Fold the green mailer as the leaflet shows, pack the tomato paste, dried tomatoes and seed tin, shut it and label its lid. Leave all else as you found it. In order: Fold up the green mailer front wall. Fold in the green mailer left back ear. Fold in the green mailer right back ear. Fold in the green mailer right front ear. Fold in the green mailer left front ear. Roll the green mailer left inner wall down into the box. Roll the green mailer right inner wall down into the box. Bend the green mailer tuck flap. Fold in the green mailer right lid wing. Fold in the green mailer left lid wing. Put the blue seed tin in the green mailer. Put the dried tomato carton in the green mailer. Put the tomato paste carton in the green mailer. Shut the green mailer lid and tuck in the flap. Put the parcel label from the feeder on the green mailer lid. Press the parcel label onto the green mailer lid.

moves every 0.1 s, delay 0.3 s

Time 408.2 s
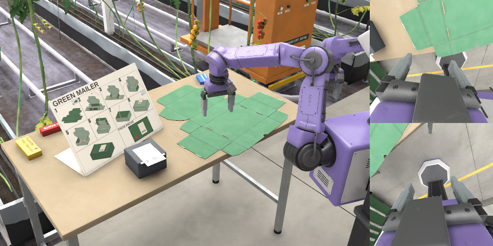C533 R635708609500600500596500528094e718645596 L530711592500600500596500528094e602639551

hold
R500499500 L500499500
R500495500e500495500 L500495500e500495500
R500490500e500490500 L500490500e500490500
R500484500e500484500 L500484500e500484500
R500480500e500480500 L500480500e500480500
R500475500e500476499 L500475500e500476499
R500470500e500474498 L500470500e500474498
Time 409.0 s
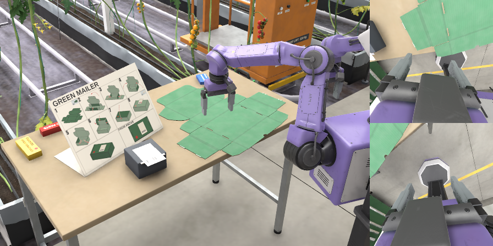C533 R635706609500600500596500528094e718642596 L530708592500600500596500528094e602636551

R500470500e500474498 L500470500e500474498
R500473499e500475499 L500472499e500475499
R500475499e500476500 L500475500e500476500
R500477500e500476501 L500477500e501476501
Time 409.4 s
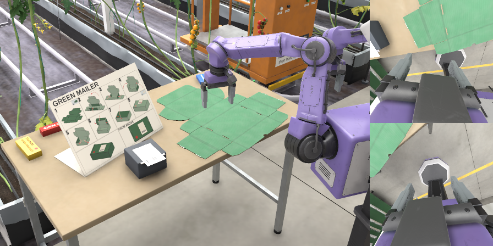C533 R635698609500600500596500528094e718635596 L530700592500600500596500528094e602630551

R500476500e500475501 L500476500e500475501
R501475500e500474500 L501475500e500474500
R501474500e500474500 L501474500e500474500
R500473500e500474499 L500473500e500474500
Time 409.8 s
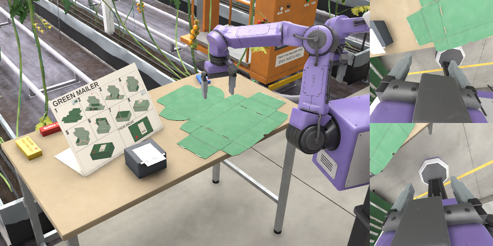C533 R635687609500600500596500528094e717624596 L530690592500600500596500528094e602619551

R500475500e500475500 L500474500e500475500
R500476500e500475500 L500476500e500475500
R500476500e500475500 L500476500e500475500
R500474500e500475500 L500474500e500475500
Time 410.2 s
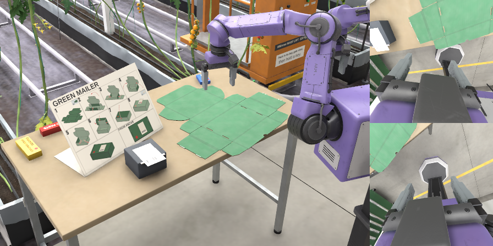C533 R635679609500600500596500528094e718617595 L530682592500600500596500528094e602612551

R500475500e500475500 L500475500e500475500
R500475500e500475500 L500475500e500475500
R500475500e500475500 L500476500e500475500
R500475500e500475500 L500476500e500475500
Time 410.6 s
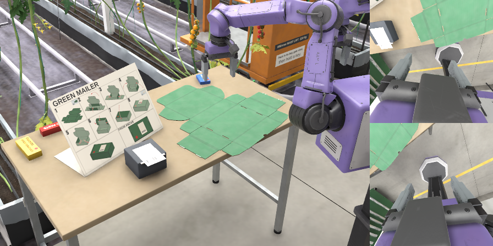C533 R635669609500600500596500528094e718606595 L530671592500600500596500528094e602600551

R500475500e500475500 L500475500e500475500
R500475500e500475500 L500475500e500475500
R500476500e500475500 L500475500e500475500
R500475500e500475500 L500475500e500475500
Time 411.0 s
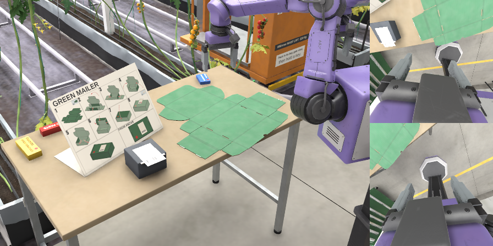C533 R635660609500600500596500528094e718597595 L530663592500600500596500528094e602591551

R500475500e500475500 L500475500e500475500
R500477500e500476501 L500477500e500475500
R500481499e500477502 L500481499e500476502
R501487499e500482502 L501486499e500481502
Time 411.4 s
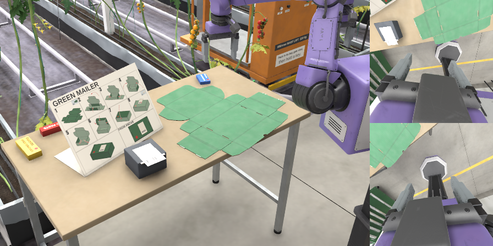C533 R635652609500600500596500528094e717590595 L530655592500600500596500528094e602585551

R501492500e500489501 L500492500e501489501
hold
hold
L500499500
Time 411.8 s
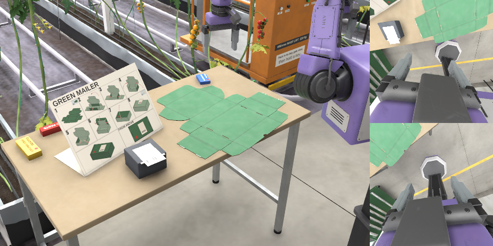C533 R635645609500600500596500528094e718581596 L530647592500600500596500528094e602575551

hold
hold
B500500501
B503500509
B508500522
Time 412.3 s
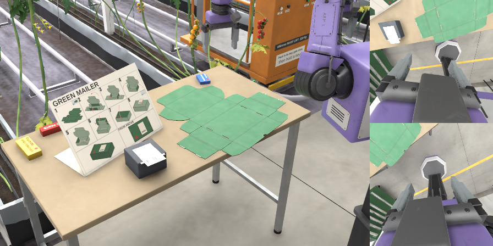C533 R635644609500600500596500528094e718581596 L530647592500600500596500528094e602575551

R498500501 B514500538
L497502501 B518501550
B522501561
L497501499 B524502568
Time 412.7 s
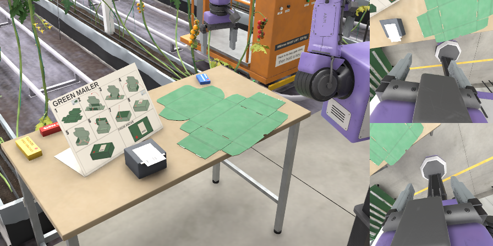C533 R632644610500600500595500532094e715581599 L527646588500600500595500532094e601575551

R499500499 B526502572
L500499498 B526502572
B525502569
B523502564
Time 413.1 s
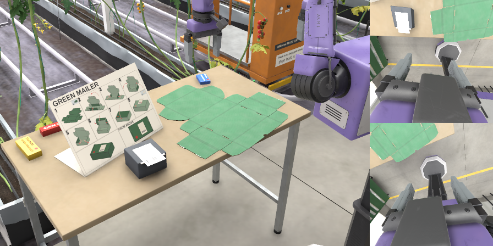C533 R608644613500600500585500552094e691581621 L511647569500600500586500552094e591575548

B520501555
B516501544
L502499500 B512501532
B506500517
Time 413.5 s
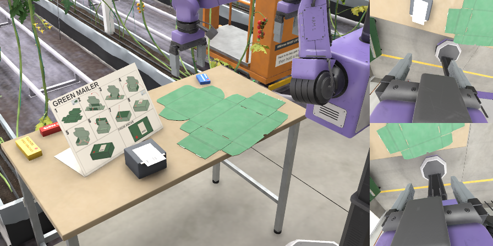C533 R587645611500600500574500567094e668581635 L501647549500600500574500567094e583575544

R503499500 L502499502
hold
hold
hold
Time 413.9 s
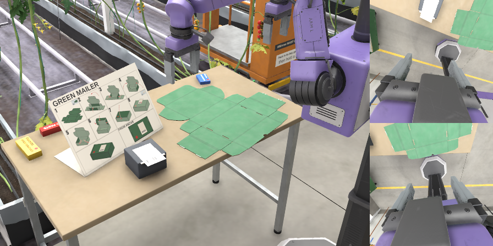C533 R581645609500600500569500572094e660581638 L498647543500600500570500572094e581575542

hold
hold
hold
hold
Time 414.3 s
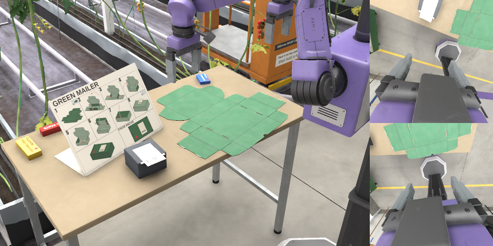C533 R582644609500600500570500572094e660581638 L499647543500600500570500572094e581575543

hold
hold
hold
hold
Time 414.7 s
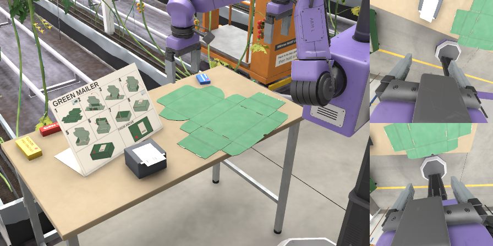C533 R582644609500600500570500572094e660581638 L499647543500600500570500572094e581575542

L501503500499501499500
L503510501496502497500
L507522502492504494500e490504505
L510535503487507490500e483506507
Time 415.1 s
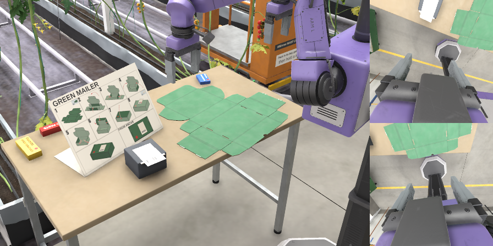C533 R582644609500600500570500572094e660581638 L499647543500600500570500571094e581575543

L515546504482511487500e477509509
L519555503478515484500e472513513
L523561503475519482500e468517515
L527566503474523481500e464522517
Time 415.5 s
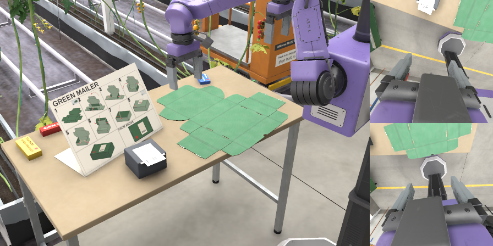C533 R582644609500600500570500572094e660581638 L502656544508599488574502567094e578577544

L530569503474528481500e461527517
L532570505475532482500e460532517
L534571510479536483500e460537516
L536572517485539484500e460541515
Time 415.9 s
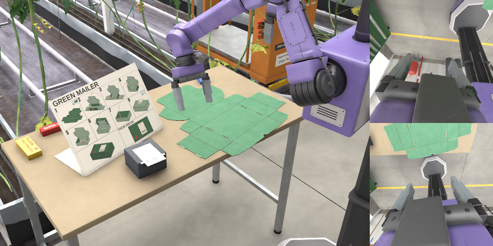C533 R582644609500600500570500572094e660581638 L510678545522587455589502546094e567582550

L540573525491540484500e461545513
L545571534499540485500e463548510
L550569543507538486500e466550506
L554563552514535487500e469551502
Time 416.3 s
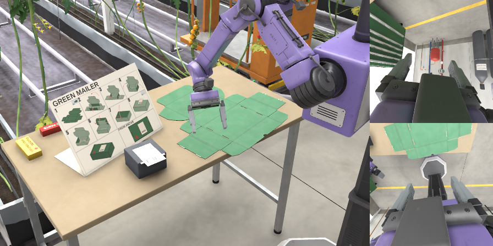C533 R582644609500600500570500572094e660581638 L522704548511567427599488504094e552595556

L558555560521530488500e472551498
L560545566526524489500e475551495
L558533569529518490500e479549493
L553522570530513491500e481546489
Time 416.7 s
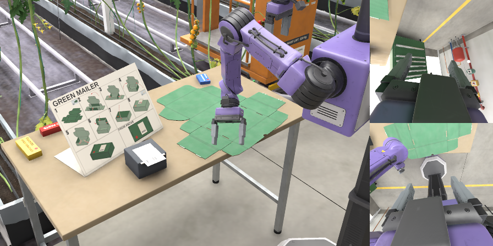C533 R582644609500600500570500572094e660580638 L540728564489572432587473458094e540614559

L546511568530508492500e485542489
L537502564529503493500e487537487
Re500500500 L528495557526500494500e490532487
L519493549523498495500e491529486
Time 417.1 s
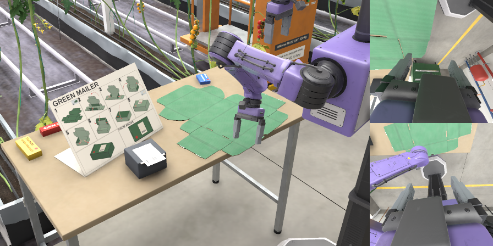C533 R582644609500600500570500572094e660581638 L561740588487592463571482432094e532631558

L512491540519497497500e494524489
L507492530514497498500e496516492
L504494519510498499500e497510494
L502496510505499499500e498505496
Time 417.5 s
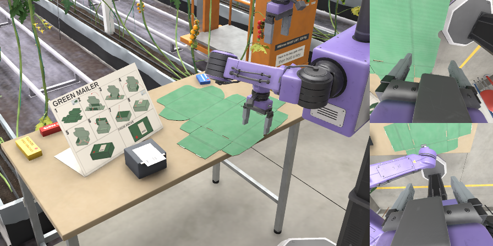C533 R582644609500600500570500572094e660580638 L572738610495600495571500430094e528646553

hold
hold
hold
hold
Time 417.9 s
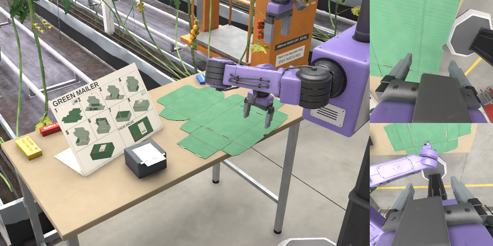C533 R582644609500600500570500572094e660581638 L573737615496600503572505431094e528649552

R497501501500498500500
R492503504500495501500
R483506508499490502500
R473510514499484503500
R464515519498478504500
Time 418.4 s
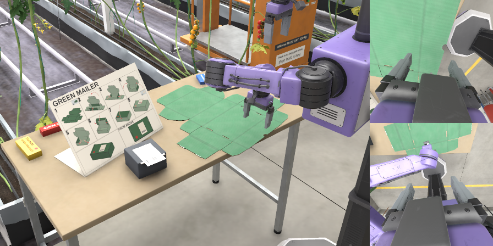C533 R581645610500600500568500573094e659581639 L573736615496600503572505431094e528649552

R457522524499474504500
R452530529499470505500e465536522
R449539534500467506500e463544523
R448549538501465506500e463552523
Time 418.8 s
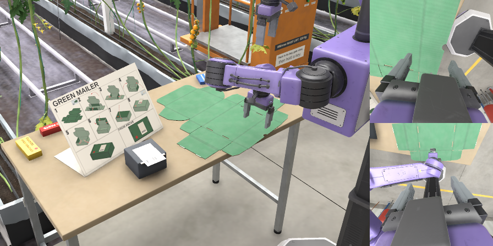C533 R569650616496600498548504588094e651587644 L573736615496600503572505431094e528649552

R450559541502464506500e465557520
R455570542503464505500e467562517
R462578542504465504500e471565513
R471585541504466502500e476567508
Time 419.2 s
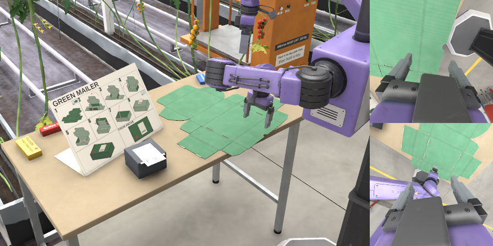C533 R554663627492600495513506599094e641599650 L573736615496600503572505431094e528649552

R482589538505467501500e482566505
R492590534505468499500e487564501
R500586529505471498500e491559498 Le500499500
R507580524505474497500e495553496
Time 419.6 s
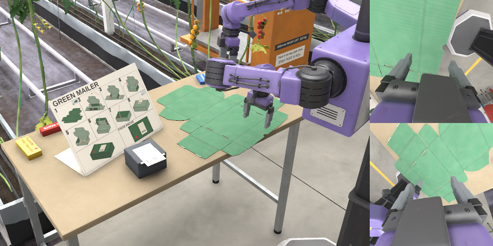C533 R541691642491600495470502595094e629622655 L573737615496600503572505431094e528649552

R511570518504478497500e497545495
R512557513503482497500e500536495
R511542509502487497500e500525495
R508526505502492498500e501516497
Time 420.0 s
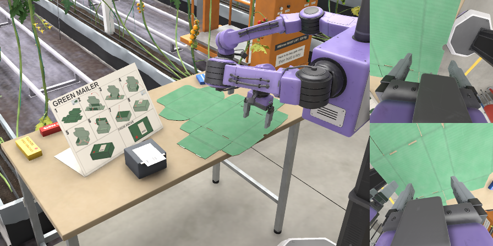C533 R541721652496600498439500579094e625644654 L573737615496600503572505431094e528649552

R504512502e499507498
hold
hold
hold
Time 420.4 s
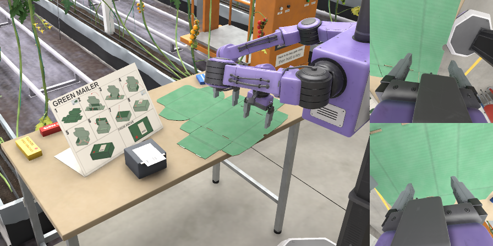C533 R545735655500600500427500569094e625655652 L573736615496600503572505431094e528649552

R497515497500500500496 L499503499
R495530494 L499507498
R496538493 L498511497501499500500
R498533496 L497513496
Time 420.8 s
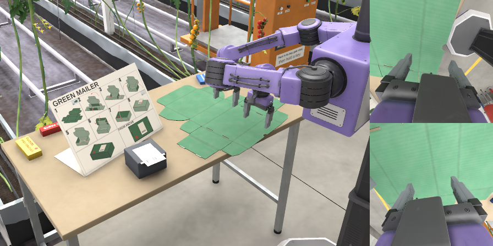C533 R544736655500600500427500569094e624655652 L573737615496600503572505431094e528649552

R499526499 L497512496
R500520500 L498510497
R501516501 L499506499
R500513500
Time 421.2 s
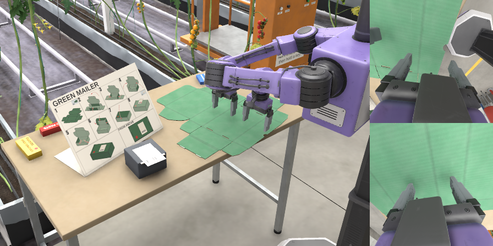C533 R543748653500600500427500569090e621661646 L572740614496600504573506432094e528650551

R500508500
hold
hold
hold
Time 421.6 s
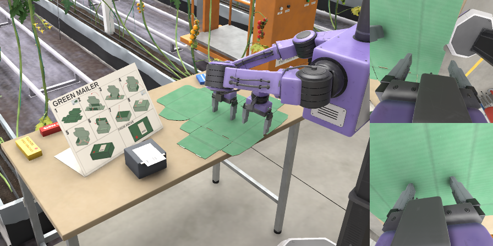C533 R543752653500600500427500569089e619664643 L572742613496600504573506432094e528651551

hold
hold
hold
hold
L498501502
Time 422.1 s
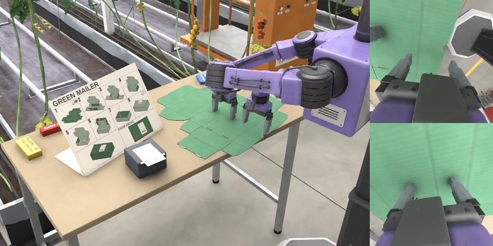C533 R543752653500600500427500569089e619664642 L572742613496600504573506432094e528651551

hold
L498501502
hold
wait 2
R500510500 L498513501e502511500
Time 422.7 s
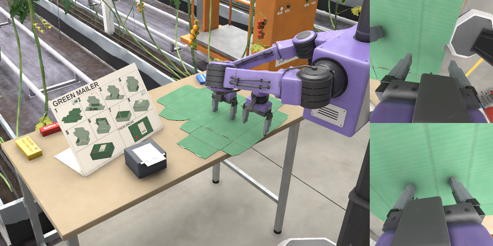C533 R543752653500600500427500569089e619664642 L571742613496600504573506432094e528652551

R500512500 L497525502e504518501
R500514500 L496528502499500499500e505518502
R500516500 L495522503e504514501
L496514504
L496509504
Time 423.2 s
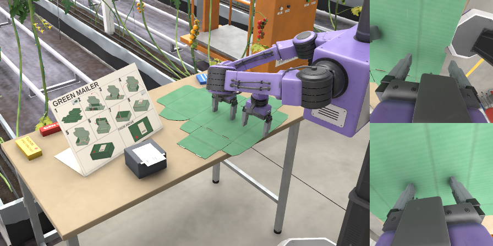C533 R543752653500600500427500569089e619665641 L571749613496600504573506432094e529656551

L494505506
L493502506
L492501507
L491501508
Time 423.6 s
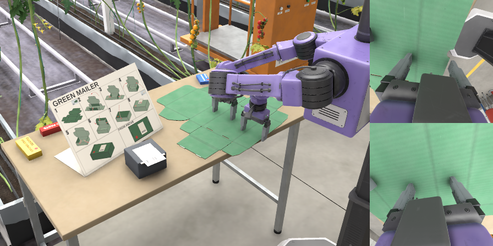C533 R543752653500600500427500569089e619665641 L570752614496600504573505432094e529658551

L492500507
L492498507
L492495507499500499500
L491493507497500497500
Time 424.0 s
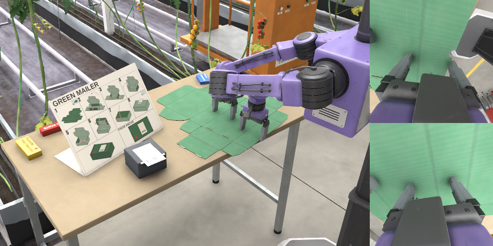C533 R543752653500600500427500569089e618665641 L570752615497600503573504431094e530659552

L490490508495500495500
L490487509494499494500
L489485511495499494500
L487484512495499494500
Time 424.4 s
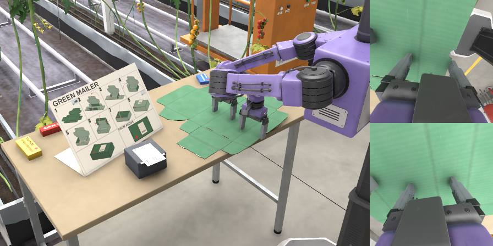C533 R543752653500600500427500569089e618665641 L569750615501600500572499431094e530658552

L486486513496500495500
L486489513497499496500
L489494510
hold
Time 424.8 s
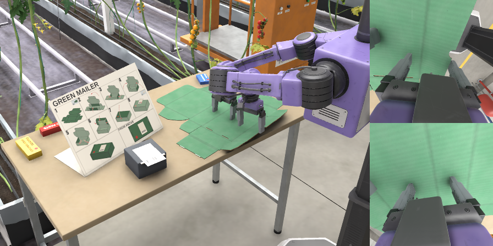C533 R543752653500600500428500569089e618665641 L567744617510599490572486432094e530656553

hold
hold
hold
hold
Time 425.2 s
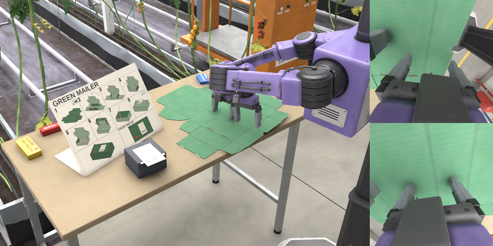C533 R543752653500600500428500569089e618665641 L565742619511599490572484432094e530655554

hold
L497502502
L497503503e501506500
Le501506500
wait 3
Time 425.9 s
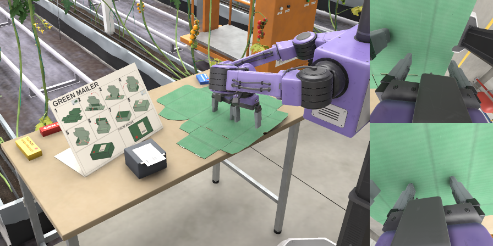C533 R543752653500600500428500569089e618665641 L565742619511599490572485432094e530655554

L508503492504501505500
L517506483508501509500
L518516483511500511500
L510524490510500510500e500506498
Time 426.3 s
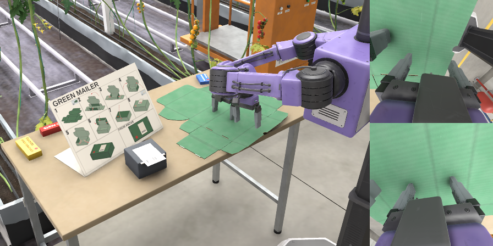C533 R543752653500600500428500569089e618665641 L565742619511599490572485433094e530656553

L503526498506500506500
L499521502
L497514503
L495508503500500500500
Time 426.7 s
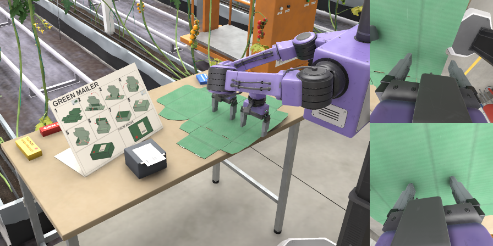C533 R543752653500600500428500569089e618665641 L570748614498600502573503431094e528655551

L494504505
L493503506
L492502508
L491501508
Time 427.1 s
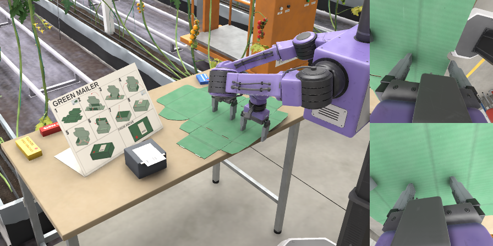C533 R543752653500600500428500569089e618665641 L570752614496600504573505431094e530658552

L492500507
L492498507
L492496507499500499500
L492494507497499497500
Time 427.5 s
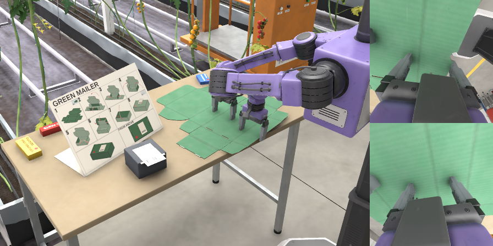C533 R543752653500600500428500569089e618665641 L569752615497600503572504431094e530658552

L491491508495499495500e500500500
L490489509494499493500
L489487510494500493500
L488487511495500494500
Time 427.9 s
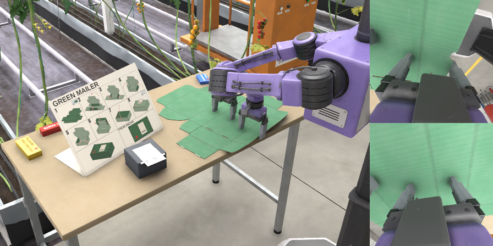C533 R543752653500600500428500569089e618665641 L569750616501600499572498431094e530657552

L487487512496499495500
L487490511496499496500
L490494509
hold
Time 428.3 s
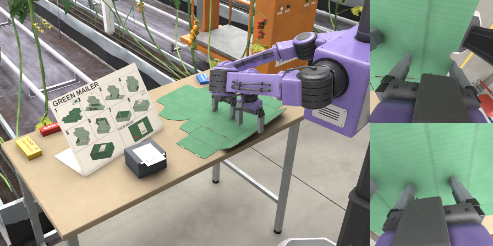C533 R543752653500600500428500569089e618665641 L567745618510599491572487431094e530656553

hold
hold
L498502489502500503500
L498504473505500505500e484494477
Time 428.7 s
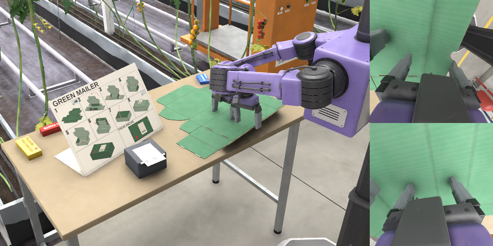C533 R543752653500600500428500569089e618665641 L565743619512599489571483432094e530656554

L491511460507500507500e478496463
L482519458508500508500e480500461
L478523466508500508500e485502466
L479522478507500508500e491504476
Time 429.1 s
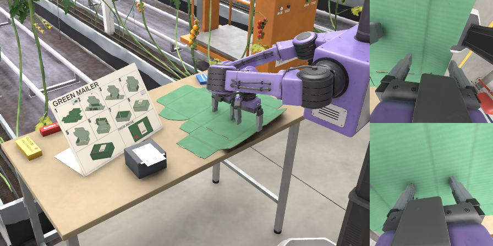C533 R543752653500600500428500569089e618665641 L565743613508599492572489432094e528654551

L483512492
L486501503502500502500
L489490508
L490483509
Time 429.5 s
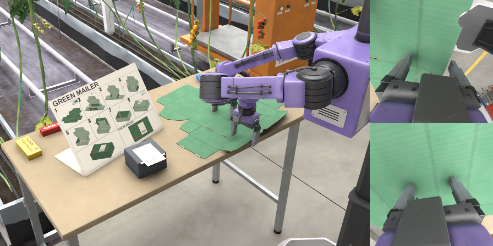C533 R543752653500600500428500569089e619665641 L559750602498600503572503431094e522655538

L488479511
L485477514e498489499
L480478518e499489501
L476479522e500491503
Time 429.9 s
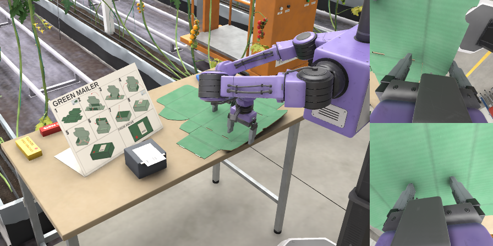C533 R543752653500600500428500569089e619665641 L555746603497600504572505431094e521653537

L470483528e502495507
L466489531
L466497531
L470503528
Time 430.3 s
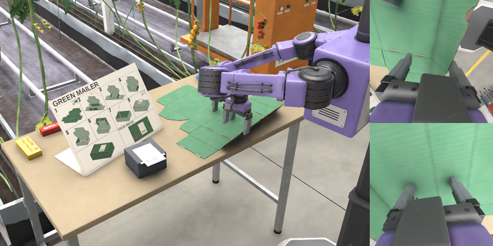C533 R543752653500600500428500569089e618665641 L550738608497600503572504431094e520648537

L473509524
L477513521
L480515518e507514512
L485516514
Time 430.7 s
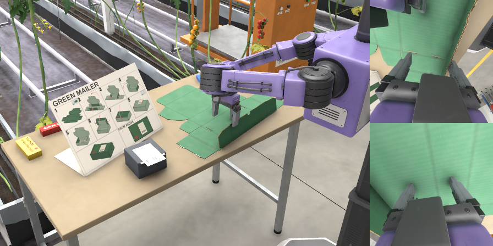C533 R543752653500600500428500569089e618665641 L540736618497600503572504431094e522648541

L490512509
hold
hold
hold
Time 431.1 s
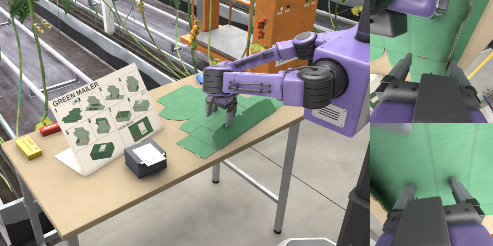C533 R543752653500600500428500569089e618665641 L534740623497600503572504431094e525653546

L503495496
L510485490
L512472488
L507466492500498500461e492480487
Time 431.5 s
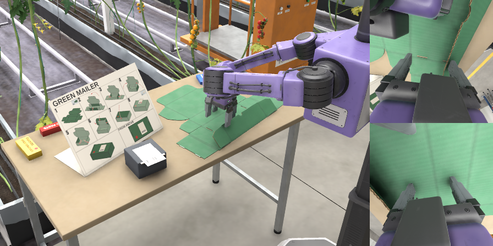C533 R543752653500600500428500569089e618665641 L534740623497600503572504431094e525653546

L492474498500487499500
R501514499 L478489503499475497500
R501505499 L467500506499467497500
R502495497e508495514 L465504507500465496500e502501503
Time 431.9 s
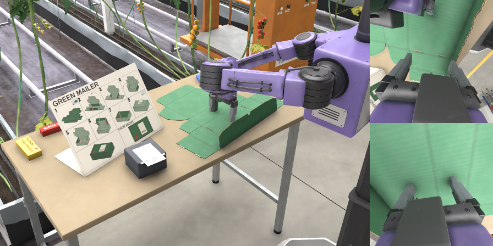C533 R543752653500600500428500569089e618665641 L537729619497600504576505435064e522646541

R511489488e517490526 L466505506500465496500e501504502
R521487477 L468506504500464496500e502506504
R531492469 L469509501500464497500e502507504
R533500468 L470512500500464497500
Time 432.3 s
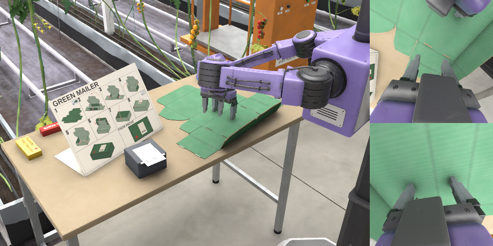C533 R544751652500600500427500569090e621663645 L525730622500600502596501471055e522645542

R523507477 L469514500500465497500
R511510489 L468515502500465497500
R503512497 L470517502500465497500
R501512499 L473519503500464497500e508517510
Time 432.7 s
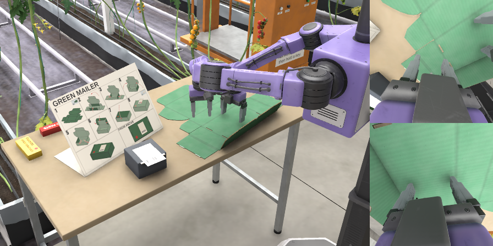C533 R553749642499600501427499569090e628660654 L515733622503600503599497511055e523647543

R500511499 L480523505501464497500
R501514499 L486527507500466497500
R501515499 L492522507500477498500
hold
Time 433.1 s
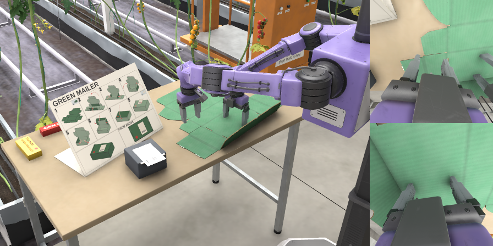C533 R554752641500600500427500569090e629660654 L505739623506600504585493552055e525651546

hold
hold
L498502501
L498504501500500500500
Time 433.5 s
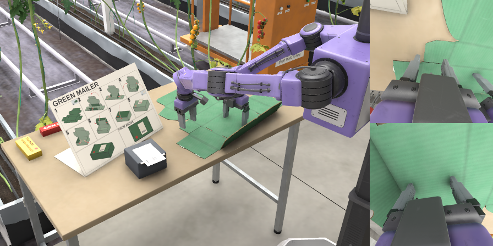C533 R554752641500600500427500569090e628661654 L503745625507600506568491573055e529657551

R501514500 L499512502
R501513501 L500520503
L501522504500500500500
L501518505
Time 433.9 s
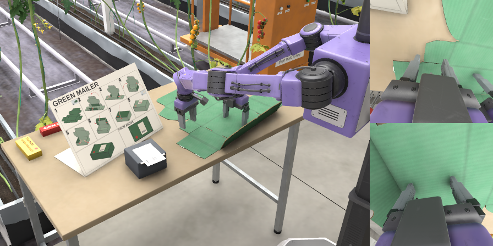C533 R554752641500600500427500569090e628661654 L503746625506600506568491572055e529657551

L501512504
L501507505
L501504505
L502504506
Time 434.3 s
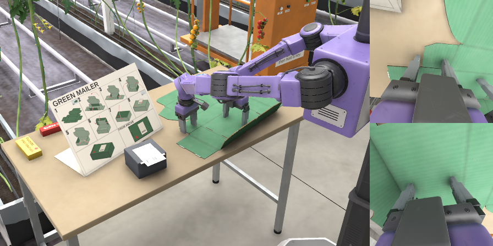C533 R554752641500600500427500569090e628661654 L504752625506600506568491572055e531661553

hold
L502503505
L501501504
L500499503500500500500
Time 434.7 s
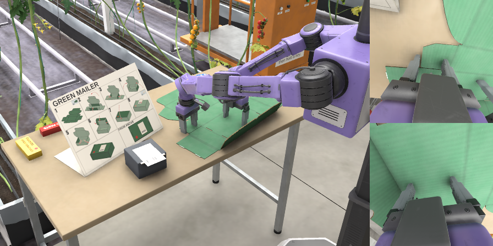C533 R554752641500600500427500569090e628661654 L504752626505600506568492573055e533662555

L500494503497500503500
L501488504494500506500
L503482507492500507500
L506478510492500507500
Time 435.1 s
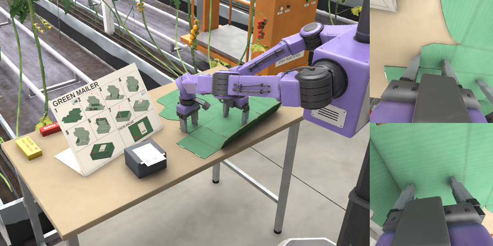C533 R554752641500600500427500569090e628661654 L505751627504600505568494573055e533661555

L510475515494500504500
L510477515498500502500e502488506
L501488504505500498500
L489501491512500496500
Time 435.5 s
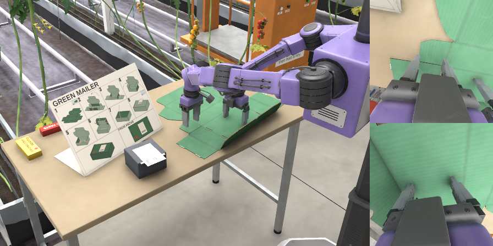C533 R554752641500600500427500569090e628661654 L506745628496600496568505573055e534657558

L483516484517501494500
L484525485519501493500
L491526491519502493500
L496521498516502493500
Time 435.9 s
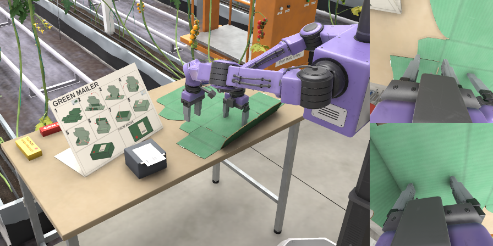C533 R554752641500600500427500569090e628661654 L507741629498600504568499573055e531653555

L501512503511501495500
L503504507
L506492510
L507483512e499492499
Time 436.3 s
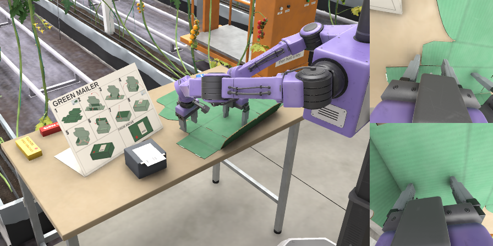C533 R554752641500600500427500569090e628660654 L504748625507596525569477569055e524657542

L510476514
L513476517500500500496
L517479522
L519487526501500501496
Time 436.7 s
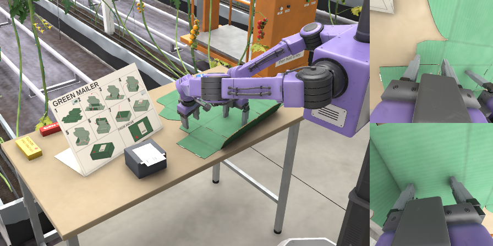C533 R554752641500600500427500569090e628660654 L507743629508596528569474568055e523655541

L511502524501500504500
L499518519501500507496
L489528516499499508500
L486530515496498507496
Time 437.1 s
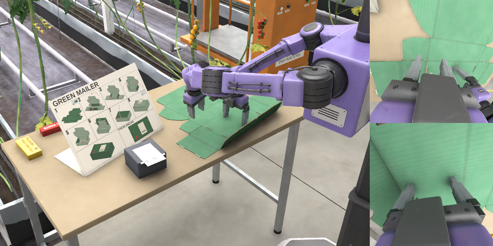C533 R554752641500600500427500569090e628660654 L514738637506595529569475568047e525652546

L485526513493498507500
L486522509491498508496
L487514503490497509500
L489508498491497509496
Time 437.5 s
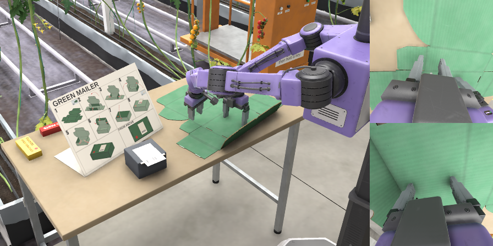C533 R554752641500600500427500569090e628660654 L510746641498596527570482569039e529656552

L492504497494498507500
L494502499497499504496
L497502501
L498502501499500500496
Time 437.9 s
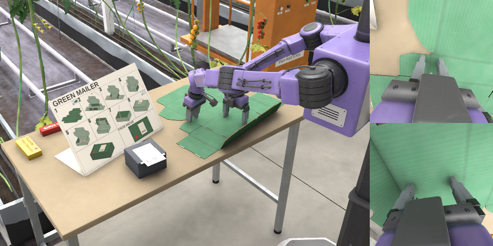C533 R554752641500600500427500569090e628660654 L507750642487598516569497573031e538660561

hold
L498502502500500499496
hold
L498502502500500500496
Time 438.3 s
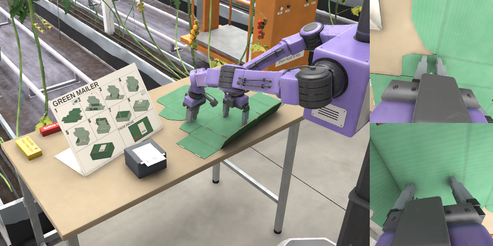C533 R554752641500600500427500569090e628660654 L506750641484598514569500573023e539660563

L499503501
L499502501499500500496
hold
L498502502500500499497
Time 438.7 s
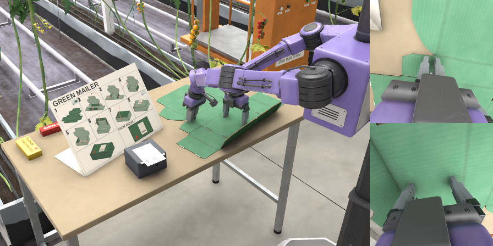C533 R554752641500600500427500569090e628660654 L506750642484598515569500573015e539660563

hold
L498503501500500500497
L499502501
hold
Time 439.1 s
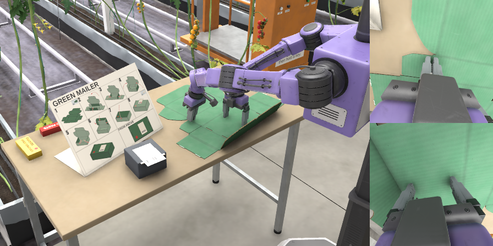C533 R554752641500600500427500569090e628660654 L506750642485598515569500573007e539660563

hold
hold
L500500500e495502496
L502498498e491498493
L504496495e487491490
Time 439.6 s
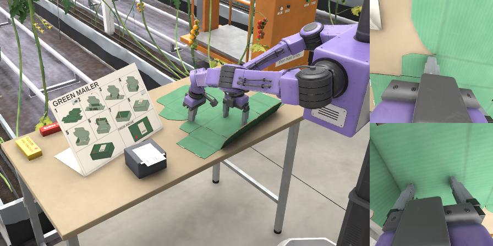C533 R554752641500600500427500569090e628660654 L506750641484598515569500573000e539660563

L507493493
L510493491
L512493489
L513495488
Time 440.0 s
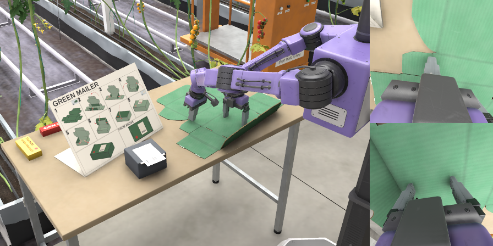C533 R554752641500600500427500569090e628661654 L508748640484598515569500573000e535657559

L513496488
L512499488
L511501489
L510502491e494496492
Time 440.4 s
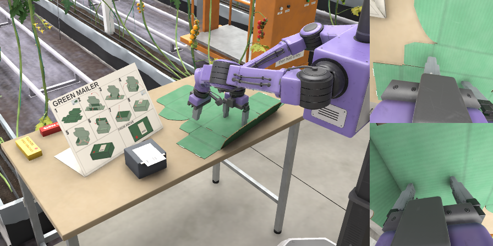C533 R554752641500600500427500569090e628661654 L512745636484598515569500573000e530651555

L509502492
hold
hold
L499502501
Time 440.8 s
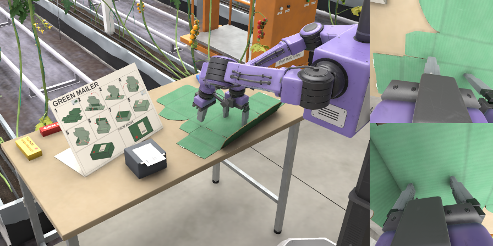C533 R554752641500600500427500569090e628660654 L517745631484598515569500573000e527648551

hold
hold
R501514501 L485503496497500493540
R501515501 L472503491495500487540
L461504488494500483540
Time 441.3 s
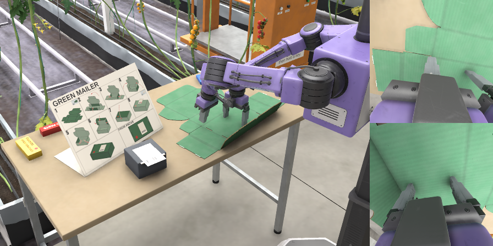C533 R554752641500600500427500569090e628660654 L518745630484598515569500573000e527648551

L462504488494501483516
L471508491496501488500
L482512495
L491515500
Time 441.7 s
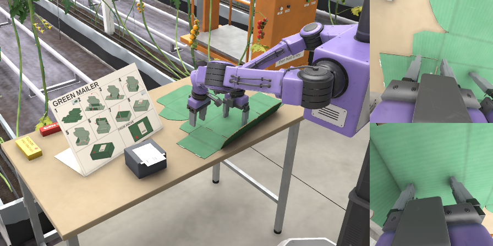C533 R554752641500600500427500569090e628660654 L511745627496599510568496573049e527652550

L497514503
L500515504
L501515504
L501512505
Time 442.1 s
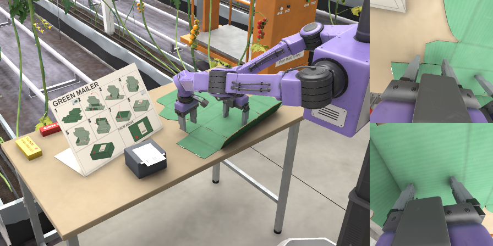C533 R554752641500600500427500569090e628660654 L503748625507600506568491573055e530658552

L501507506
L502505507
L503505508
L503504508
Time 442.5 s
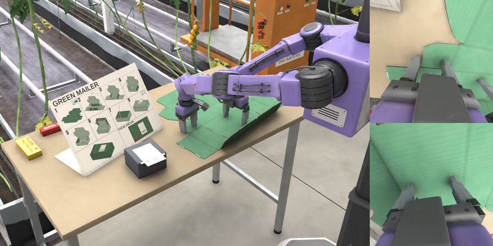C533 R554752641500600500427500569090e628661654 L504752625506600506568491573055e533661555

L502503507
L501502505
L501500504500500499500
L501495505497500502500
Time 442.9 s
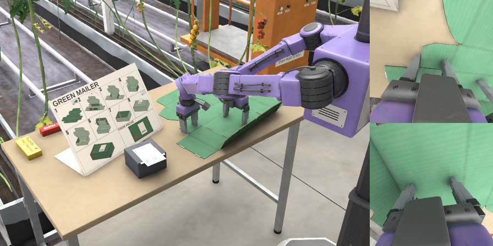C533 R554752641500600500427500569090e628661654 L505752626505600506568492573056e534661556

L502488506494500506500
L504482508492500507500e504488509
L507479511492500507500e505488511
L511477516
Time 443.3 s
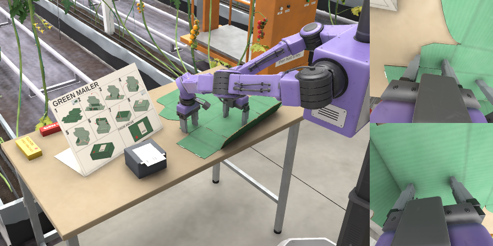C533 R554752641500600500427500569090e628660654 L505751627505600504568494573056e534661556

L513478518
L511485516
hold
hold
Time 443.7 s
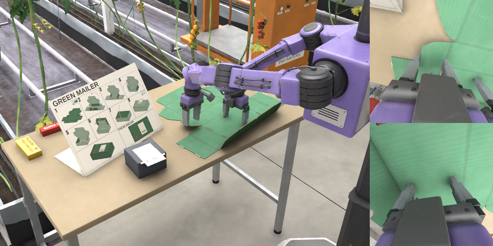C533 R554752641500600500427500569090e628661654 L507742629495600494568508573056e535655561

hold
hold
L492507496507501497500
R501514501 L485512488513501496500
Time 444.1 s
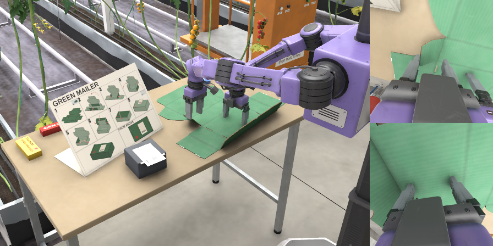C533 R554752641500600500427500569090e628661654 L509739631495600494568508573056e536653561

L482520484518501494500
L484525485520501493500
L491525491519501492500
L496520497517501493500e489519469
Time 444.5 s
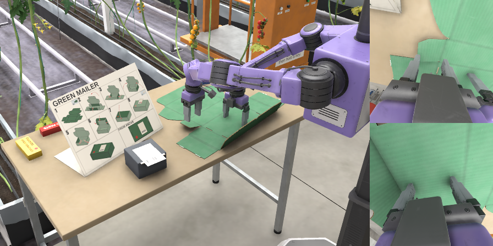C533 R554752641500600500427500569090e628661654 L506742628499600506569496573055e528652552

L498512501511501495500
hold
hold
hold
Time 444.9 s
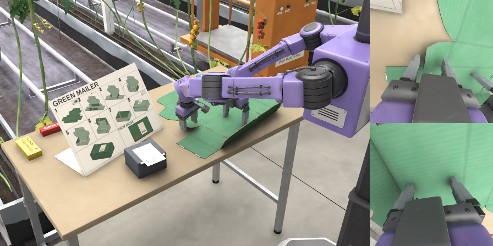C533 R554752641500600500427500569090e628660654 L504749625507596527568476569055e523658540

hold
hold
hold
L499503502
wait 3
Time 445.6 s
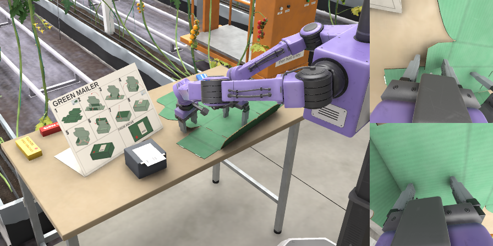C533 R554752641500600500427500569090e628660654 L504749625508596528568474568055e523658540

L501501504
L504499507
L506491510
L507483511
L509476514
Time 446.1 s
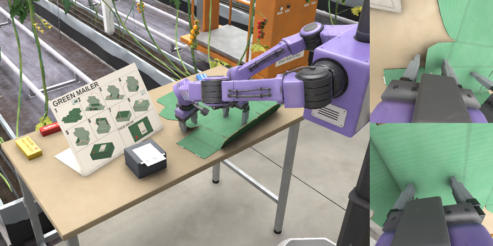C533 R554752641500600500427500569090e628660654 L504749626508596528568474568055e523658540

L513475518500501500496
L517480524
L520487528501501501496e506494515
L512503525501500504500e508503516
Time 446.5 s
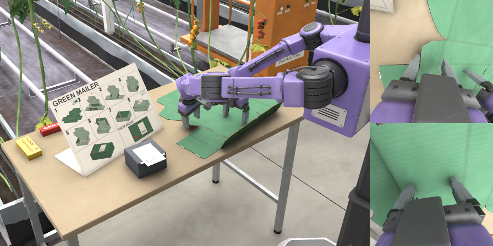C533 R554752641500600500427500569090e628660654 L507743629508596528568474568055e523654541

L499518520501499507496
L489528516499498507500
L485531515497498507496
L485528513494498507500
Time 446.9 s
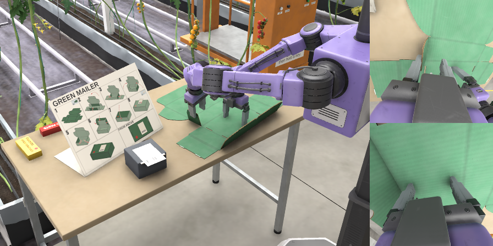C533 R554752641500600500427500569090e628661654 L514737637506596529569475568047e525652546

L486522509491498508496
L487514503490498509500
L488508499490497509496
L491505498493498507500
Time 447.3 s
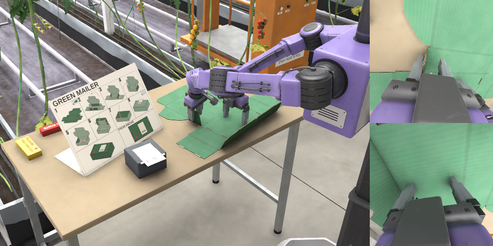C533 R554752641500600500427500569090e628661654 L510747642497597526570484570040e531658555

L495503499496499504496
hold
L498502501500500500496
hold
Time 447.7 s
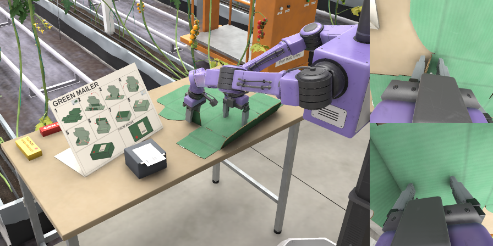C533 R554752641500600500427500569090e628661654 L507750642486598515569499573032e539660562

L498502501500500500496
hold
L498502502500500500496
hold
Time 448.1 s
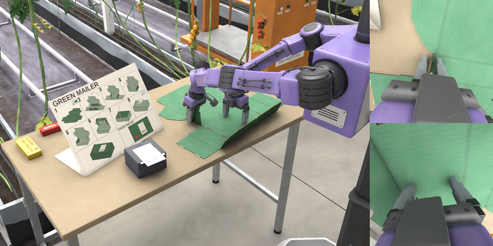C533 R554752641500600500427500569090e628661654 L506750641485598514569500573020e539660562

L498502502500500499496
hold
L499503501499500500497
hold
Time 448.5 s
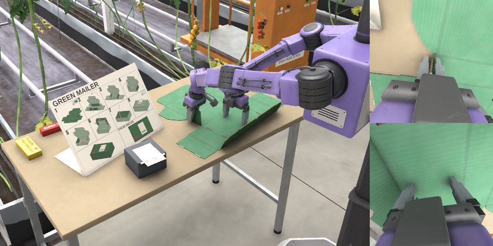C533 R554752641500600500427500569090e628661654 L506750641484598515569500573016e538660562

L499503501499500500497
hold
hold
hold
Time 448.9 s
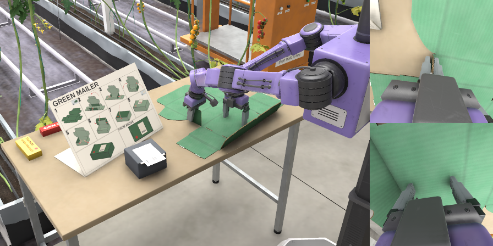C533 R554752641500600500427500569090e628661654 L506750641485598514569500573009e539660562

hold
L499501499
L501498498
L504495494
L508492491
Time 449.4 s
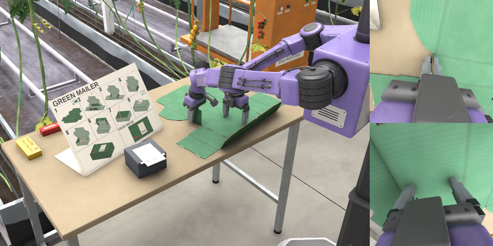C533 R554752641500600500427500569090e628661654 L507750642485598515569500573007e539660562

L511491489
L513491488e485485485
L515492486e486484486
L516494486e488484486
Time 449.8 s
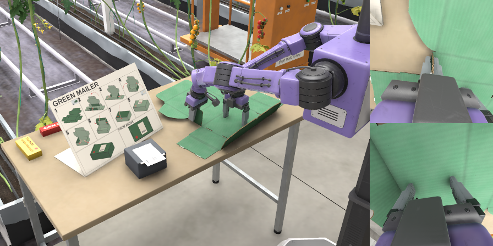C533 R554752641500600500427500568090e628661654 L509748639484598515568500573007e534655559

L516496486e490486489
L516499488e492490489
L515501489
L513502490
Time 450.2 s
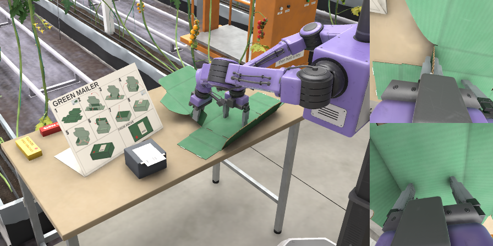C533 R554752640500600500426500568090e628660654 L513745635484597515568500573007e530651555

L510503493
hold
hold
hold
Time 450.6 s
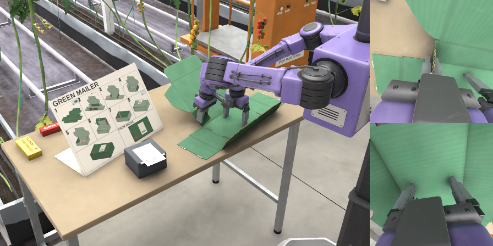C533 R554752640500600500426500568088e628660654 L517745631484597515568500573007e528648552

hold
L505502495500499499500
L510501490500498500500
L515501485501498501500
L519503482501499502500
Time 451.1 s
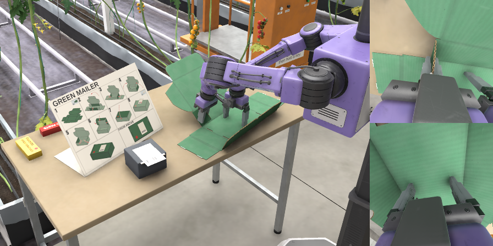C533 R554752640500600500426500568088e628660654 L518745630484598515568500573007e527647551

R501514504 L521506481502500502500
L521509482502500503500e496494492
R499501501500500500500 L494501507499500499500e501505502
Le503506505
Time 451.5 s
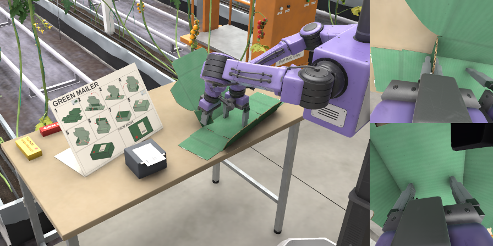C533 R555752640500600500426500567089e628660654 L522745625481597517567499575007e525642548

hold
L498499504
hold
R501503499
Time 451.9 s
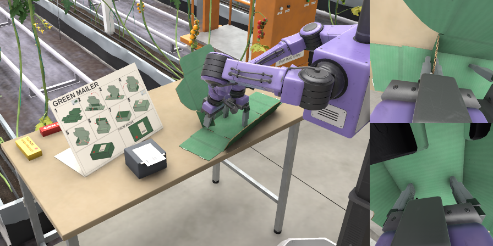C533 R554752640500600500426500567090e628660654 L522746626482597517566499575007e525644549

R501505500
R501508500
R501511500
R501512500 L502499499
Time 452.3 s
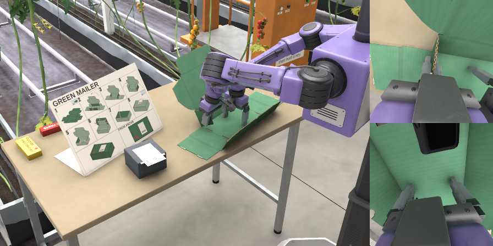C533 R554752640500600500426500567090e628660654 L522746626482597517567500575007e526644549

L506497496
L512498492500501501500
L518501488502501502500
L521505487503501503500
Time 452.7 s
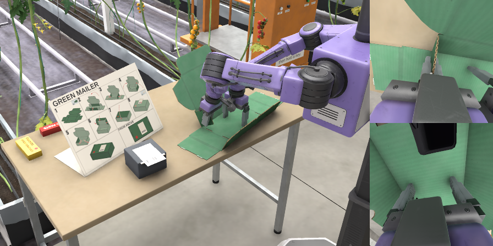C533 R554752640500600500426500567090e628660654 L522746626482597517566500575007e525643549

L519509489503501504500
L515512492503501504500
L512513495502502503500
L509513496501502502500
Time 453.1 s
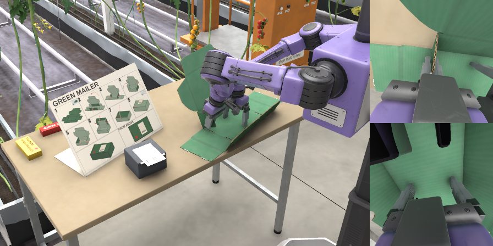C533 R554752640500600500425500566089e628660654 L526747621478596520566499575007e525641547

L506512499
L504513500
L503513501e501508501
L501512501e500508499
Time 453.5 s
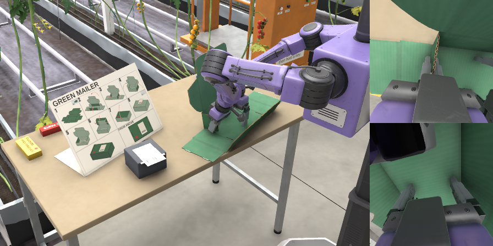C533 R554752640500600500425500566090e628660654 L528749619474594523566499575007e525641548

hold
hold
hold
R507492506501500504466e515491517 L500512501
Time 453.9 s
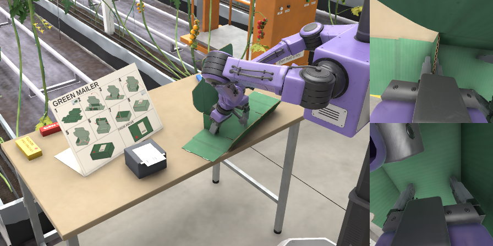C533 R554752640500600500425500566090e628660653 L529751619473593524566500575007e525643548

R516472512501500508500e533478533 L500514501
R528461525501504513500e554468545 L500515500
R537461533499509516500e569470544 L500517500
R543468538498512517500e578479537
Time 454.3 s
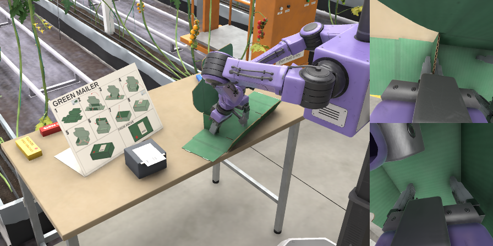C533 R556751640498600501425498566060e632658658 L529751619473593524566500575007e525643547

R542472540497512517500e584485528
R533482548494513516500e577494517
R523492558491514516500
R515499566489514516500
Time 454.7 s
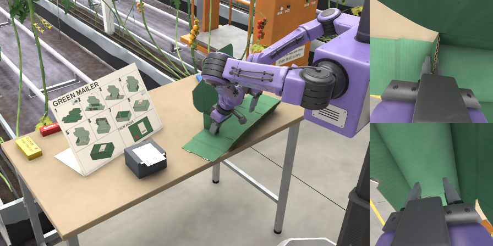C533 R570737651478598502434484573056e658649672 L529751619473593524566500575007e525643547

R510503566489513515500
R497509554491511512500
R481515540493509508500
R469519529495507505500e474518498
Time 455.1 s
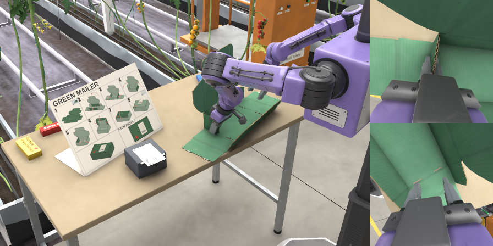C533 R579733670459591497451480585056e679650673 L529751619473593524566500575007e525643547

R466521523496506503500e470521496
R469521512497504502500e472519495
R476521499498503500500
R489516488496508497500
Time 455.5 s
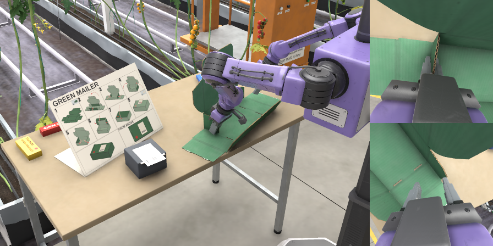C533 R575737683450586495461483591056e676653673 L529751619473593524566500575007e525643547

R501510482493515493500
R510505478491521491500
R512505474491524490500
R508507469490524492500e497492501
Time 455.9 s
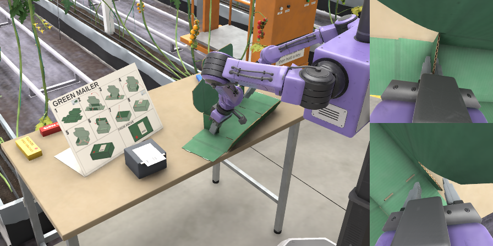C533 R567743684449586495467486593056e667658671 L529751619473593524566500575007e525643547

R501508467490524493500
R492509465489523496500
R484509466489523498500
R477507469490522500500
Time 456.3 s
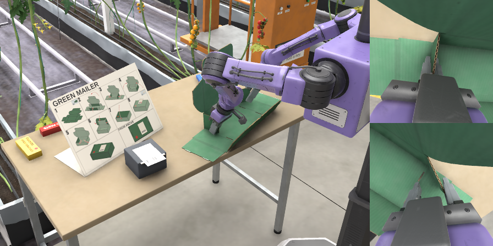C533 R572744674457590499498500600056e667653672 L529751619473593524566500575007e525643548

R474505475491521501500e480506495
R473503481491520501500e479508494
R473501487490520500500e478508493
R472500493491517499500
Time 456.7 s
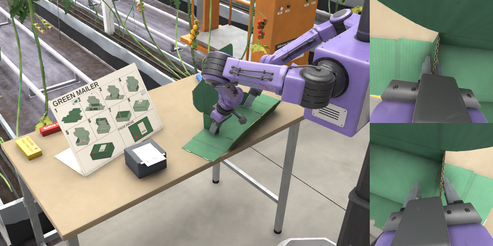C533 R568746663459591500523511597056e661653671 L529751619473593524566500575007e525643548

R472500495492514498500
R474501498494509498500
R477502501496504498500
R483502503
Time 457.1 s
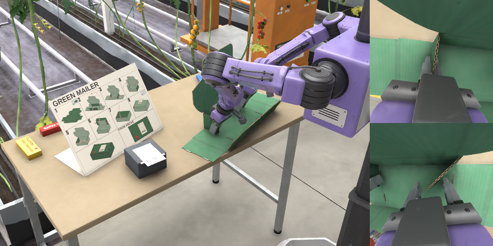C533 R559746657458591500545521587056e653655669 L529751619473593524566500575007e525643547

R492502504499500498500
R509498504500501494500
R524493505501502489500
R532488509502502484500e508482507
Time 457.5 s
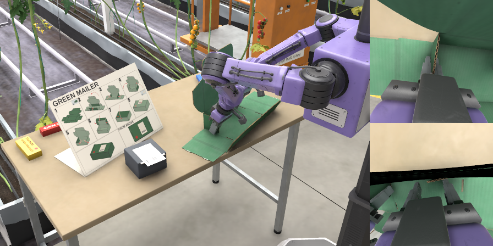C533 R551745656460592498552525582056e646656666 L529751619473593524566500575007e525643547

R531485513502503482500e505482505
R525480515501502481500e498481502
R521475515501502482460e497479501
R525470514500501485460e508479505
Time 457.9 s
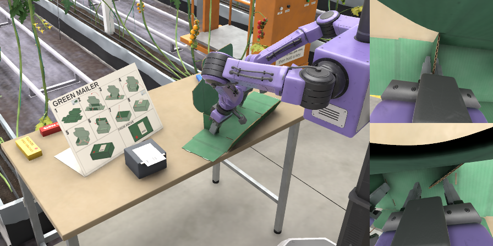C533 R560742657473596500557516581056e648651668 L529751619473593524566500575007e525643547

R533468512500500490460e522477510
R542470508499500493480e536477512
R548475503499500495500e541478511
R552484497498500495500e543484509
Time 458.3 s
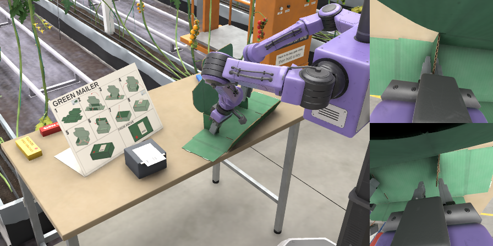C533 R567734661490600502561505579020e648645669 L529751619473593524566500575007e525643547

R554492493498500495500e546491507
R554500490499500496500
R552510488
R547523487
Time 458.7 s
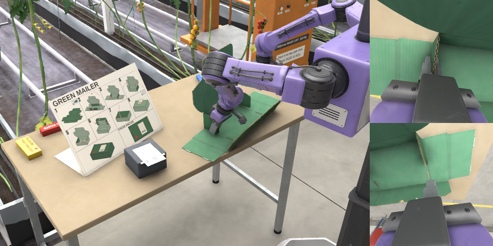C533 R587723661497600501561501579000e666637673 L529751619473593524566500575007e525643547

R539533487
R528544490e514519500
R517548494e503522500 Le502510502
R508537497
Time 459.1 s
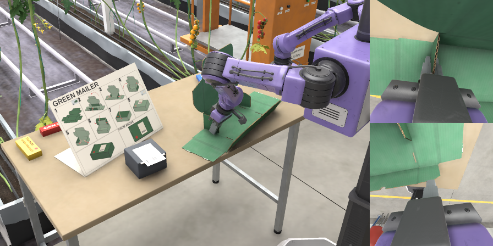C533 R605727656499600501561500579000e680638674 L529751619473593524566500575007e525643548

hold
hold
hold
hold
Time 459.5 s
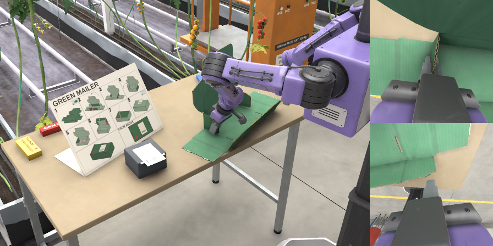C533 R612741653500600500561500579000e681644673 L529751619473593524566500575007e525643547

hold
hold
R496503504
R495503505
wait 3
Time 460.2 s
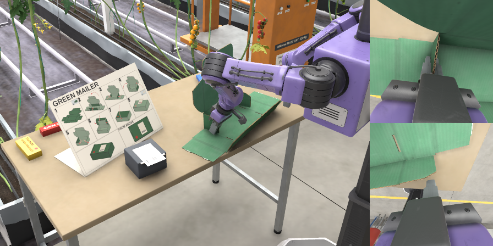C533 R612741653500600500561500579000e681644673 L529751619473593524566500575007e525643547

R486513510 L499517499
R474523518 L499517498
R464522521
R461512518e467508498
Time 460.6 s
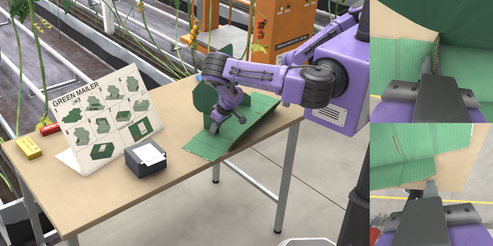C533 R611742654500600500561500579000e679644674 L529751619473593524566500575007e525643547

R460504511e470507497
R460502505e468508495 L499517498
R461501498
R463501491
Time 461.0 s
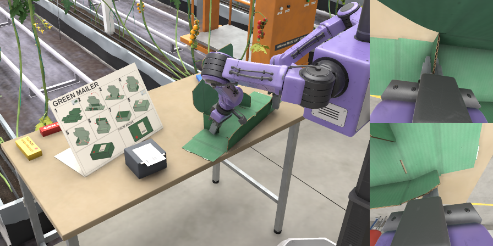C533 R599748660500600500561500579000e667648673 L529751619473593524566499575007e524643547

R467501484
R471501479
R478501475e479503493
R485502473e484504494
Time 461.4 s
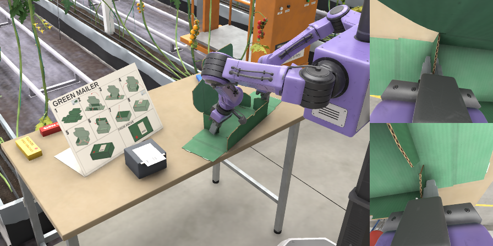C533 R586748658500600500561500579000e656649671 L529751619473593524566499575007e525643547

R493502474
R499502478
R502502484
R502502493
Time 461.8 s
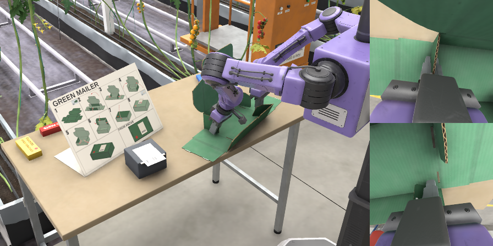C533 R581747649500600500561500579000e650650669 L529751619473593524566499575007e524643547

R496500509
R491497526
R490491537e507498503
R495485539e512496505
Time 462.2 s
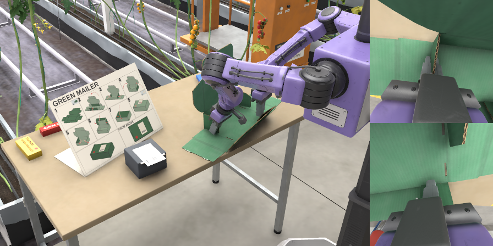C533 R581747644500600500561500579000e648649668 L529751619473593524566499575007e524643547

R502482538
R506479534500500500500
R504472524504500506500
R499466512509500511540e529480508
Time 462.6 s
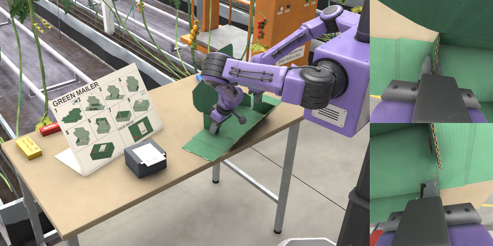C533 R580743655500600500561500579000e650648669 L529751619473593524566499575007e524643547

R494466500512500515540
R491473494512500516540
R492484494508500511511
R494494497504500506500
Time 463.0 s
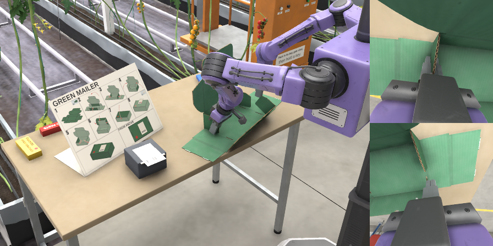C533 R581730662488599509561500579030e661641673 L529751619473593524566499575007e524643547

hold
hold
hold
hold
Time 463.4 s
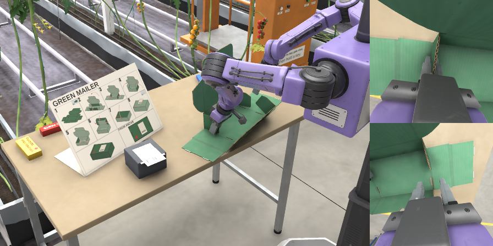C533 R580726660478596517561500579041e665639673 L529751619473593524566499575007e524643547

hold
hold
hold
R497503501
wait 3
R498511502505500505500
R498520501509500511500
R497532500509500511500e504522500 Le502509504
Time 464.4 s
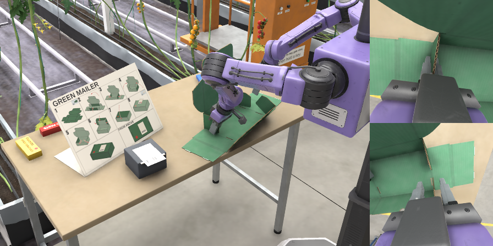C533 R580726660478596517561500579041e664639673 L529751619473593524566499575007e524643547

R495539502505500508500
R492544504502500504500
R491544506
R491534506
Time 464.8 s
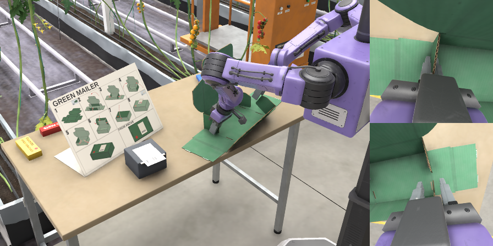C533 R580735660467591526561500579041e665645673 L529751619474593524566499575007e525643547

R492522507500500500500
R489512509
R487511510
R485513512
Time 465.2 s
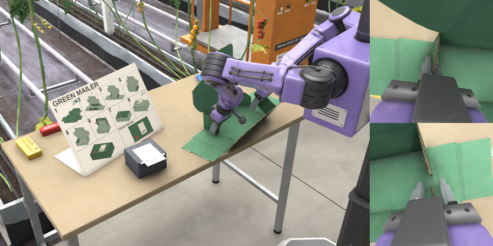C533 R577747661466590526561500579041e661650672 L529751619473593524566499575007e524643547

R485513512500500500482
R487514510
R490515508501500501463
R494516505
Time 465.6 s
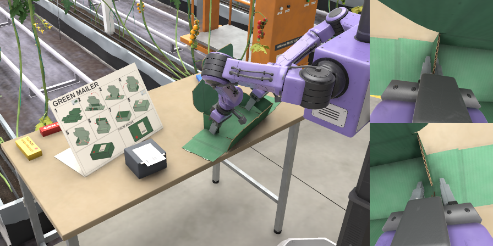C533 R573748664466590526561500579041e658651671 L529751619474593524566499575007e525643547

R497519505
R498520505
hold
hold
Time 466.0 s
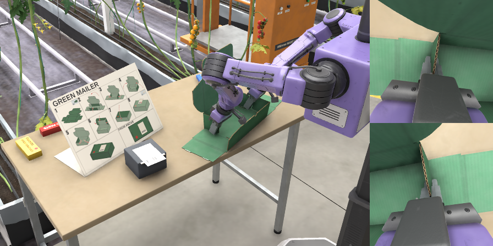C533 R571750666466590526561500579006e654652670 L529751619474593524566499575007e525644547

hold
hold
R499517504 L499509498
R499516504 L500502499498501498540
L506493508502499494540
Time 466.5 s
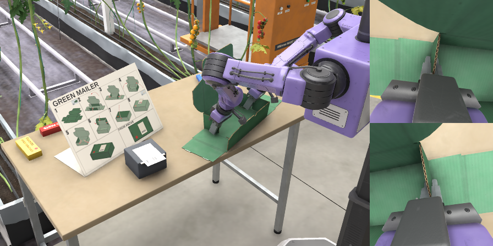C533 R570750666466590526561500579006e654652670 L529751619474593525566499575007e525644547

R499515504 L511486519506498489532
L516484524513500488500
L516490522515503490500
L513497521512504493500
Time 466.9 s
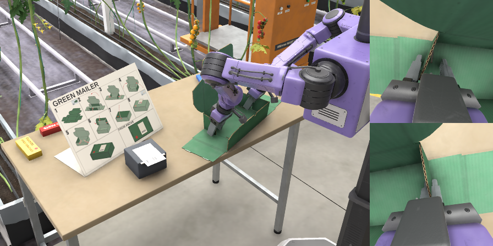C533 R570750666466590526561500579006e655652670 L531749620477594526566495575056e524643547

L508500523
L504501526501501498500
L501502527499500498500
L498502525498500498500
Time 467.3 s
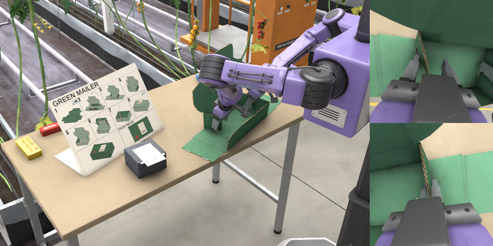C533 R570750666466590526561500580006e655652670 L537745628489591541566476571056e523643544

L495502521498500498500e506508510
L494502515e504506506
L495502507499500499500
L499498492495499499500
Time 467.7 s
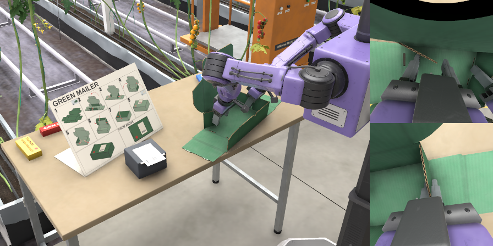C533 R570750666466590526561500579006e654652670 L537745635491591539565476572056e526644549

L503493477489498498500
L501488468484497497500
L498485467482497497500
L494480472481498496500e497484493
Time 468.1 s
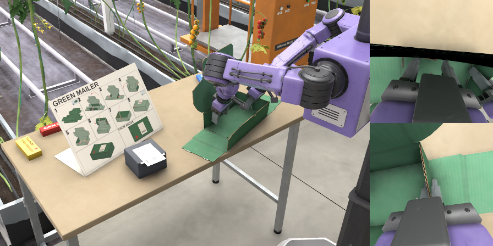C533 R570750666466590526561500579006e654652670 L537744634492594534564479574056e526643550

L493475475482499495460e497485493
L494469471486499496460e494478483
L498465463490499497460e491473473
L505468454493500497484e490471464
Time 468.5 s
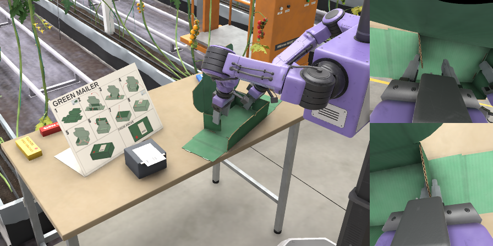C533 R570750666466591526561500579006e654652670 L536736622495599513562493578042e525636547

L512475449494500497500e491474461
L518487446495500497500e492481460
L523498447496500498500e494488465
L524516451e495499474
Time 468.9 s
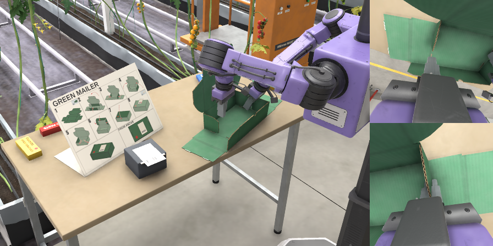C533 R570750666466591526561500579006e654652670 L537725609498600505561498579000e522629539

L523531459e496509487
L517546472e496520500
L512552484e497526511
Re501510498 L506539494e499522511
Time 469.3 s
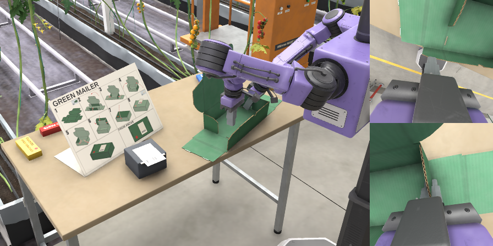C533 R570750666466591526561500579006e654652670 L546727588499600501561499579000e519625525

L502520499
hold
hold
hold
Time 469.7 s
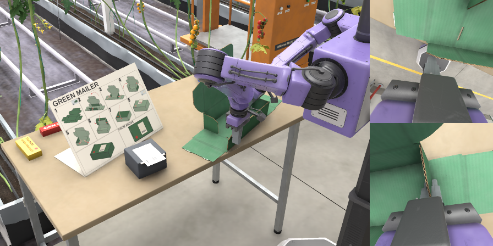C533 R570750666466591526561500579006e655653670 L549741584500600501561500579000e518631528

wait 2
L498501503
L498500504
L498500504499500500500
L498501503
hold
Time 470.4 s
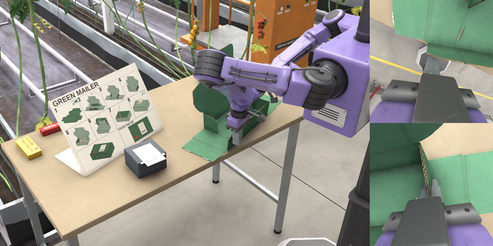C533 R570750666466591526561500579006e655653670 L549741584500600501561500579000e518632528

hold
hold
hold
hold
hold
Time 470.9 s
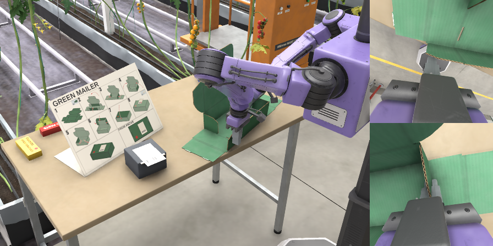C533 R570750666466591526561500579006e655653670 L549741584499600500561500579000e518632529

hold
L488513511
R500514503 L478524520
L475523527
L479512529e503514515
L486504530
L493502530
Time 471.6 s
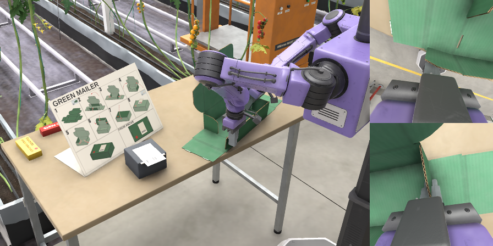C533 R570750666466591526561500579006e655653670 L545746588499600500561500579000e519634531

L501502531
L508501531
L513501531
L517501531e511506524
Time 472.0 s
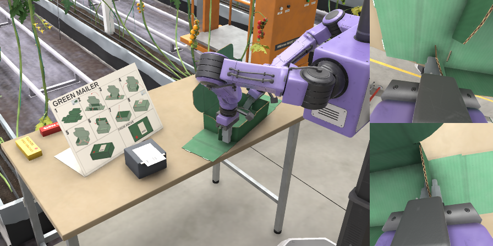C533 R570750666466590526561500579006e655653670 L541747599499600500561500579000e521638539

L520501528e511507522
L521501523
L521501516
L519502509
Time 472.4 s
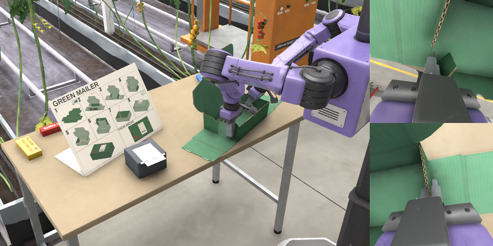C533 R570750666466590526561500579006e655653670 L546747608499600500561500579000e524640546

L514502505
L507501502
L493499499
L481497497
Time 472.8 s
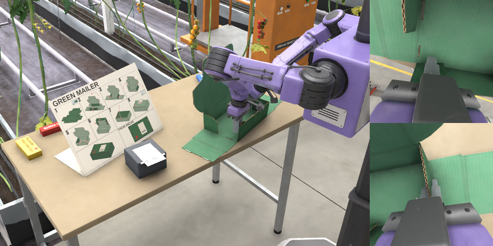C533 R570750666466590526561500579006e655653670 L554747613499600500561500579000e528641553

L469491494e488495479
L465485492e487493476
L465481488e486489471
L468480483500500499500
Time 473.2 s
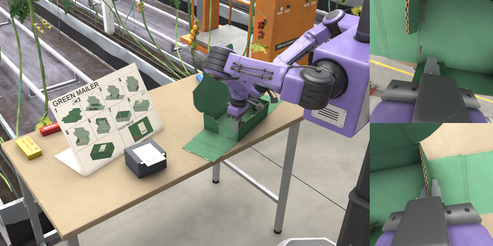C533 R570750666466590526561500579006e655653670 L550746611499600500561500579000e526639550

L467483477503499496500
L463488472506499494540
L458496468505500494540e486503445
L455503467503500497540e490508450
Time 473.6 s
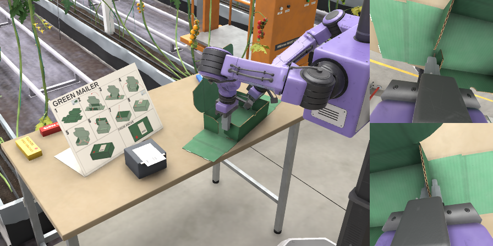C533 R570750666466590526561500579006e655653670 L538738605501600502561498579000e521635538

L456512466500500499515
L459518468
L467524474499500500500
L477524482
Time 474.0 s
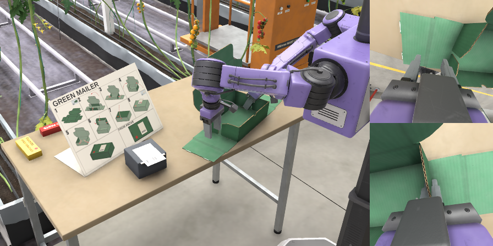C533 R570750666466590526561500579006e655653670 L525737594506600507560491579055e517636523

L488518491
hold
L498504501
hold
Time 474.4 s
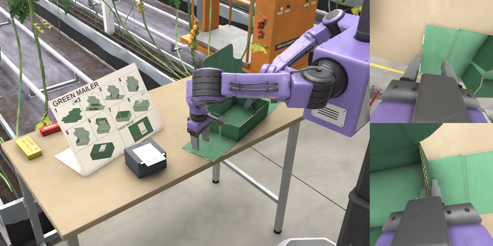C533 R570750666466590526561500579006e655653670 L514745585506600507560491579055e516639515

hold
hold
hold
hold
hold
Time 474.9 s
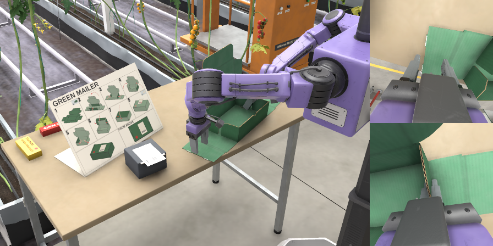C533 R570750666466590526561500579006e655653670 L514746584506600507560491579055e516640515

hold
L500509502
L501516502e500509504
L502520503e500511506
L501517505e501510506
L501511506
L502506507
L503504508
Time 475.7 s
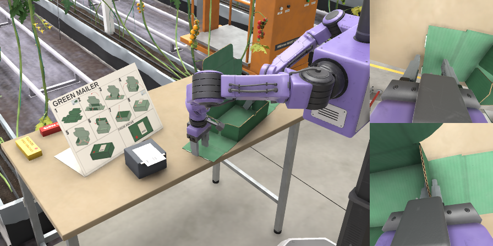C533 R570750666466590526561500579006e655654670 L515751584506600507560491579055e516644517

L505503510
L505502510
L503500508
L502496507498500501500
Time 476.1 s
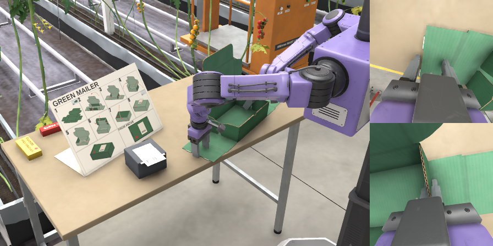C533 R570750666465590526561500579006e655653670 L515752585505600506560492579056e516644518

L503490507495500503500
L504484509492500506500
L505481511491500507500
L508479515490500507500
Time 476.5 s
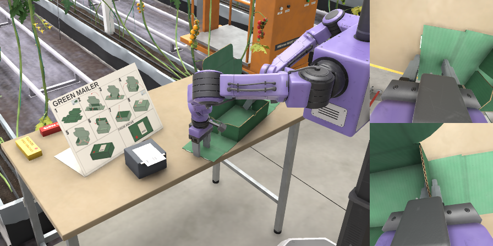C533 R570750666466590526561500579006e655653670 L516752586504600505560494580056e516643520

L510479518490500507500e507485528
L513480521491500506500
L512482521494500504500
L503482508501500499500
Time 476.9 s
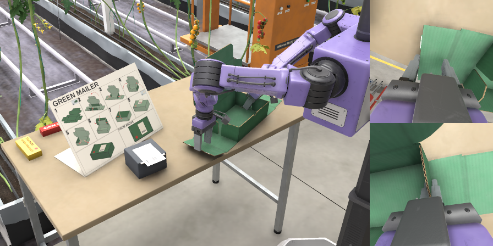C533 R570750666466590526561500579006e655653670 L517745588495600493560509579057e518637528

L490483492508500494484
L476491472512500491500e487501434
L469502462512500490460
L471515463510500492460
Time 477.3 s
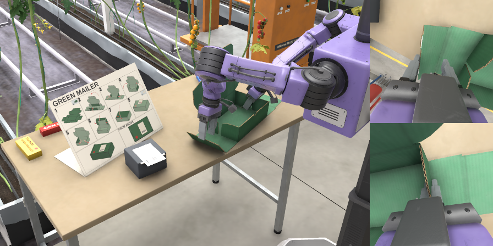C533 R570750666465590526561500579006e655653670 L520737592489598486559518579055e519632531

L477524472507500495500
L486530485504500497500
L493533496504500497500
L499532503504500497500e499519503
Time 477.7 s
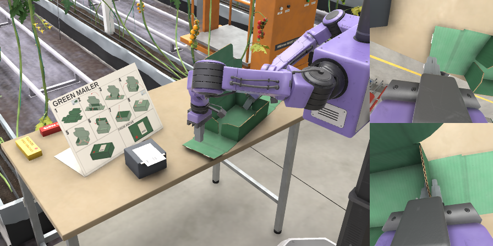C533 R570750666466590526561500579006e655653670 L512737581499600499560502580000e516634513

L502529506504500497500e500518504
L504519509504500497500
L506508511504500496500
L505497511505500496500
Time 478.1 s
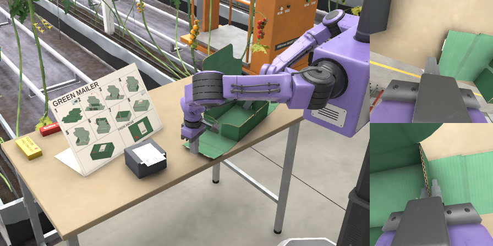C533 R570750666465590526561500579006e655654670 L509749577504600505560494580000e516642510

L505491509505500496500
L505486511504500497500
L508484514504500497500
L512484521504500496500
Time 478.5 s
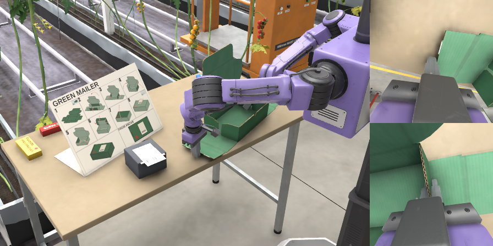C533 R570750666465590526561500579006e655654670 L511751579508599511560487579000e516643510

L516485526505500496500
L520488531505500496500e499500508
R501514502 L523492535505500496500e499502512
L520492532e499500514
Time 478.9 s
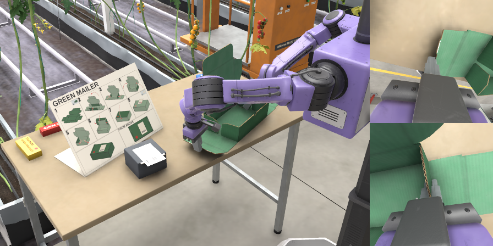C533 R570750666466590527561500579006e655654670 L513744582512598515559481578000e516641508

R501514502 L517489527
L516486525
L518483527499499500500
L519482529496500502500
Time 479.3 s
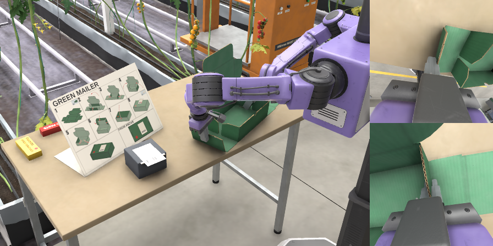C533 R570750666465590526561500579006e655653670 L520741592515597520559475577000e516641512

L519481530494500504510
L520483531492500506507e508483542
L520487531491500507520e511486545
L518493528490500507500e513490545
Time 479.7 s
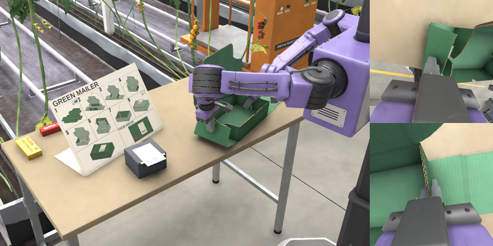C533 R570750666465590526561500579006e655653670 L526735600514597518559477577000e516637519

L515498524491500507540
L511504519492500506522
L508508516494500504520
L506512513
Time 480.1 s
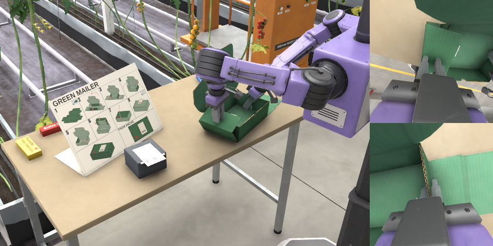C533 R570750666465590526561500579006e655653670 L534729610506599508560490579030e520632535

L505513511
L503511508
hold
hold
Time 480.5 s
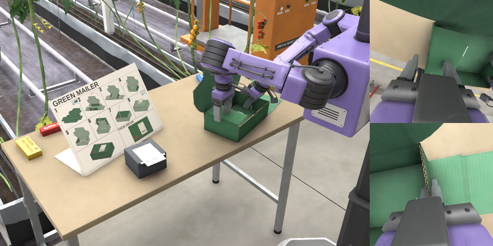C533 R570750666465590526561500579006e655653670 L538731616500600500560500580063e525632547

hold
L498512503502500504500
L497521504505500508496e502504504
L496526505507500512500e504503507
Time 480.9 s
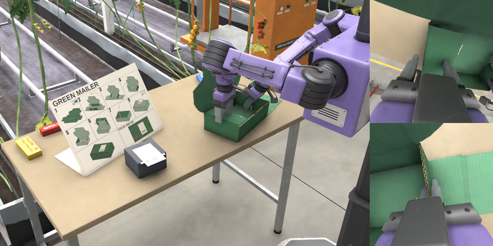C533 R570750666465590526561500579006e655653670 L539733617500600500560499580063e525633548

L494525504509500513497e504504508
L493522504510500513500
L492520503510500513493
L491517504509500512500
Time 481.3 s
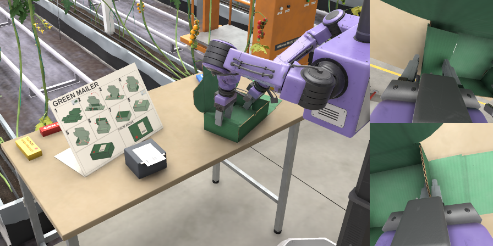C533 R570750666465590526561500579006e655653670 L538739618490599507560500580056e527634550

L492513504508501512495
L492509504507501511500
L493505503506500509497
L492504501504500506500
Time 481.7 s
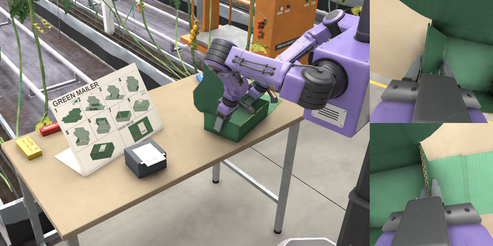C533 R570750666465590526561500579006e655653670 L536745618476596518560500580050e528634552

L493503498502500503495
L492503497
L492502495499500500490
L491502495
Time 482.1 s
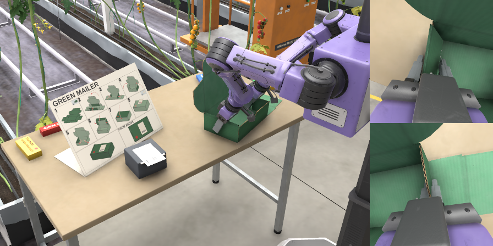C533 R570750666465590526561500579006e655653670 L535746619466590527561500579038e529635554

L492502494499499500490
L493503495
L494503497499500501490
L494505498
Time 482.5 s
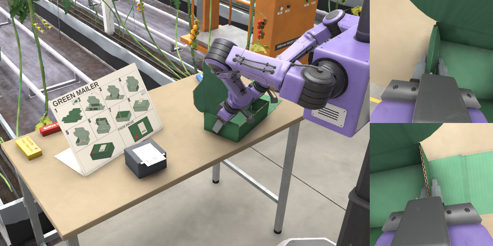C533 R570750666465590526561501579006e655653670 L533747617466590527561499579022e528635552

L495506499
L495510499
L496514499
L496516499498500500507
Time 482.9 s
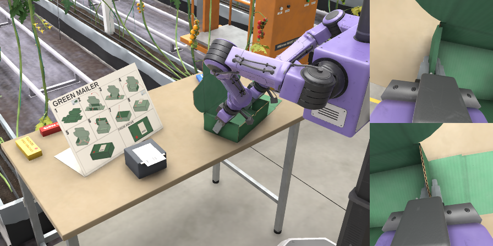C533 R570750666465590526561500579006e655653670 L533747617466590528561499579015e528635552

L496516499498499499490
L496511500
L496507500
L496507500500500500500
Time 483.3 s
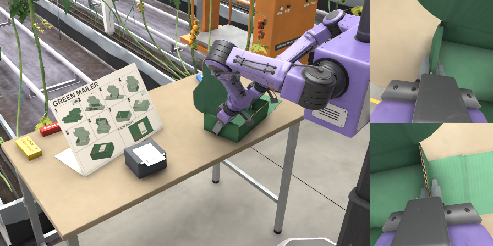C533 R570750666465590526561500579006e655653670 L533749616465590526561500579014e528636553

hold
L496511500
L496516500500500500510
L496519500
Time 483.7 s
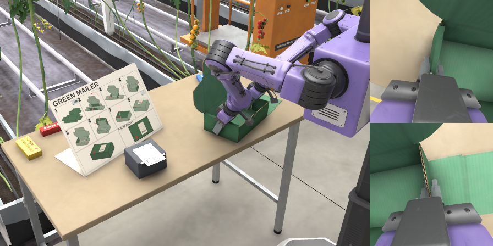C533 R570750666465590526561500579006e655653670 L533749616466590526561500580012e528636553

L496520501
L495519501
hold
hold
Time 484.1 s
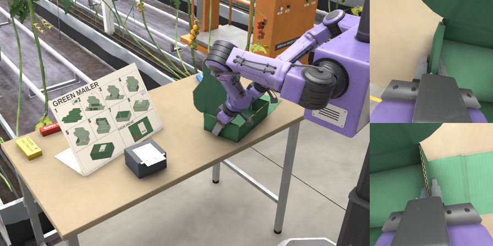C533 R570750666465590526561500579006e655653670 L533750616467591526561500579022e528636553

hold
L494517501501500504495
hold
hold
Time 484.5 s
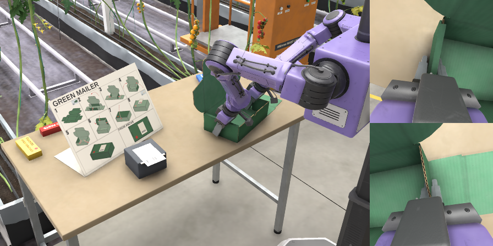C533 R570750666465590526561500579006e655653670 L533750616469592525561499579022e528636553

hold
hold
R501515502 L493509500501499505481
R500517502 L493503500
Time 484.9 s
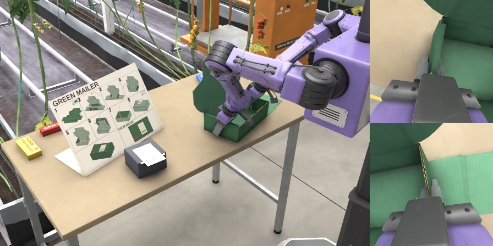C533 R570750666465590526561500579006e655653670 L534750616469592526561498579018e528637553

L494502501
R500517502 L494502502e497505496
L494507502e498510498
L494511502e500511501
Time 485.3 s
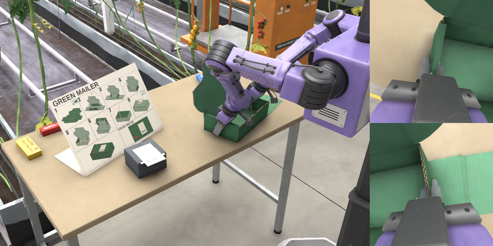C533 R570750666465590526561500579006e655653670 L533750616468592524560500580013e528636553

L494515502e500512501
L494517502502500504510e500514501
L494518502502500504505e501513502
hold
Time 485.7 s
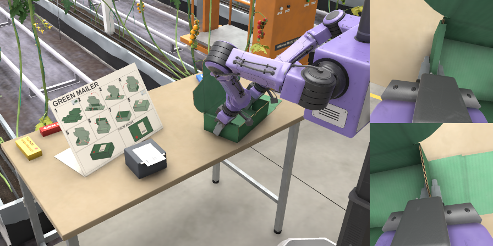C533 R570750666465590526561500579006e655654670 L533750616468592524561500580013e528637553

hold
hold
hold
R496504503
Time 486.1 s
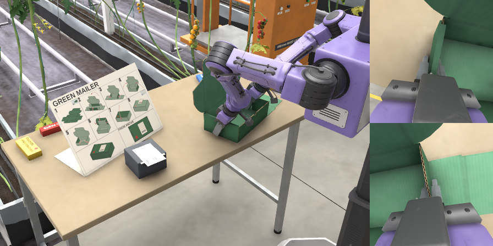C533 R570750666465590527561500579006e654654670 L533750616468591525561500580018e528637553

hold
hold
L493517501502500504500
R497503502
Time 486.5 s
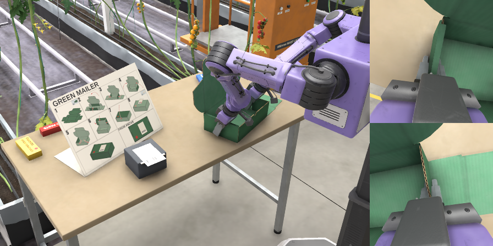C533 R570750666465590526561500579006e655653670 L533750616468592524561500580018e528637553

hold
hold
hold
R497502502
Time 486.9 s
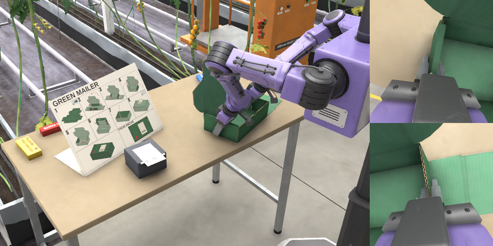C533 R570750666465590526561500579006e655653670 L533750616469592525561499580018e528637552

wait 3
R497502502500500500520 L493516501502500504482
R498501501500500500524 L493515501
R501495499
R504486497
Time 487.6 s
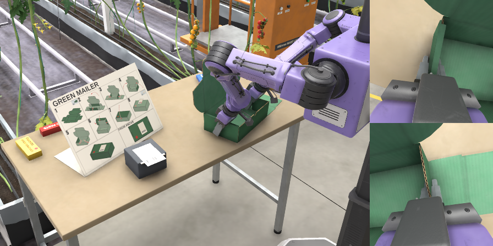C533 R570750666465590526561500579006e654653670 L533750616468592525561499579016e528637552

R509472494 L494514502
R512460492499500498500
R511452492495499494500e520470507
R510450498491499490525e517470504 Le501511502
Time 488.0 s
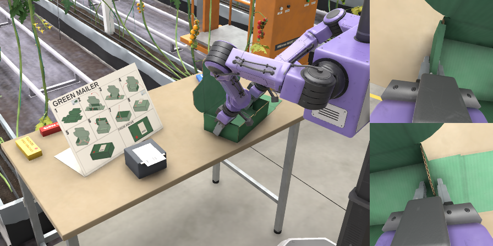C533 R571747665465590527561500579030e657650671 L533750616468592525561500580013e528637552

R514462515488499489500
R520477533488499489500
R526494545489499490500
R527504549490499491500e523504502
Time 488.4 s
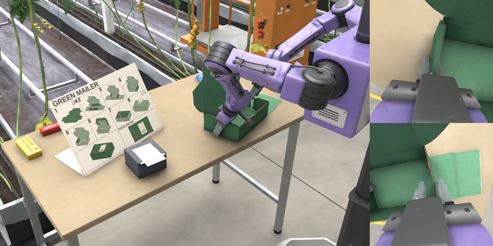C533 R576729663471593521560501580055e665640673 L533750616468592525561500580013e528637553

R526515548490500491500e515511501
R525525545490500491500
R521536539490500491500
R518543531491500491500
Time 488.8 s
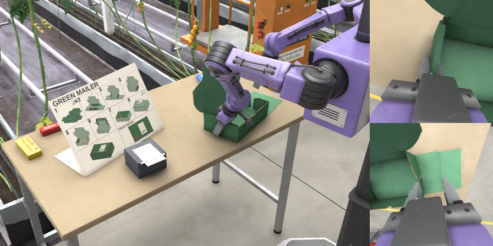C533 R585726675481598509560504580055e671638674 L533750616468592525561500580013e528637553

R511544520493500493500
R505537511496500496500
R501524505
R499512503
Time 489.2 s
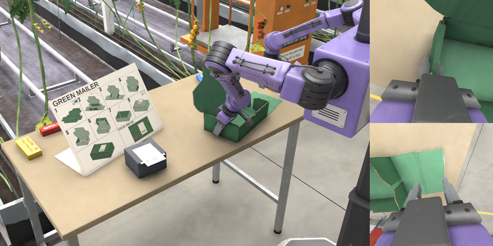C533 R595738690493600495560508579055e669646673 L533750616468591525561500580013e528637552

hold
hold
hold
R498509503e500507499 L494515501
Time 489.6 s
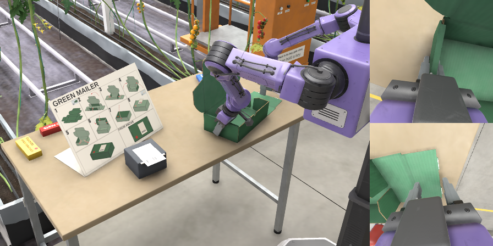C533 R596746692495600493560509579055e667649673 L533750616468591525561500579013e528637552

R499516503
R498520502499499499500
R496518500
R495512497
R494507496
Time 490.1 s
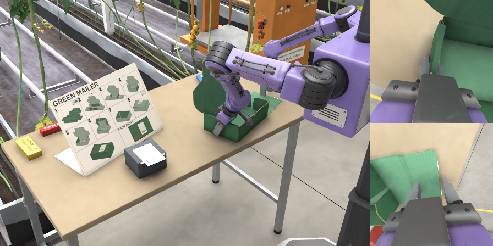C533 R596749692495600493560509579055e666652673 L533750616468591525561500579013e528637553

R493504494
R492504493
R493503494
R494501496499500500500
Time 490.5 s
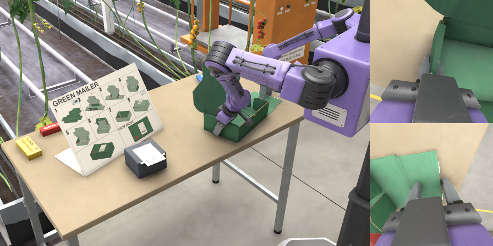C533 R596752691495600493560508580056e664653672 L533750616468591525561500579013e528637553

R494496497502500498500
R494491496505500496500
R493485495508500494500
R491482492509500492500e489484499
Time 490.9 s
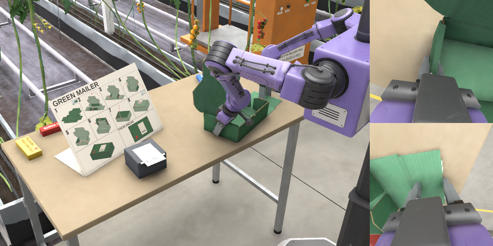C533 R595752690496600494560507579056e663652672 L533750616468591525561500579013e528637552

R488480489510500492500e486484498
R486480486509499492500e483485497
R484482483508499493500e481487496
R484483483505500495500
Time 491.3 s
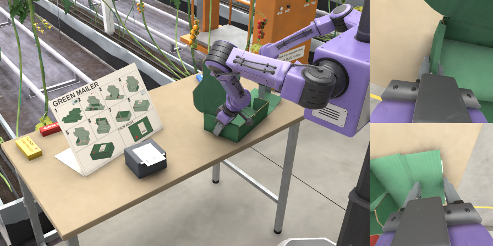C533 R594746689504600505561493579056e660646672 L533750616468591525561500579013e528637553

R493482495499500501500
R505483512492500506484
R520491532488500508500
R527503542487500509460
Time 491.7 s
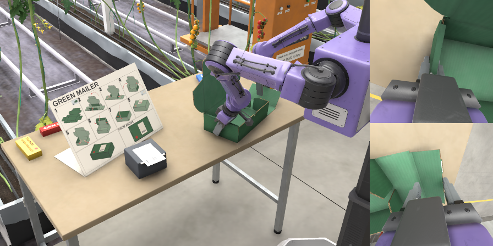C533 R590738684512598516559480578056e655641671 L533750616468591525561500579013e528637552

R526516540490500507460e531517504
R520525532493500505500
R510531518495500503500
R503533508495500503500
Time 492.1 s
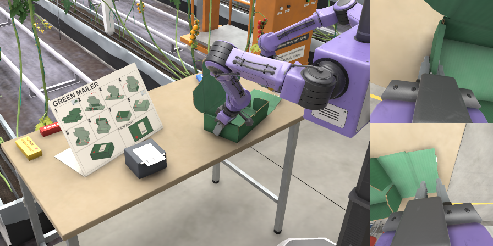C533 R596735692504600505560494580010e665641673 L533750616468591525561500580013e528637552

R497532501496500503500
R495529498496500503500
R492520495496500503500
R491510493495500503500
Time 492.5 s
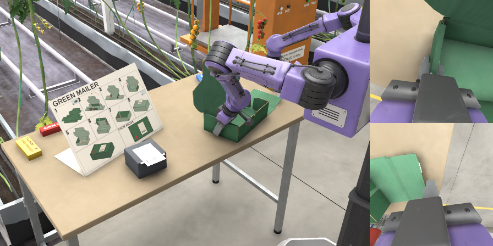C533 R602746700498600496560505580000e669650673 L533750616468591525561500580013e528637552

R491498492495500503500
R492491494496500503500
R491486493496500503500
R488484489495500503500e508498501
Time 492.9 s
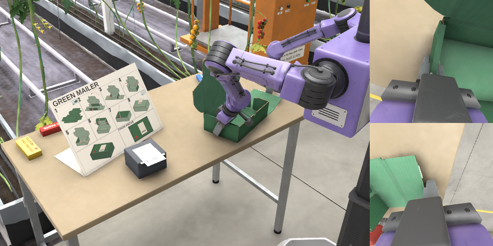C533 R601752698494599491560511579000e667653673 L533750616468591525561500580013e528637552

R484485483495500503500e505497501
R480487477494500504500e501497501
R476490472494500504500e499496500
R473494468494500503500e496499499
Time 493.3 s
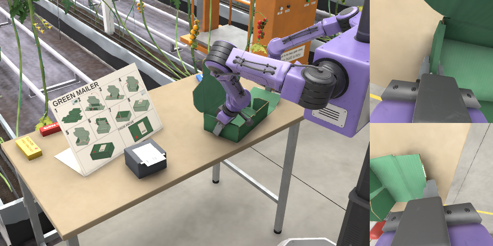C533 R599747696490599487560517579000e670651673 L533750616468591525561500580013e528637552

R475493473497500502500 L494515501
R478490476 L495515501
R480486478500500500500
R478484476500500499500
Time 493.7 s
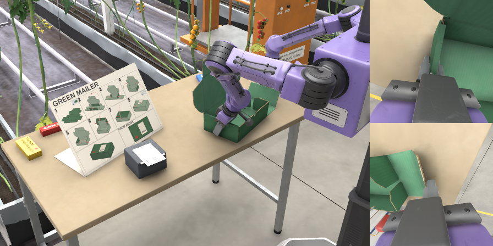C533 R593742687486597481559524577000e670650673 L533750616468591525561500579013e528637553

R478482475503500497500
R477482474505500495510e481486498
R476484473508500494507e475484497
R476488472509500493521e469487494
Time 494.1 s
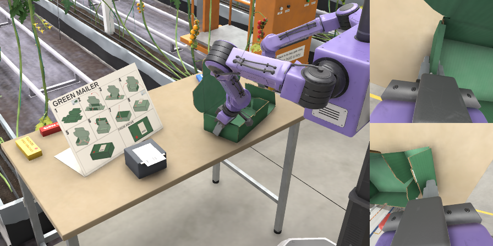C533 R586736679485597480558525577000e667647673 L533750616468591525561500579013e528637552

R478493475510500492500
R481499480509500492540
R485505485507500494522
R488509489505500496519
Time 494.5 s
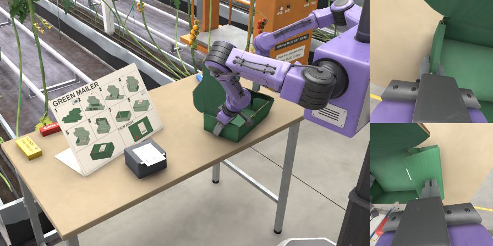C533 R578729668493599490560512579021e656640671 L533750616468591525561500579013e528637553

R490512491503500497500
R491514492
R493511495
R495507499
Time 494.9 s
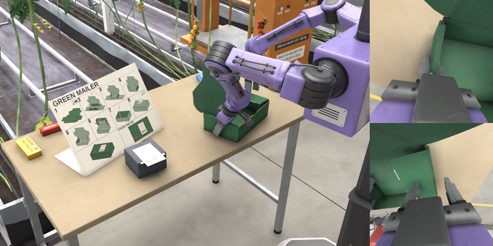C533 R574730662499600499561502579064e649639669 L533750616468591525561500579013e528637553

hold
hold
R497512502503499504497
R496521502506499508496
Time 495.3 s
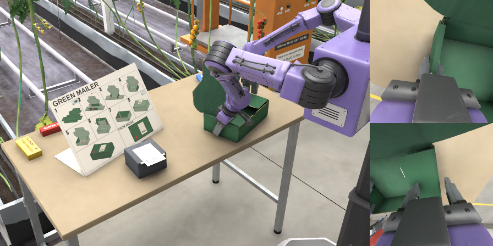C533 R572733660500600500561500579064e645640667 L533750616468591525561500579013e528637553

R495527503508500511500e506508503
R494526505509500512496e507510503 Le500513501
R494523507510500513500
R494520508510500513494
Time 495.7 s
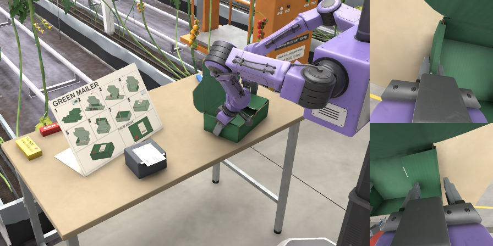C533 R571737660494600505560500580060e646641668 L533750616468591525561500579013e528637552

R494517508509500512500
R494514507508500511494
R494510508508500510500
R495506507507500509500
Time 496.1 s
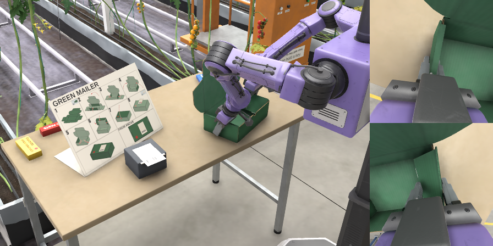C533 R570743661480597515560500580050e648643669 L533750616468591525561500579013e528637552

R497503508504500506500
R499502508502500503492
R501502509
R502502510501500500490
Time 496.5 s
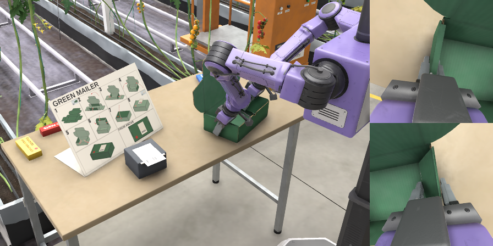C533 R569747663467591525560500580044e650646669 L533750616468591525561500579013e528637552

R503502511
R503503510500500499490
R502503509
R501503508501500499490
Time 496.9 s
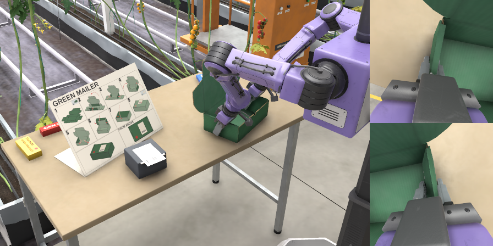C533 R569747664465590526560501580028e651646670 L533750616468591525561499579013e528637552

R500505507501500499491
R500507506
R499510506
R499513505e500510499
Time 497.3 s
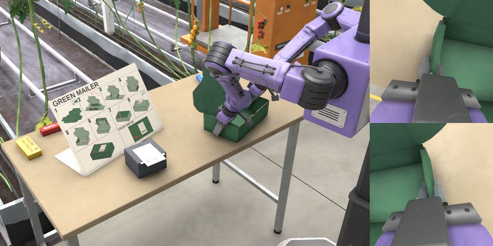C533 R570747665465590525560501580015e652646670 L533750616468591525561499579013e528637552

R499515505500500499507e500510499
R499516505500500499490
R499513505
R499509505500499500493
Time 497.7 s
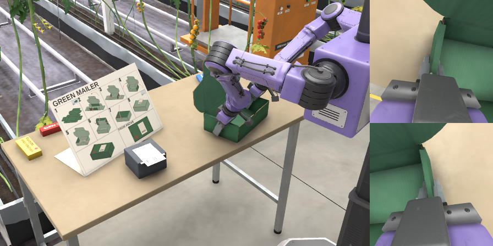C533 R570748666465590526560500580014e652647670 L533750616468591525561500579013e528637553

R499509505500499500494
R499509504500499500494
R499513504
R498517504500500500510
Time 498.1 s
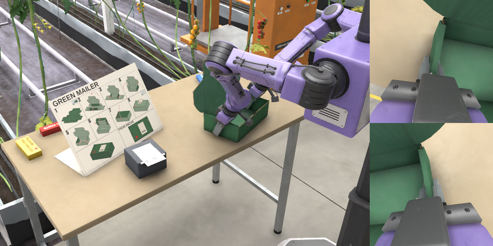C533 R571748666466590527561500580012e652647670 L533750616468591525561500579013e528637553

R498521504
R498522504
R498520505
hold
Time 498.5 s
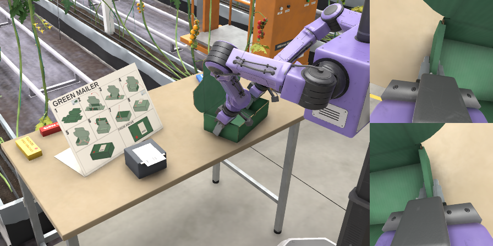C533 R571749666466590526560500580022e651647670 L533750616468591525561500579013e528637553

hold
hold
R497519506502500502495
hold
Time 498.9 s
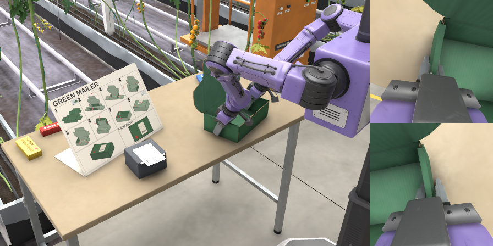C533 R571750665467591525560500580022e651647670 L533750616468591525561500579013e528637553

hold
hold
hold
R498511507503500501482 L494515501
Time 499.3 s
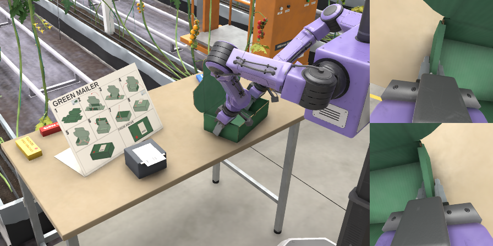C533 R571750665466591523560502580018e651647670 L533750616468591525561500579013e528637553

R498505507 L494515502
R498503506
R497504506 L493515502
R497508505
R497513505502499503494
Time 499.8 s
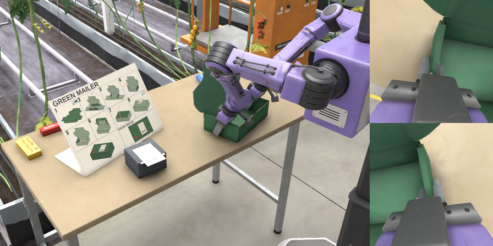C533 R571750665467591524561500580013e651647670 L533750616468591525561500579013e528637552

R497516505502499503494
R497519505502500503505
hold
hold
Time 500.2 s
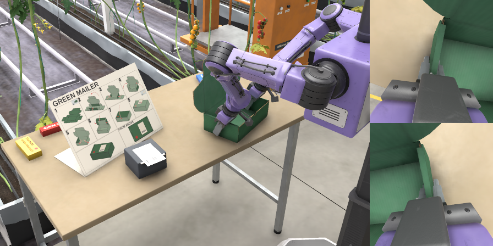C533 R571750665468591524560500580013e650647669 L533750616468591525561500579013e528637553

R497519506
hold
hold
R499502504503499502508
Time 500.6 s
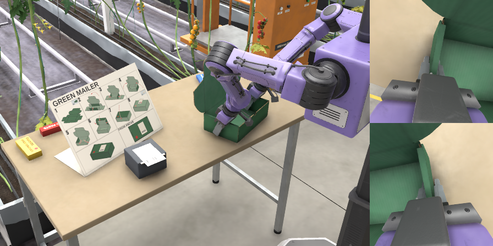C533 R571750665467591524561501580018e650647669 L533750616468591525561500579013e528637553

R500485502e513493505
R504465498
R508448495499501503504
R512438499484511504500e542467509
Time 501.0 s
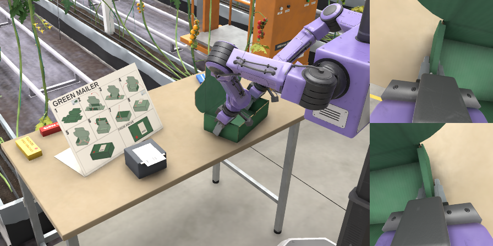C533 R571749665468591524560500580026e651646670 L533750616468591525561500579013e528637552

R510434506466522505506e555474508
R502432514453530505500e556489506
R494433518448532504504e541497502
R488442517452529502500e519503501
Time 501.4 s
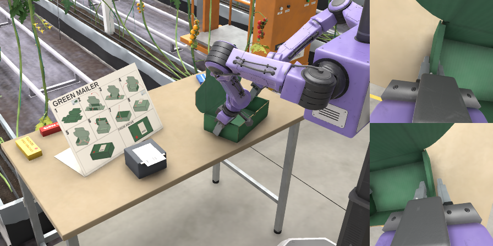C533 R576731664465592519566510575036e666636673 L533750616468591525561500579013e528637552

R484453514459524500500
R482461512465520498500
R483467512467518497504
R481471512468518495500
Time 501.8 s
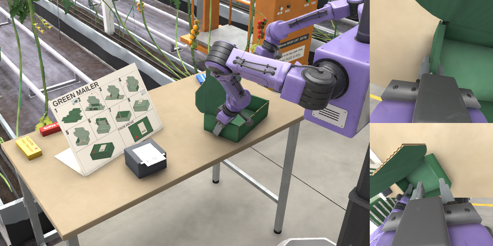C533 R576711669461591483584543534040e676635673 L533750616468591525561500579013e528637552

R480476512468517493500
R478479512468517492500
R477480512468517492500
R475481511467517491500e470513496
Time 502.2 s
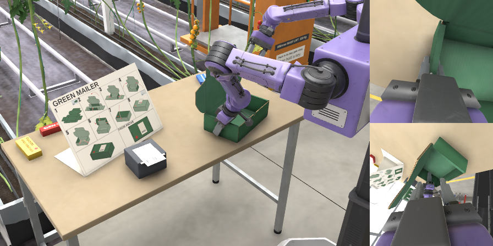C533 R570696673456577454589544489044e670636673 L533750616468591525561500579013e528637552

R473482510467515489500e463516493
R470483510467514488500e457519489
R469484509468513488500
R476489507476510491500
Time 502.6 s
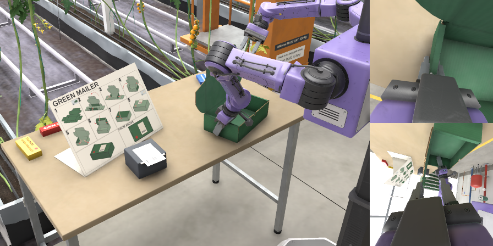C533 R564689676452562438587527460044e663638673 L533750616468591525561500579013e528637552

hold
hold
hold
hold
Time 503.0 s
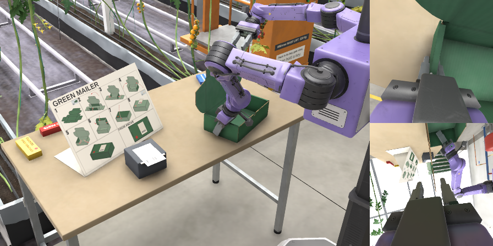C533 R555682679448541425581495441044e647645668 L533750616468591525561500579013e528637552

hold
hold
R496503503
R495504504
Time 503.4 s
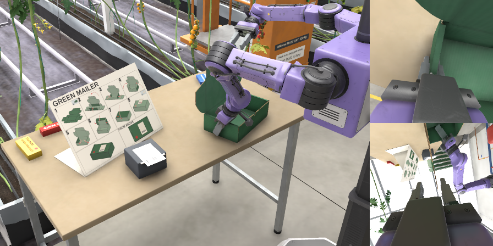C533 R555681679448541425580494440044e646645668 L533750616468591525561500579013e528637552

hold
hold
hold
R494508487501500502500 L494514501
R492514472503501504500 L494513500
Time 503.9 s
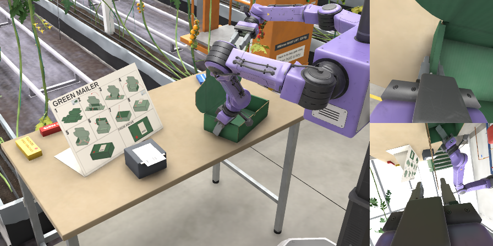C533 R554682679447541425580494440044e646646668 L533750616468591525561500579013e528637552

R489516468503501504500
R489513476502500502470
R490508488
R493505496500500500500
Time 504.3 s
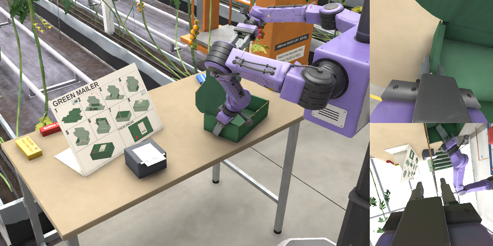C533 R553684673446541426580497440044e652645670 L533750616468591525561500579013e528637552

hold
R497503502500500500486
hold
hold
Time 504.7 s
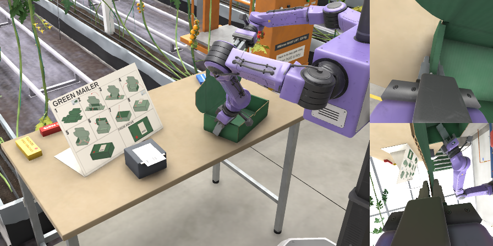C533 R551686668445541427580499440014e652645670 L533750616468591525561500580013e528637552

hold
R497502501500500500500
R499502500504500505500
R500503499509500512500
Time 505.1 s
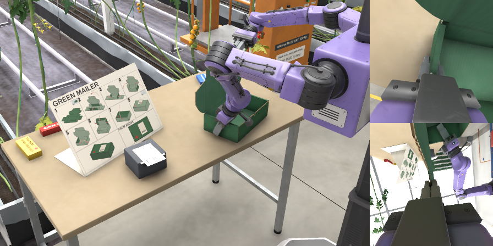C533 R551686668445541427580500440006e652645670 L533750616468591525561500580013e528637552

R502503498516500521500e532505509
R503505497521500528500
R504507496525500534500
R505509496527501538500
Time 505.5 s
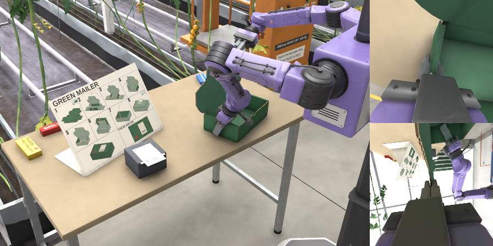C533 R552686668442540430580511440006e655644671 L533750616468591525560500580013e528637552

R504511497529501540500
R503513498530500541500
R502514499530500540500
R501516499530500540500e519544488
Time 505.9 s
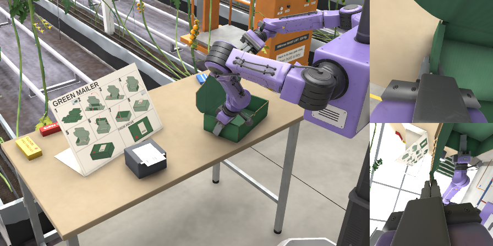C533 R555688665424530443560565454006e673651673 L533750616468591525560500580013e528637552

R500516500529501539500e511547485
R498516501528501538500e504547482
R497516502526501535500
R496515503523501532500
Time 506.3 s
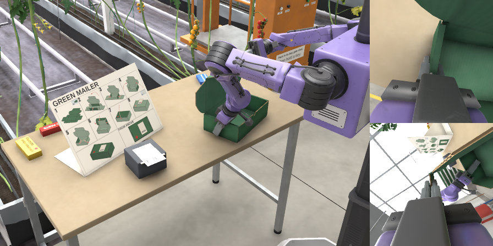C533 R556690664414512450524595482006e680660671 L533750616468591525560500580013e528637552

R496512503518501525500
R496509503512501517500 L495513501
R496506503504500505500
R497503502496500494500
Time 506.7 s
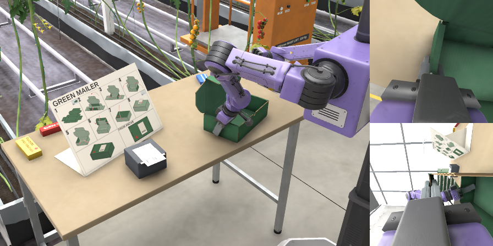C533 R556695664414489450479596516006e679678664 L533750616468591525560500580013e528637552

R497498502485500479500
R497494501475500467500
R496491502469500459500
R496491502469500458524e500455517
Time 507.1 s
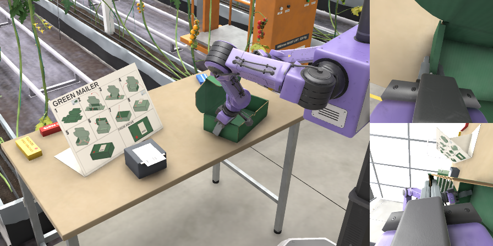C533 R556695664414489451478596517006e678679664 L533750616468591525560500580013e528637552

R496494503478500470500e496469511
hold
R497501503497500495500
R501500504499500497500
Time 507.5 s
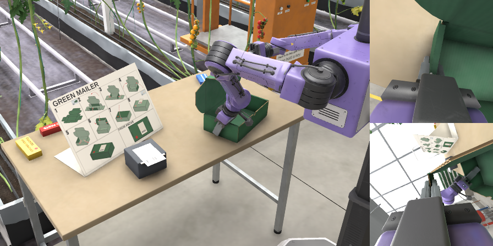C533 R556691664415514450528594479030e680662671 L533750616468591525560500580013e528637552

R519492516494500491500
R536483529487501481490
R537476539481505467500
R526473541478509455492e504454505
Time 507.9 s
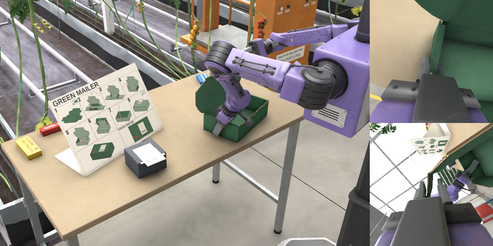C533 R558690666416518449535590474030e682659671 L533750616468591525560500580013e528637552

R508486541478512450500e479461506
R492507541480513451500
R483523539482512455500
R481528537484511459500
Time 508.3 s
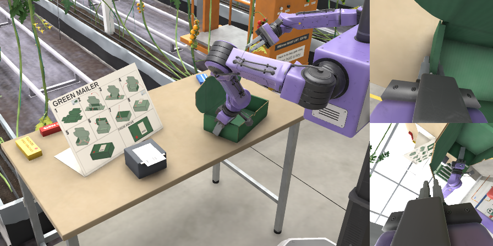C533 R570681679425542449566556450012e685644673 L533750616468591525560500580013e528637552

R482528534488512465500
R481531532498516473500
R481537527506518481500
R482543519509515487500
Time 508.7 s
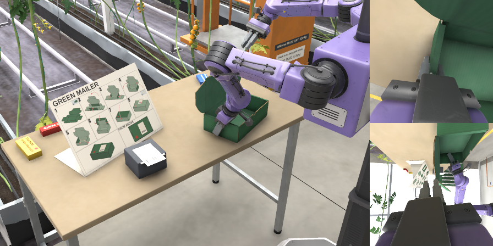C533 R565689692446565446574507433012e660640672 L533750616468591525560500580013e528637552

R483548509507510492500
R484553498
R486554490501502500504e491528495
R492552484499500502500e497527498
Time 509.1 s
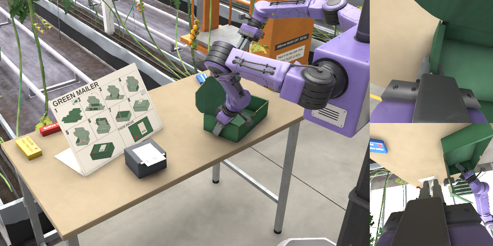C533 R560701699451577459562499422012e651640670 L533750616468591525560500580013e528637552

R496543484e503521499
R499527490499500501500
R498513497
R498505500
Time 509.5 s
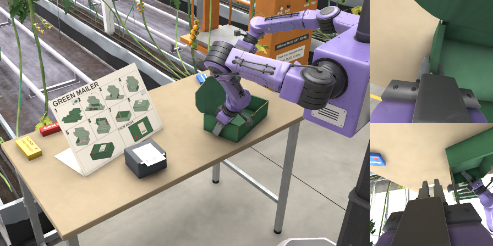C533 R557718695450577461560499420016e647649668 L533750616468591525560500580013e528637552

hold
hold
hold
hold
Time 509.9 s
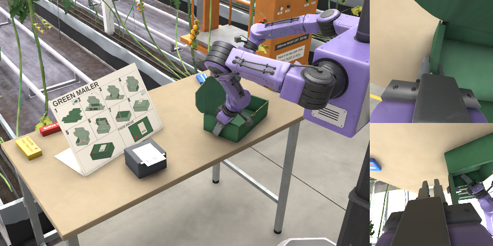C533 R557723693449577461560499420016e647652668 L533750616468591525560500580013e528637552

hold
hold
R498501501
hold
hold
R498502501
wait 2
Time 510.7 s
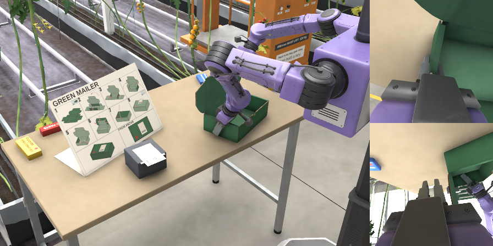C533 R557723692449577461560499420016e648651668 L533750616468591525560500580013e528637552

R504505496499500499506
R510507490499499499500
R513507488499497499500
R511504489499495499508
R507502489499494500500
R504502488498493501510
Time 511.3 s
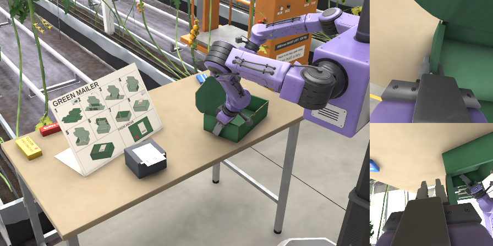C533 R559723691450577461560499420022e651650669 L533750616468591525560500580013e528637552

R500502485497491502500
R497503483496489503513
R492503480495489504500
R488502477495489504508
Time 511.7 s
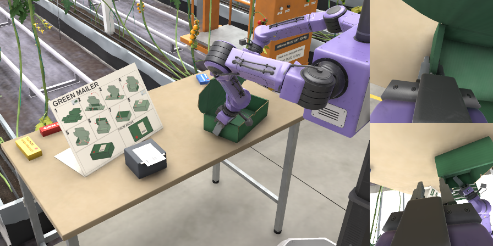C533 R563724686452576456566498425039e655649671 L533750616468591525561499580013e528637552

R486500474494491505500
R485497473492493506500
R482495476489496508500
R479492482487499509500
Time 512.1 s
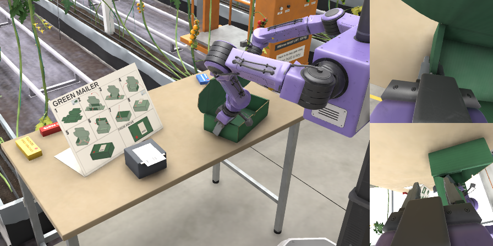C533 R562724680455572447575498434060e652652669 L533750616468591525561499579013e528637552

R476491486487500509500
R475491488488501508500
R480494490491501506500
R486498493493501505476
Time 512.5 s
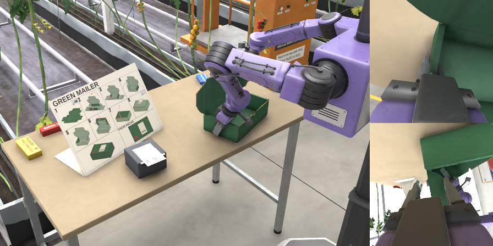C533 R556721670452559435579498439060e647657667 L533750616468591525560499580013e528637552

R493500495
R496502496
hold
hold
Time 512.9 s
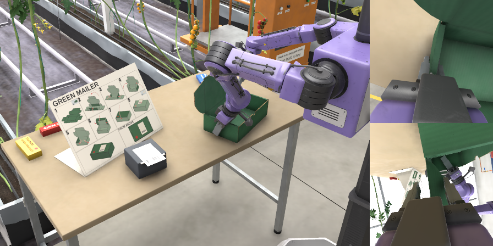C533 R551718667448549430579498439055e644660665 L533750616468591525560499580013e528637552

R497503501
R498503501500500499479
hold
hold
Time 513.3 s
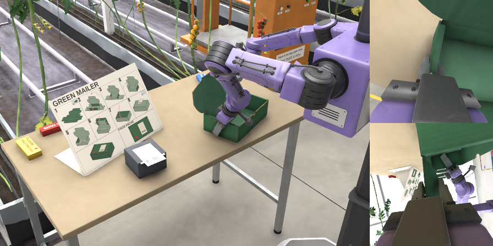C533 R550718666447547429579498439036e645660665 L533750616468591525560500580013e528637552

R497502502500500500497
hold
hold
hold
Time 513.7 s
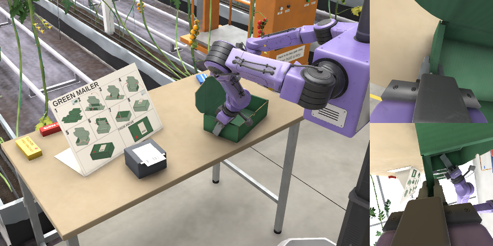C533 R551719665447547429579498439013e645660665 L533750616468591525560500580013e528637552

R497502502499501500495
hold
hold
hold
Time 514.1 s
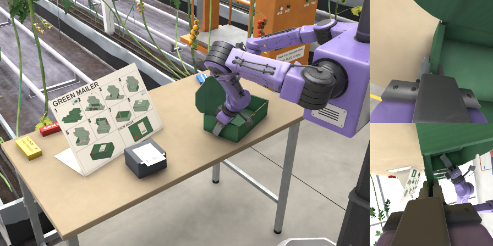C533 R551719666448547429580498440011e645660665 L533750616468591525560500580013e528637552

hold
R497502503
R499502505500502499509
R502502507502502498500
R507502510505501496525
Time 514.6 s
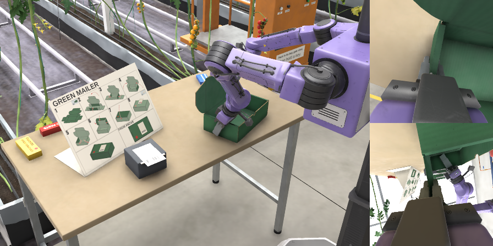C533 R551718665448547429580498440010e644661664 L533750616468591525560500580013e528637552

R512502515509500493500e514487509
R516502521512500490515
R521502529515500488500
R520502528514500489500
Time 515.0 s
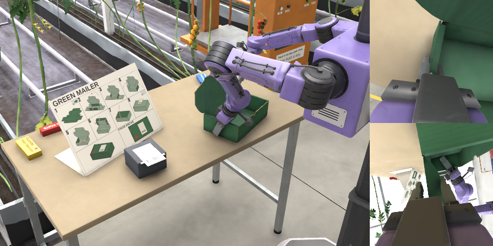C533 R554718668449553432579498439045e647658667 L533750616468591525560500580013e528637552

R512502519
hold
hold
hold
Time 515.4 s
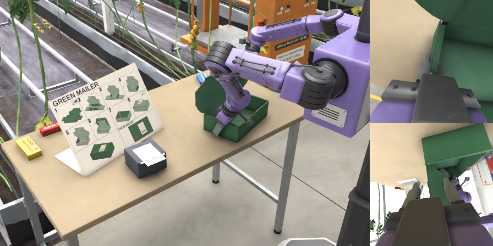C533 R561718677457569442579498439060e652651669 L533750616468591525560500580013e528637552

hold
hold
R510502500508494503484
R523503500516488507500
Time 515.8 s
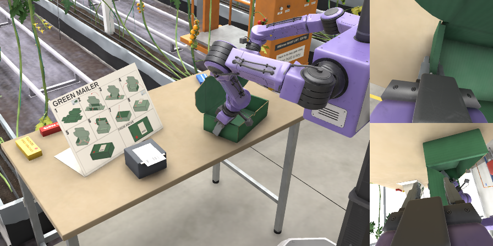C533 R561718677457569442579498439060e652651669 L533750616468591525560500580013e528637552

R533503501521483510500
R534503501522482511492e547485509
R528503498525480510500e541487506
R521503494528479509500e536488502
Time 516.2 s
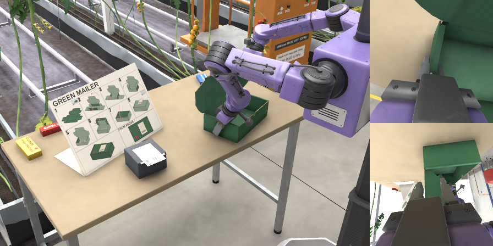C533 R567719676458574447584509446044e657648671 L533750616468591525560500580013e528637552

R517503491531478509500e531485501
R515503491531478509500e527485500
R512504489531478507500e521485499
R508506487530478505497e513488499
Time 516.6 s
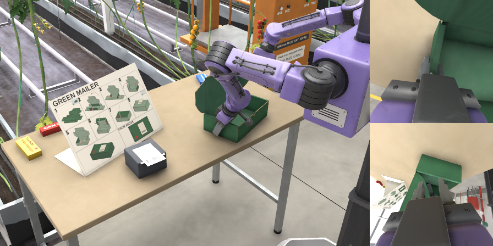C533 R578719674459585466591536480036e675641674 L533750616468591525560500580013e528637552

R505507485530478503500e506490499
R503509485530478502500e499490499
R499513481535472499500e486491500
R493519478540467495500e467495500 L495513501502500503511
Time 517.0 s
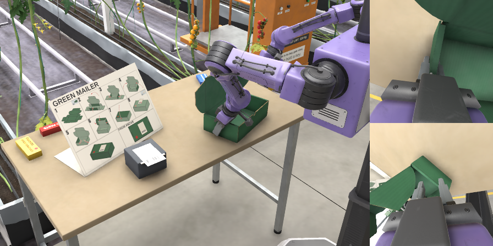C533 R582720670459590486589543516033e680638673 L533750616468591525560500580013e528637552

R487524481539466491500
R483530488533470490500 L496510500502500503513
R482540498521480492500 L500498498
R484547505 L505483496
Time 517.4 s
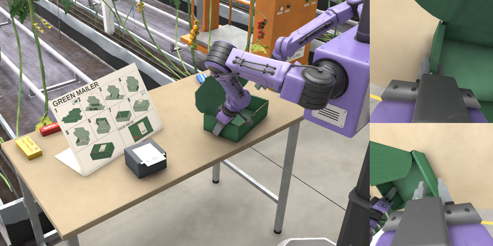C533 R582725662462592512575523562033e676635673 L533750616468591525560500580024e528637552

R487547508 L511464494
R491540508501500500495e484527496 L514447491502498500500
R494530505e488522496 L512437488507487488500
R497522503500500501489 L507434487513476476500
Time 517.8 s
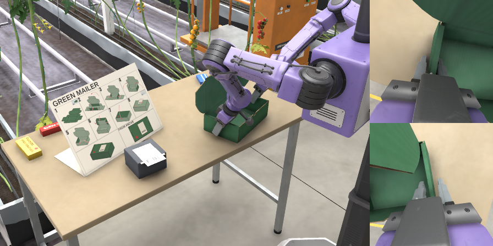C533 R576740662466590526560500580033e659638672 L533747615467591525560500580026e528635552

R497517502 L496443487516471471500
R499514501500501500495 L487456486515472473500e484492428
R500514502 L482466487514474475500e489502433
R500514502500501500482 L479470488512475476486e493507436
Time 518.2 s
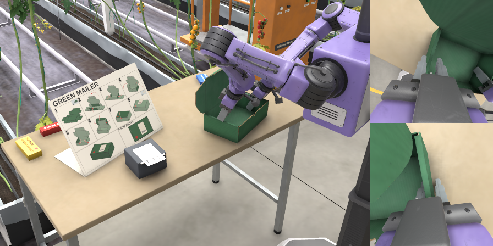C533 R574749663465590526559500580022e654646671 L537725611477593530544482588026e524621540

L476472489510475476500
L473474489508475474500
L470475491507475473500
L469476493505474472500
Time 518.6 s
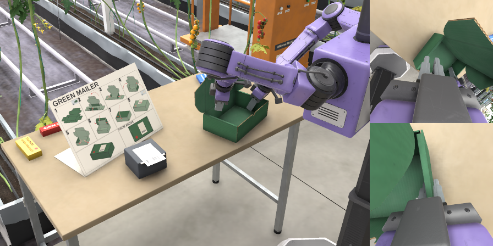C533 R574749663466590526560500580013e653646670 L531712605494591541504459591012e520619515

L467479500499470468500e500512485
L465483508493465462500
L465486515489462457500
L464487520489461458500
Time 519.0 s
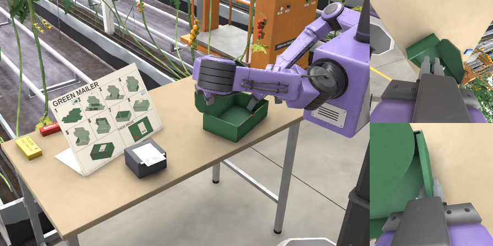C533 R574749663466590526560499580013e653646670 L521702601510587549462458582012e520623498

L459494528494465470500
L456504534499470484500e496508530
L463522537502480495500
L477537535
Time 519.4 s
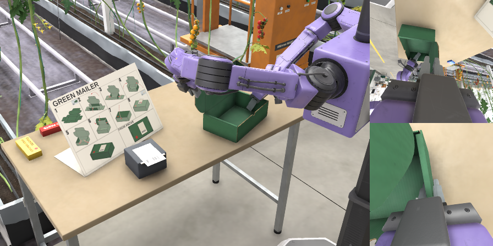C533 R574749663466590526560499580013e653646670 L509697605530583547417499556012e518625503

L493548529502497500500
L505552522502500500504
L514552514502500500500
L518547508502500500500e499524505
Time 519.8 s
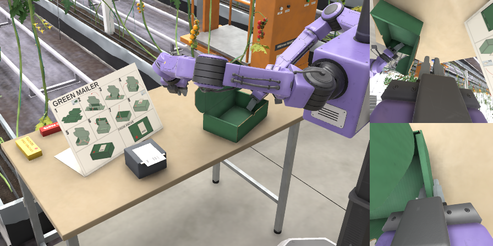C533 R574749663466590526560499580013e653646670 L498706618526579555407506536012e517632519

L514533505
hold
hold
hold
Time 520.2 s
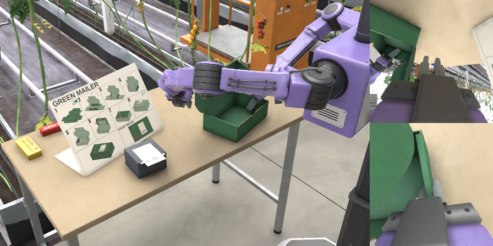C533 R574749663466590526560500580013e653646670 L503721621527578556407506536016e517638523

L498502502500500500500
hold
hold
hold
hold
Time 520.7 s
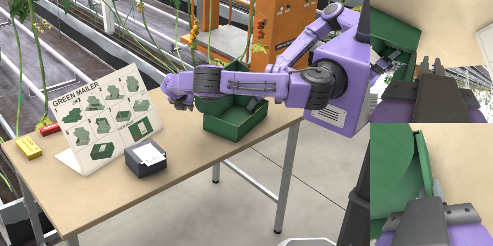C533 R574749663466590526560499580013e653646670 L504723621527578557407506536016e517641522

hold
hold
L498503502
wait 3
L503503499502501502506
L508504496503502504500
R501513503 L511503494503503503500
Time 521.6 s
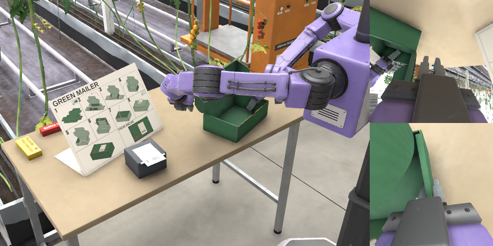C533 R574749663466590526560499580013e653646670 L504723621527578557407505536016e517641522

L512502494501505501508
L512502496501506500500
L514502499501508499510
R501513504 L515502504503509498500
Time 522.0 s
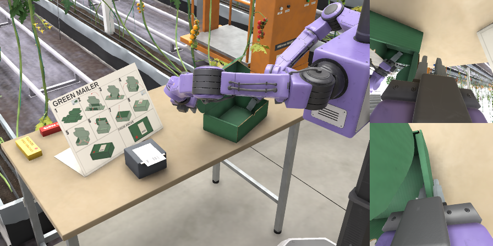C533 R574749663466590526560500580013e653646670 L507724619525577559408501538030e516640519

L516502509504510497512
L517503514504511497500
L520502518505511497509
L522500521506509496500
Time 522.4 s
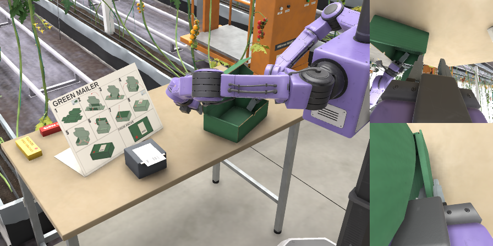C533 R574749662466591525559500580013e653646670 L512724618532575558412501547051e516641517

L522497522508507494500
L519494524510504492500
L513492526512501491500
L508490527513499490500
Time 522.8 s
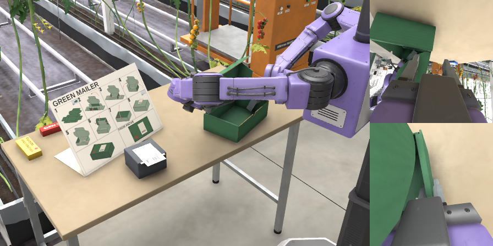C533 R574749663466591525560501580013e653646670 L520724624544568559419501559060e517647521

L505490528512499491500e505524507
L504493522509499493500
L503498515506499495476
L504500509504499497500
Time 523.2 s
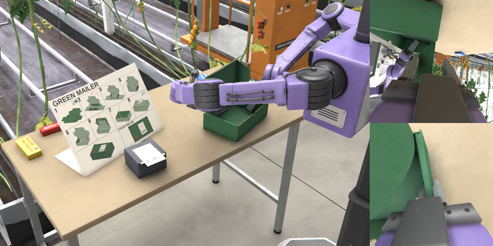C533 R574749663466591526560500580013e653646670 L524720631551555566420501560060e517652523

R500513503 L504502505
hold
L500502503
hold
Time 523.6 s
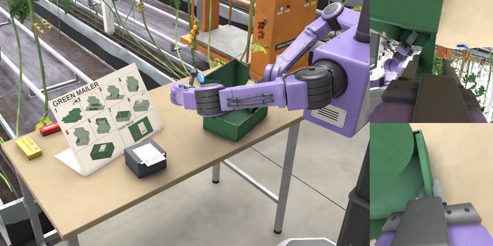C533 R574749663466591526561500580013e653646670 L526718635553547570420501560060e519657525

L498502503499500500478
hold
hold
hold
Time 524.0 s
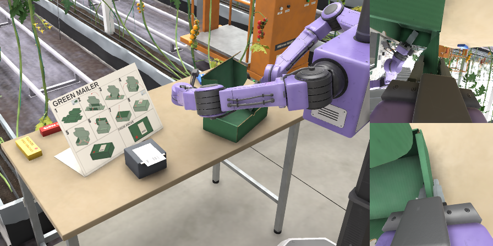C533 R574749663467591526561500580013e653646670 L526718635553547571420501560015e519658525

L498502502500500500493
hold
hold
L497502503
L496502502500498500509
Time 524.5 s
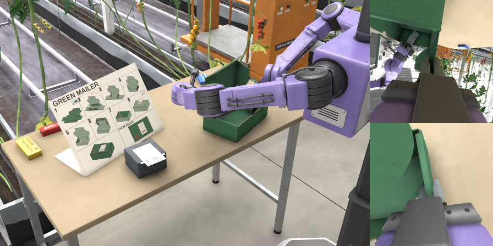C533 R574749663467591526560500580013e653646670 L527718635554547570421501561011e519657525

L495502498498498501500
L493502494496498503530
L492502488493499505500
L489502483489500508514
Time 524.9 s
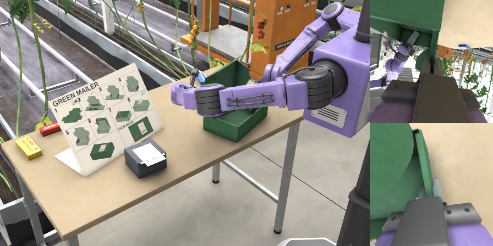C533 R574750663467591526560500580013e653646670 L526718635554547570421501561020e519657524

L482502475485500510500
L478502471484500511500
L482502478488500508500
L491502489
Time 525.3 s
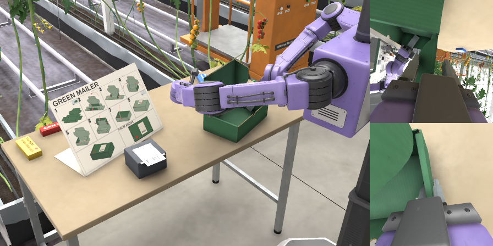C533 R574750663467591526560500580013e653646670 L523718630550557565420501560060e517650521

hold
hold
hold
hold
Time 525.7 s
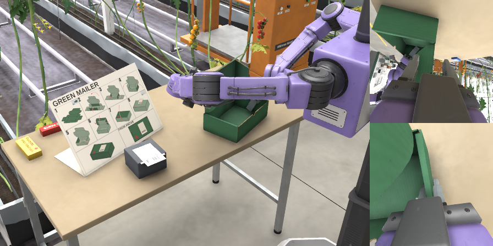C533 R574750663467591526560500580013e653646670 L518718622544569558420501560060e516644519

hold
hold
L499501503
hold
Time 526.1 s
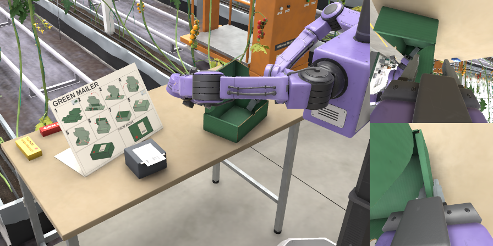C533 R574750663467591525560500580013e653646670 L519718622544569557420501560060e516643519

hold
L499502502
hold
R499502502500500500500
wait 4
R500500500500500500500
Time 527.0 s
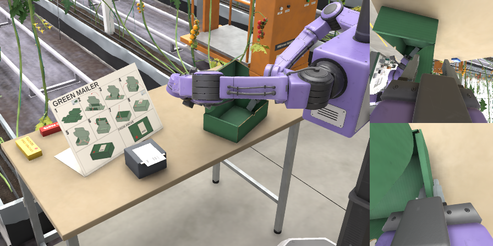C533 R574750663467591525560500580013e653646670 L518719623544569557420501560060e516643519

hold
hold
hold
hold
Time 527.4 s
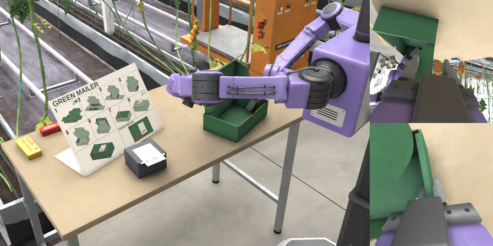C533 R574750663467591525560500580013e652646670 L518719623544569557420501560060e516643519

R500500500500500500511 L507500484501506509484
R500499500500500501513 L514499469502512517500
R501493500501501502500 L518498458503515523500
R503484499 L519495457503517524500e503478462
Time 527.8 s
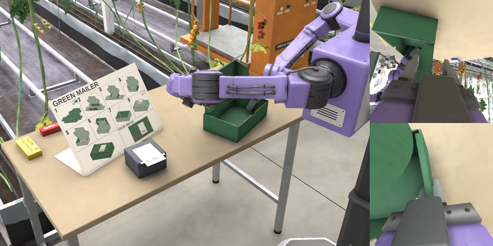C533 R573750663467591525559500580014e653645670 L518719622544569557420501560060e516642518

R507468496 L521484459500523526500e506472465
R514455494501502500540 L520471462497528527500e508469471
R527454499499508500540 L513460463495532529500e510468473
R540461508498514500521 L503456462494533529500e512472471
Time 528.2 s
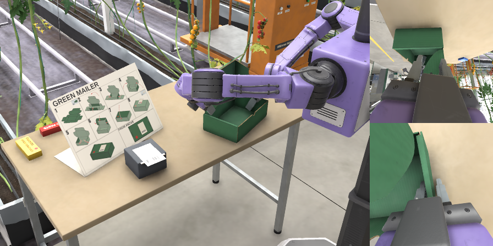C533 R574746663465590526560500580026e655643671 L524718608534578552436478574044e517634505

R549474521497519499500 L492456461493533529500e512481469
R552483531497521499500 L484456461493533529500e513488468
R552491537497522498500 L477457462493533530500
R552495540497521498500 L473458463493533530500
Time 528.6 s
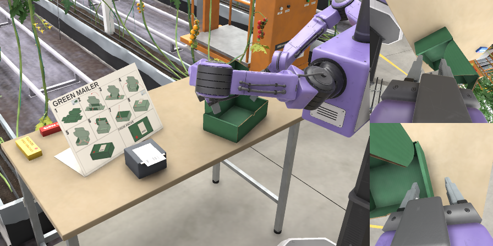C533 R582732662467590528566501575066e665635673 L528706596523589540472467590044e520625497

R552497541497521498500 L470458464493533530500
R552498542497521499500 L468458465493533529500
R551499542497522499500e546510489 L465458465493532529500
R550500543497522499500e543512487 L465460467494530527500e513525471
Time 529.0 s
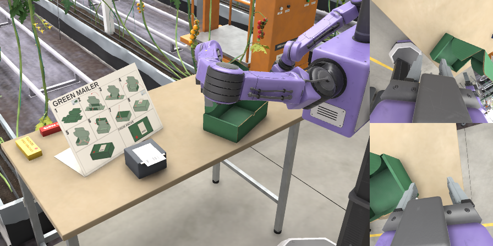C533 R603727676477592532585503553077e688633672 L520689581499596527528474592044e526623482

R550501543497522498500e539512486 L469466472496521519500
R549502544497521498500 L476474478
R549502544497521499500 L485484487
R549503544497521499500 L492492494
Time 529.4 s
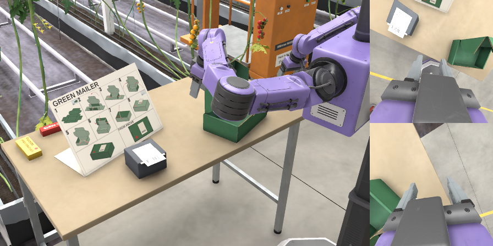C533 R621726691487593533596504529077e704637667 L508674569476594526566495575044e530631471

R548503544497521499500
R548503543497521498500
R548503543497521498500
R547503543498521499500
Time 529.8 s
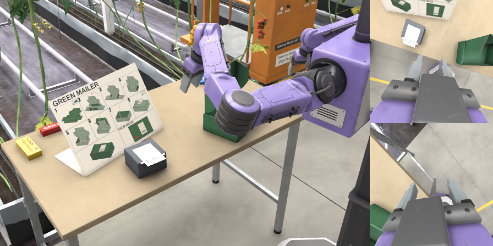C533 R639727706496595531600503503077e713640663 L503669565474593527570499571044e531633469

R547504543498521499500 L500501500
R547504543498520499500
R546504544498515499500
R544504543499509499500
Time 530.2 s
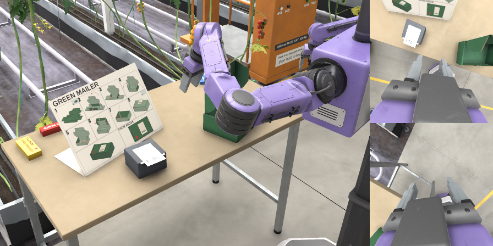C533 R656728722505596527597501477077e715641662 L503668565473593526570500571044e531633469

R538503537500504499500
R530503529
R517501518
hold
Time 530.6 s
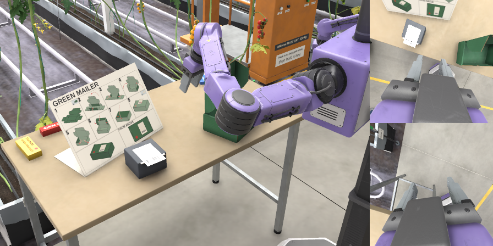C533 R671730735510597523592500461077e712640663 L503669565473593526570500571044e531633469

hold
hold
hold
hold
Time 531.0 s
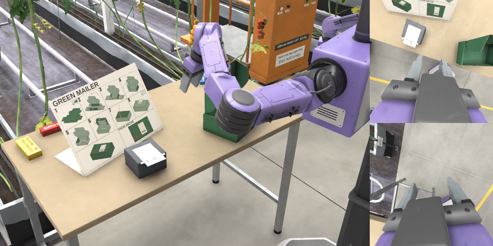C533 R679730743511597523592499460077e710640665 L503669565473593526570500571044e531633469

R501500499 L500499499
R503499498 L501498498
R503498498
hold
hold
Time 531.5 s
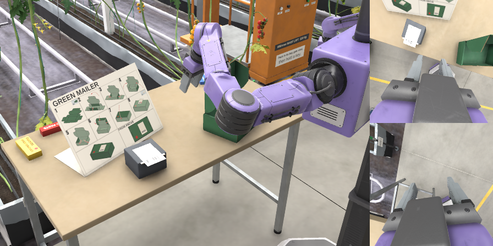C533 R679730743511597524592499460077e710640665 L503669565473593526570500571044e531634469

hold
hold
B501500503
B503500512
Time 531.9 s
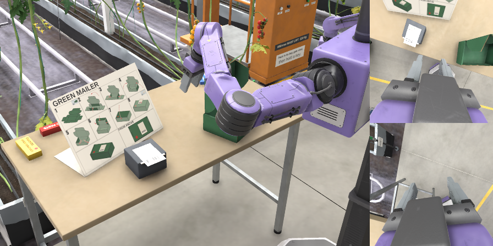C533 R679730743511597524592499460077e711640664 L503668564473593526570500571044e531634469

B506500526
R498500500 L499501499 B509500539
R496500500500500500500 L498501498 B512501550
B515501559
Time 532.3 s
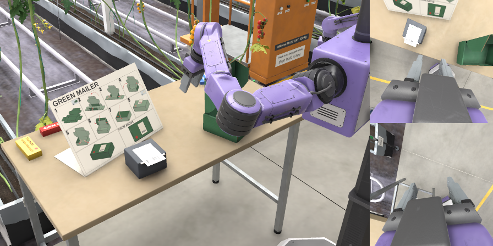C533 R675730744510597524592500462077e706640667 L502668562473593526568500573044e533634466

R498499500 B517501567
R499499500 B518501572
B519501576
L500500499 B519501577
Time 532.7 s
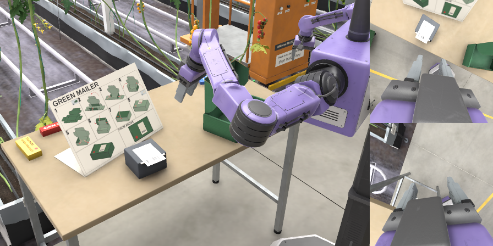C533 R644730749507597525597500474077e687640676 L498668546470593522558500581044e540634456

R499500499 B519501577
B519501575
B517501570
B515501563
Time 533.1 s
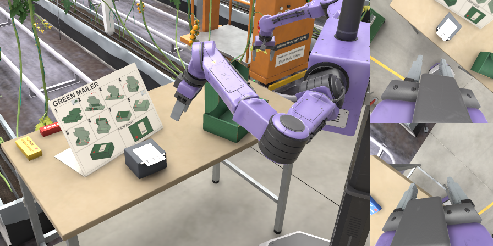C533 R586730748501597526600500499077e641640689 L495668515465593514536500593044e561634437

B513501554
R502499501 L501499500 B511501543
R502499501 B508501530
R502500501 L500500501 B505500517
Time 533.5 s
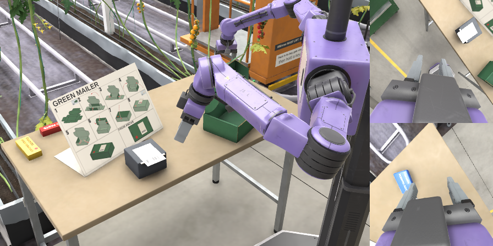C533 R545730738496597526599499517077e615640691 L497668492463593507519500598044e574634429

R502500501
R503500502 L501499502
hold
hold
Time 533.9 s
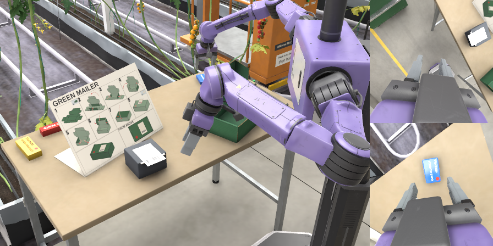C533 R523730730494597525596499527077e598640689 L500668480463593504509500600044e583634425

hold
hold
hold
hold
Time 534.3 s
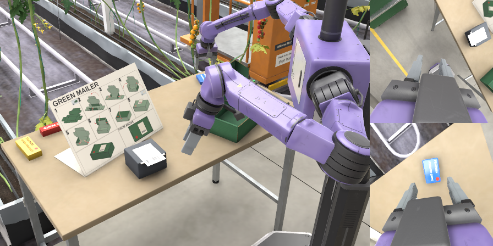C533 R525730730493597525596500527077e599640690 L501668481463593504509500600044e583634425

R501492498
R502485496
R502487496
R502497498500501500500
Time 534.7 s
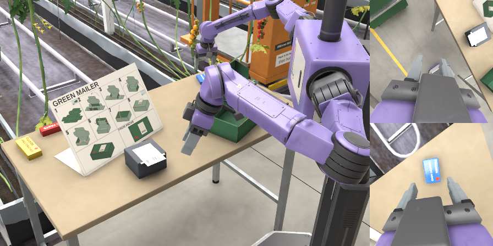C533 R524730730493597525596500527077e599640690 L500668481463593504509500600044e583634425

R501508502
R500514504
R499512504
hold
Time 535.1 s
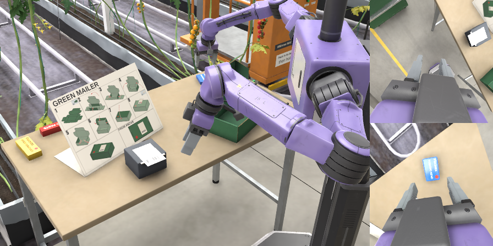C533 R525726729493597525596500526077e602641690 L500668481463593504509500600044e583634425

R500501500500500501500
hold
hold
R499510505
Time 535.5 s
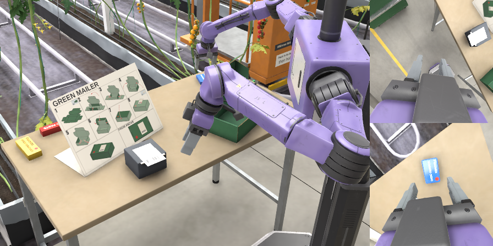C533 R525730731494597525597499526077e599640690 L500668481463593504509500600044e583634425

R498521509500501500500
R498533512500502500500
R497539513
R498537512500501500500
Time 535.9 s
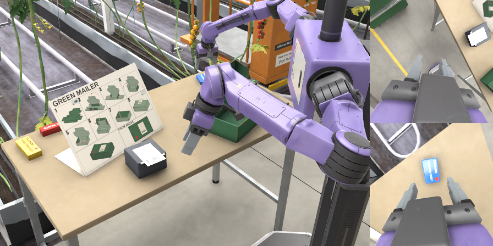C533 R525731731493597525597500526077e599640690 L501668481463593504509500600044e583634425

R498531509500501500497
R498522506
R499516504500500501497
R499509502
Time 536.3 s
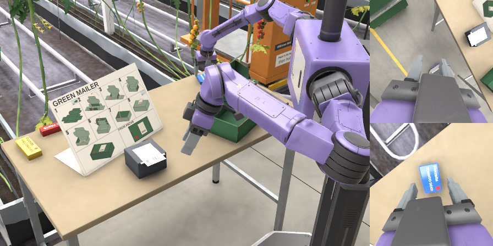C533 R524745736494597525597500524077e585644686 L500668481463593504509500600044e583634425

R500504501500500500497
R500501500500500500500
R500500500500500500497
hold
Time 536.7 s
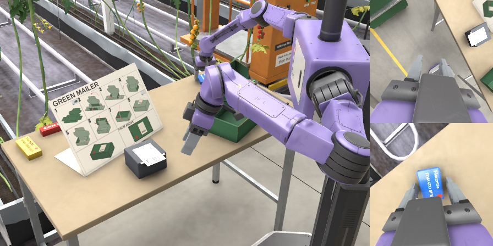C533 R524751737494597525597500524068e582647685 L500668481463593504509500600044e583634425

R500500500500500500497
hold
R500500500500500500497
hold
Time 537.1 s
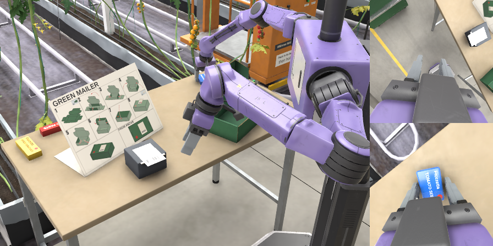C533 R524751737494597525597500523062e582647685 L500668481463593504509500600044e583634425

R501500500500500500497
hold
R500500500500500500497
hold
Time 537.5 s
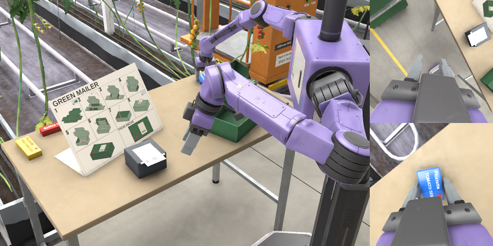C533 R524751737494597525597500523059e582647685 L500668481463593504509500600044e583634425

R500499500500500500497
hold
hold
R500500500500500500497
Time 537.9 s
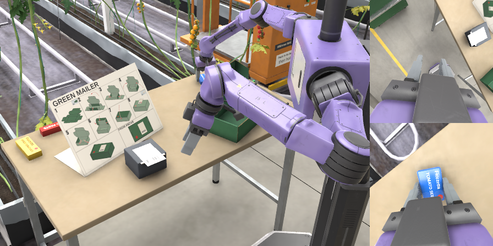C533 R524751737494597525597500523054e582647685 L500668481463593504509500600044e583634425

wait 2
R500493500
R500485500
R501472500
R501462498500498500500e525484510
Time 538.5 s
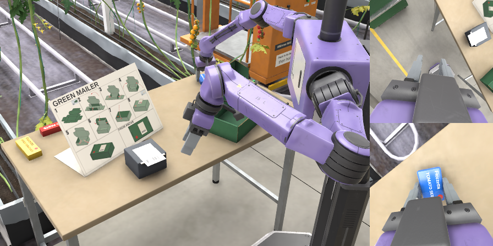C533 R524751737494597525597500523054e582647685 L500668481463593504509500600044e583634425

R504452492500488500500e543487512
R506447483500476500500
R509446474500467500500
R510448467500464500500
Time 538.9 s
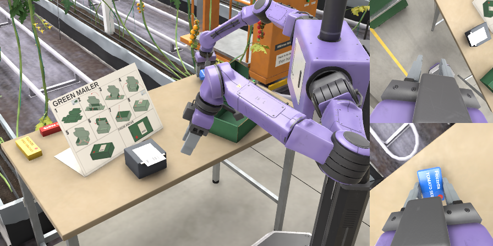C533 R524743737494597525597500524054e587643687 L500668481463593504509500600044e583634425

R512450462500463500500
R513452459500463500500
R515453458500463499500
R516454457500463499500
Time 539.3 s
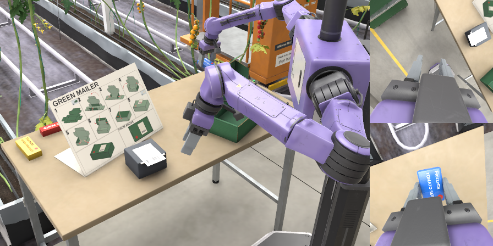C533 R527724729485597521583501555054e610644690 L500668481463593504509500600044e583634425

R516455457500463499500
R517456456500463500500
R517457454500463500500
R518457453500463499500
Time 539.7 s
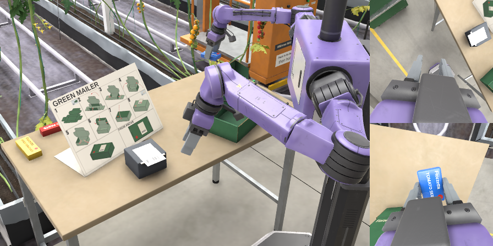C533 R532704712477596512546500589054e628655687 L500668481463593504509500600044e583634425

R518457453499463499500
R518458453499464499500
R518458453499468499500
R518460454500473499500
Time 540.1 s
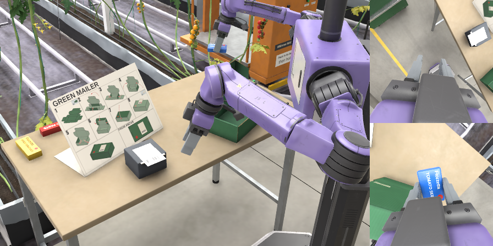C533 R537691698473596503508499600054e633658685 L500668481463593504509500600044e583634425

R516465460499482499500
R513473468499491499500
R508484481
hold
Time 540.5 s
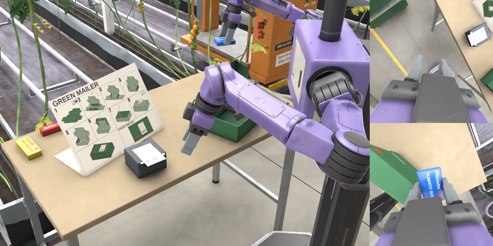C533 R544674680475596492466499594054e634656685 L500668481463593504509500600044e583634425

hold
hold
hold
R500499499
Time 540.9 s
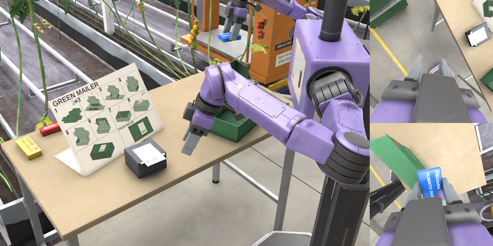C533 R547669674476597491462499592054e634655685 L500668481463593504509500600044e583634425

B504500505
B512500514
B522500525
L496502499 B530501536
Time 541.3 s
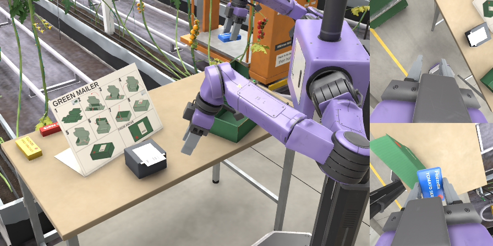C533 R547669674476597490462500592054e634654685 L500668481463593504509500600044e583634425

R494501499 B538502546
B545502554
L500501498 B552503559
B558504566
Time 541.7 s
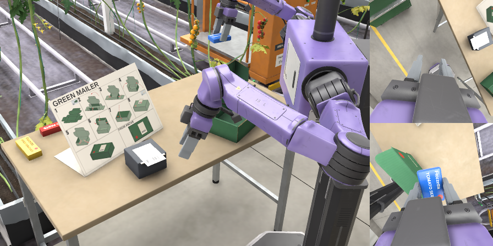C533 R532668669476596488456500590054e617654686 L498668474462593501503500600044e583634423

B562504571
R498500498 L498501498 B566505574
B569505578
R500499497 B570505580
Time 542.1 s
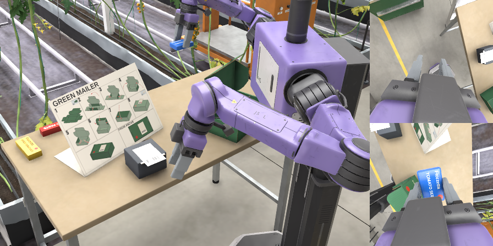C533 R485668648479597484438500579054e558654681 L492668450463593493482500598044e586634417

L501501498 B570506579
B570506580
B568505576
B565505571
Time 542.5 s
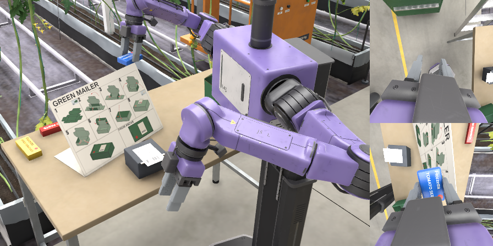C533 R436669612484597480422500562054e499654661 L490668421466593485460500591044e590634411

B561504568
B556504563
R502499501 B550503556
L502499501 B543503548
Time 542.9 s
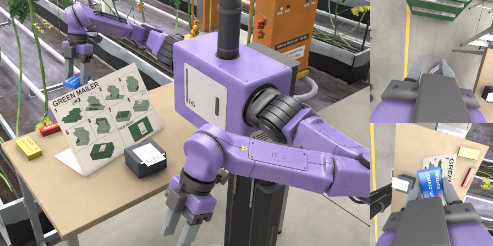C533 R403669572489597477411500545054e461654638 L494668396470593478442500581044e594634408

R502499502 L501499501 B535502539
B527502530
R502499504 B519501519
B510501510
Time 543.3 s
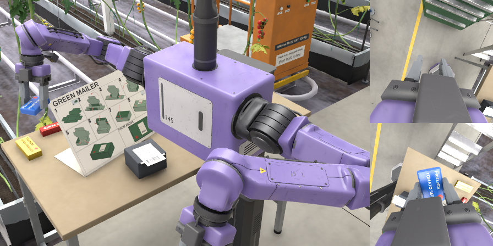C533 R381669532493597476404500528054e427654608 L502668376474593474428500570044e598634405

R501499504 L500499503 B502501502
B499501497
B499501492
B500501486
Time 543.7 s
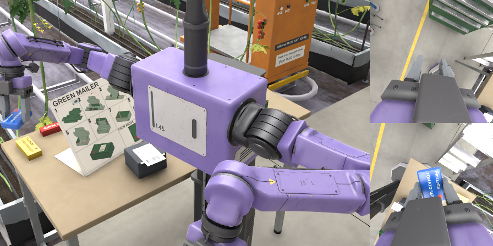C533 R374669517495597475402500522054e415654596 L505668368476593472424500565044e599634404

B500501480
B500501473
R500500501 L499499500 B500501467
B501501462
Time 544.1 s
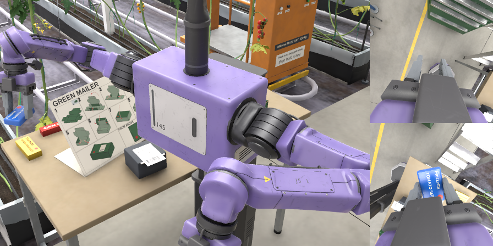C533 R375668522494597475403500525054e418654599 L502668370475593472426500567044e596634402

B500501458
R500500500 B500501452
B500501448
L500500501 B501501444
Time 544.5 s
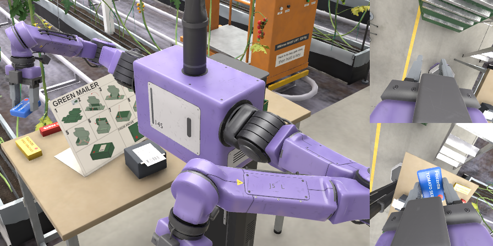C533 R377668535491597476406500534054e427654607 L488668371472593475432500574044e585634394

R500500501 B501501439
L499500501 B500501435
R500500501 B500501431
B501501429
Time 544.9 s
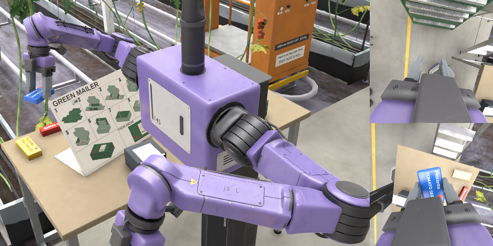C533 R382668556488597477412500548054e443654620 L467668377469593479444500583044e566633385

B501501426
B501501422
B501501420
B501501418
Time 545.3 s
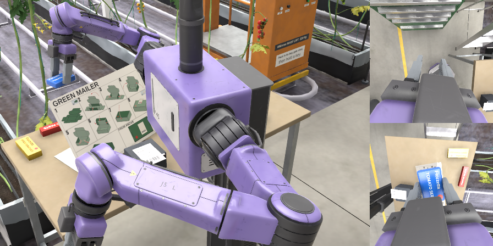C533 R394669583483597480424500565054e467655633 L440668390465593486463500593044e539633377

B500501416
B501501415
B501502415
B501502414
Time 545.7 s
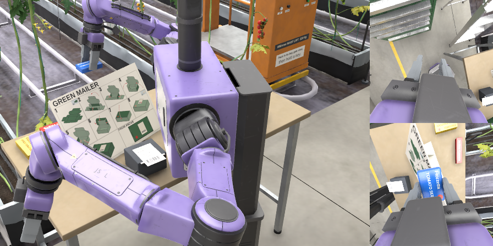C533 R415669609479597485441500581054e497655641 L414668411463593495486500599044e507633376

B501502413
B501502414
R501500500 B501502413
B501502415
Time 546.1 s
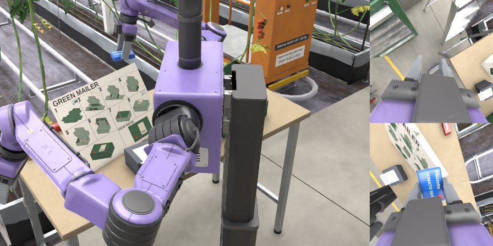C533 R448669634476597491467500594054e540655640 L390668445463593506515500599044e464633385

B502502416
B502502418
B502502419
B502502422
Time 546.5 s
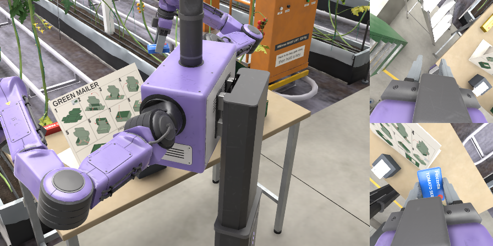C533 R482669648474597498492500600054e572655630 L377668480466593515540500592044e434633403

B502502425
B502503428
B502503431
B502503435
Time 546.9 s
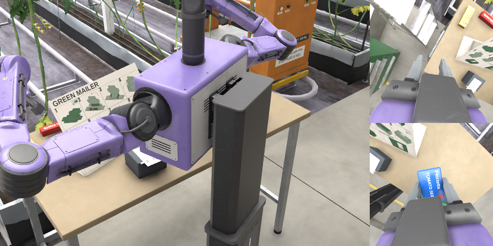C533 R516669652474597504516500599054e599655613 L374668514470593523561500580044e411633425

R499499500 B502503438
B502503442
B502503446
B502503451
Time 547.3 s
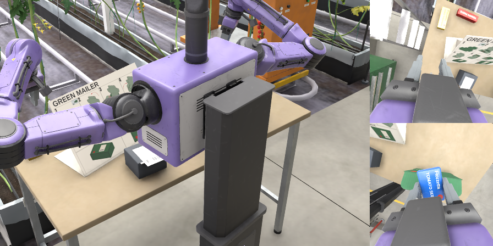C533 R544669649476597509536500593054e617655595 L377668543476593528575500566044e396633447

L499500499 B501503456
B501503461
B501503467
R499500500 B501503472
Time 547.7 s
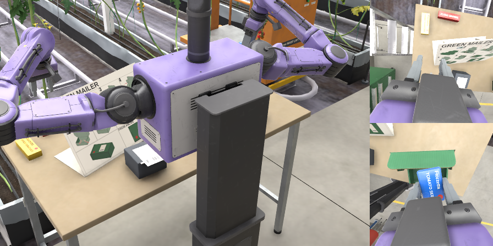C533 R565668643478597513550500586054e628654579 L384668564480593532585500553044e388633466

B500503477
L500500499 B500503482
R499499500 B500503488
B500503494
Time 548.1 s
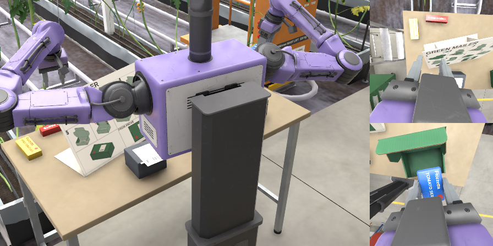C533 R577668638479597515558500582054e633654571 L389668575483593533589500545044e385633476

hold
hold
R501514498 B500500500
R503530496
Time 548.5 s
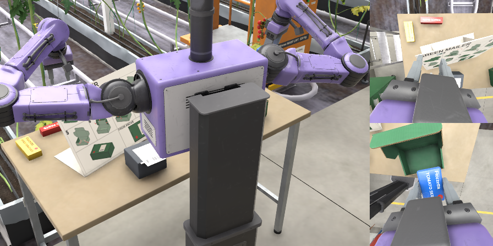C533 R582668636479597516561500579054e635654566 L392668580485593534591500542044e384634481

R504547494
R504557494
R501562495e494529476
R498564497e492528480
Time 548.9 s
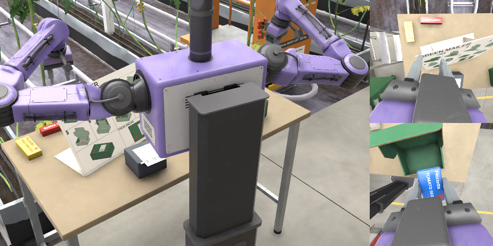C533 R582673635480597516561500579054e635656564 L391668580485593534591500542044e384634481

R493563501e492524487
R488562506500499500500e493518496
R480558512e495511510
R473551517e496504524
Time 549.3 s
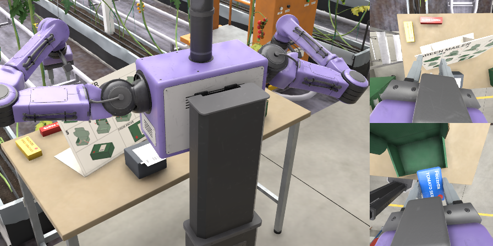C533 R583694634479597516561500579054e633666555 L392668580485593534591500542044e384634481

R471538520
R474525519
R484512513
hold
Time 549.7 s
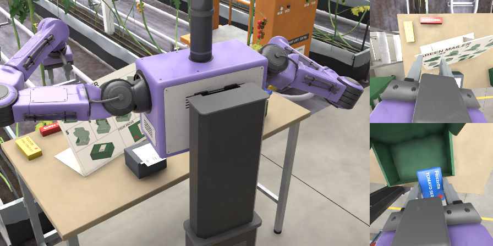C533 R575718638479597515560501580054e631670561 L392668580485593534591500542044e384634481

R498499502
hold
hold
hold
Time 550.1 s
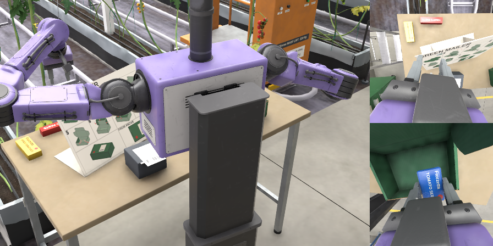C533 R569722642479597515560500580054e631668567 L391668580485593534591500542044e384634481

hold
R493502505
R488506510
R486516512e497491523
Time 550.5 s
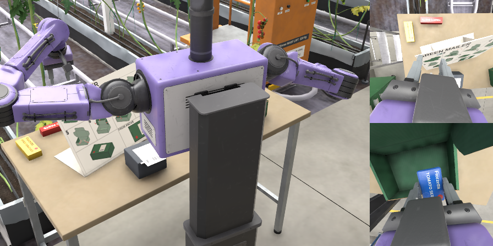C533 R569722642479597515560500580054e631668567 L392668580485593534591500542044e384634481

R489526510e496495519
R493534506501500500500e495501513
R497536503e496504508
R499538501e495509504
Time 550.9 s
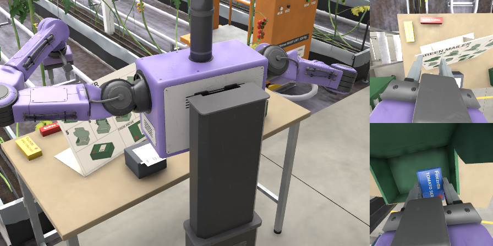C533 R566725645479597515560500580054e631665573 L392668580485593534591500542044e384634481

R500537500e494514501
R500533500e493516500
R499527500e494515499
R499519500e495512499
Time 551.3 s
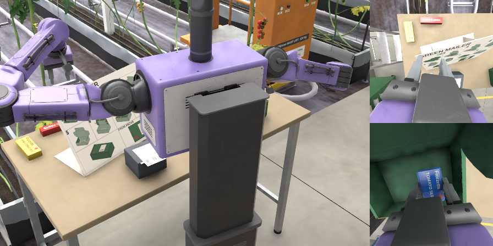C533 R564739647480597516560500580054e629667577 L392668580485593534591500542044e384634481

R500513499e496509498
R500507499
R500503499500500500515
R500501500
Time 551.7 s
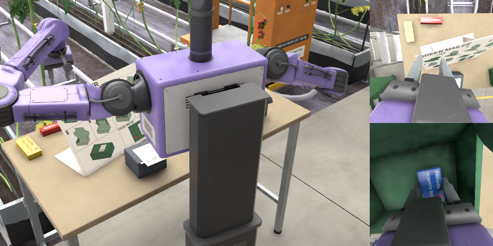C533 R564748647479597516560500580054e627672576 L391668580485593534591500542044e384634481

hold
hold
hold
hold
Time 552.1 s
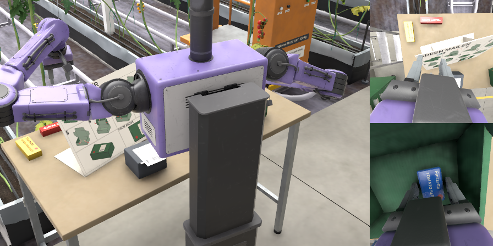C533 R564750647479597516560500580069e626672576 L391668580485593534591500542044e384634481

R500491500 L492490500499498500533
R500481500 L481482501498496499500
R500466500e508479503 L465485502498495499500
R500457500e509478501 L452498503498495498500
R499450500e508482498 L447517503498495499500
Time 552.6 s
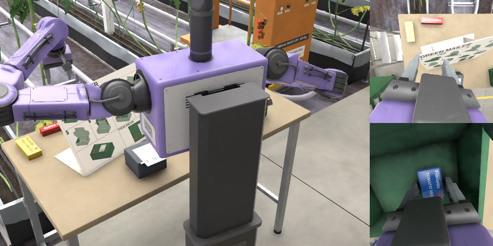C533 R564747647479597516560500580069e627670577 L389665580484593533590500544077e384632481

R500448498e506489494 L449531503498495499500
R508448493500504501500e506503479 L455542502498495499500
R518448488501508501500e506512467 L462548502498495499500
R521446486502511502500e505511466 L469553501498494499500
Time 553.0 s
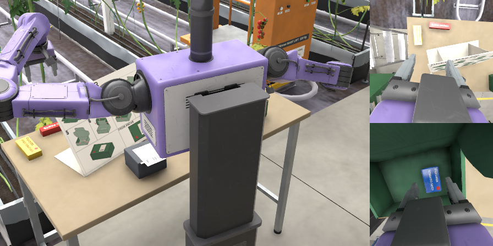C533 R564733647479596516560500580069e630665576 L374667582484594530588499548077e383631483

R517442488502512501500e504504477 L473555502498494500500
R509440493502512501500e503495492 L477558502498495500500
R502439497501512501500e503489504 L480561503498495500500
R496439500501511502500 L484562503499495499500
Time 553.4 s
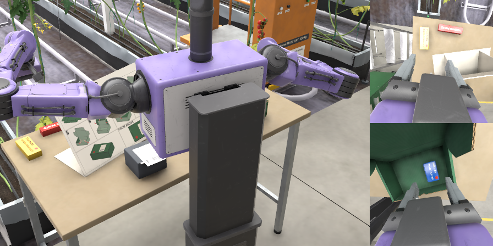C533 R569713643479596520568499574069e632667567 L361684583484595526584499554077e383632485

R491438502502511502500 L487562502499495499500
R486440505502512502500 L490562503499495499500
R481441507502512502500 L492560503
R473445510502512502500 L494553504499498500500e498509528
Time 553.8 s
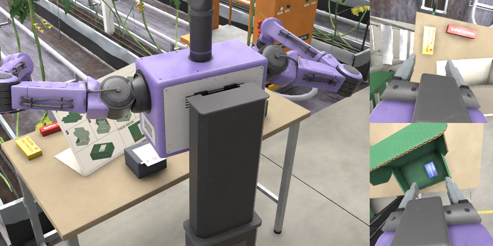C533 R570691642481595525577499563069e633664566 L354706584484596522580500560077e382631491

R466451514502511502500 L496542504500499500500
R457465517502511502500 L498525503
R453480518502509502500 L500511502
R461500514501506501500
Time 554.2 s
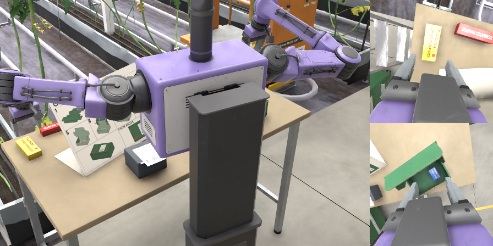C533 R561669645483594531587499550069e632649581 L350727585484597519578500563077e381633504

R473514510
R487515506
R496509502501500501500
hold
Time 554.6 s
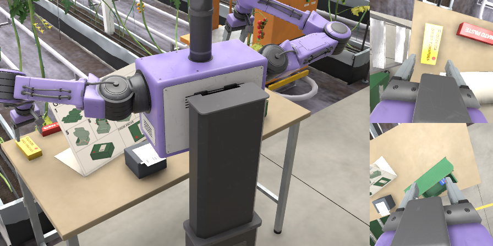C533 R546666651485593533591500542069e626636592 L350730585484597520578500563077e381634505

R501501499
hold
L498502500
L495510503
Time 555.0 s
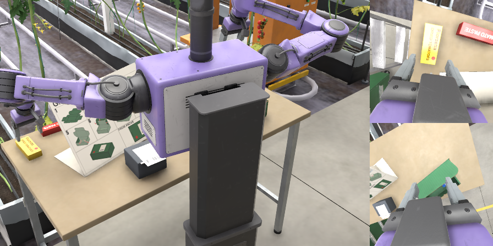C533 R545668651484593534591500542069e625636593 L350730586484597520578500563077e381634505

L490520507
L487531510500499500500
L487539510
L490538509500499500500
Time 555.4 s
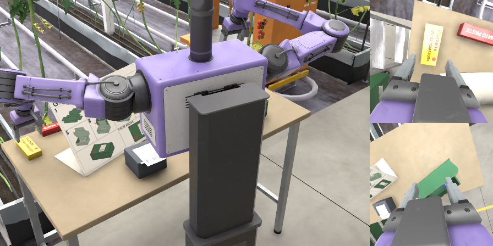C533 R545668651484593534591500542069e625636593 L349732586484597520578500563077e381634506

L493532507500499500497
L495523505
L497517503501500500497
L498510502
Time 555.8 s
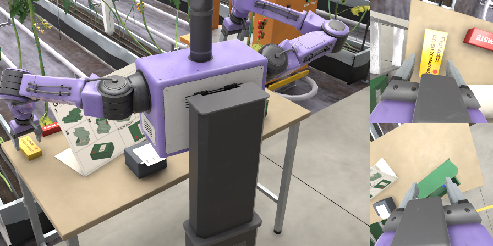C533 R545668651484593534591500542069e626636593 L345746590484597519577500564074e382642519

L499505501500500500497
hold
L500500500500500500497
R500500500
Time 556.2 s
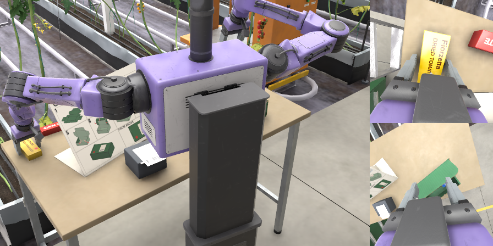C533 R545668651484593534591500542069e626636593 L344751591484597520577499564067e383645522

L500499499500500500497
hold
L500500500500500500497
hold
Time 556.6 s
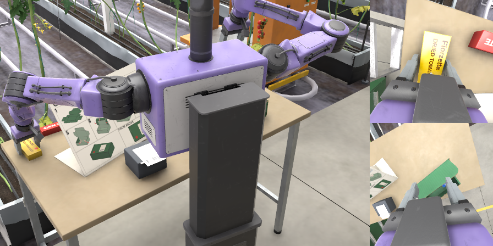C533 R545668651484593534591500542069e625636593 L344751591484597520577499564061e383645522

L500500500500500500497
hold
L500500500500500500497
hold
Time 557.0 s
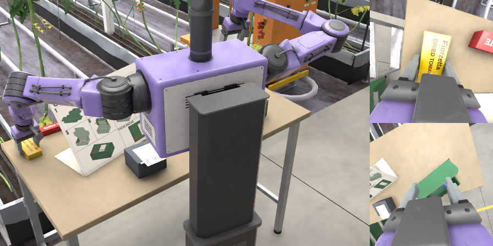C533 R545668651484593534591500542069e625636593 L344751591484597520577500564056e383645522

L500500500500500500497
hold
L500500500500500500497
hold
L500500500500500500497
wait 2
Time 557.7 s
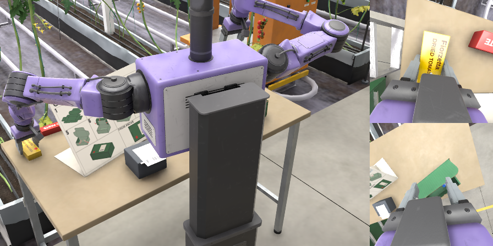C533 R545668651484593534591500542069e625636593 L344751591484597520577500564053e383645522

R506490505499496499497 L500493500500500500497
R513481511498491499500 L500485500e497494492
R526478520498488498497 L500472500
R536483528498488498497 L500461500
R544493533498488498497 L501447500501502501500
R546501536498488498497 L502438500501504501500
R546509536498488498497 L504433500502505502500e497478466
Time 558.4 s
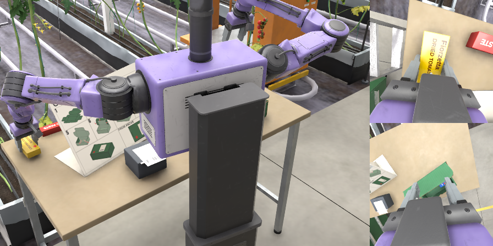C533 R551662656483594531586499551063e626636592 L344745591484597520577500564053e382641518

R544515534498488498500 L507432499502505501500
R542523532498488498500 L509432499502505501500
R539529531498489498500 L512432498502506501500
R536537528499489498500 L516433497502506502500
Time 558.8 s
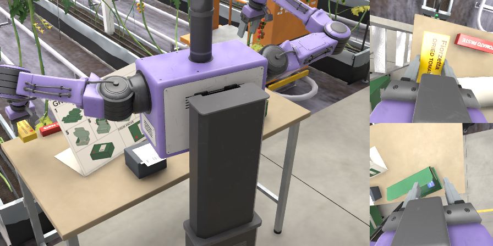C533 R565662667480595525578500562059e626637592 L344726591483596522579500561053e381634510

R531543525499489498500 L521435496502506501500
R525550519499489498500 L525437495502506501500e503499474
R519552514499490498500 L529438494502506501500e503501477
R511548508 L534441493502505501500e503502480
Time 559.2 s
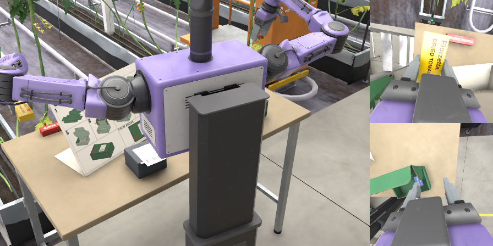C533 R579672678479596519568500573059e625637593 L348702590483595526583500556053e381629498

R506539504500497499500 L540445492502505501500
R502524501 L547452490502506501500
L552459488501506501500
L558472486501505501500
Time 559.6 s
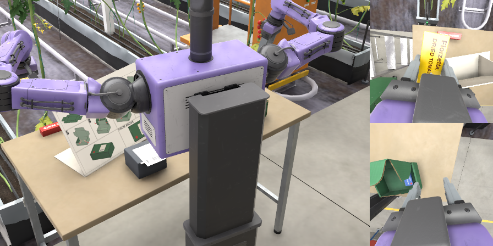C533 R587691684478597515558501581059e624638596 L360677588484594530587499549053e383629487

L560486486501504501500
R500500500 L550504489
L535515492
L519515496
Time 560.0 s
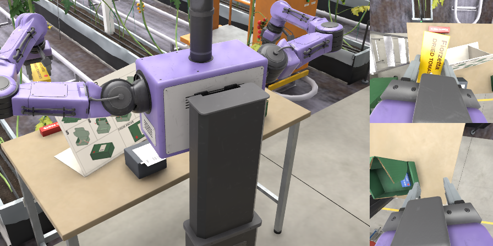C533 R587695684479597515558501581059e624638596 L376665584484593533590500544053e383630483

L508509498
hold
hold
hold
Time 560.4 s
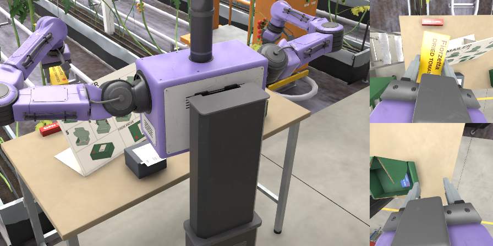C533 R588695684479597515558500581059e624638596 L390668580484593534591500542053e384633481

hold
B500500504
B500500511
B500500521
L499500499 B500500529
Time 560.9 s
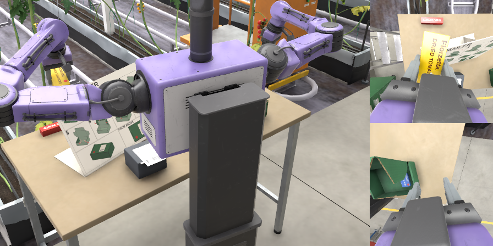C533 R587695684479597515558500581059e624638596 L391668580484593534591500542053e384634481

R498500500 B500500537
B500500543
L500499499 B500500550
L500499499 B500500557
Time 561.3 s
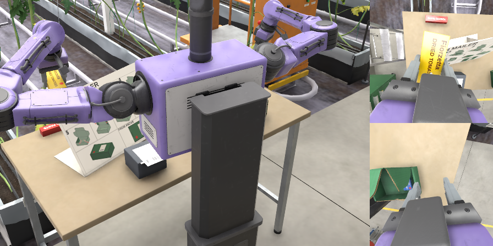C533 R578696688478597514554500584059e619638601 L387668573482593533588500547053e386633474

R499499500 B500500563
B500500568
R499499499 L499500499 B500500572
B500500576
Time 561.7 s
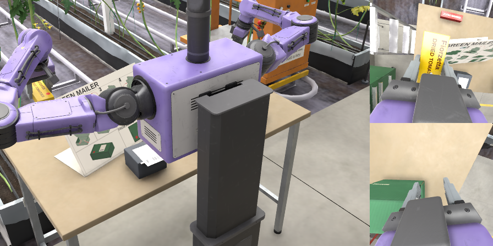C533 R547696696476597510538500592059e599638620 L378668550477593529579500561053e396634449

B500500579
L501499499 B500500582
B500500583
B500500583
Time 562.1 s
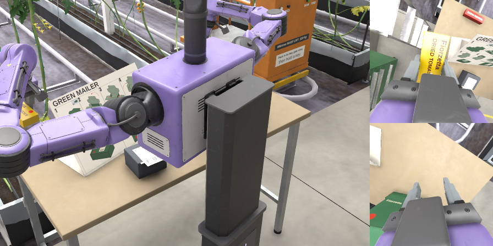C533 R505696698474597504517500598059e572638636 L373668519471593524564500577053e413634423

B500500583
R500500500 B500500582
B500500580
B500500578
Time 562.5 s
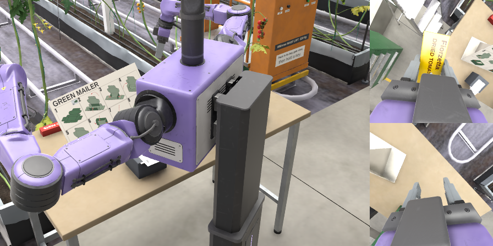C533 R459696689474597498492500600059e540638646 L376668483466593516543500590053e438634400

B500500574
B500500569
B500500564
B500500559
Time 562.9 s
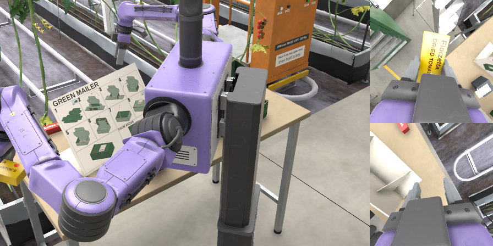C533 R423696673475597492472500596059e515638648 L385668454464593509523500597053e459634388

B500500552
R501500501 L500500501 B500500545
B500500538
B500500531
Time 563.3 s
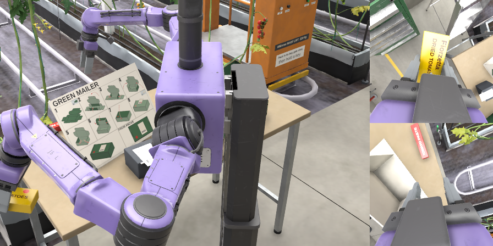C533 R393696652477597488453500588059e488638645 L398668429463593501503500600053e484634379

R501500501 L500499501 B500500522
B499500514
R501500502 L499499501
hold
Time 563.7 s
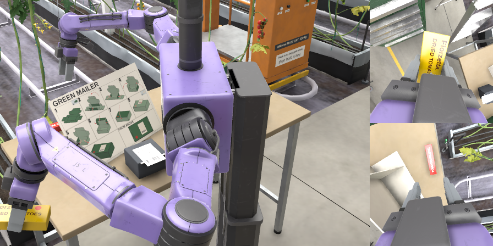C533 R377696636479597485443500582059e473638641 L409668416463593497491500600053e500634376

hold
R500500500
L500500500
hold
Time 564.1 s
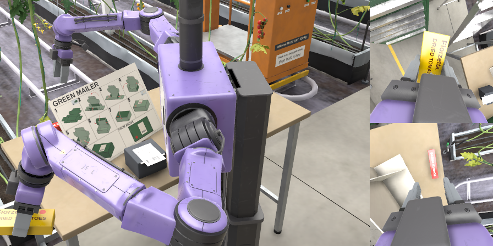C533 R375696633479597484441500581059e470638640 L411668414463593496489500599053e504633376

hold
hold
R500514500
R499529500
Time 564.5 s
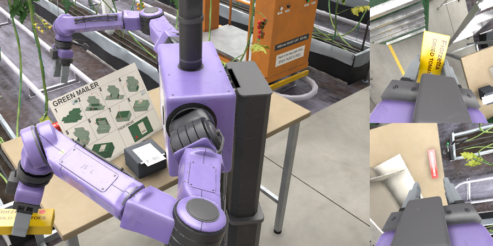C533 R375696633479597484441500581059e470638640 L411668414463593496489500599053e504633376

R499545499
R497554498500499500500
R496559496
R494558496
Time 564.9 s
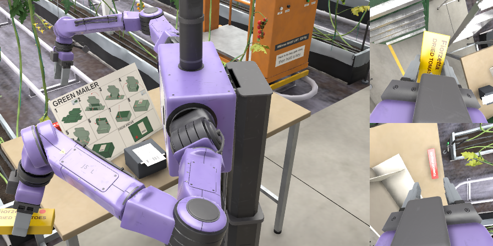C533 R375700633479597484441500581059e470638640 L411668414463593496489500599053e504633376

R494550495
R494539495
R496523497
hold
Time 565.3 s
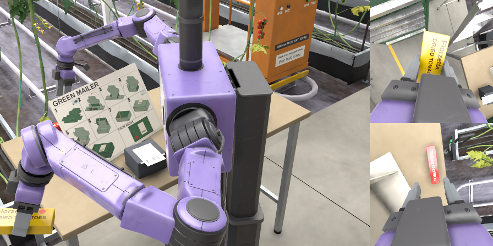C533 R373720632480597484440501580059e463639637 L411668414463593496489500599053e504633376

R500502499
hold
hold
R493508501
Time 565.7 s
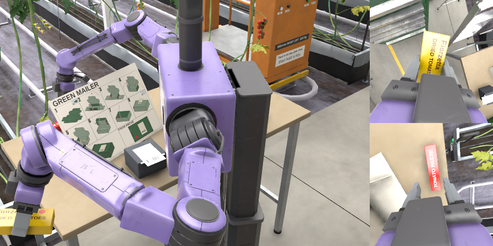C533 R372730631480597484440501580059e458640635 L411668414463593496489500599053e504633376

R486518501501502500500
R483531499
R485539496501503501500
R489539495500502501500
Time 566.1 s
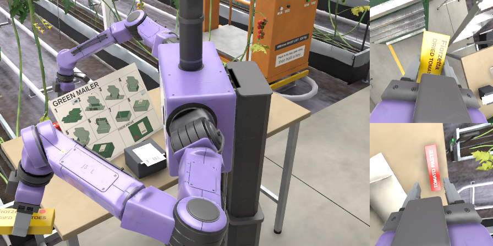C533 R371731631479597484440500580059e457640634 L411668414463593496489500599053e504633376

R492533495500502501497
R494524497
R496517497500501500497
R498510499500500500500
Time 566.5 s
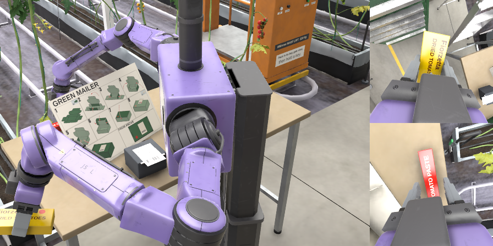C533 R365745630479597485443500582058e446647627 L411668414463593496489500599053e504633376

R499505499500500500497
hold
R500500500500500500497
hold
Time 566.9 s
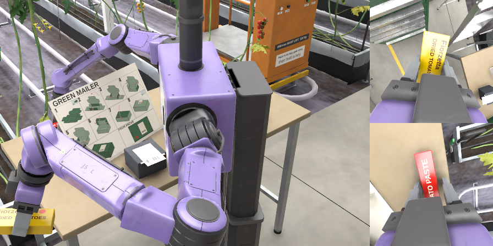C533 R364751629479597485443500582050e444650624 L411668414463593496489500599053e504633376

R500499500500500500497
hold
R501500500500500500497
hold
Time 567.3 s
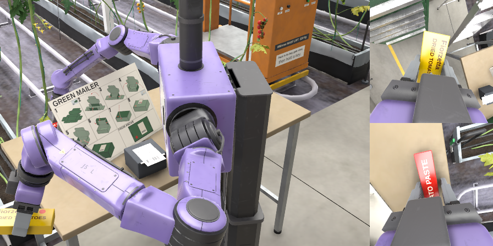C533 R364751629479597485443500582047e443650624 L411668414463593496489500599053e504633376

R500500500500500501497
hold
R500500500500500500497
hold
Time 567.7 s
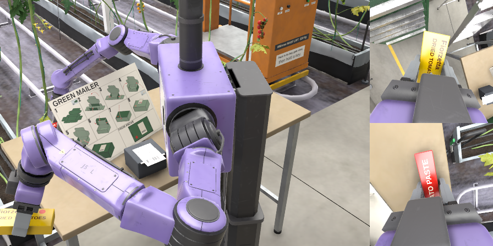C533 R364751629479597485443500582038e444650624 L411668414463593496489500599053e504633376

R500500500500500500497
hold
R500500500500500500497
hold
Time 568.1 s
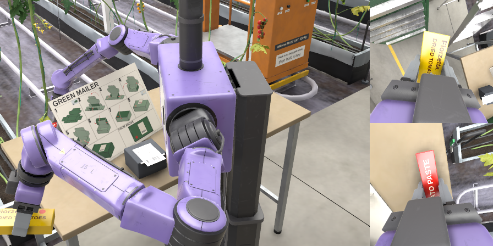C533 R364751629478597485443500582035e444650624 L411668414463593496489500599053e504633376

R500500500500500500497
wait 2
R500493501e505498504 L498505512500503499500
R500485501 L495512526500505498500
R500472501 L493519540500507498500
R500462499 L491523548500507498500
R501450499500503501500 L491526552500507498500
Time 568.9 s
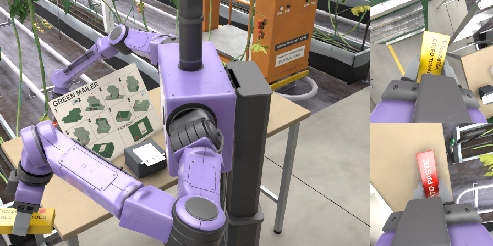C533 R364749629478597486444500583034e445649625 L411670417464593497492500600053e502631376

R501442498499506501500 L491528553500508498500
R502437497499509502500 L491529553500508498500e455475521
R503436495499509502500 L491530553501508497500e452481524
R505436492499509502500 L491530553501507497500e451486527
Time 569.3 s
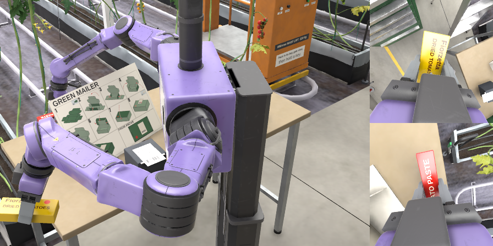C533 R364733629477596486446499584034e451640630 L407679435466594499500501600053e489618381

R507437489499509501500 L491531552501507498500e451491530
R509438486499509501500 L491533551501508498500
R511438484499509502500 L491534549501508498500
R513440480499509502500 L492536548501508498500
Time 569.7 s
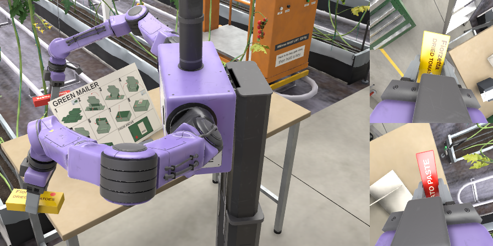C533 R365710626473595488456499590034e461635636 L404690454470595502509501600053e472612391

R515442477499509502500 L492537547500507498500e457512537
R518445473499509501500 L492540545500507498500e460518536
R520447469499509501500 L492541542501505499500e464522536
R523452464499509501500 L493537535501503500500e472520530
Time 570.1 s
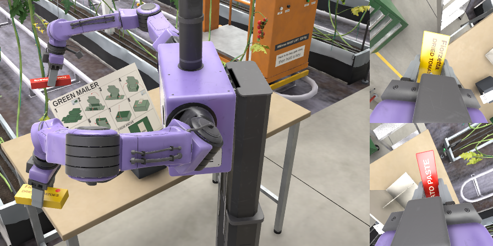C533 R370689620469594490467499594034e469634639 L401703471473596504519501598053e455613405

R526456460499509502500 L496529526
R530463456499509502500 L498517515
R532470453499509502500
R534483450499508501500
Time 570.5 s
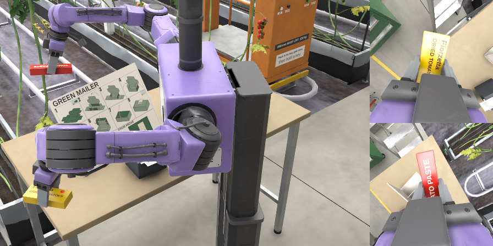C533 R376673610466594493476499597034e473635640 L399715483475597505523500597053e446619414

R534495450499506501500
R528508459
R520516472
R511515485
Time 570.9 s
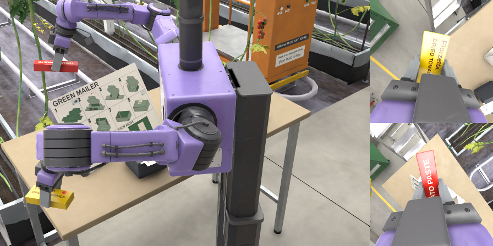C533 R388664591462593496488499599034e474634641 L399719486475597506523500597053e443621418

hold
hold
hold
hold
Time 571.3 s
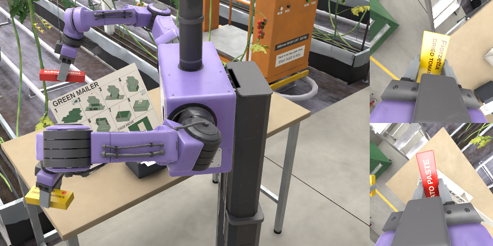C533 R393668583462592496489499599034e474635641 L398719486475597506523500597053e443621418

hold
hold
B497500501
B492500504
L501499500 B487500507
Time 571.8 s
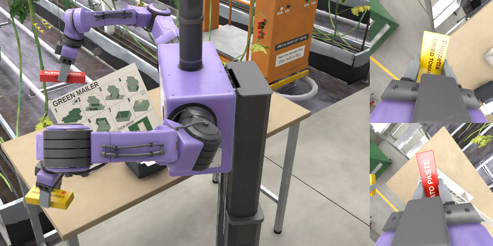C533 R393668583462593496489500599034e474635641 L398719486475597506523500597053e443621418

B481500509
B476500511
B470500514
B465499517
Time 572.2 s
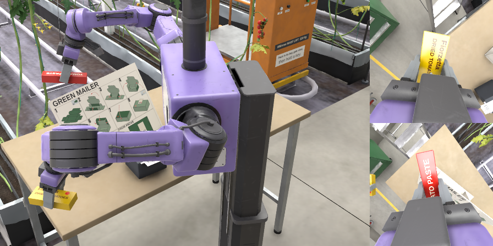C533 R396669582463593496487500599034e476635641 L402719485475597506522500598053e447621418

B461499520
B456499520
R501499499 B452499521
B447499524
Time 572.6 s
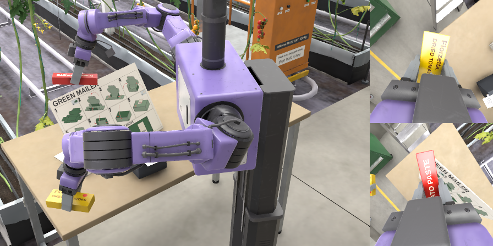C533 R406669578463593494483500599034e483635641 L417719482475597504518500598053e463621417

B444499526
B440498527
B437498529
B434498529
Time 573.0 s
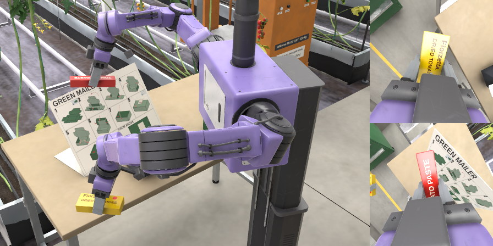C533 R426669573464593491475500597034e499635641 L444719478474597502510500599053e498621417

B432498530
B429498532
L501499500 B428498532
B427498533
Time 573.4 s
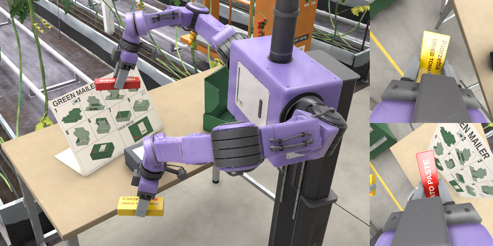C533 R446668569464593488468500595034e510635643 L471719476474597501502500600053e525621418

R501499500 B426497534
B425497534
B425498533
B426498532
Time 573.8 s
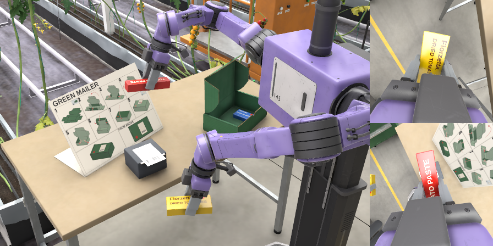C533 R474668567466593484457500590034e533635648 L511719476474597497491500600053e575621427

B426498533
B428497533
L500500500 B429498532
B432498531
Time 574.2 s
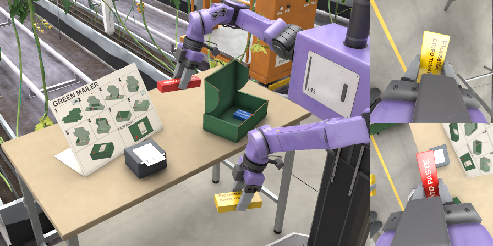C533 R501668568467593481448500586034e551635654 L546718482474597495481500598053e615621439

B434498529
B437498529
B439498526
B443498525
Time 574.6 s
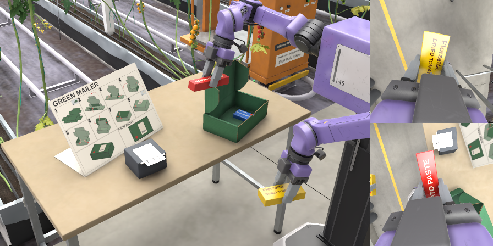C533 R523668570469593478441500581034e563635660 L575718488475597493472500596053e643621449

B447498524
B451499521
B456499519
R499500501 L498500500 B461499517
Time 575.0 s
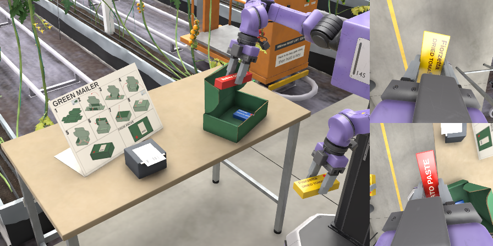C533 R546668575471593475434500575034e579635668 L605718498476596490464500593053e680621468

B465499516
B470499513
L500500500 B475499511
B481499508
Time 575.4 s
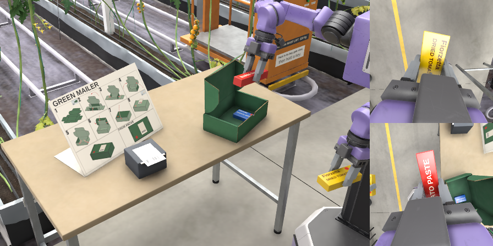C533 R559668579473593474430500571034e587635674 L623718506476597489459500591053e700621479

B486499505
B492499503
hold
B500499497
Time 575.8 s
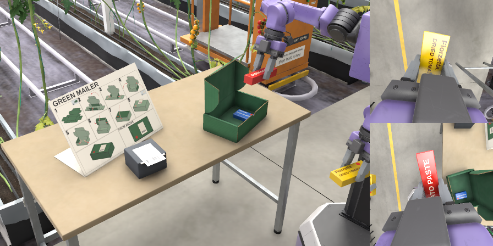C533 R566668582473593473428500570034e592635678 L632718510476596488456500590053e709621486

B502499489
B504499479
R500500502 B506499470
R499500502 L499499501500501500500 B507499462
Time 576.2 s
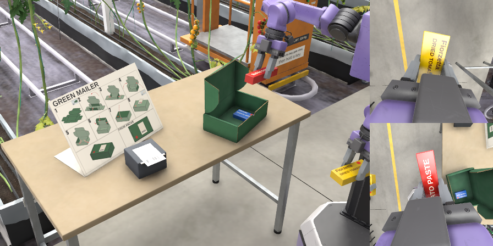C533 R566668583473593473429500570034e593635679 L631719511477597489457500590053e709621486

L499500501 B508499454
L499500501 B509499447
R500499501 B510499440
B511499434
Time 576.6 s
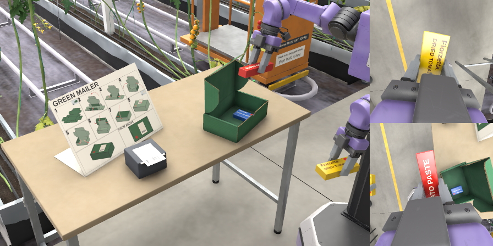C533 R562668599470593477438500579034e601635691 L618719519475597492469500595053e691621485

L500499501 B512499429
B512499426
B512498423
B513498420
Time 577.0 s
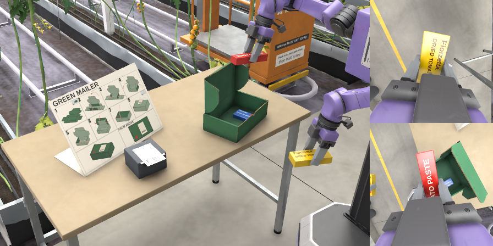C533 R560668621467593482452500588034e612635703 L601719533474597496486500599053e671621486

R502499501 B513498419
R501500501 B513498420
B513498421
B512498423
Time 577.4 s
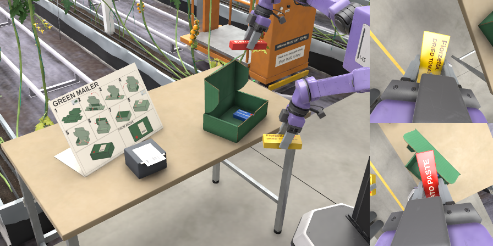C533 R565668656463593492478500597034e639635722 L580719560474597503513500599053e632621498

B512498426
B511498429
B510498434
B509498440
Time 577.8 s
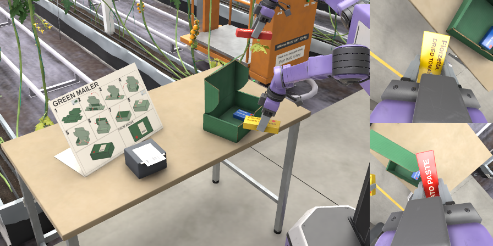C533 R574669681462593500498500600034e658636730 L570719584476597509533500594053e611621510

B508498446
R500499499 B507498454
B506498462
R500499498 B504498470
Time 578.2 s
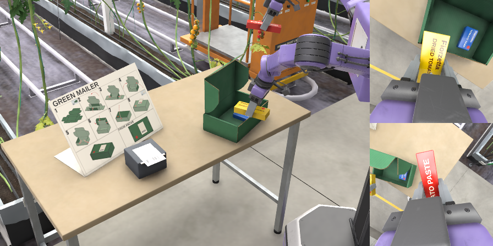C533 R588668703463593507518500598034e680636734 L565719608478597513551500586053e590621528

B502498478
R500499498 L500499498 B501498486
R500499498
hold
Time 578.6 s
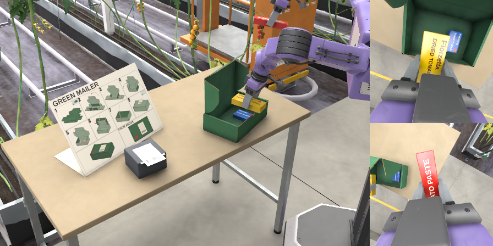C533 R597669713464593511528500596034e695635734 L564719622479597515560500580053e579621542

L500500499
hold
hold
L502498499 B500500500
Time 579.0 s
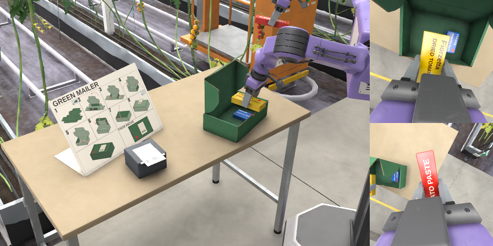C533 R598668713464593511529500596034e695635734 L564719622479597516561500579053e578621542

L501498500
L490503508
L477509517
L472511521500499500500
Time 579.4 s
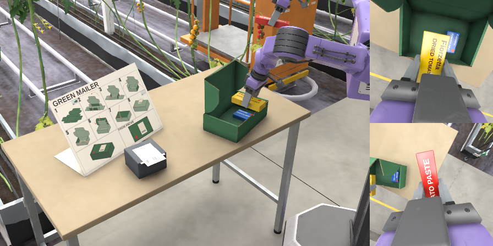C533 R598668714464593511529500596034e695635734 L564718623479597516561500579053e578621542

L476509519e496517517
L486505512e498511510
L494502505
hold
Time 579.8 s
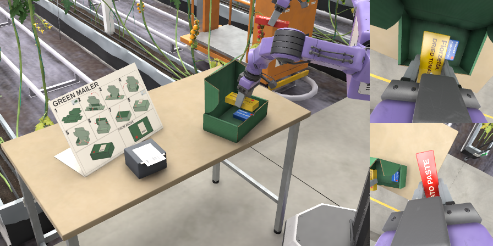C533 R598668714464593511529500596034e695635734 L556722629479597515560500580053e577625549

hold
hold
L494503504
L488508507
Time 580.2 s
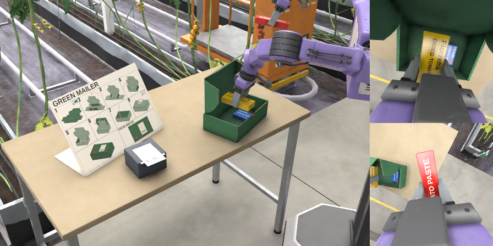C533 R598668713464593511529500596034e695635734 L555722630479597516560500580053e576627550

L488518508500499500500
L492527505
L496534503e498523511
L498536501e498526510
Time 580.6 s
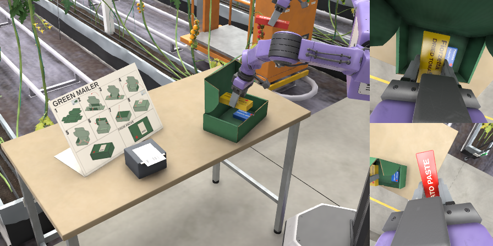C533 R598668714464593511529500596034e695635734 L552724632479597515560500580053e576628551

L500536500e499525508
L500535499
L501531500
L501525500
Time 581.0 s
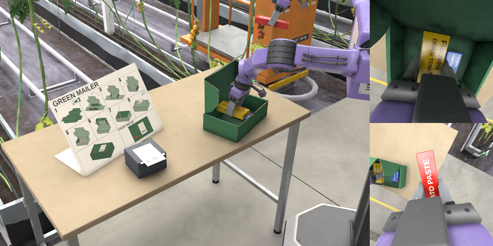C533 R598668714464593511529500596034e695635734 L550738633479597515559500580053e576638556

L500518500
L500512500
L500507499
L500503499500500500516
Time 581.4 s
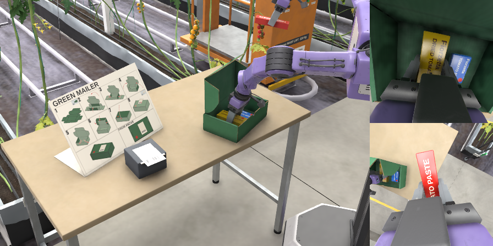C533 R598668714464593511529500596034e695635734 L550747633479597515559500580053e576643559

hold
hold
hold
hold
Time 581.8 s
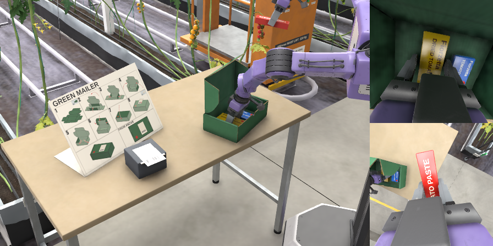C533 R598668714464593511529500596034e695635734 L550750633479597515560500580069e576645560

hold
R498505487501493499500 L500491500
R495512473502485499500 L500481500e499490493
R492519457502480499500 L500466500e498481489
R490523449502479499500 L500457499
R489525444502479499500 L500449499
R489526443503479499500 L502449496500499500500
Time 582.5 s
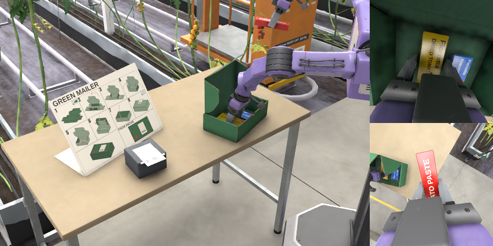C533 R597670710464593510522498598034e694633734 L550747633479597515559500580069e576643559

R489526443502479499500 L509452484500497501500e503465475
R489527444502479498500 L515456469501495501500e505464463
R488527443502479498500 L516459456501494502500e508465453
R487527443502478499500e446485483 L512460449501493502500e512467448
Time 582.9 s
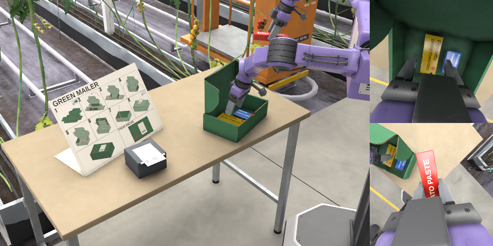C533 R593679691464593503496495600034e684624733 L550730632479597516559500581069e576633554

R486527443502478499500e445491480 L506462446501493502500e516472445
R486527445502478499500e445497476 L502462446501493501500e520477443
R485528446502479499500e445500472 L499463446500493501500e525483442
R484529446501479499500e446505470 L498463445500492502500e529488443
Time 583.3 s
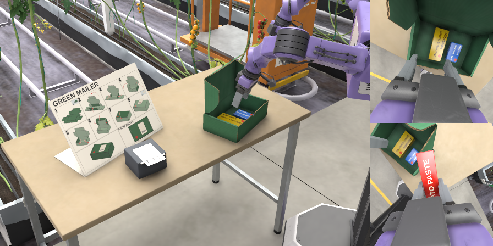C533 R589689671467594497471492595034e666616728 L555715619475596515554500584069e578620539

R483529447502479499500e448511467 L496463445500492502500e532494442
R481529447502479499500 L495463445501493502500e535500443
R479531449502479499500 L494463445501493502500e538507445
R475532453501479499500 L493464445500493502500e539514448
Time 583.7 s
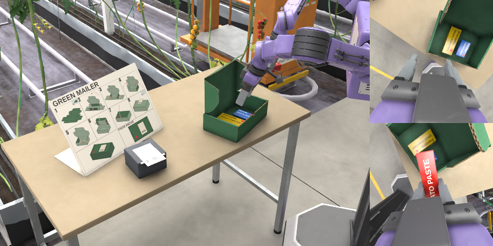C533 R582701650471595491444491582034e642616716 L555699598471595514545500589069e589612512

R470533459501483499500 L492464444500492502500e539522453
R465533468501489500500 L492464444500493502500e538529458
R466528482500494501500 L491464445500493501500e535535463
R470521496 L491466446500495501500e530540471
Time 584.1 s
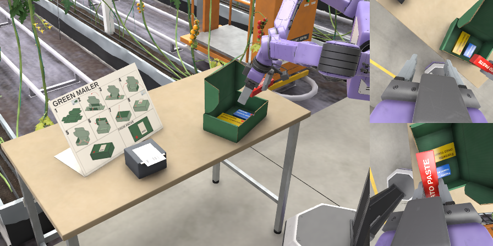C533 R574712633476596487425490565034e626625703 L552686578467593513537500593069e603617493

R480511503 L492470453500496501500e524537479
L494476463e517527487
R497500502 L496485478e508515494
hold
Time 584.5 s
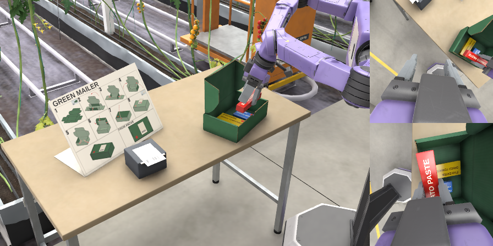C533 R563722627477596485420490559034e620633696 L549673559464593512530499595069e615631481

hold
hold
L500500500
R499500501
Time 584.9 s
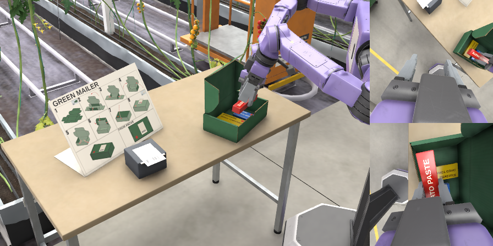C533 R561722627476596485420489559034e620633696 L548668551464592512529499596069e617635479

R494502504
R488506508500501500500
R487516509 L500500500
R489527507
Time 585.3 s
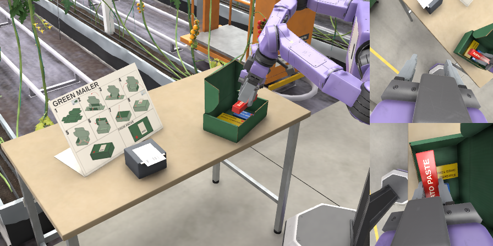C533 R561722628476596485420489559034e620633696 L548668551464593511529500596069e617635479

R494534504
R497535502e496522494
R500530501e497520494
R500525501500501500500e498516495
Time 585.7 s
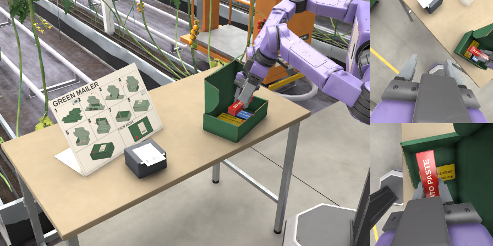C533 R557729630476596485420490560034e618639694 L548668551464593511529500596069e617635479

R501518500e498512495
R501514500e499510497
R500507500
R500503500500500500515
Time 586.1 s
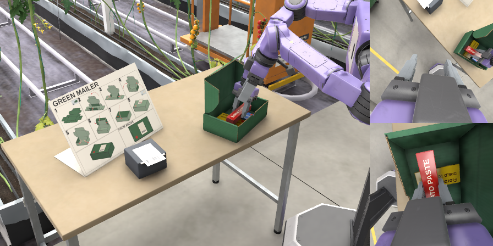C533 R556739631476596485420490560034e618644693 L548668551464593511529500596069e617634479

hold
hold
hold
hold
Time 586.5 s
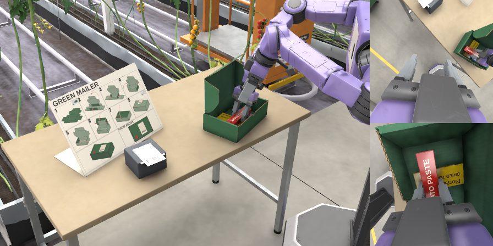C533 R556743630477596485421490560049e617646692 L548668551464593511529500596069e617635479

hold
R500491500 L500499514501493495488
R500480500 L500498528503485491500
R500462501 L500497545503479488500
R502452502499502499530e506472512 L500497556504478488500
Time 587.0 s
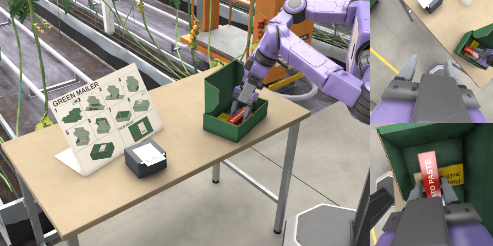C533 R556742630477596485421490560049e617646692 L548668552465593511527499596061e616633480

R510455500495515496500e507472512 L500497562504478488500
R520468499491529493500e509474513 L501498563505478488500
R527480504488539490500e512478517 L500498562505478488500
R528486511486542489500e517481524 L500498562505478488500
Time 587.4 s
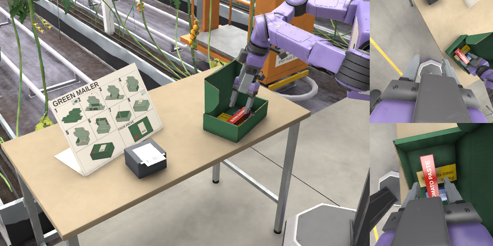C533 R557727631477596485424492564079e619637696 L547667570477597507500493600057e604611495

R526490519486543489500e520484527 L499498564505478488500
R524493525486544489500e522487528 L499498565505478488500
R522495528486544489500e523490527 L498499565505478488500
R520496529486543489500e526493529 L498499564505478488500
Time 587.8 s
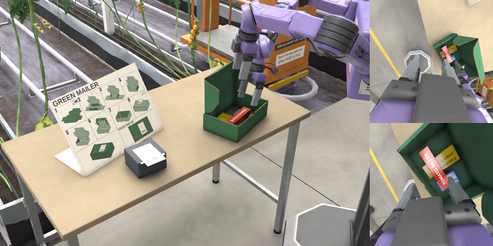C533 R567721633479596480465512593079e624629703 L548667592490599507472491595057e595600516

R518497529486543489500 L498501563505478488500
R516499529486542490500 L497501563505478488500
R515501531488536491500 L496503563505478488500e489516557
R514502532491527493500 L495505564505478488500e490522556
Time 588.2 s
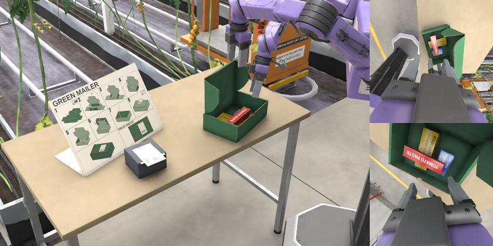C533 R574719644479594474520530593079e634626713 L547667615503599511446493584057e589599538

R513503533495516495500 L493509563504481490500e492528557
R512504533498507498500 L490512559503486493500e497532557
R510507533 L489516547502492496500
R508510533 L489518534502496498500
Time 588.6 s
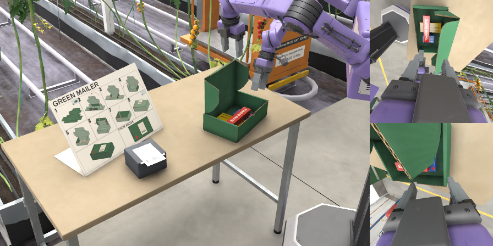C533 R579720653477593470553537576079e641625719 L546668634513598517427498568057e586603554

R503513531e517513512 L493513519
R499517528e513515510
R495518519
R492516511 L499500499
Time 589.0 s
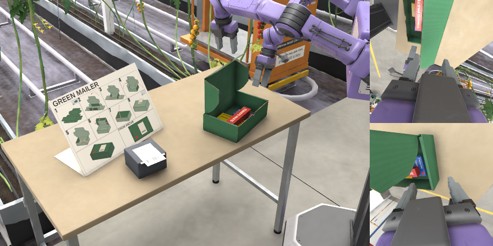C533 R582723667477593470556538574079e652628727 L543674651517597520420501560057e586617575

R493510504 L499500499
hold
hold
hold
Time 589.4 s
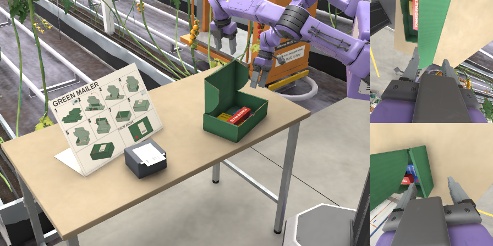C533 R580729672478593470556537574079e652632727 L542674652516597520420501560057e586617575

hold
hold
R501511500
R501521501 L500501500
R501524501 L499509501
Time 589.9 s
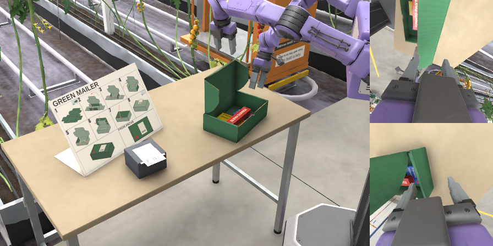C533 R580729672477593470556537574079e652632727 L542674652516597521420501560057e586617575

R500519501 L497519503
R500516500 L497526503500500501500
R500514500 L498527502
R501510501 L505526497
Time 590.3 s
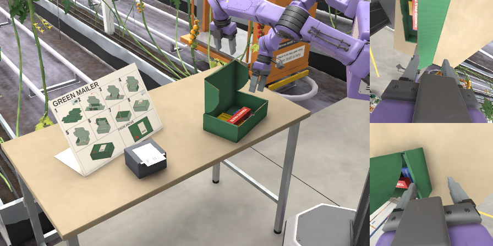C533 R580734672478593470556537574079e650634726 L542675652516597521420501560057e586617575

R501510501 L513526491
L518527486e493488474
L521528483
L520530484
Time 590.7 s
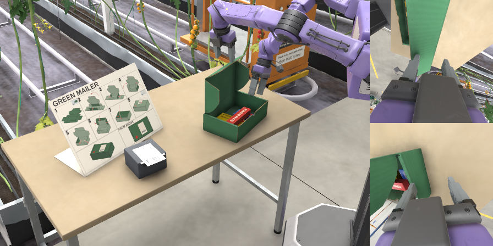C533 R580737672475592469555540573080e649636726 L543685652515597520420500560057e585619574

L518531485
L515532488
L513531489
L515532488
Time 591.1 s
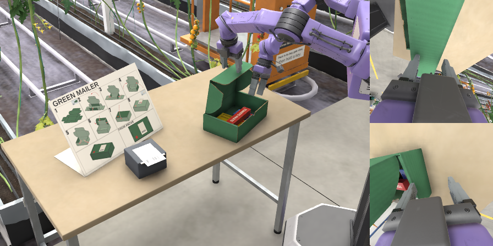C533 R580738672475591468555541573080e649637726 L550694647515597521420500560057e583616567

L517533486500500501500e497502488
L518535486504500505500
L517535487508500511500
L514533489511500516500
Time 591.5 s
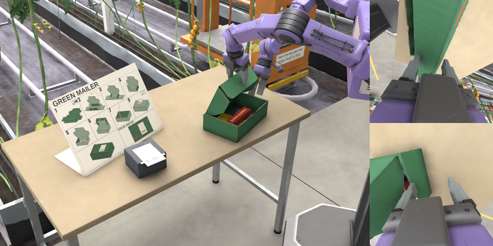C533 R580738672475591468555541573080e649637726 L556704642515597521420500560057e582616563

L511530492513500518500
L508527494513500517500
L507523495511500514503
L507519494504500505500
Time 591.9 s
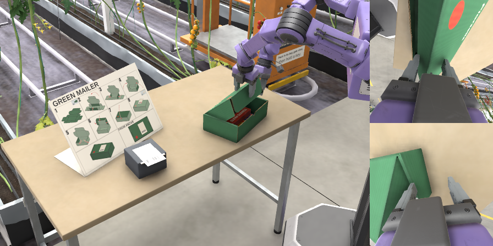C533 R580738672475591468555541573080e649637727 L563717636501595531421482559058e584610559

L508516494497500495500
L507514494491500487500e475529472
L506512495488500483506e473537469
L504510495487500482500e478538478
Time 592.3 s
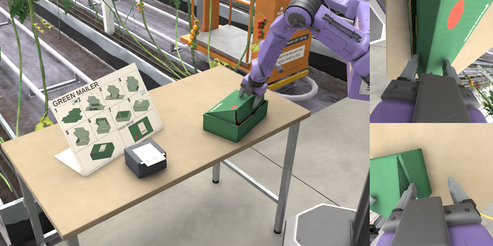C533 R580738672475591468555541573081e649637726 L566725634488591541425465556062e588606567

L503510497488500483500e485534489
L502510498491500487500e491525498
L501510500494500491500e495518502
L500510500e497513503
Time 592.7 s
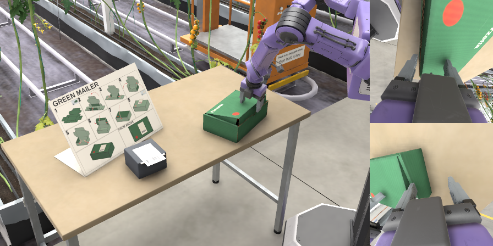C533 R580738672475591468555541573080e650637727 L568728632503596529421484559068e581616560

L499510501
L499508501
hold
hold
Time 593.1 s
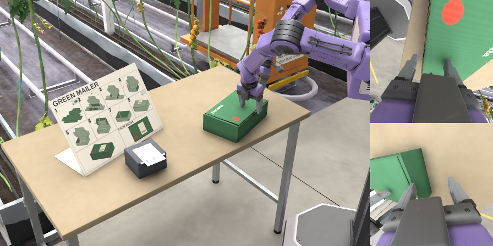C533 R580738672475591468555541573080e649637727 L569731632515597521420500560068e579623560

R501496501 L499493501
R502482503503499497500e504489501 L497482498500500500460
R503463508507497499500e514479505 L489472484502498506500
R507447515511495502500e523472507 L481469466504497512500
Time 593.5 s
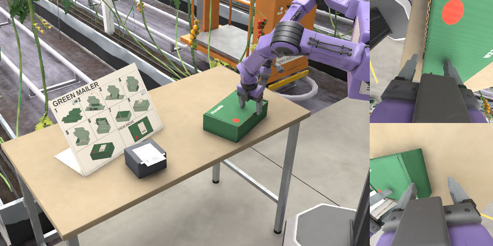C533 R580738672475591468555541573080e649637726 L569733632515597521420499560068e579624560

R511440523514493504500e532472509 L475474452506496517500
R513440529514493504500 L471482445506496518500
R513443534514493504500 L468489443506496519500e519464476
R513445536514493504500 L467492443505496519500
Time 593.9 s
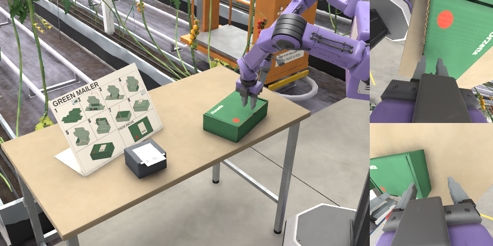C533 R581727675476594474553535577079e654631728 L565725627508597523419493559028e580615555

R514446538514493504500 L468494444505496519500
R515446538514493504500 L469494442506496518500
R516446539514493504500 L469493441506496518500
R516447539514492504500e540516505 L467492441506495519500
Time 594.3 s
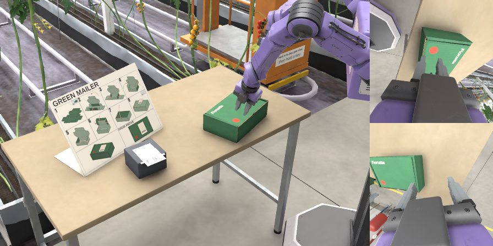C533 R586704688472596490543522588079e673623732 L553719604482593531421467552028e589598547

R515447539514493504500 L464492441506495520500e501505524
R515449538513493504500 L464493441506495520500e491511504
R513455533 L466494440505495520500e484515487
R511465525505498501500 L467495440505495520500e481518475
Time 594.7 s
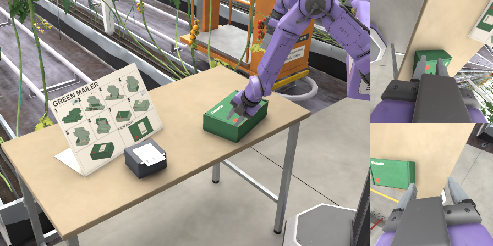C533 R591687700468595502535510593079e685625734 L543717586463586536427449546028e595593558

R507479515 L468496440506495519500e480521466
R503491507 L468496440506496519500
L469496440506496519500
L469496440506496519500
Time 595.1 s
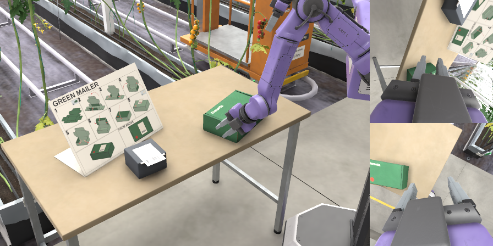C533 R596671712464593510529501596079e694633734 L531715565442571540440430538028e591598556

R500499500 L469496440506495519500
L470495440506495519500
L471495440506495519500
L471495439506496518500
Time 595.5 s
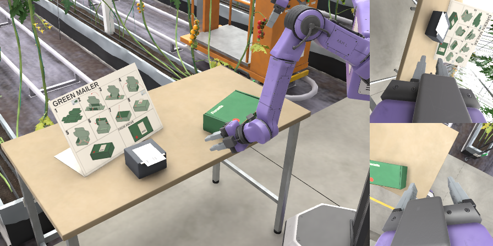C533 R597668714464593511529500596079e695633734 L519713544426552542456415529028e584606540

L471497439504497513500
L473499441502498507500
L477499450
L482499462
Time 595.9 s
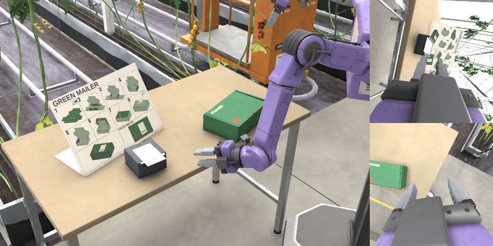C533 R597668714464593511529500596079e695633734 L508712522414531540476405520028e582619524

L489499478
L495500491
hold
hold
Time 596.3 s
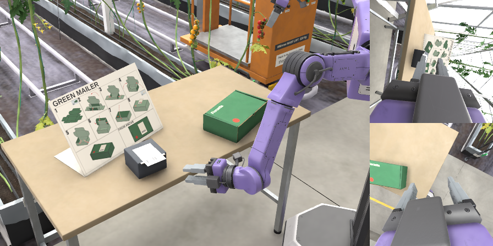C533 R597668714464593511529500596079e695633734 L499711503412524540482403518028e582629516

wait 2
B500500499
B500500489
B500500472
R501501501 L499499502 B500500454
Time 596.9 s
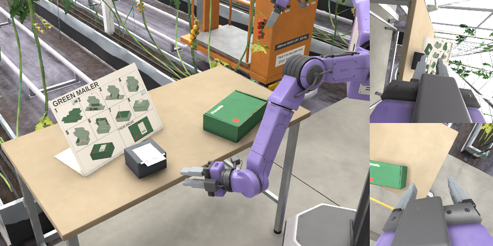C533 R597668714464593511529500596079e695633734 L498711501411524539481403518028e582631516

R502501503 L499499503 B500500445
B500500445
L500500501 B500500455
B500500472
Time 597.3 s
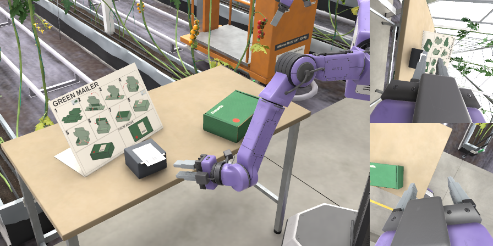C533 R608668721465593515538500592079e711634732 L489712519416524548483403520028e573631528

R499499497 L500501497
R498499497 L500501496
hold
hold
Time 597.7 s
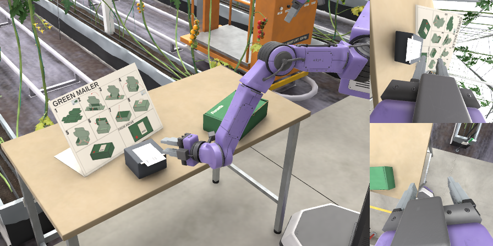C533 R624668730467593518549500587079e723634728 L481711543422525557486403522028e566631539

L501499501
hold
R500500500
hold
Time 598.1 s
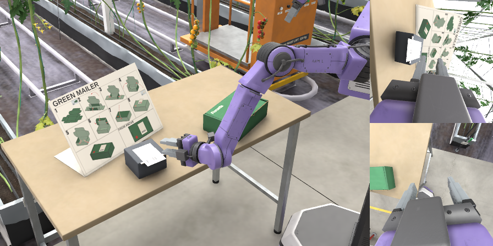C533 R623668729467593519548500587079e723633729 L481712541421525557486403522028e567631538

hold
hold
hold
L500489501
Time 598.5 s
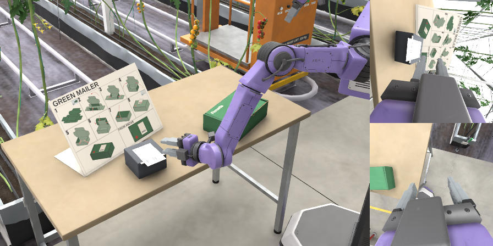C533 R623668729467593518548500587079e723633729 L482711541421525557486403522028e567631538

L500482501
L500492502
L500510501
L500516500
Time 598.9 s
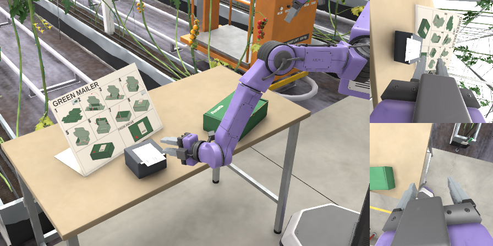C533 R622668729467593518548500587079e723633729 L481708542421525557486403522028e567628539

hold
hold
hold
hold
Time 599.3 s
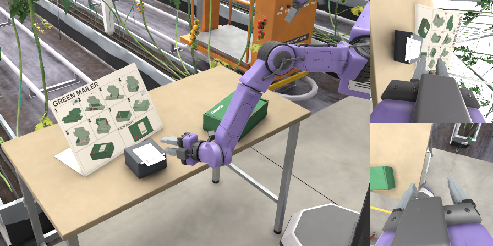C533 R622668729467593518548500587079e723633729 L481712542421525557486403522028e567631538

hold
L500511501
L500523501
L500537502
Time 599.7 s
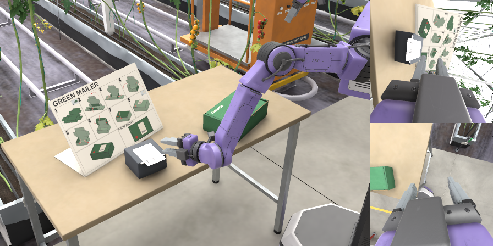C533 R623668729467593518548500587079e723633729 L482711542421524557486403522028e567631538

L498543504
L492544508
L487539512500499500500
L484525514
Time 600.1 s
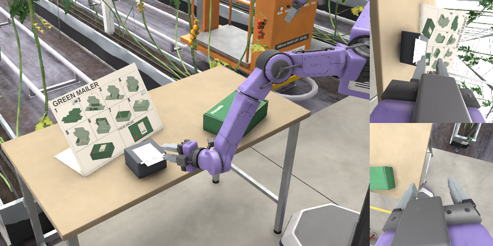C533 R623668729467593518548500587079e723633729 L481720543422524557486403522028e566637538

L484512513
L486502511
L490500508
L494499504
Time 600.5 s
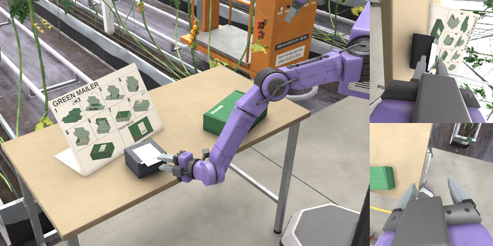C533 R622668729467593518548500587079e723633729 L477733547421524557486403521028e566653540

hold
hold
hold
L500500500500500500472
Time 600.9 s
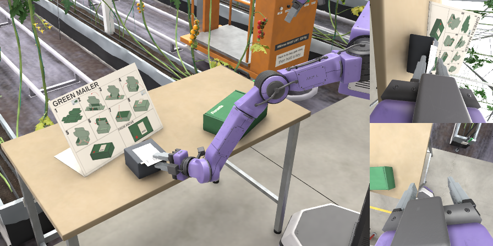C533 R623668729467593518548500587079e723633729 L473733549421524556486403522028e567656542

hold
hold
hold
hold
hold
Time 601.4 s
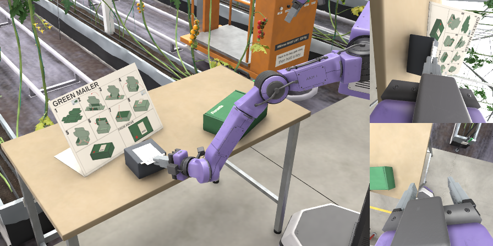C533 R623668729467593518548500587079e723633729 L473732549421524557486403521000e567656542

R490504490498500500460 L500496500
R480508479496501499460 L501489500
R469513468495501499460 L501478499
R463516461495501499460 L503468498
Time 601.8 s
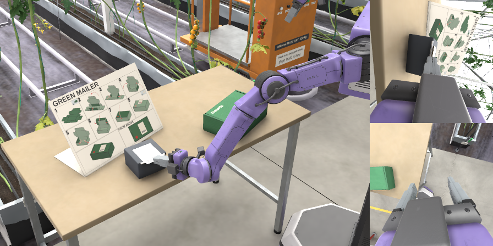C533 R623668729467593518548500587079e723633729 L473732549421524557486403521000e567656542

R459518458494501500462 L504459497
R458518456494501500500e447468495 L507454499
R458518456494501500500e445476493 L517459510500499500500
R458519455494501500500 L529469525500497500500
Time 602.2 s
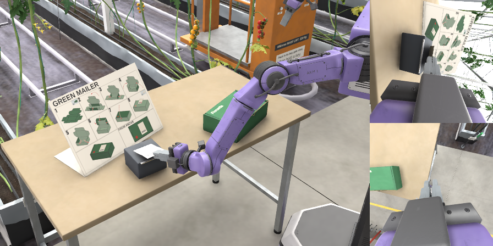C533 R610674716469594513550505587000e708617729 L474722549421524556485403522000e565644541

R458519456493501500500 L538480537500495500500
R458519456493501500500 L542488543500495500500
R458519456494501501500e445497483 L544493545500495500500
R458519455494501501500e446503482 L545496544500496500500
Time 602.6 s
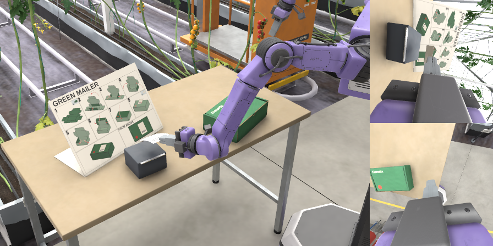C533 R594681700470595507551510585000e687609725 L483710555419525553485403521000e567625543

R458520455494501500500e448507480 L545498544500495500500
R458519456494501500500e449509477 L545499544501495501500
R459520456494501500500e451513475 L545500545501495500500
R459520456494501501500e454515473 L545500544500495500500
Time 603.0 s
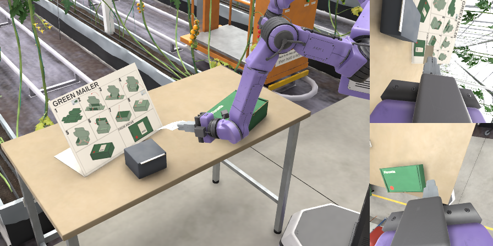C533 R581687687471596501553515584000e672608721 L497708569416525549483403520000e569616548

R459521455494501500500e456519471 L545500544500495500500
R459521455494501500500e458522469 L545501543500495500500
R460523456495500500500e461525467 L545502543500495500500
R462524457497500501500e464527465 L544502543500495500500
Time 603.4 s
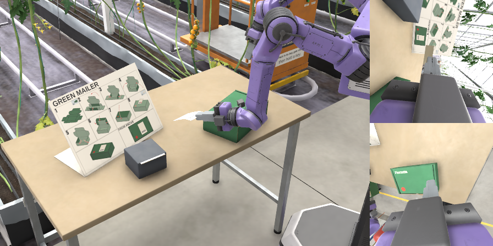C533 R564695669471596494554521581000e650614709 L515708586413524542482403518000e571611557

R469522463498500501500 L545502543500495500500
R476518471 L545502543500496500500
R486510483 L545503544500496500500
L545504544500495500500
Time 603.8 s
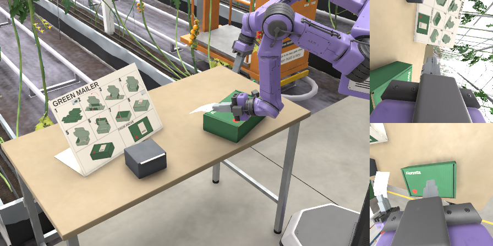C533 R552702656472596490554524580000e639621700 L529708600410524537481403517000e572612565

L545505544500495500500
R500500501 L545505543500495500500
L545507543
L543508542500498500500
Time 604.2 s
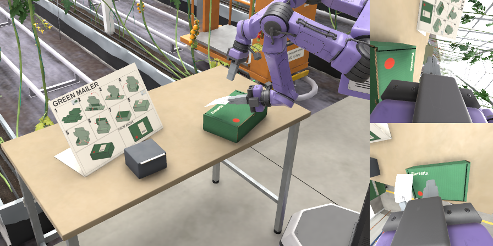C533 R547706650472595489554525580000e633626693 L545710615408524531480403516000e574616579

L537510536
L529510527
L517508516
hold
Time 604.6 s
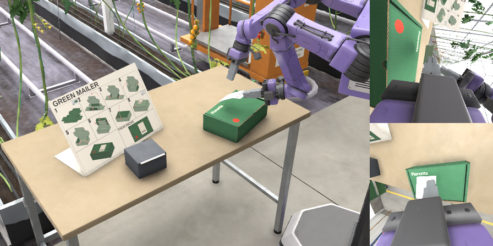C533 R547706650471595489554525580000e633626693 L561712630407524527479403516000e580623594

hold
hold
hold
R502511499 L500504500
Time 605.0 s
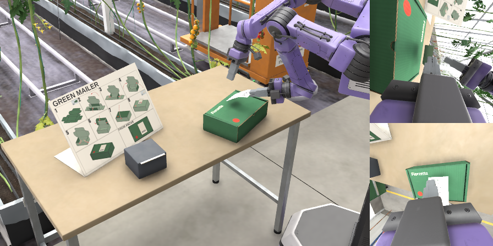C533 R547706650471595489554525580000e633626693 L567715636407524527479403516000e584627601

R504523498 L500510500
R505532496 L500516500
R505532496 L500520500
R503522497e497512499 L500522500
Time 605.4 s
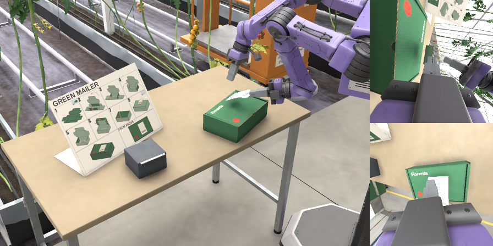C533 R548709650471595489554525580000e633627692 L567716636407524527479403516000e584628601

R502513499 L501521499
R502519499 L501518499
R503532498 L501514499
R503538498 L500509500500499500500
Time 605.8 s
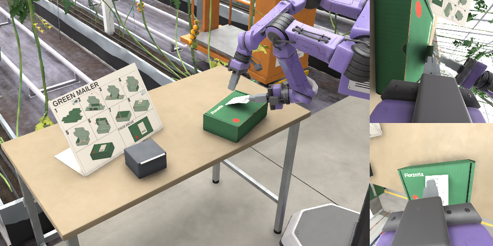C533 R549718649471595489554525580000e632631692 L567724636407524527479403515000e585635603

R502532498
R501522499e497516497 L500501500
R501516500
R500512500
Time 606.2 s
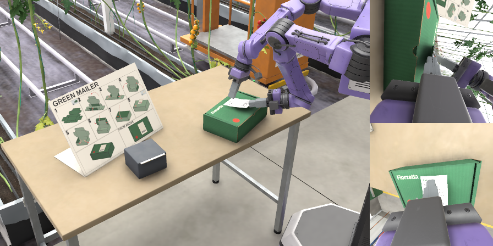C533 R550729648471595489554525580000e630637690 L567727635407524527479403515000e585639604

R500513501
R500513501
R500513501
hold
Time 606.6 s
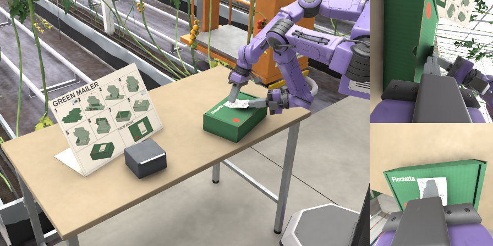C533 R550732648471595489554526580000e630639689 L567727636407524526480403515000e585639604

hold
L498501500
hold
hold
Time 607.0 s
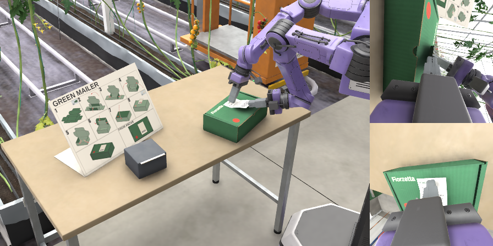C533 R550732648471595489554526580000e630639690 L567727636407524526479403515000e585639604

hold
L498501501
hold
hold
hold
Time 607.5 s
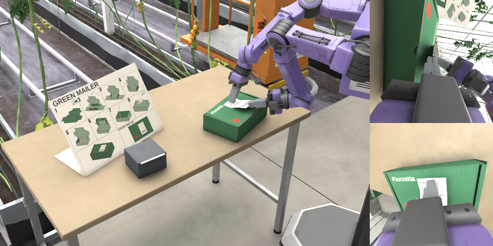C533 R550732648471595489554526580000e630640690 L567727635407524526479403515000e585639604

L498501501500500500511
hold
hold
hold
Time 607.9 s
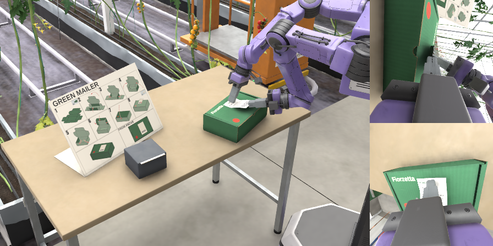C533 R550732648471595489554526580000e630640690 L567727635407524526480403515000e585639604

L500501500
L511500496e502503502
R500511500 L524499493e504502505
R500501500 L531495491e509501509
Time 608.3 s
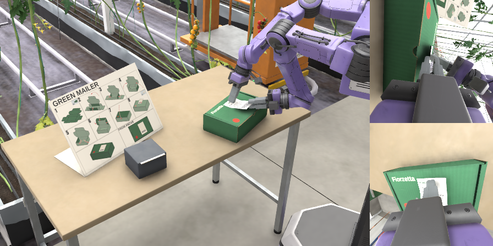C533 R550732648471595489554526580000e630640690 L567727635406524526480403515011e585639604

R503493498 L531491491e509498509
R514489489 L529488492e510497509
R525491482 L528487492
R524500483 L520490494
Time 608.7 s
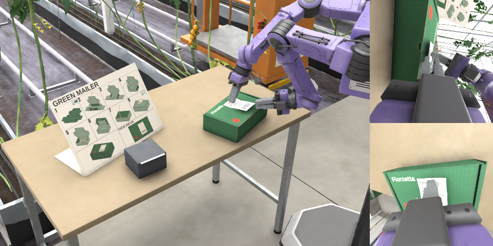C533 R550732648471595489554526580000e630638690 L577726632407524527479403515011e588640607

R515510490
R505515497 L501499499500500500500
R500515499
R500512500
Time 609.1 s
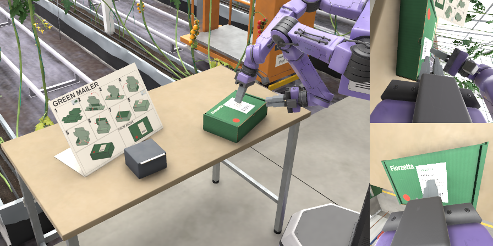C533 R557730643471595489554526580000e631633690 L584722630407524527479403515011e590638609

R500513500
hold
R500511500
R500501500
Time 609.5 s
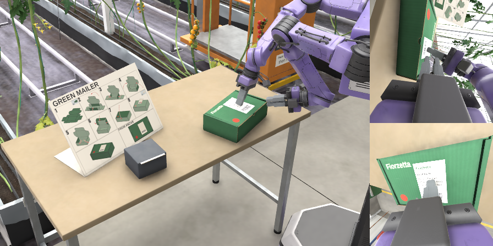C533 R558732643471595489554526580000e630634689 L585722630407524527480403515011e591638609

R503492498e502492502
R513488490e503484501
R523490483e502481498
R522500484e500488495
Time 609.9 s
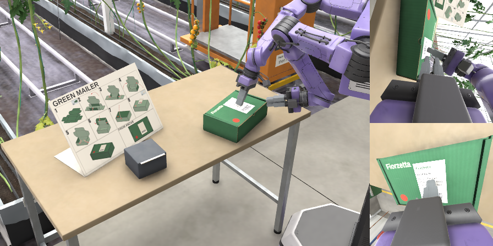C533 R558732643471595489554526580000e630633689 L584722630407524527479403515011e591638609

R514511490e498498494 L501500500
R505516496e497506495
R501515499500500500500e497509497
R500511500e498507498
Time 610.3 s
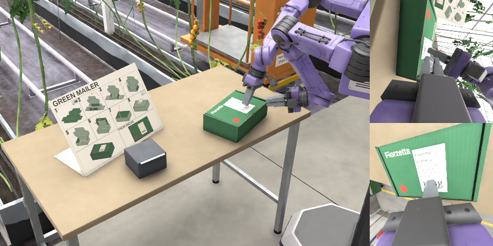C533 R565731637471595489554526580000e631628688 L584722630407524527479403515011e591638609

R500512501
hold
hold
hold
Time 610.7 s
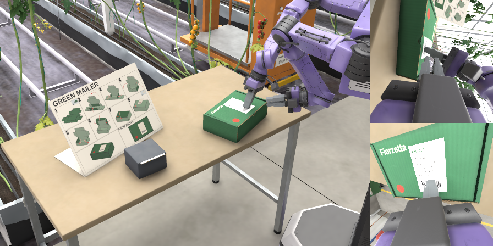C533 R565733637470595489554526580000e630630687 L585722630407524527480403515011e591638609

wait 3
L497501501
L496501501
hold
hold
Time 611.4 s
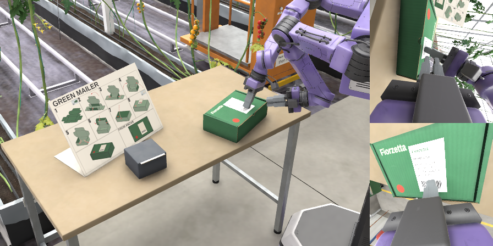C533 R565733637470595489554526580000e630630688 L585722630407524527480403515011e591638609

L498501500
hold
R500509501
R500496500
R502481503
R511467515e514474518
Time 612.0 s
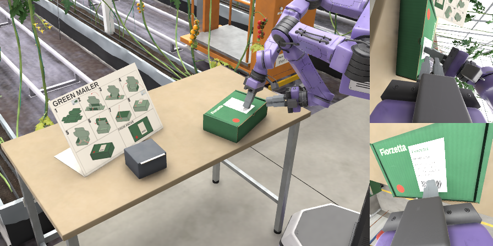C533 R565733637470595489554526580000e630630688 L584722630407524527480403515011e590638609

R523460528500500500540e524466531 L500497499
R534465539500500500540e532466538 L498488495
R539473546500500500540e538470541 L492478489
R540480549500500500540e542476541 L481474478
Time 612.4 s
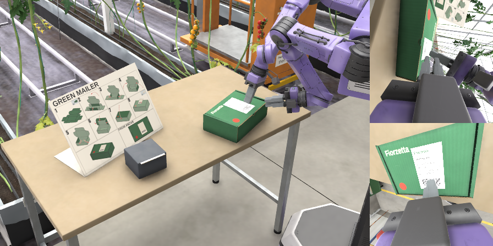C533 R568724641471595489554526580000e635622693 L583722630407524527479403515011e590638609

R539485548500500499540e544482540 L472475468500500500540
R535489541500500499532e540488533 L467479460500500500540
R528492532e533493525 L466483457500500500540
R516495518e520496514 L465487456
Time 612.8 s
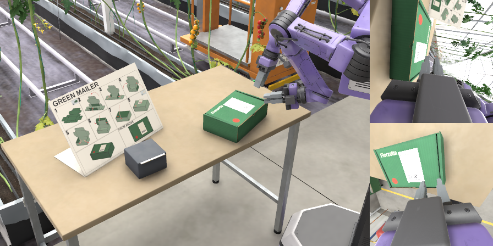C533 R582715658470595489554526580040e649612707 L578714624407524527479403516019e585629603

R507498508e508499506 L465490458
L470493464
L477496472
L487498483
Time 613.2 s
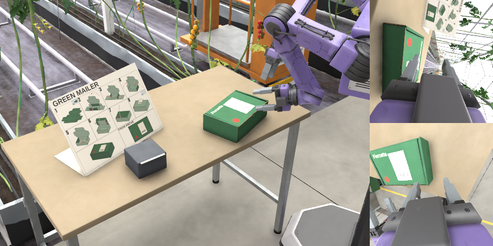C533 R589713666470595489554526580059e658610713 L567709611407525527479403516059e580622593

hold
hold
hold
hold
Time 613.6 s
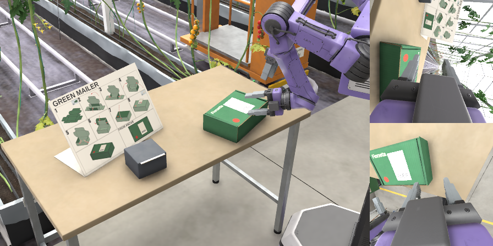C533 R589713666471595489554526580059e658610714 L559707601407525527479403515059e576617584

hold
hold
L501500500
L502499500
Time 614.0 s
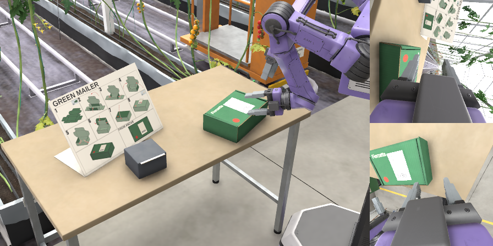C533 R590713666471595489554526580059e658610714 L559707601407525527479403516059e576617584

hold
hold
hold
hold
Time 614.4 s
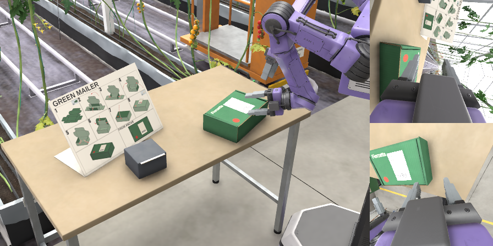C533 R590713666471595489554526580059e658610714 L559707601407524527479403516059e576617584

hold
hold
hold
hold
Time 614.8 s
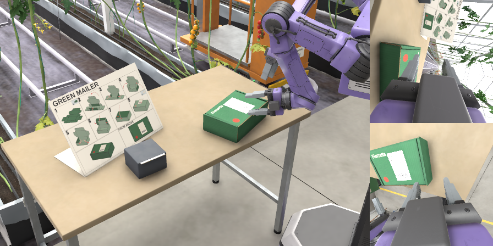C533 R590713666471595489554526580059e658610714 L559707601407524527479403516059e576617584

hold
hold
hold
hold
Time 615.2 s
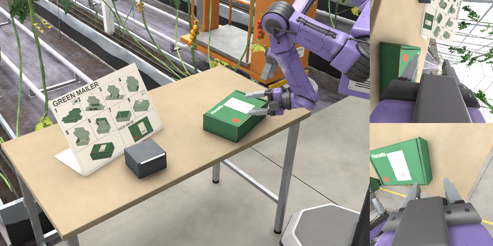C533 R590713666471595489554526580059e658610714 L559707601407524527479403516059e576617584

done
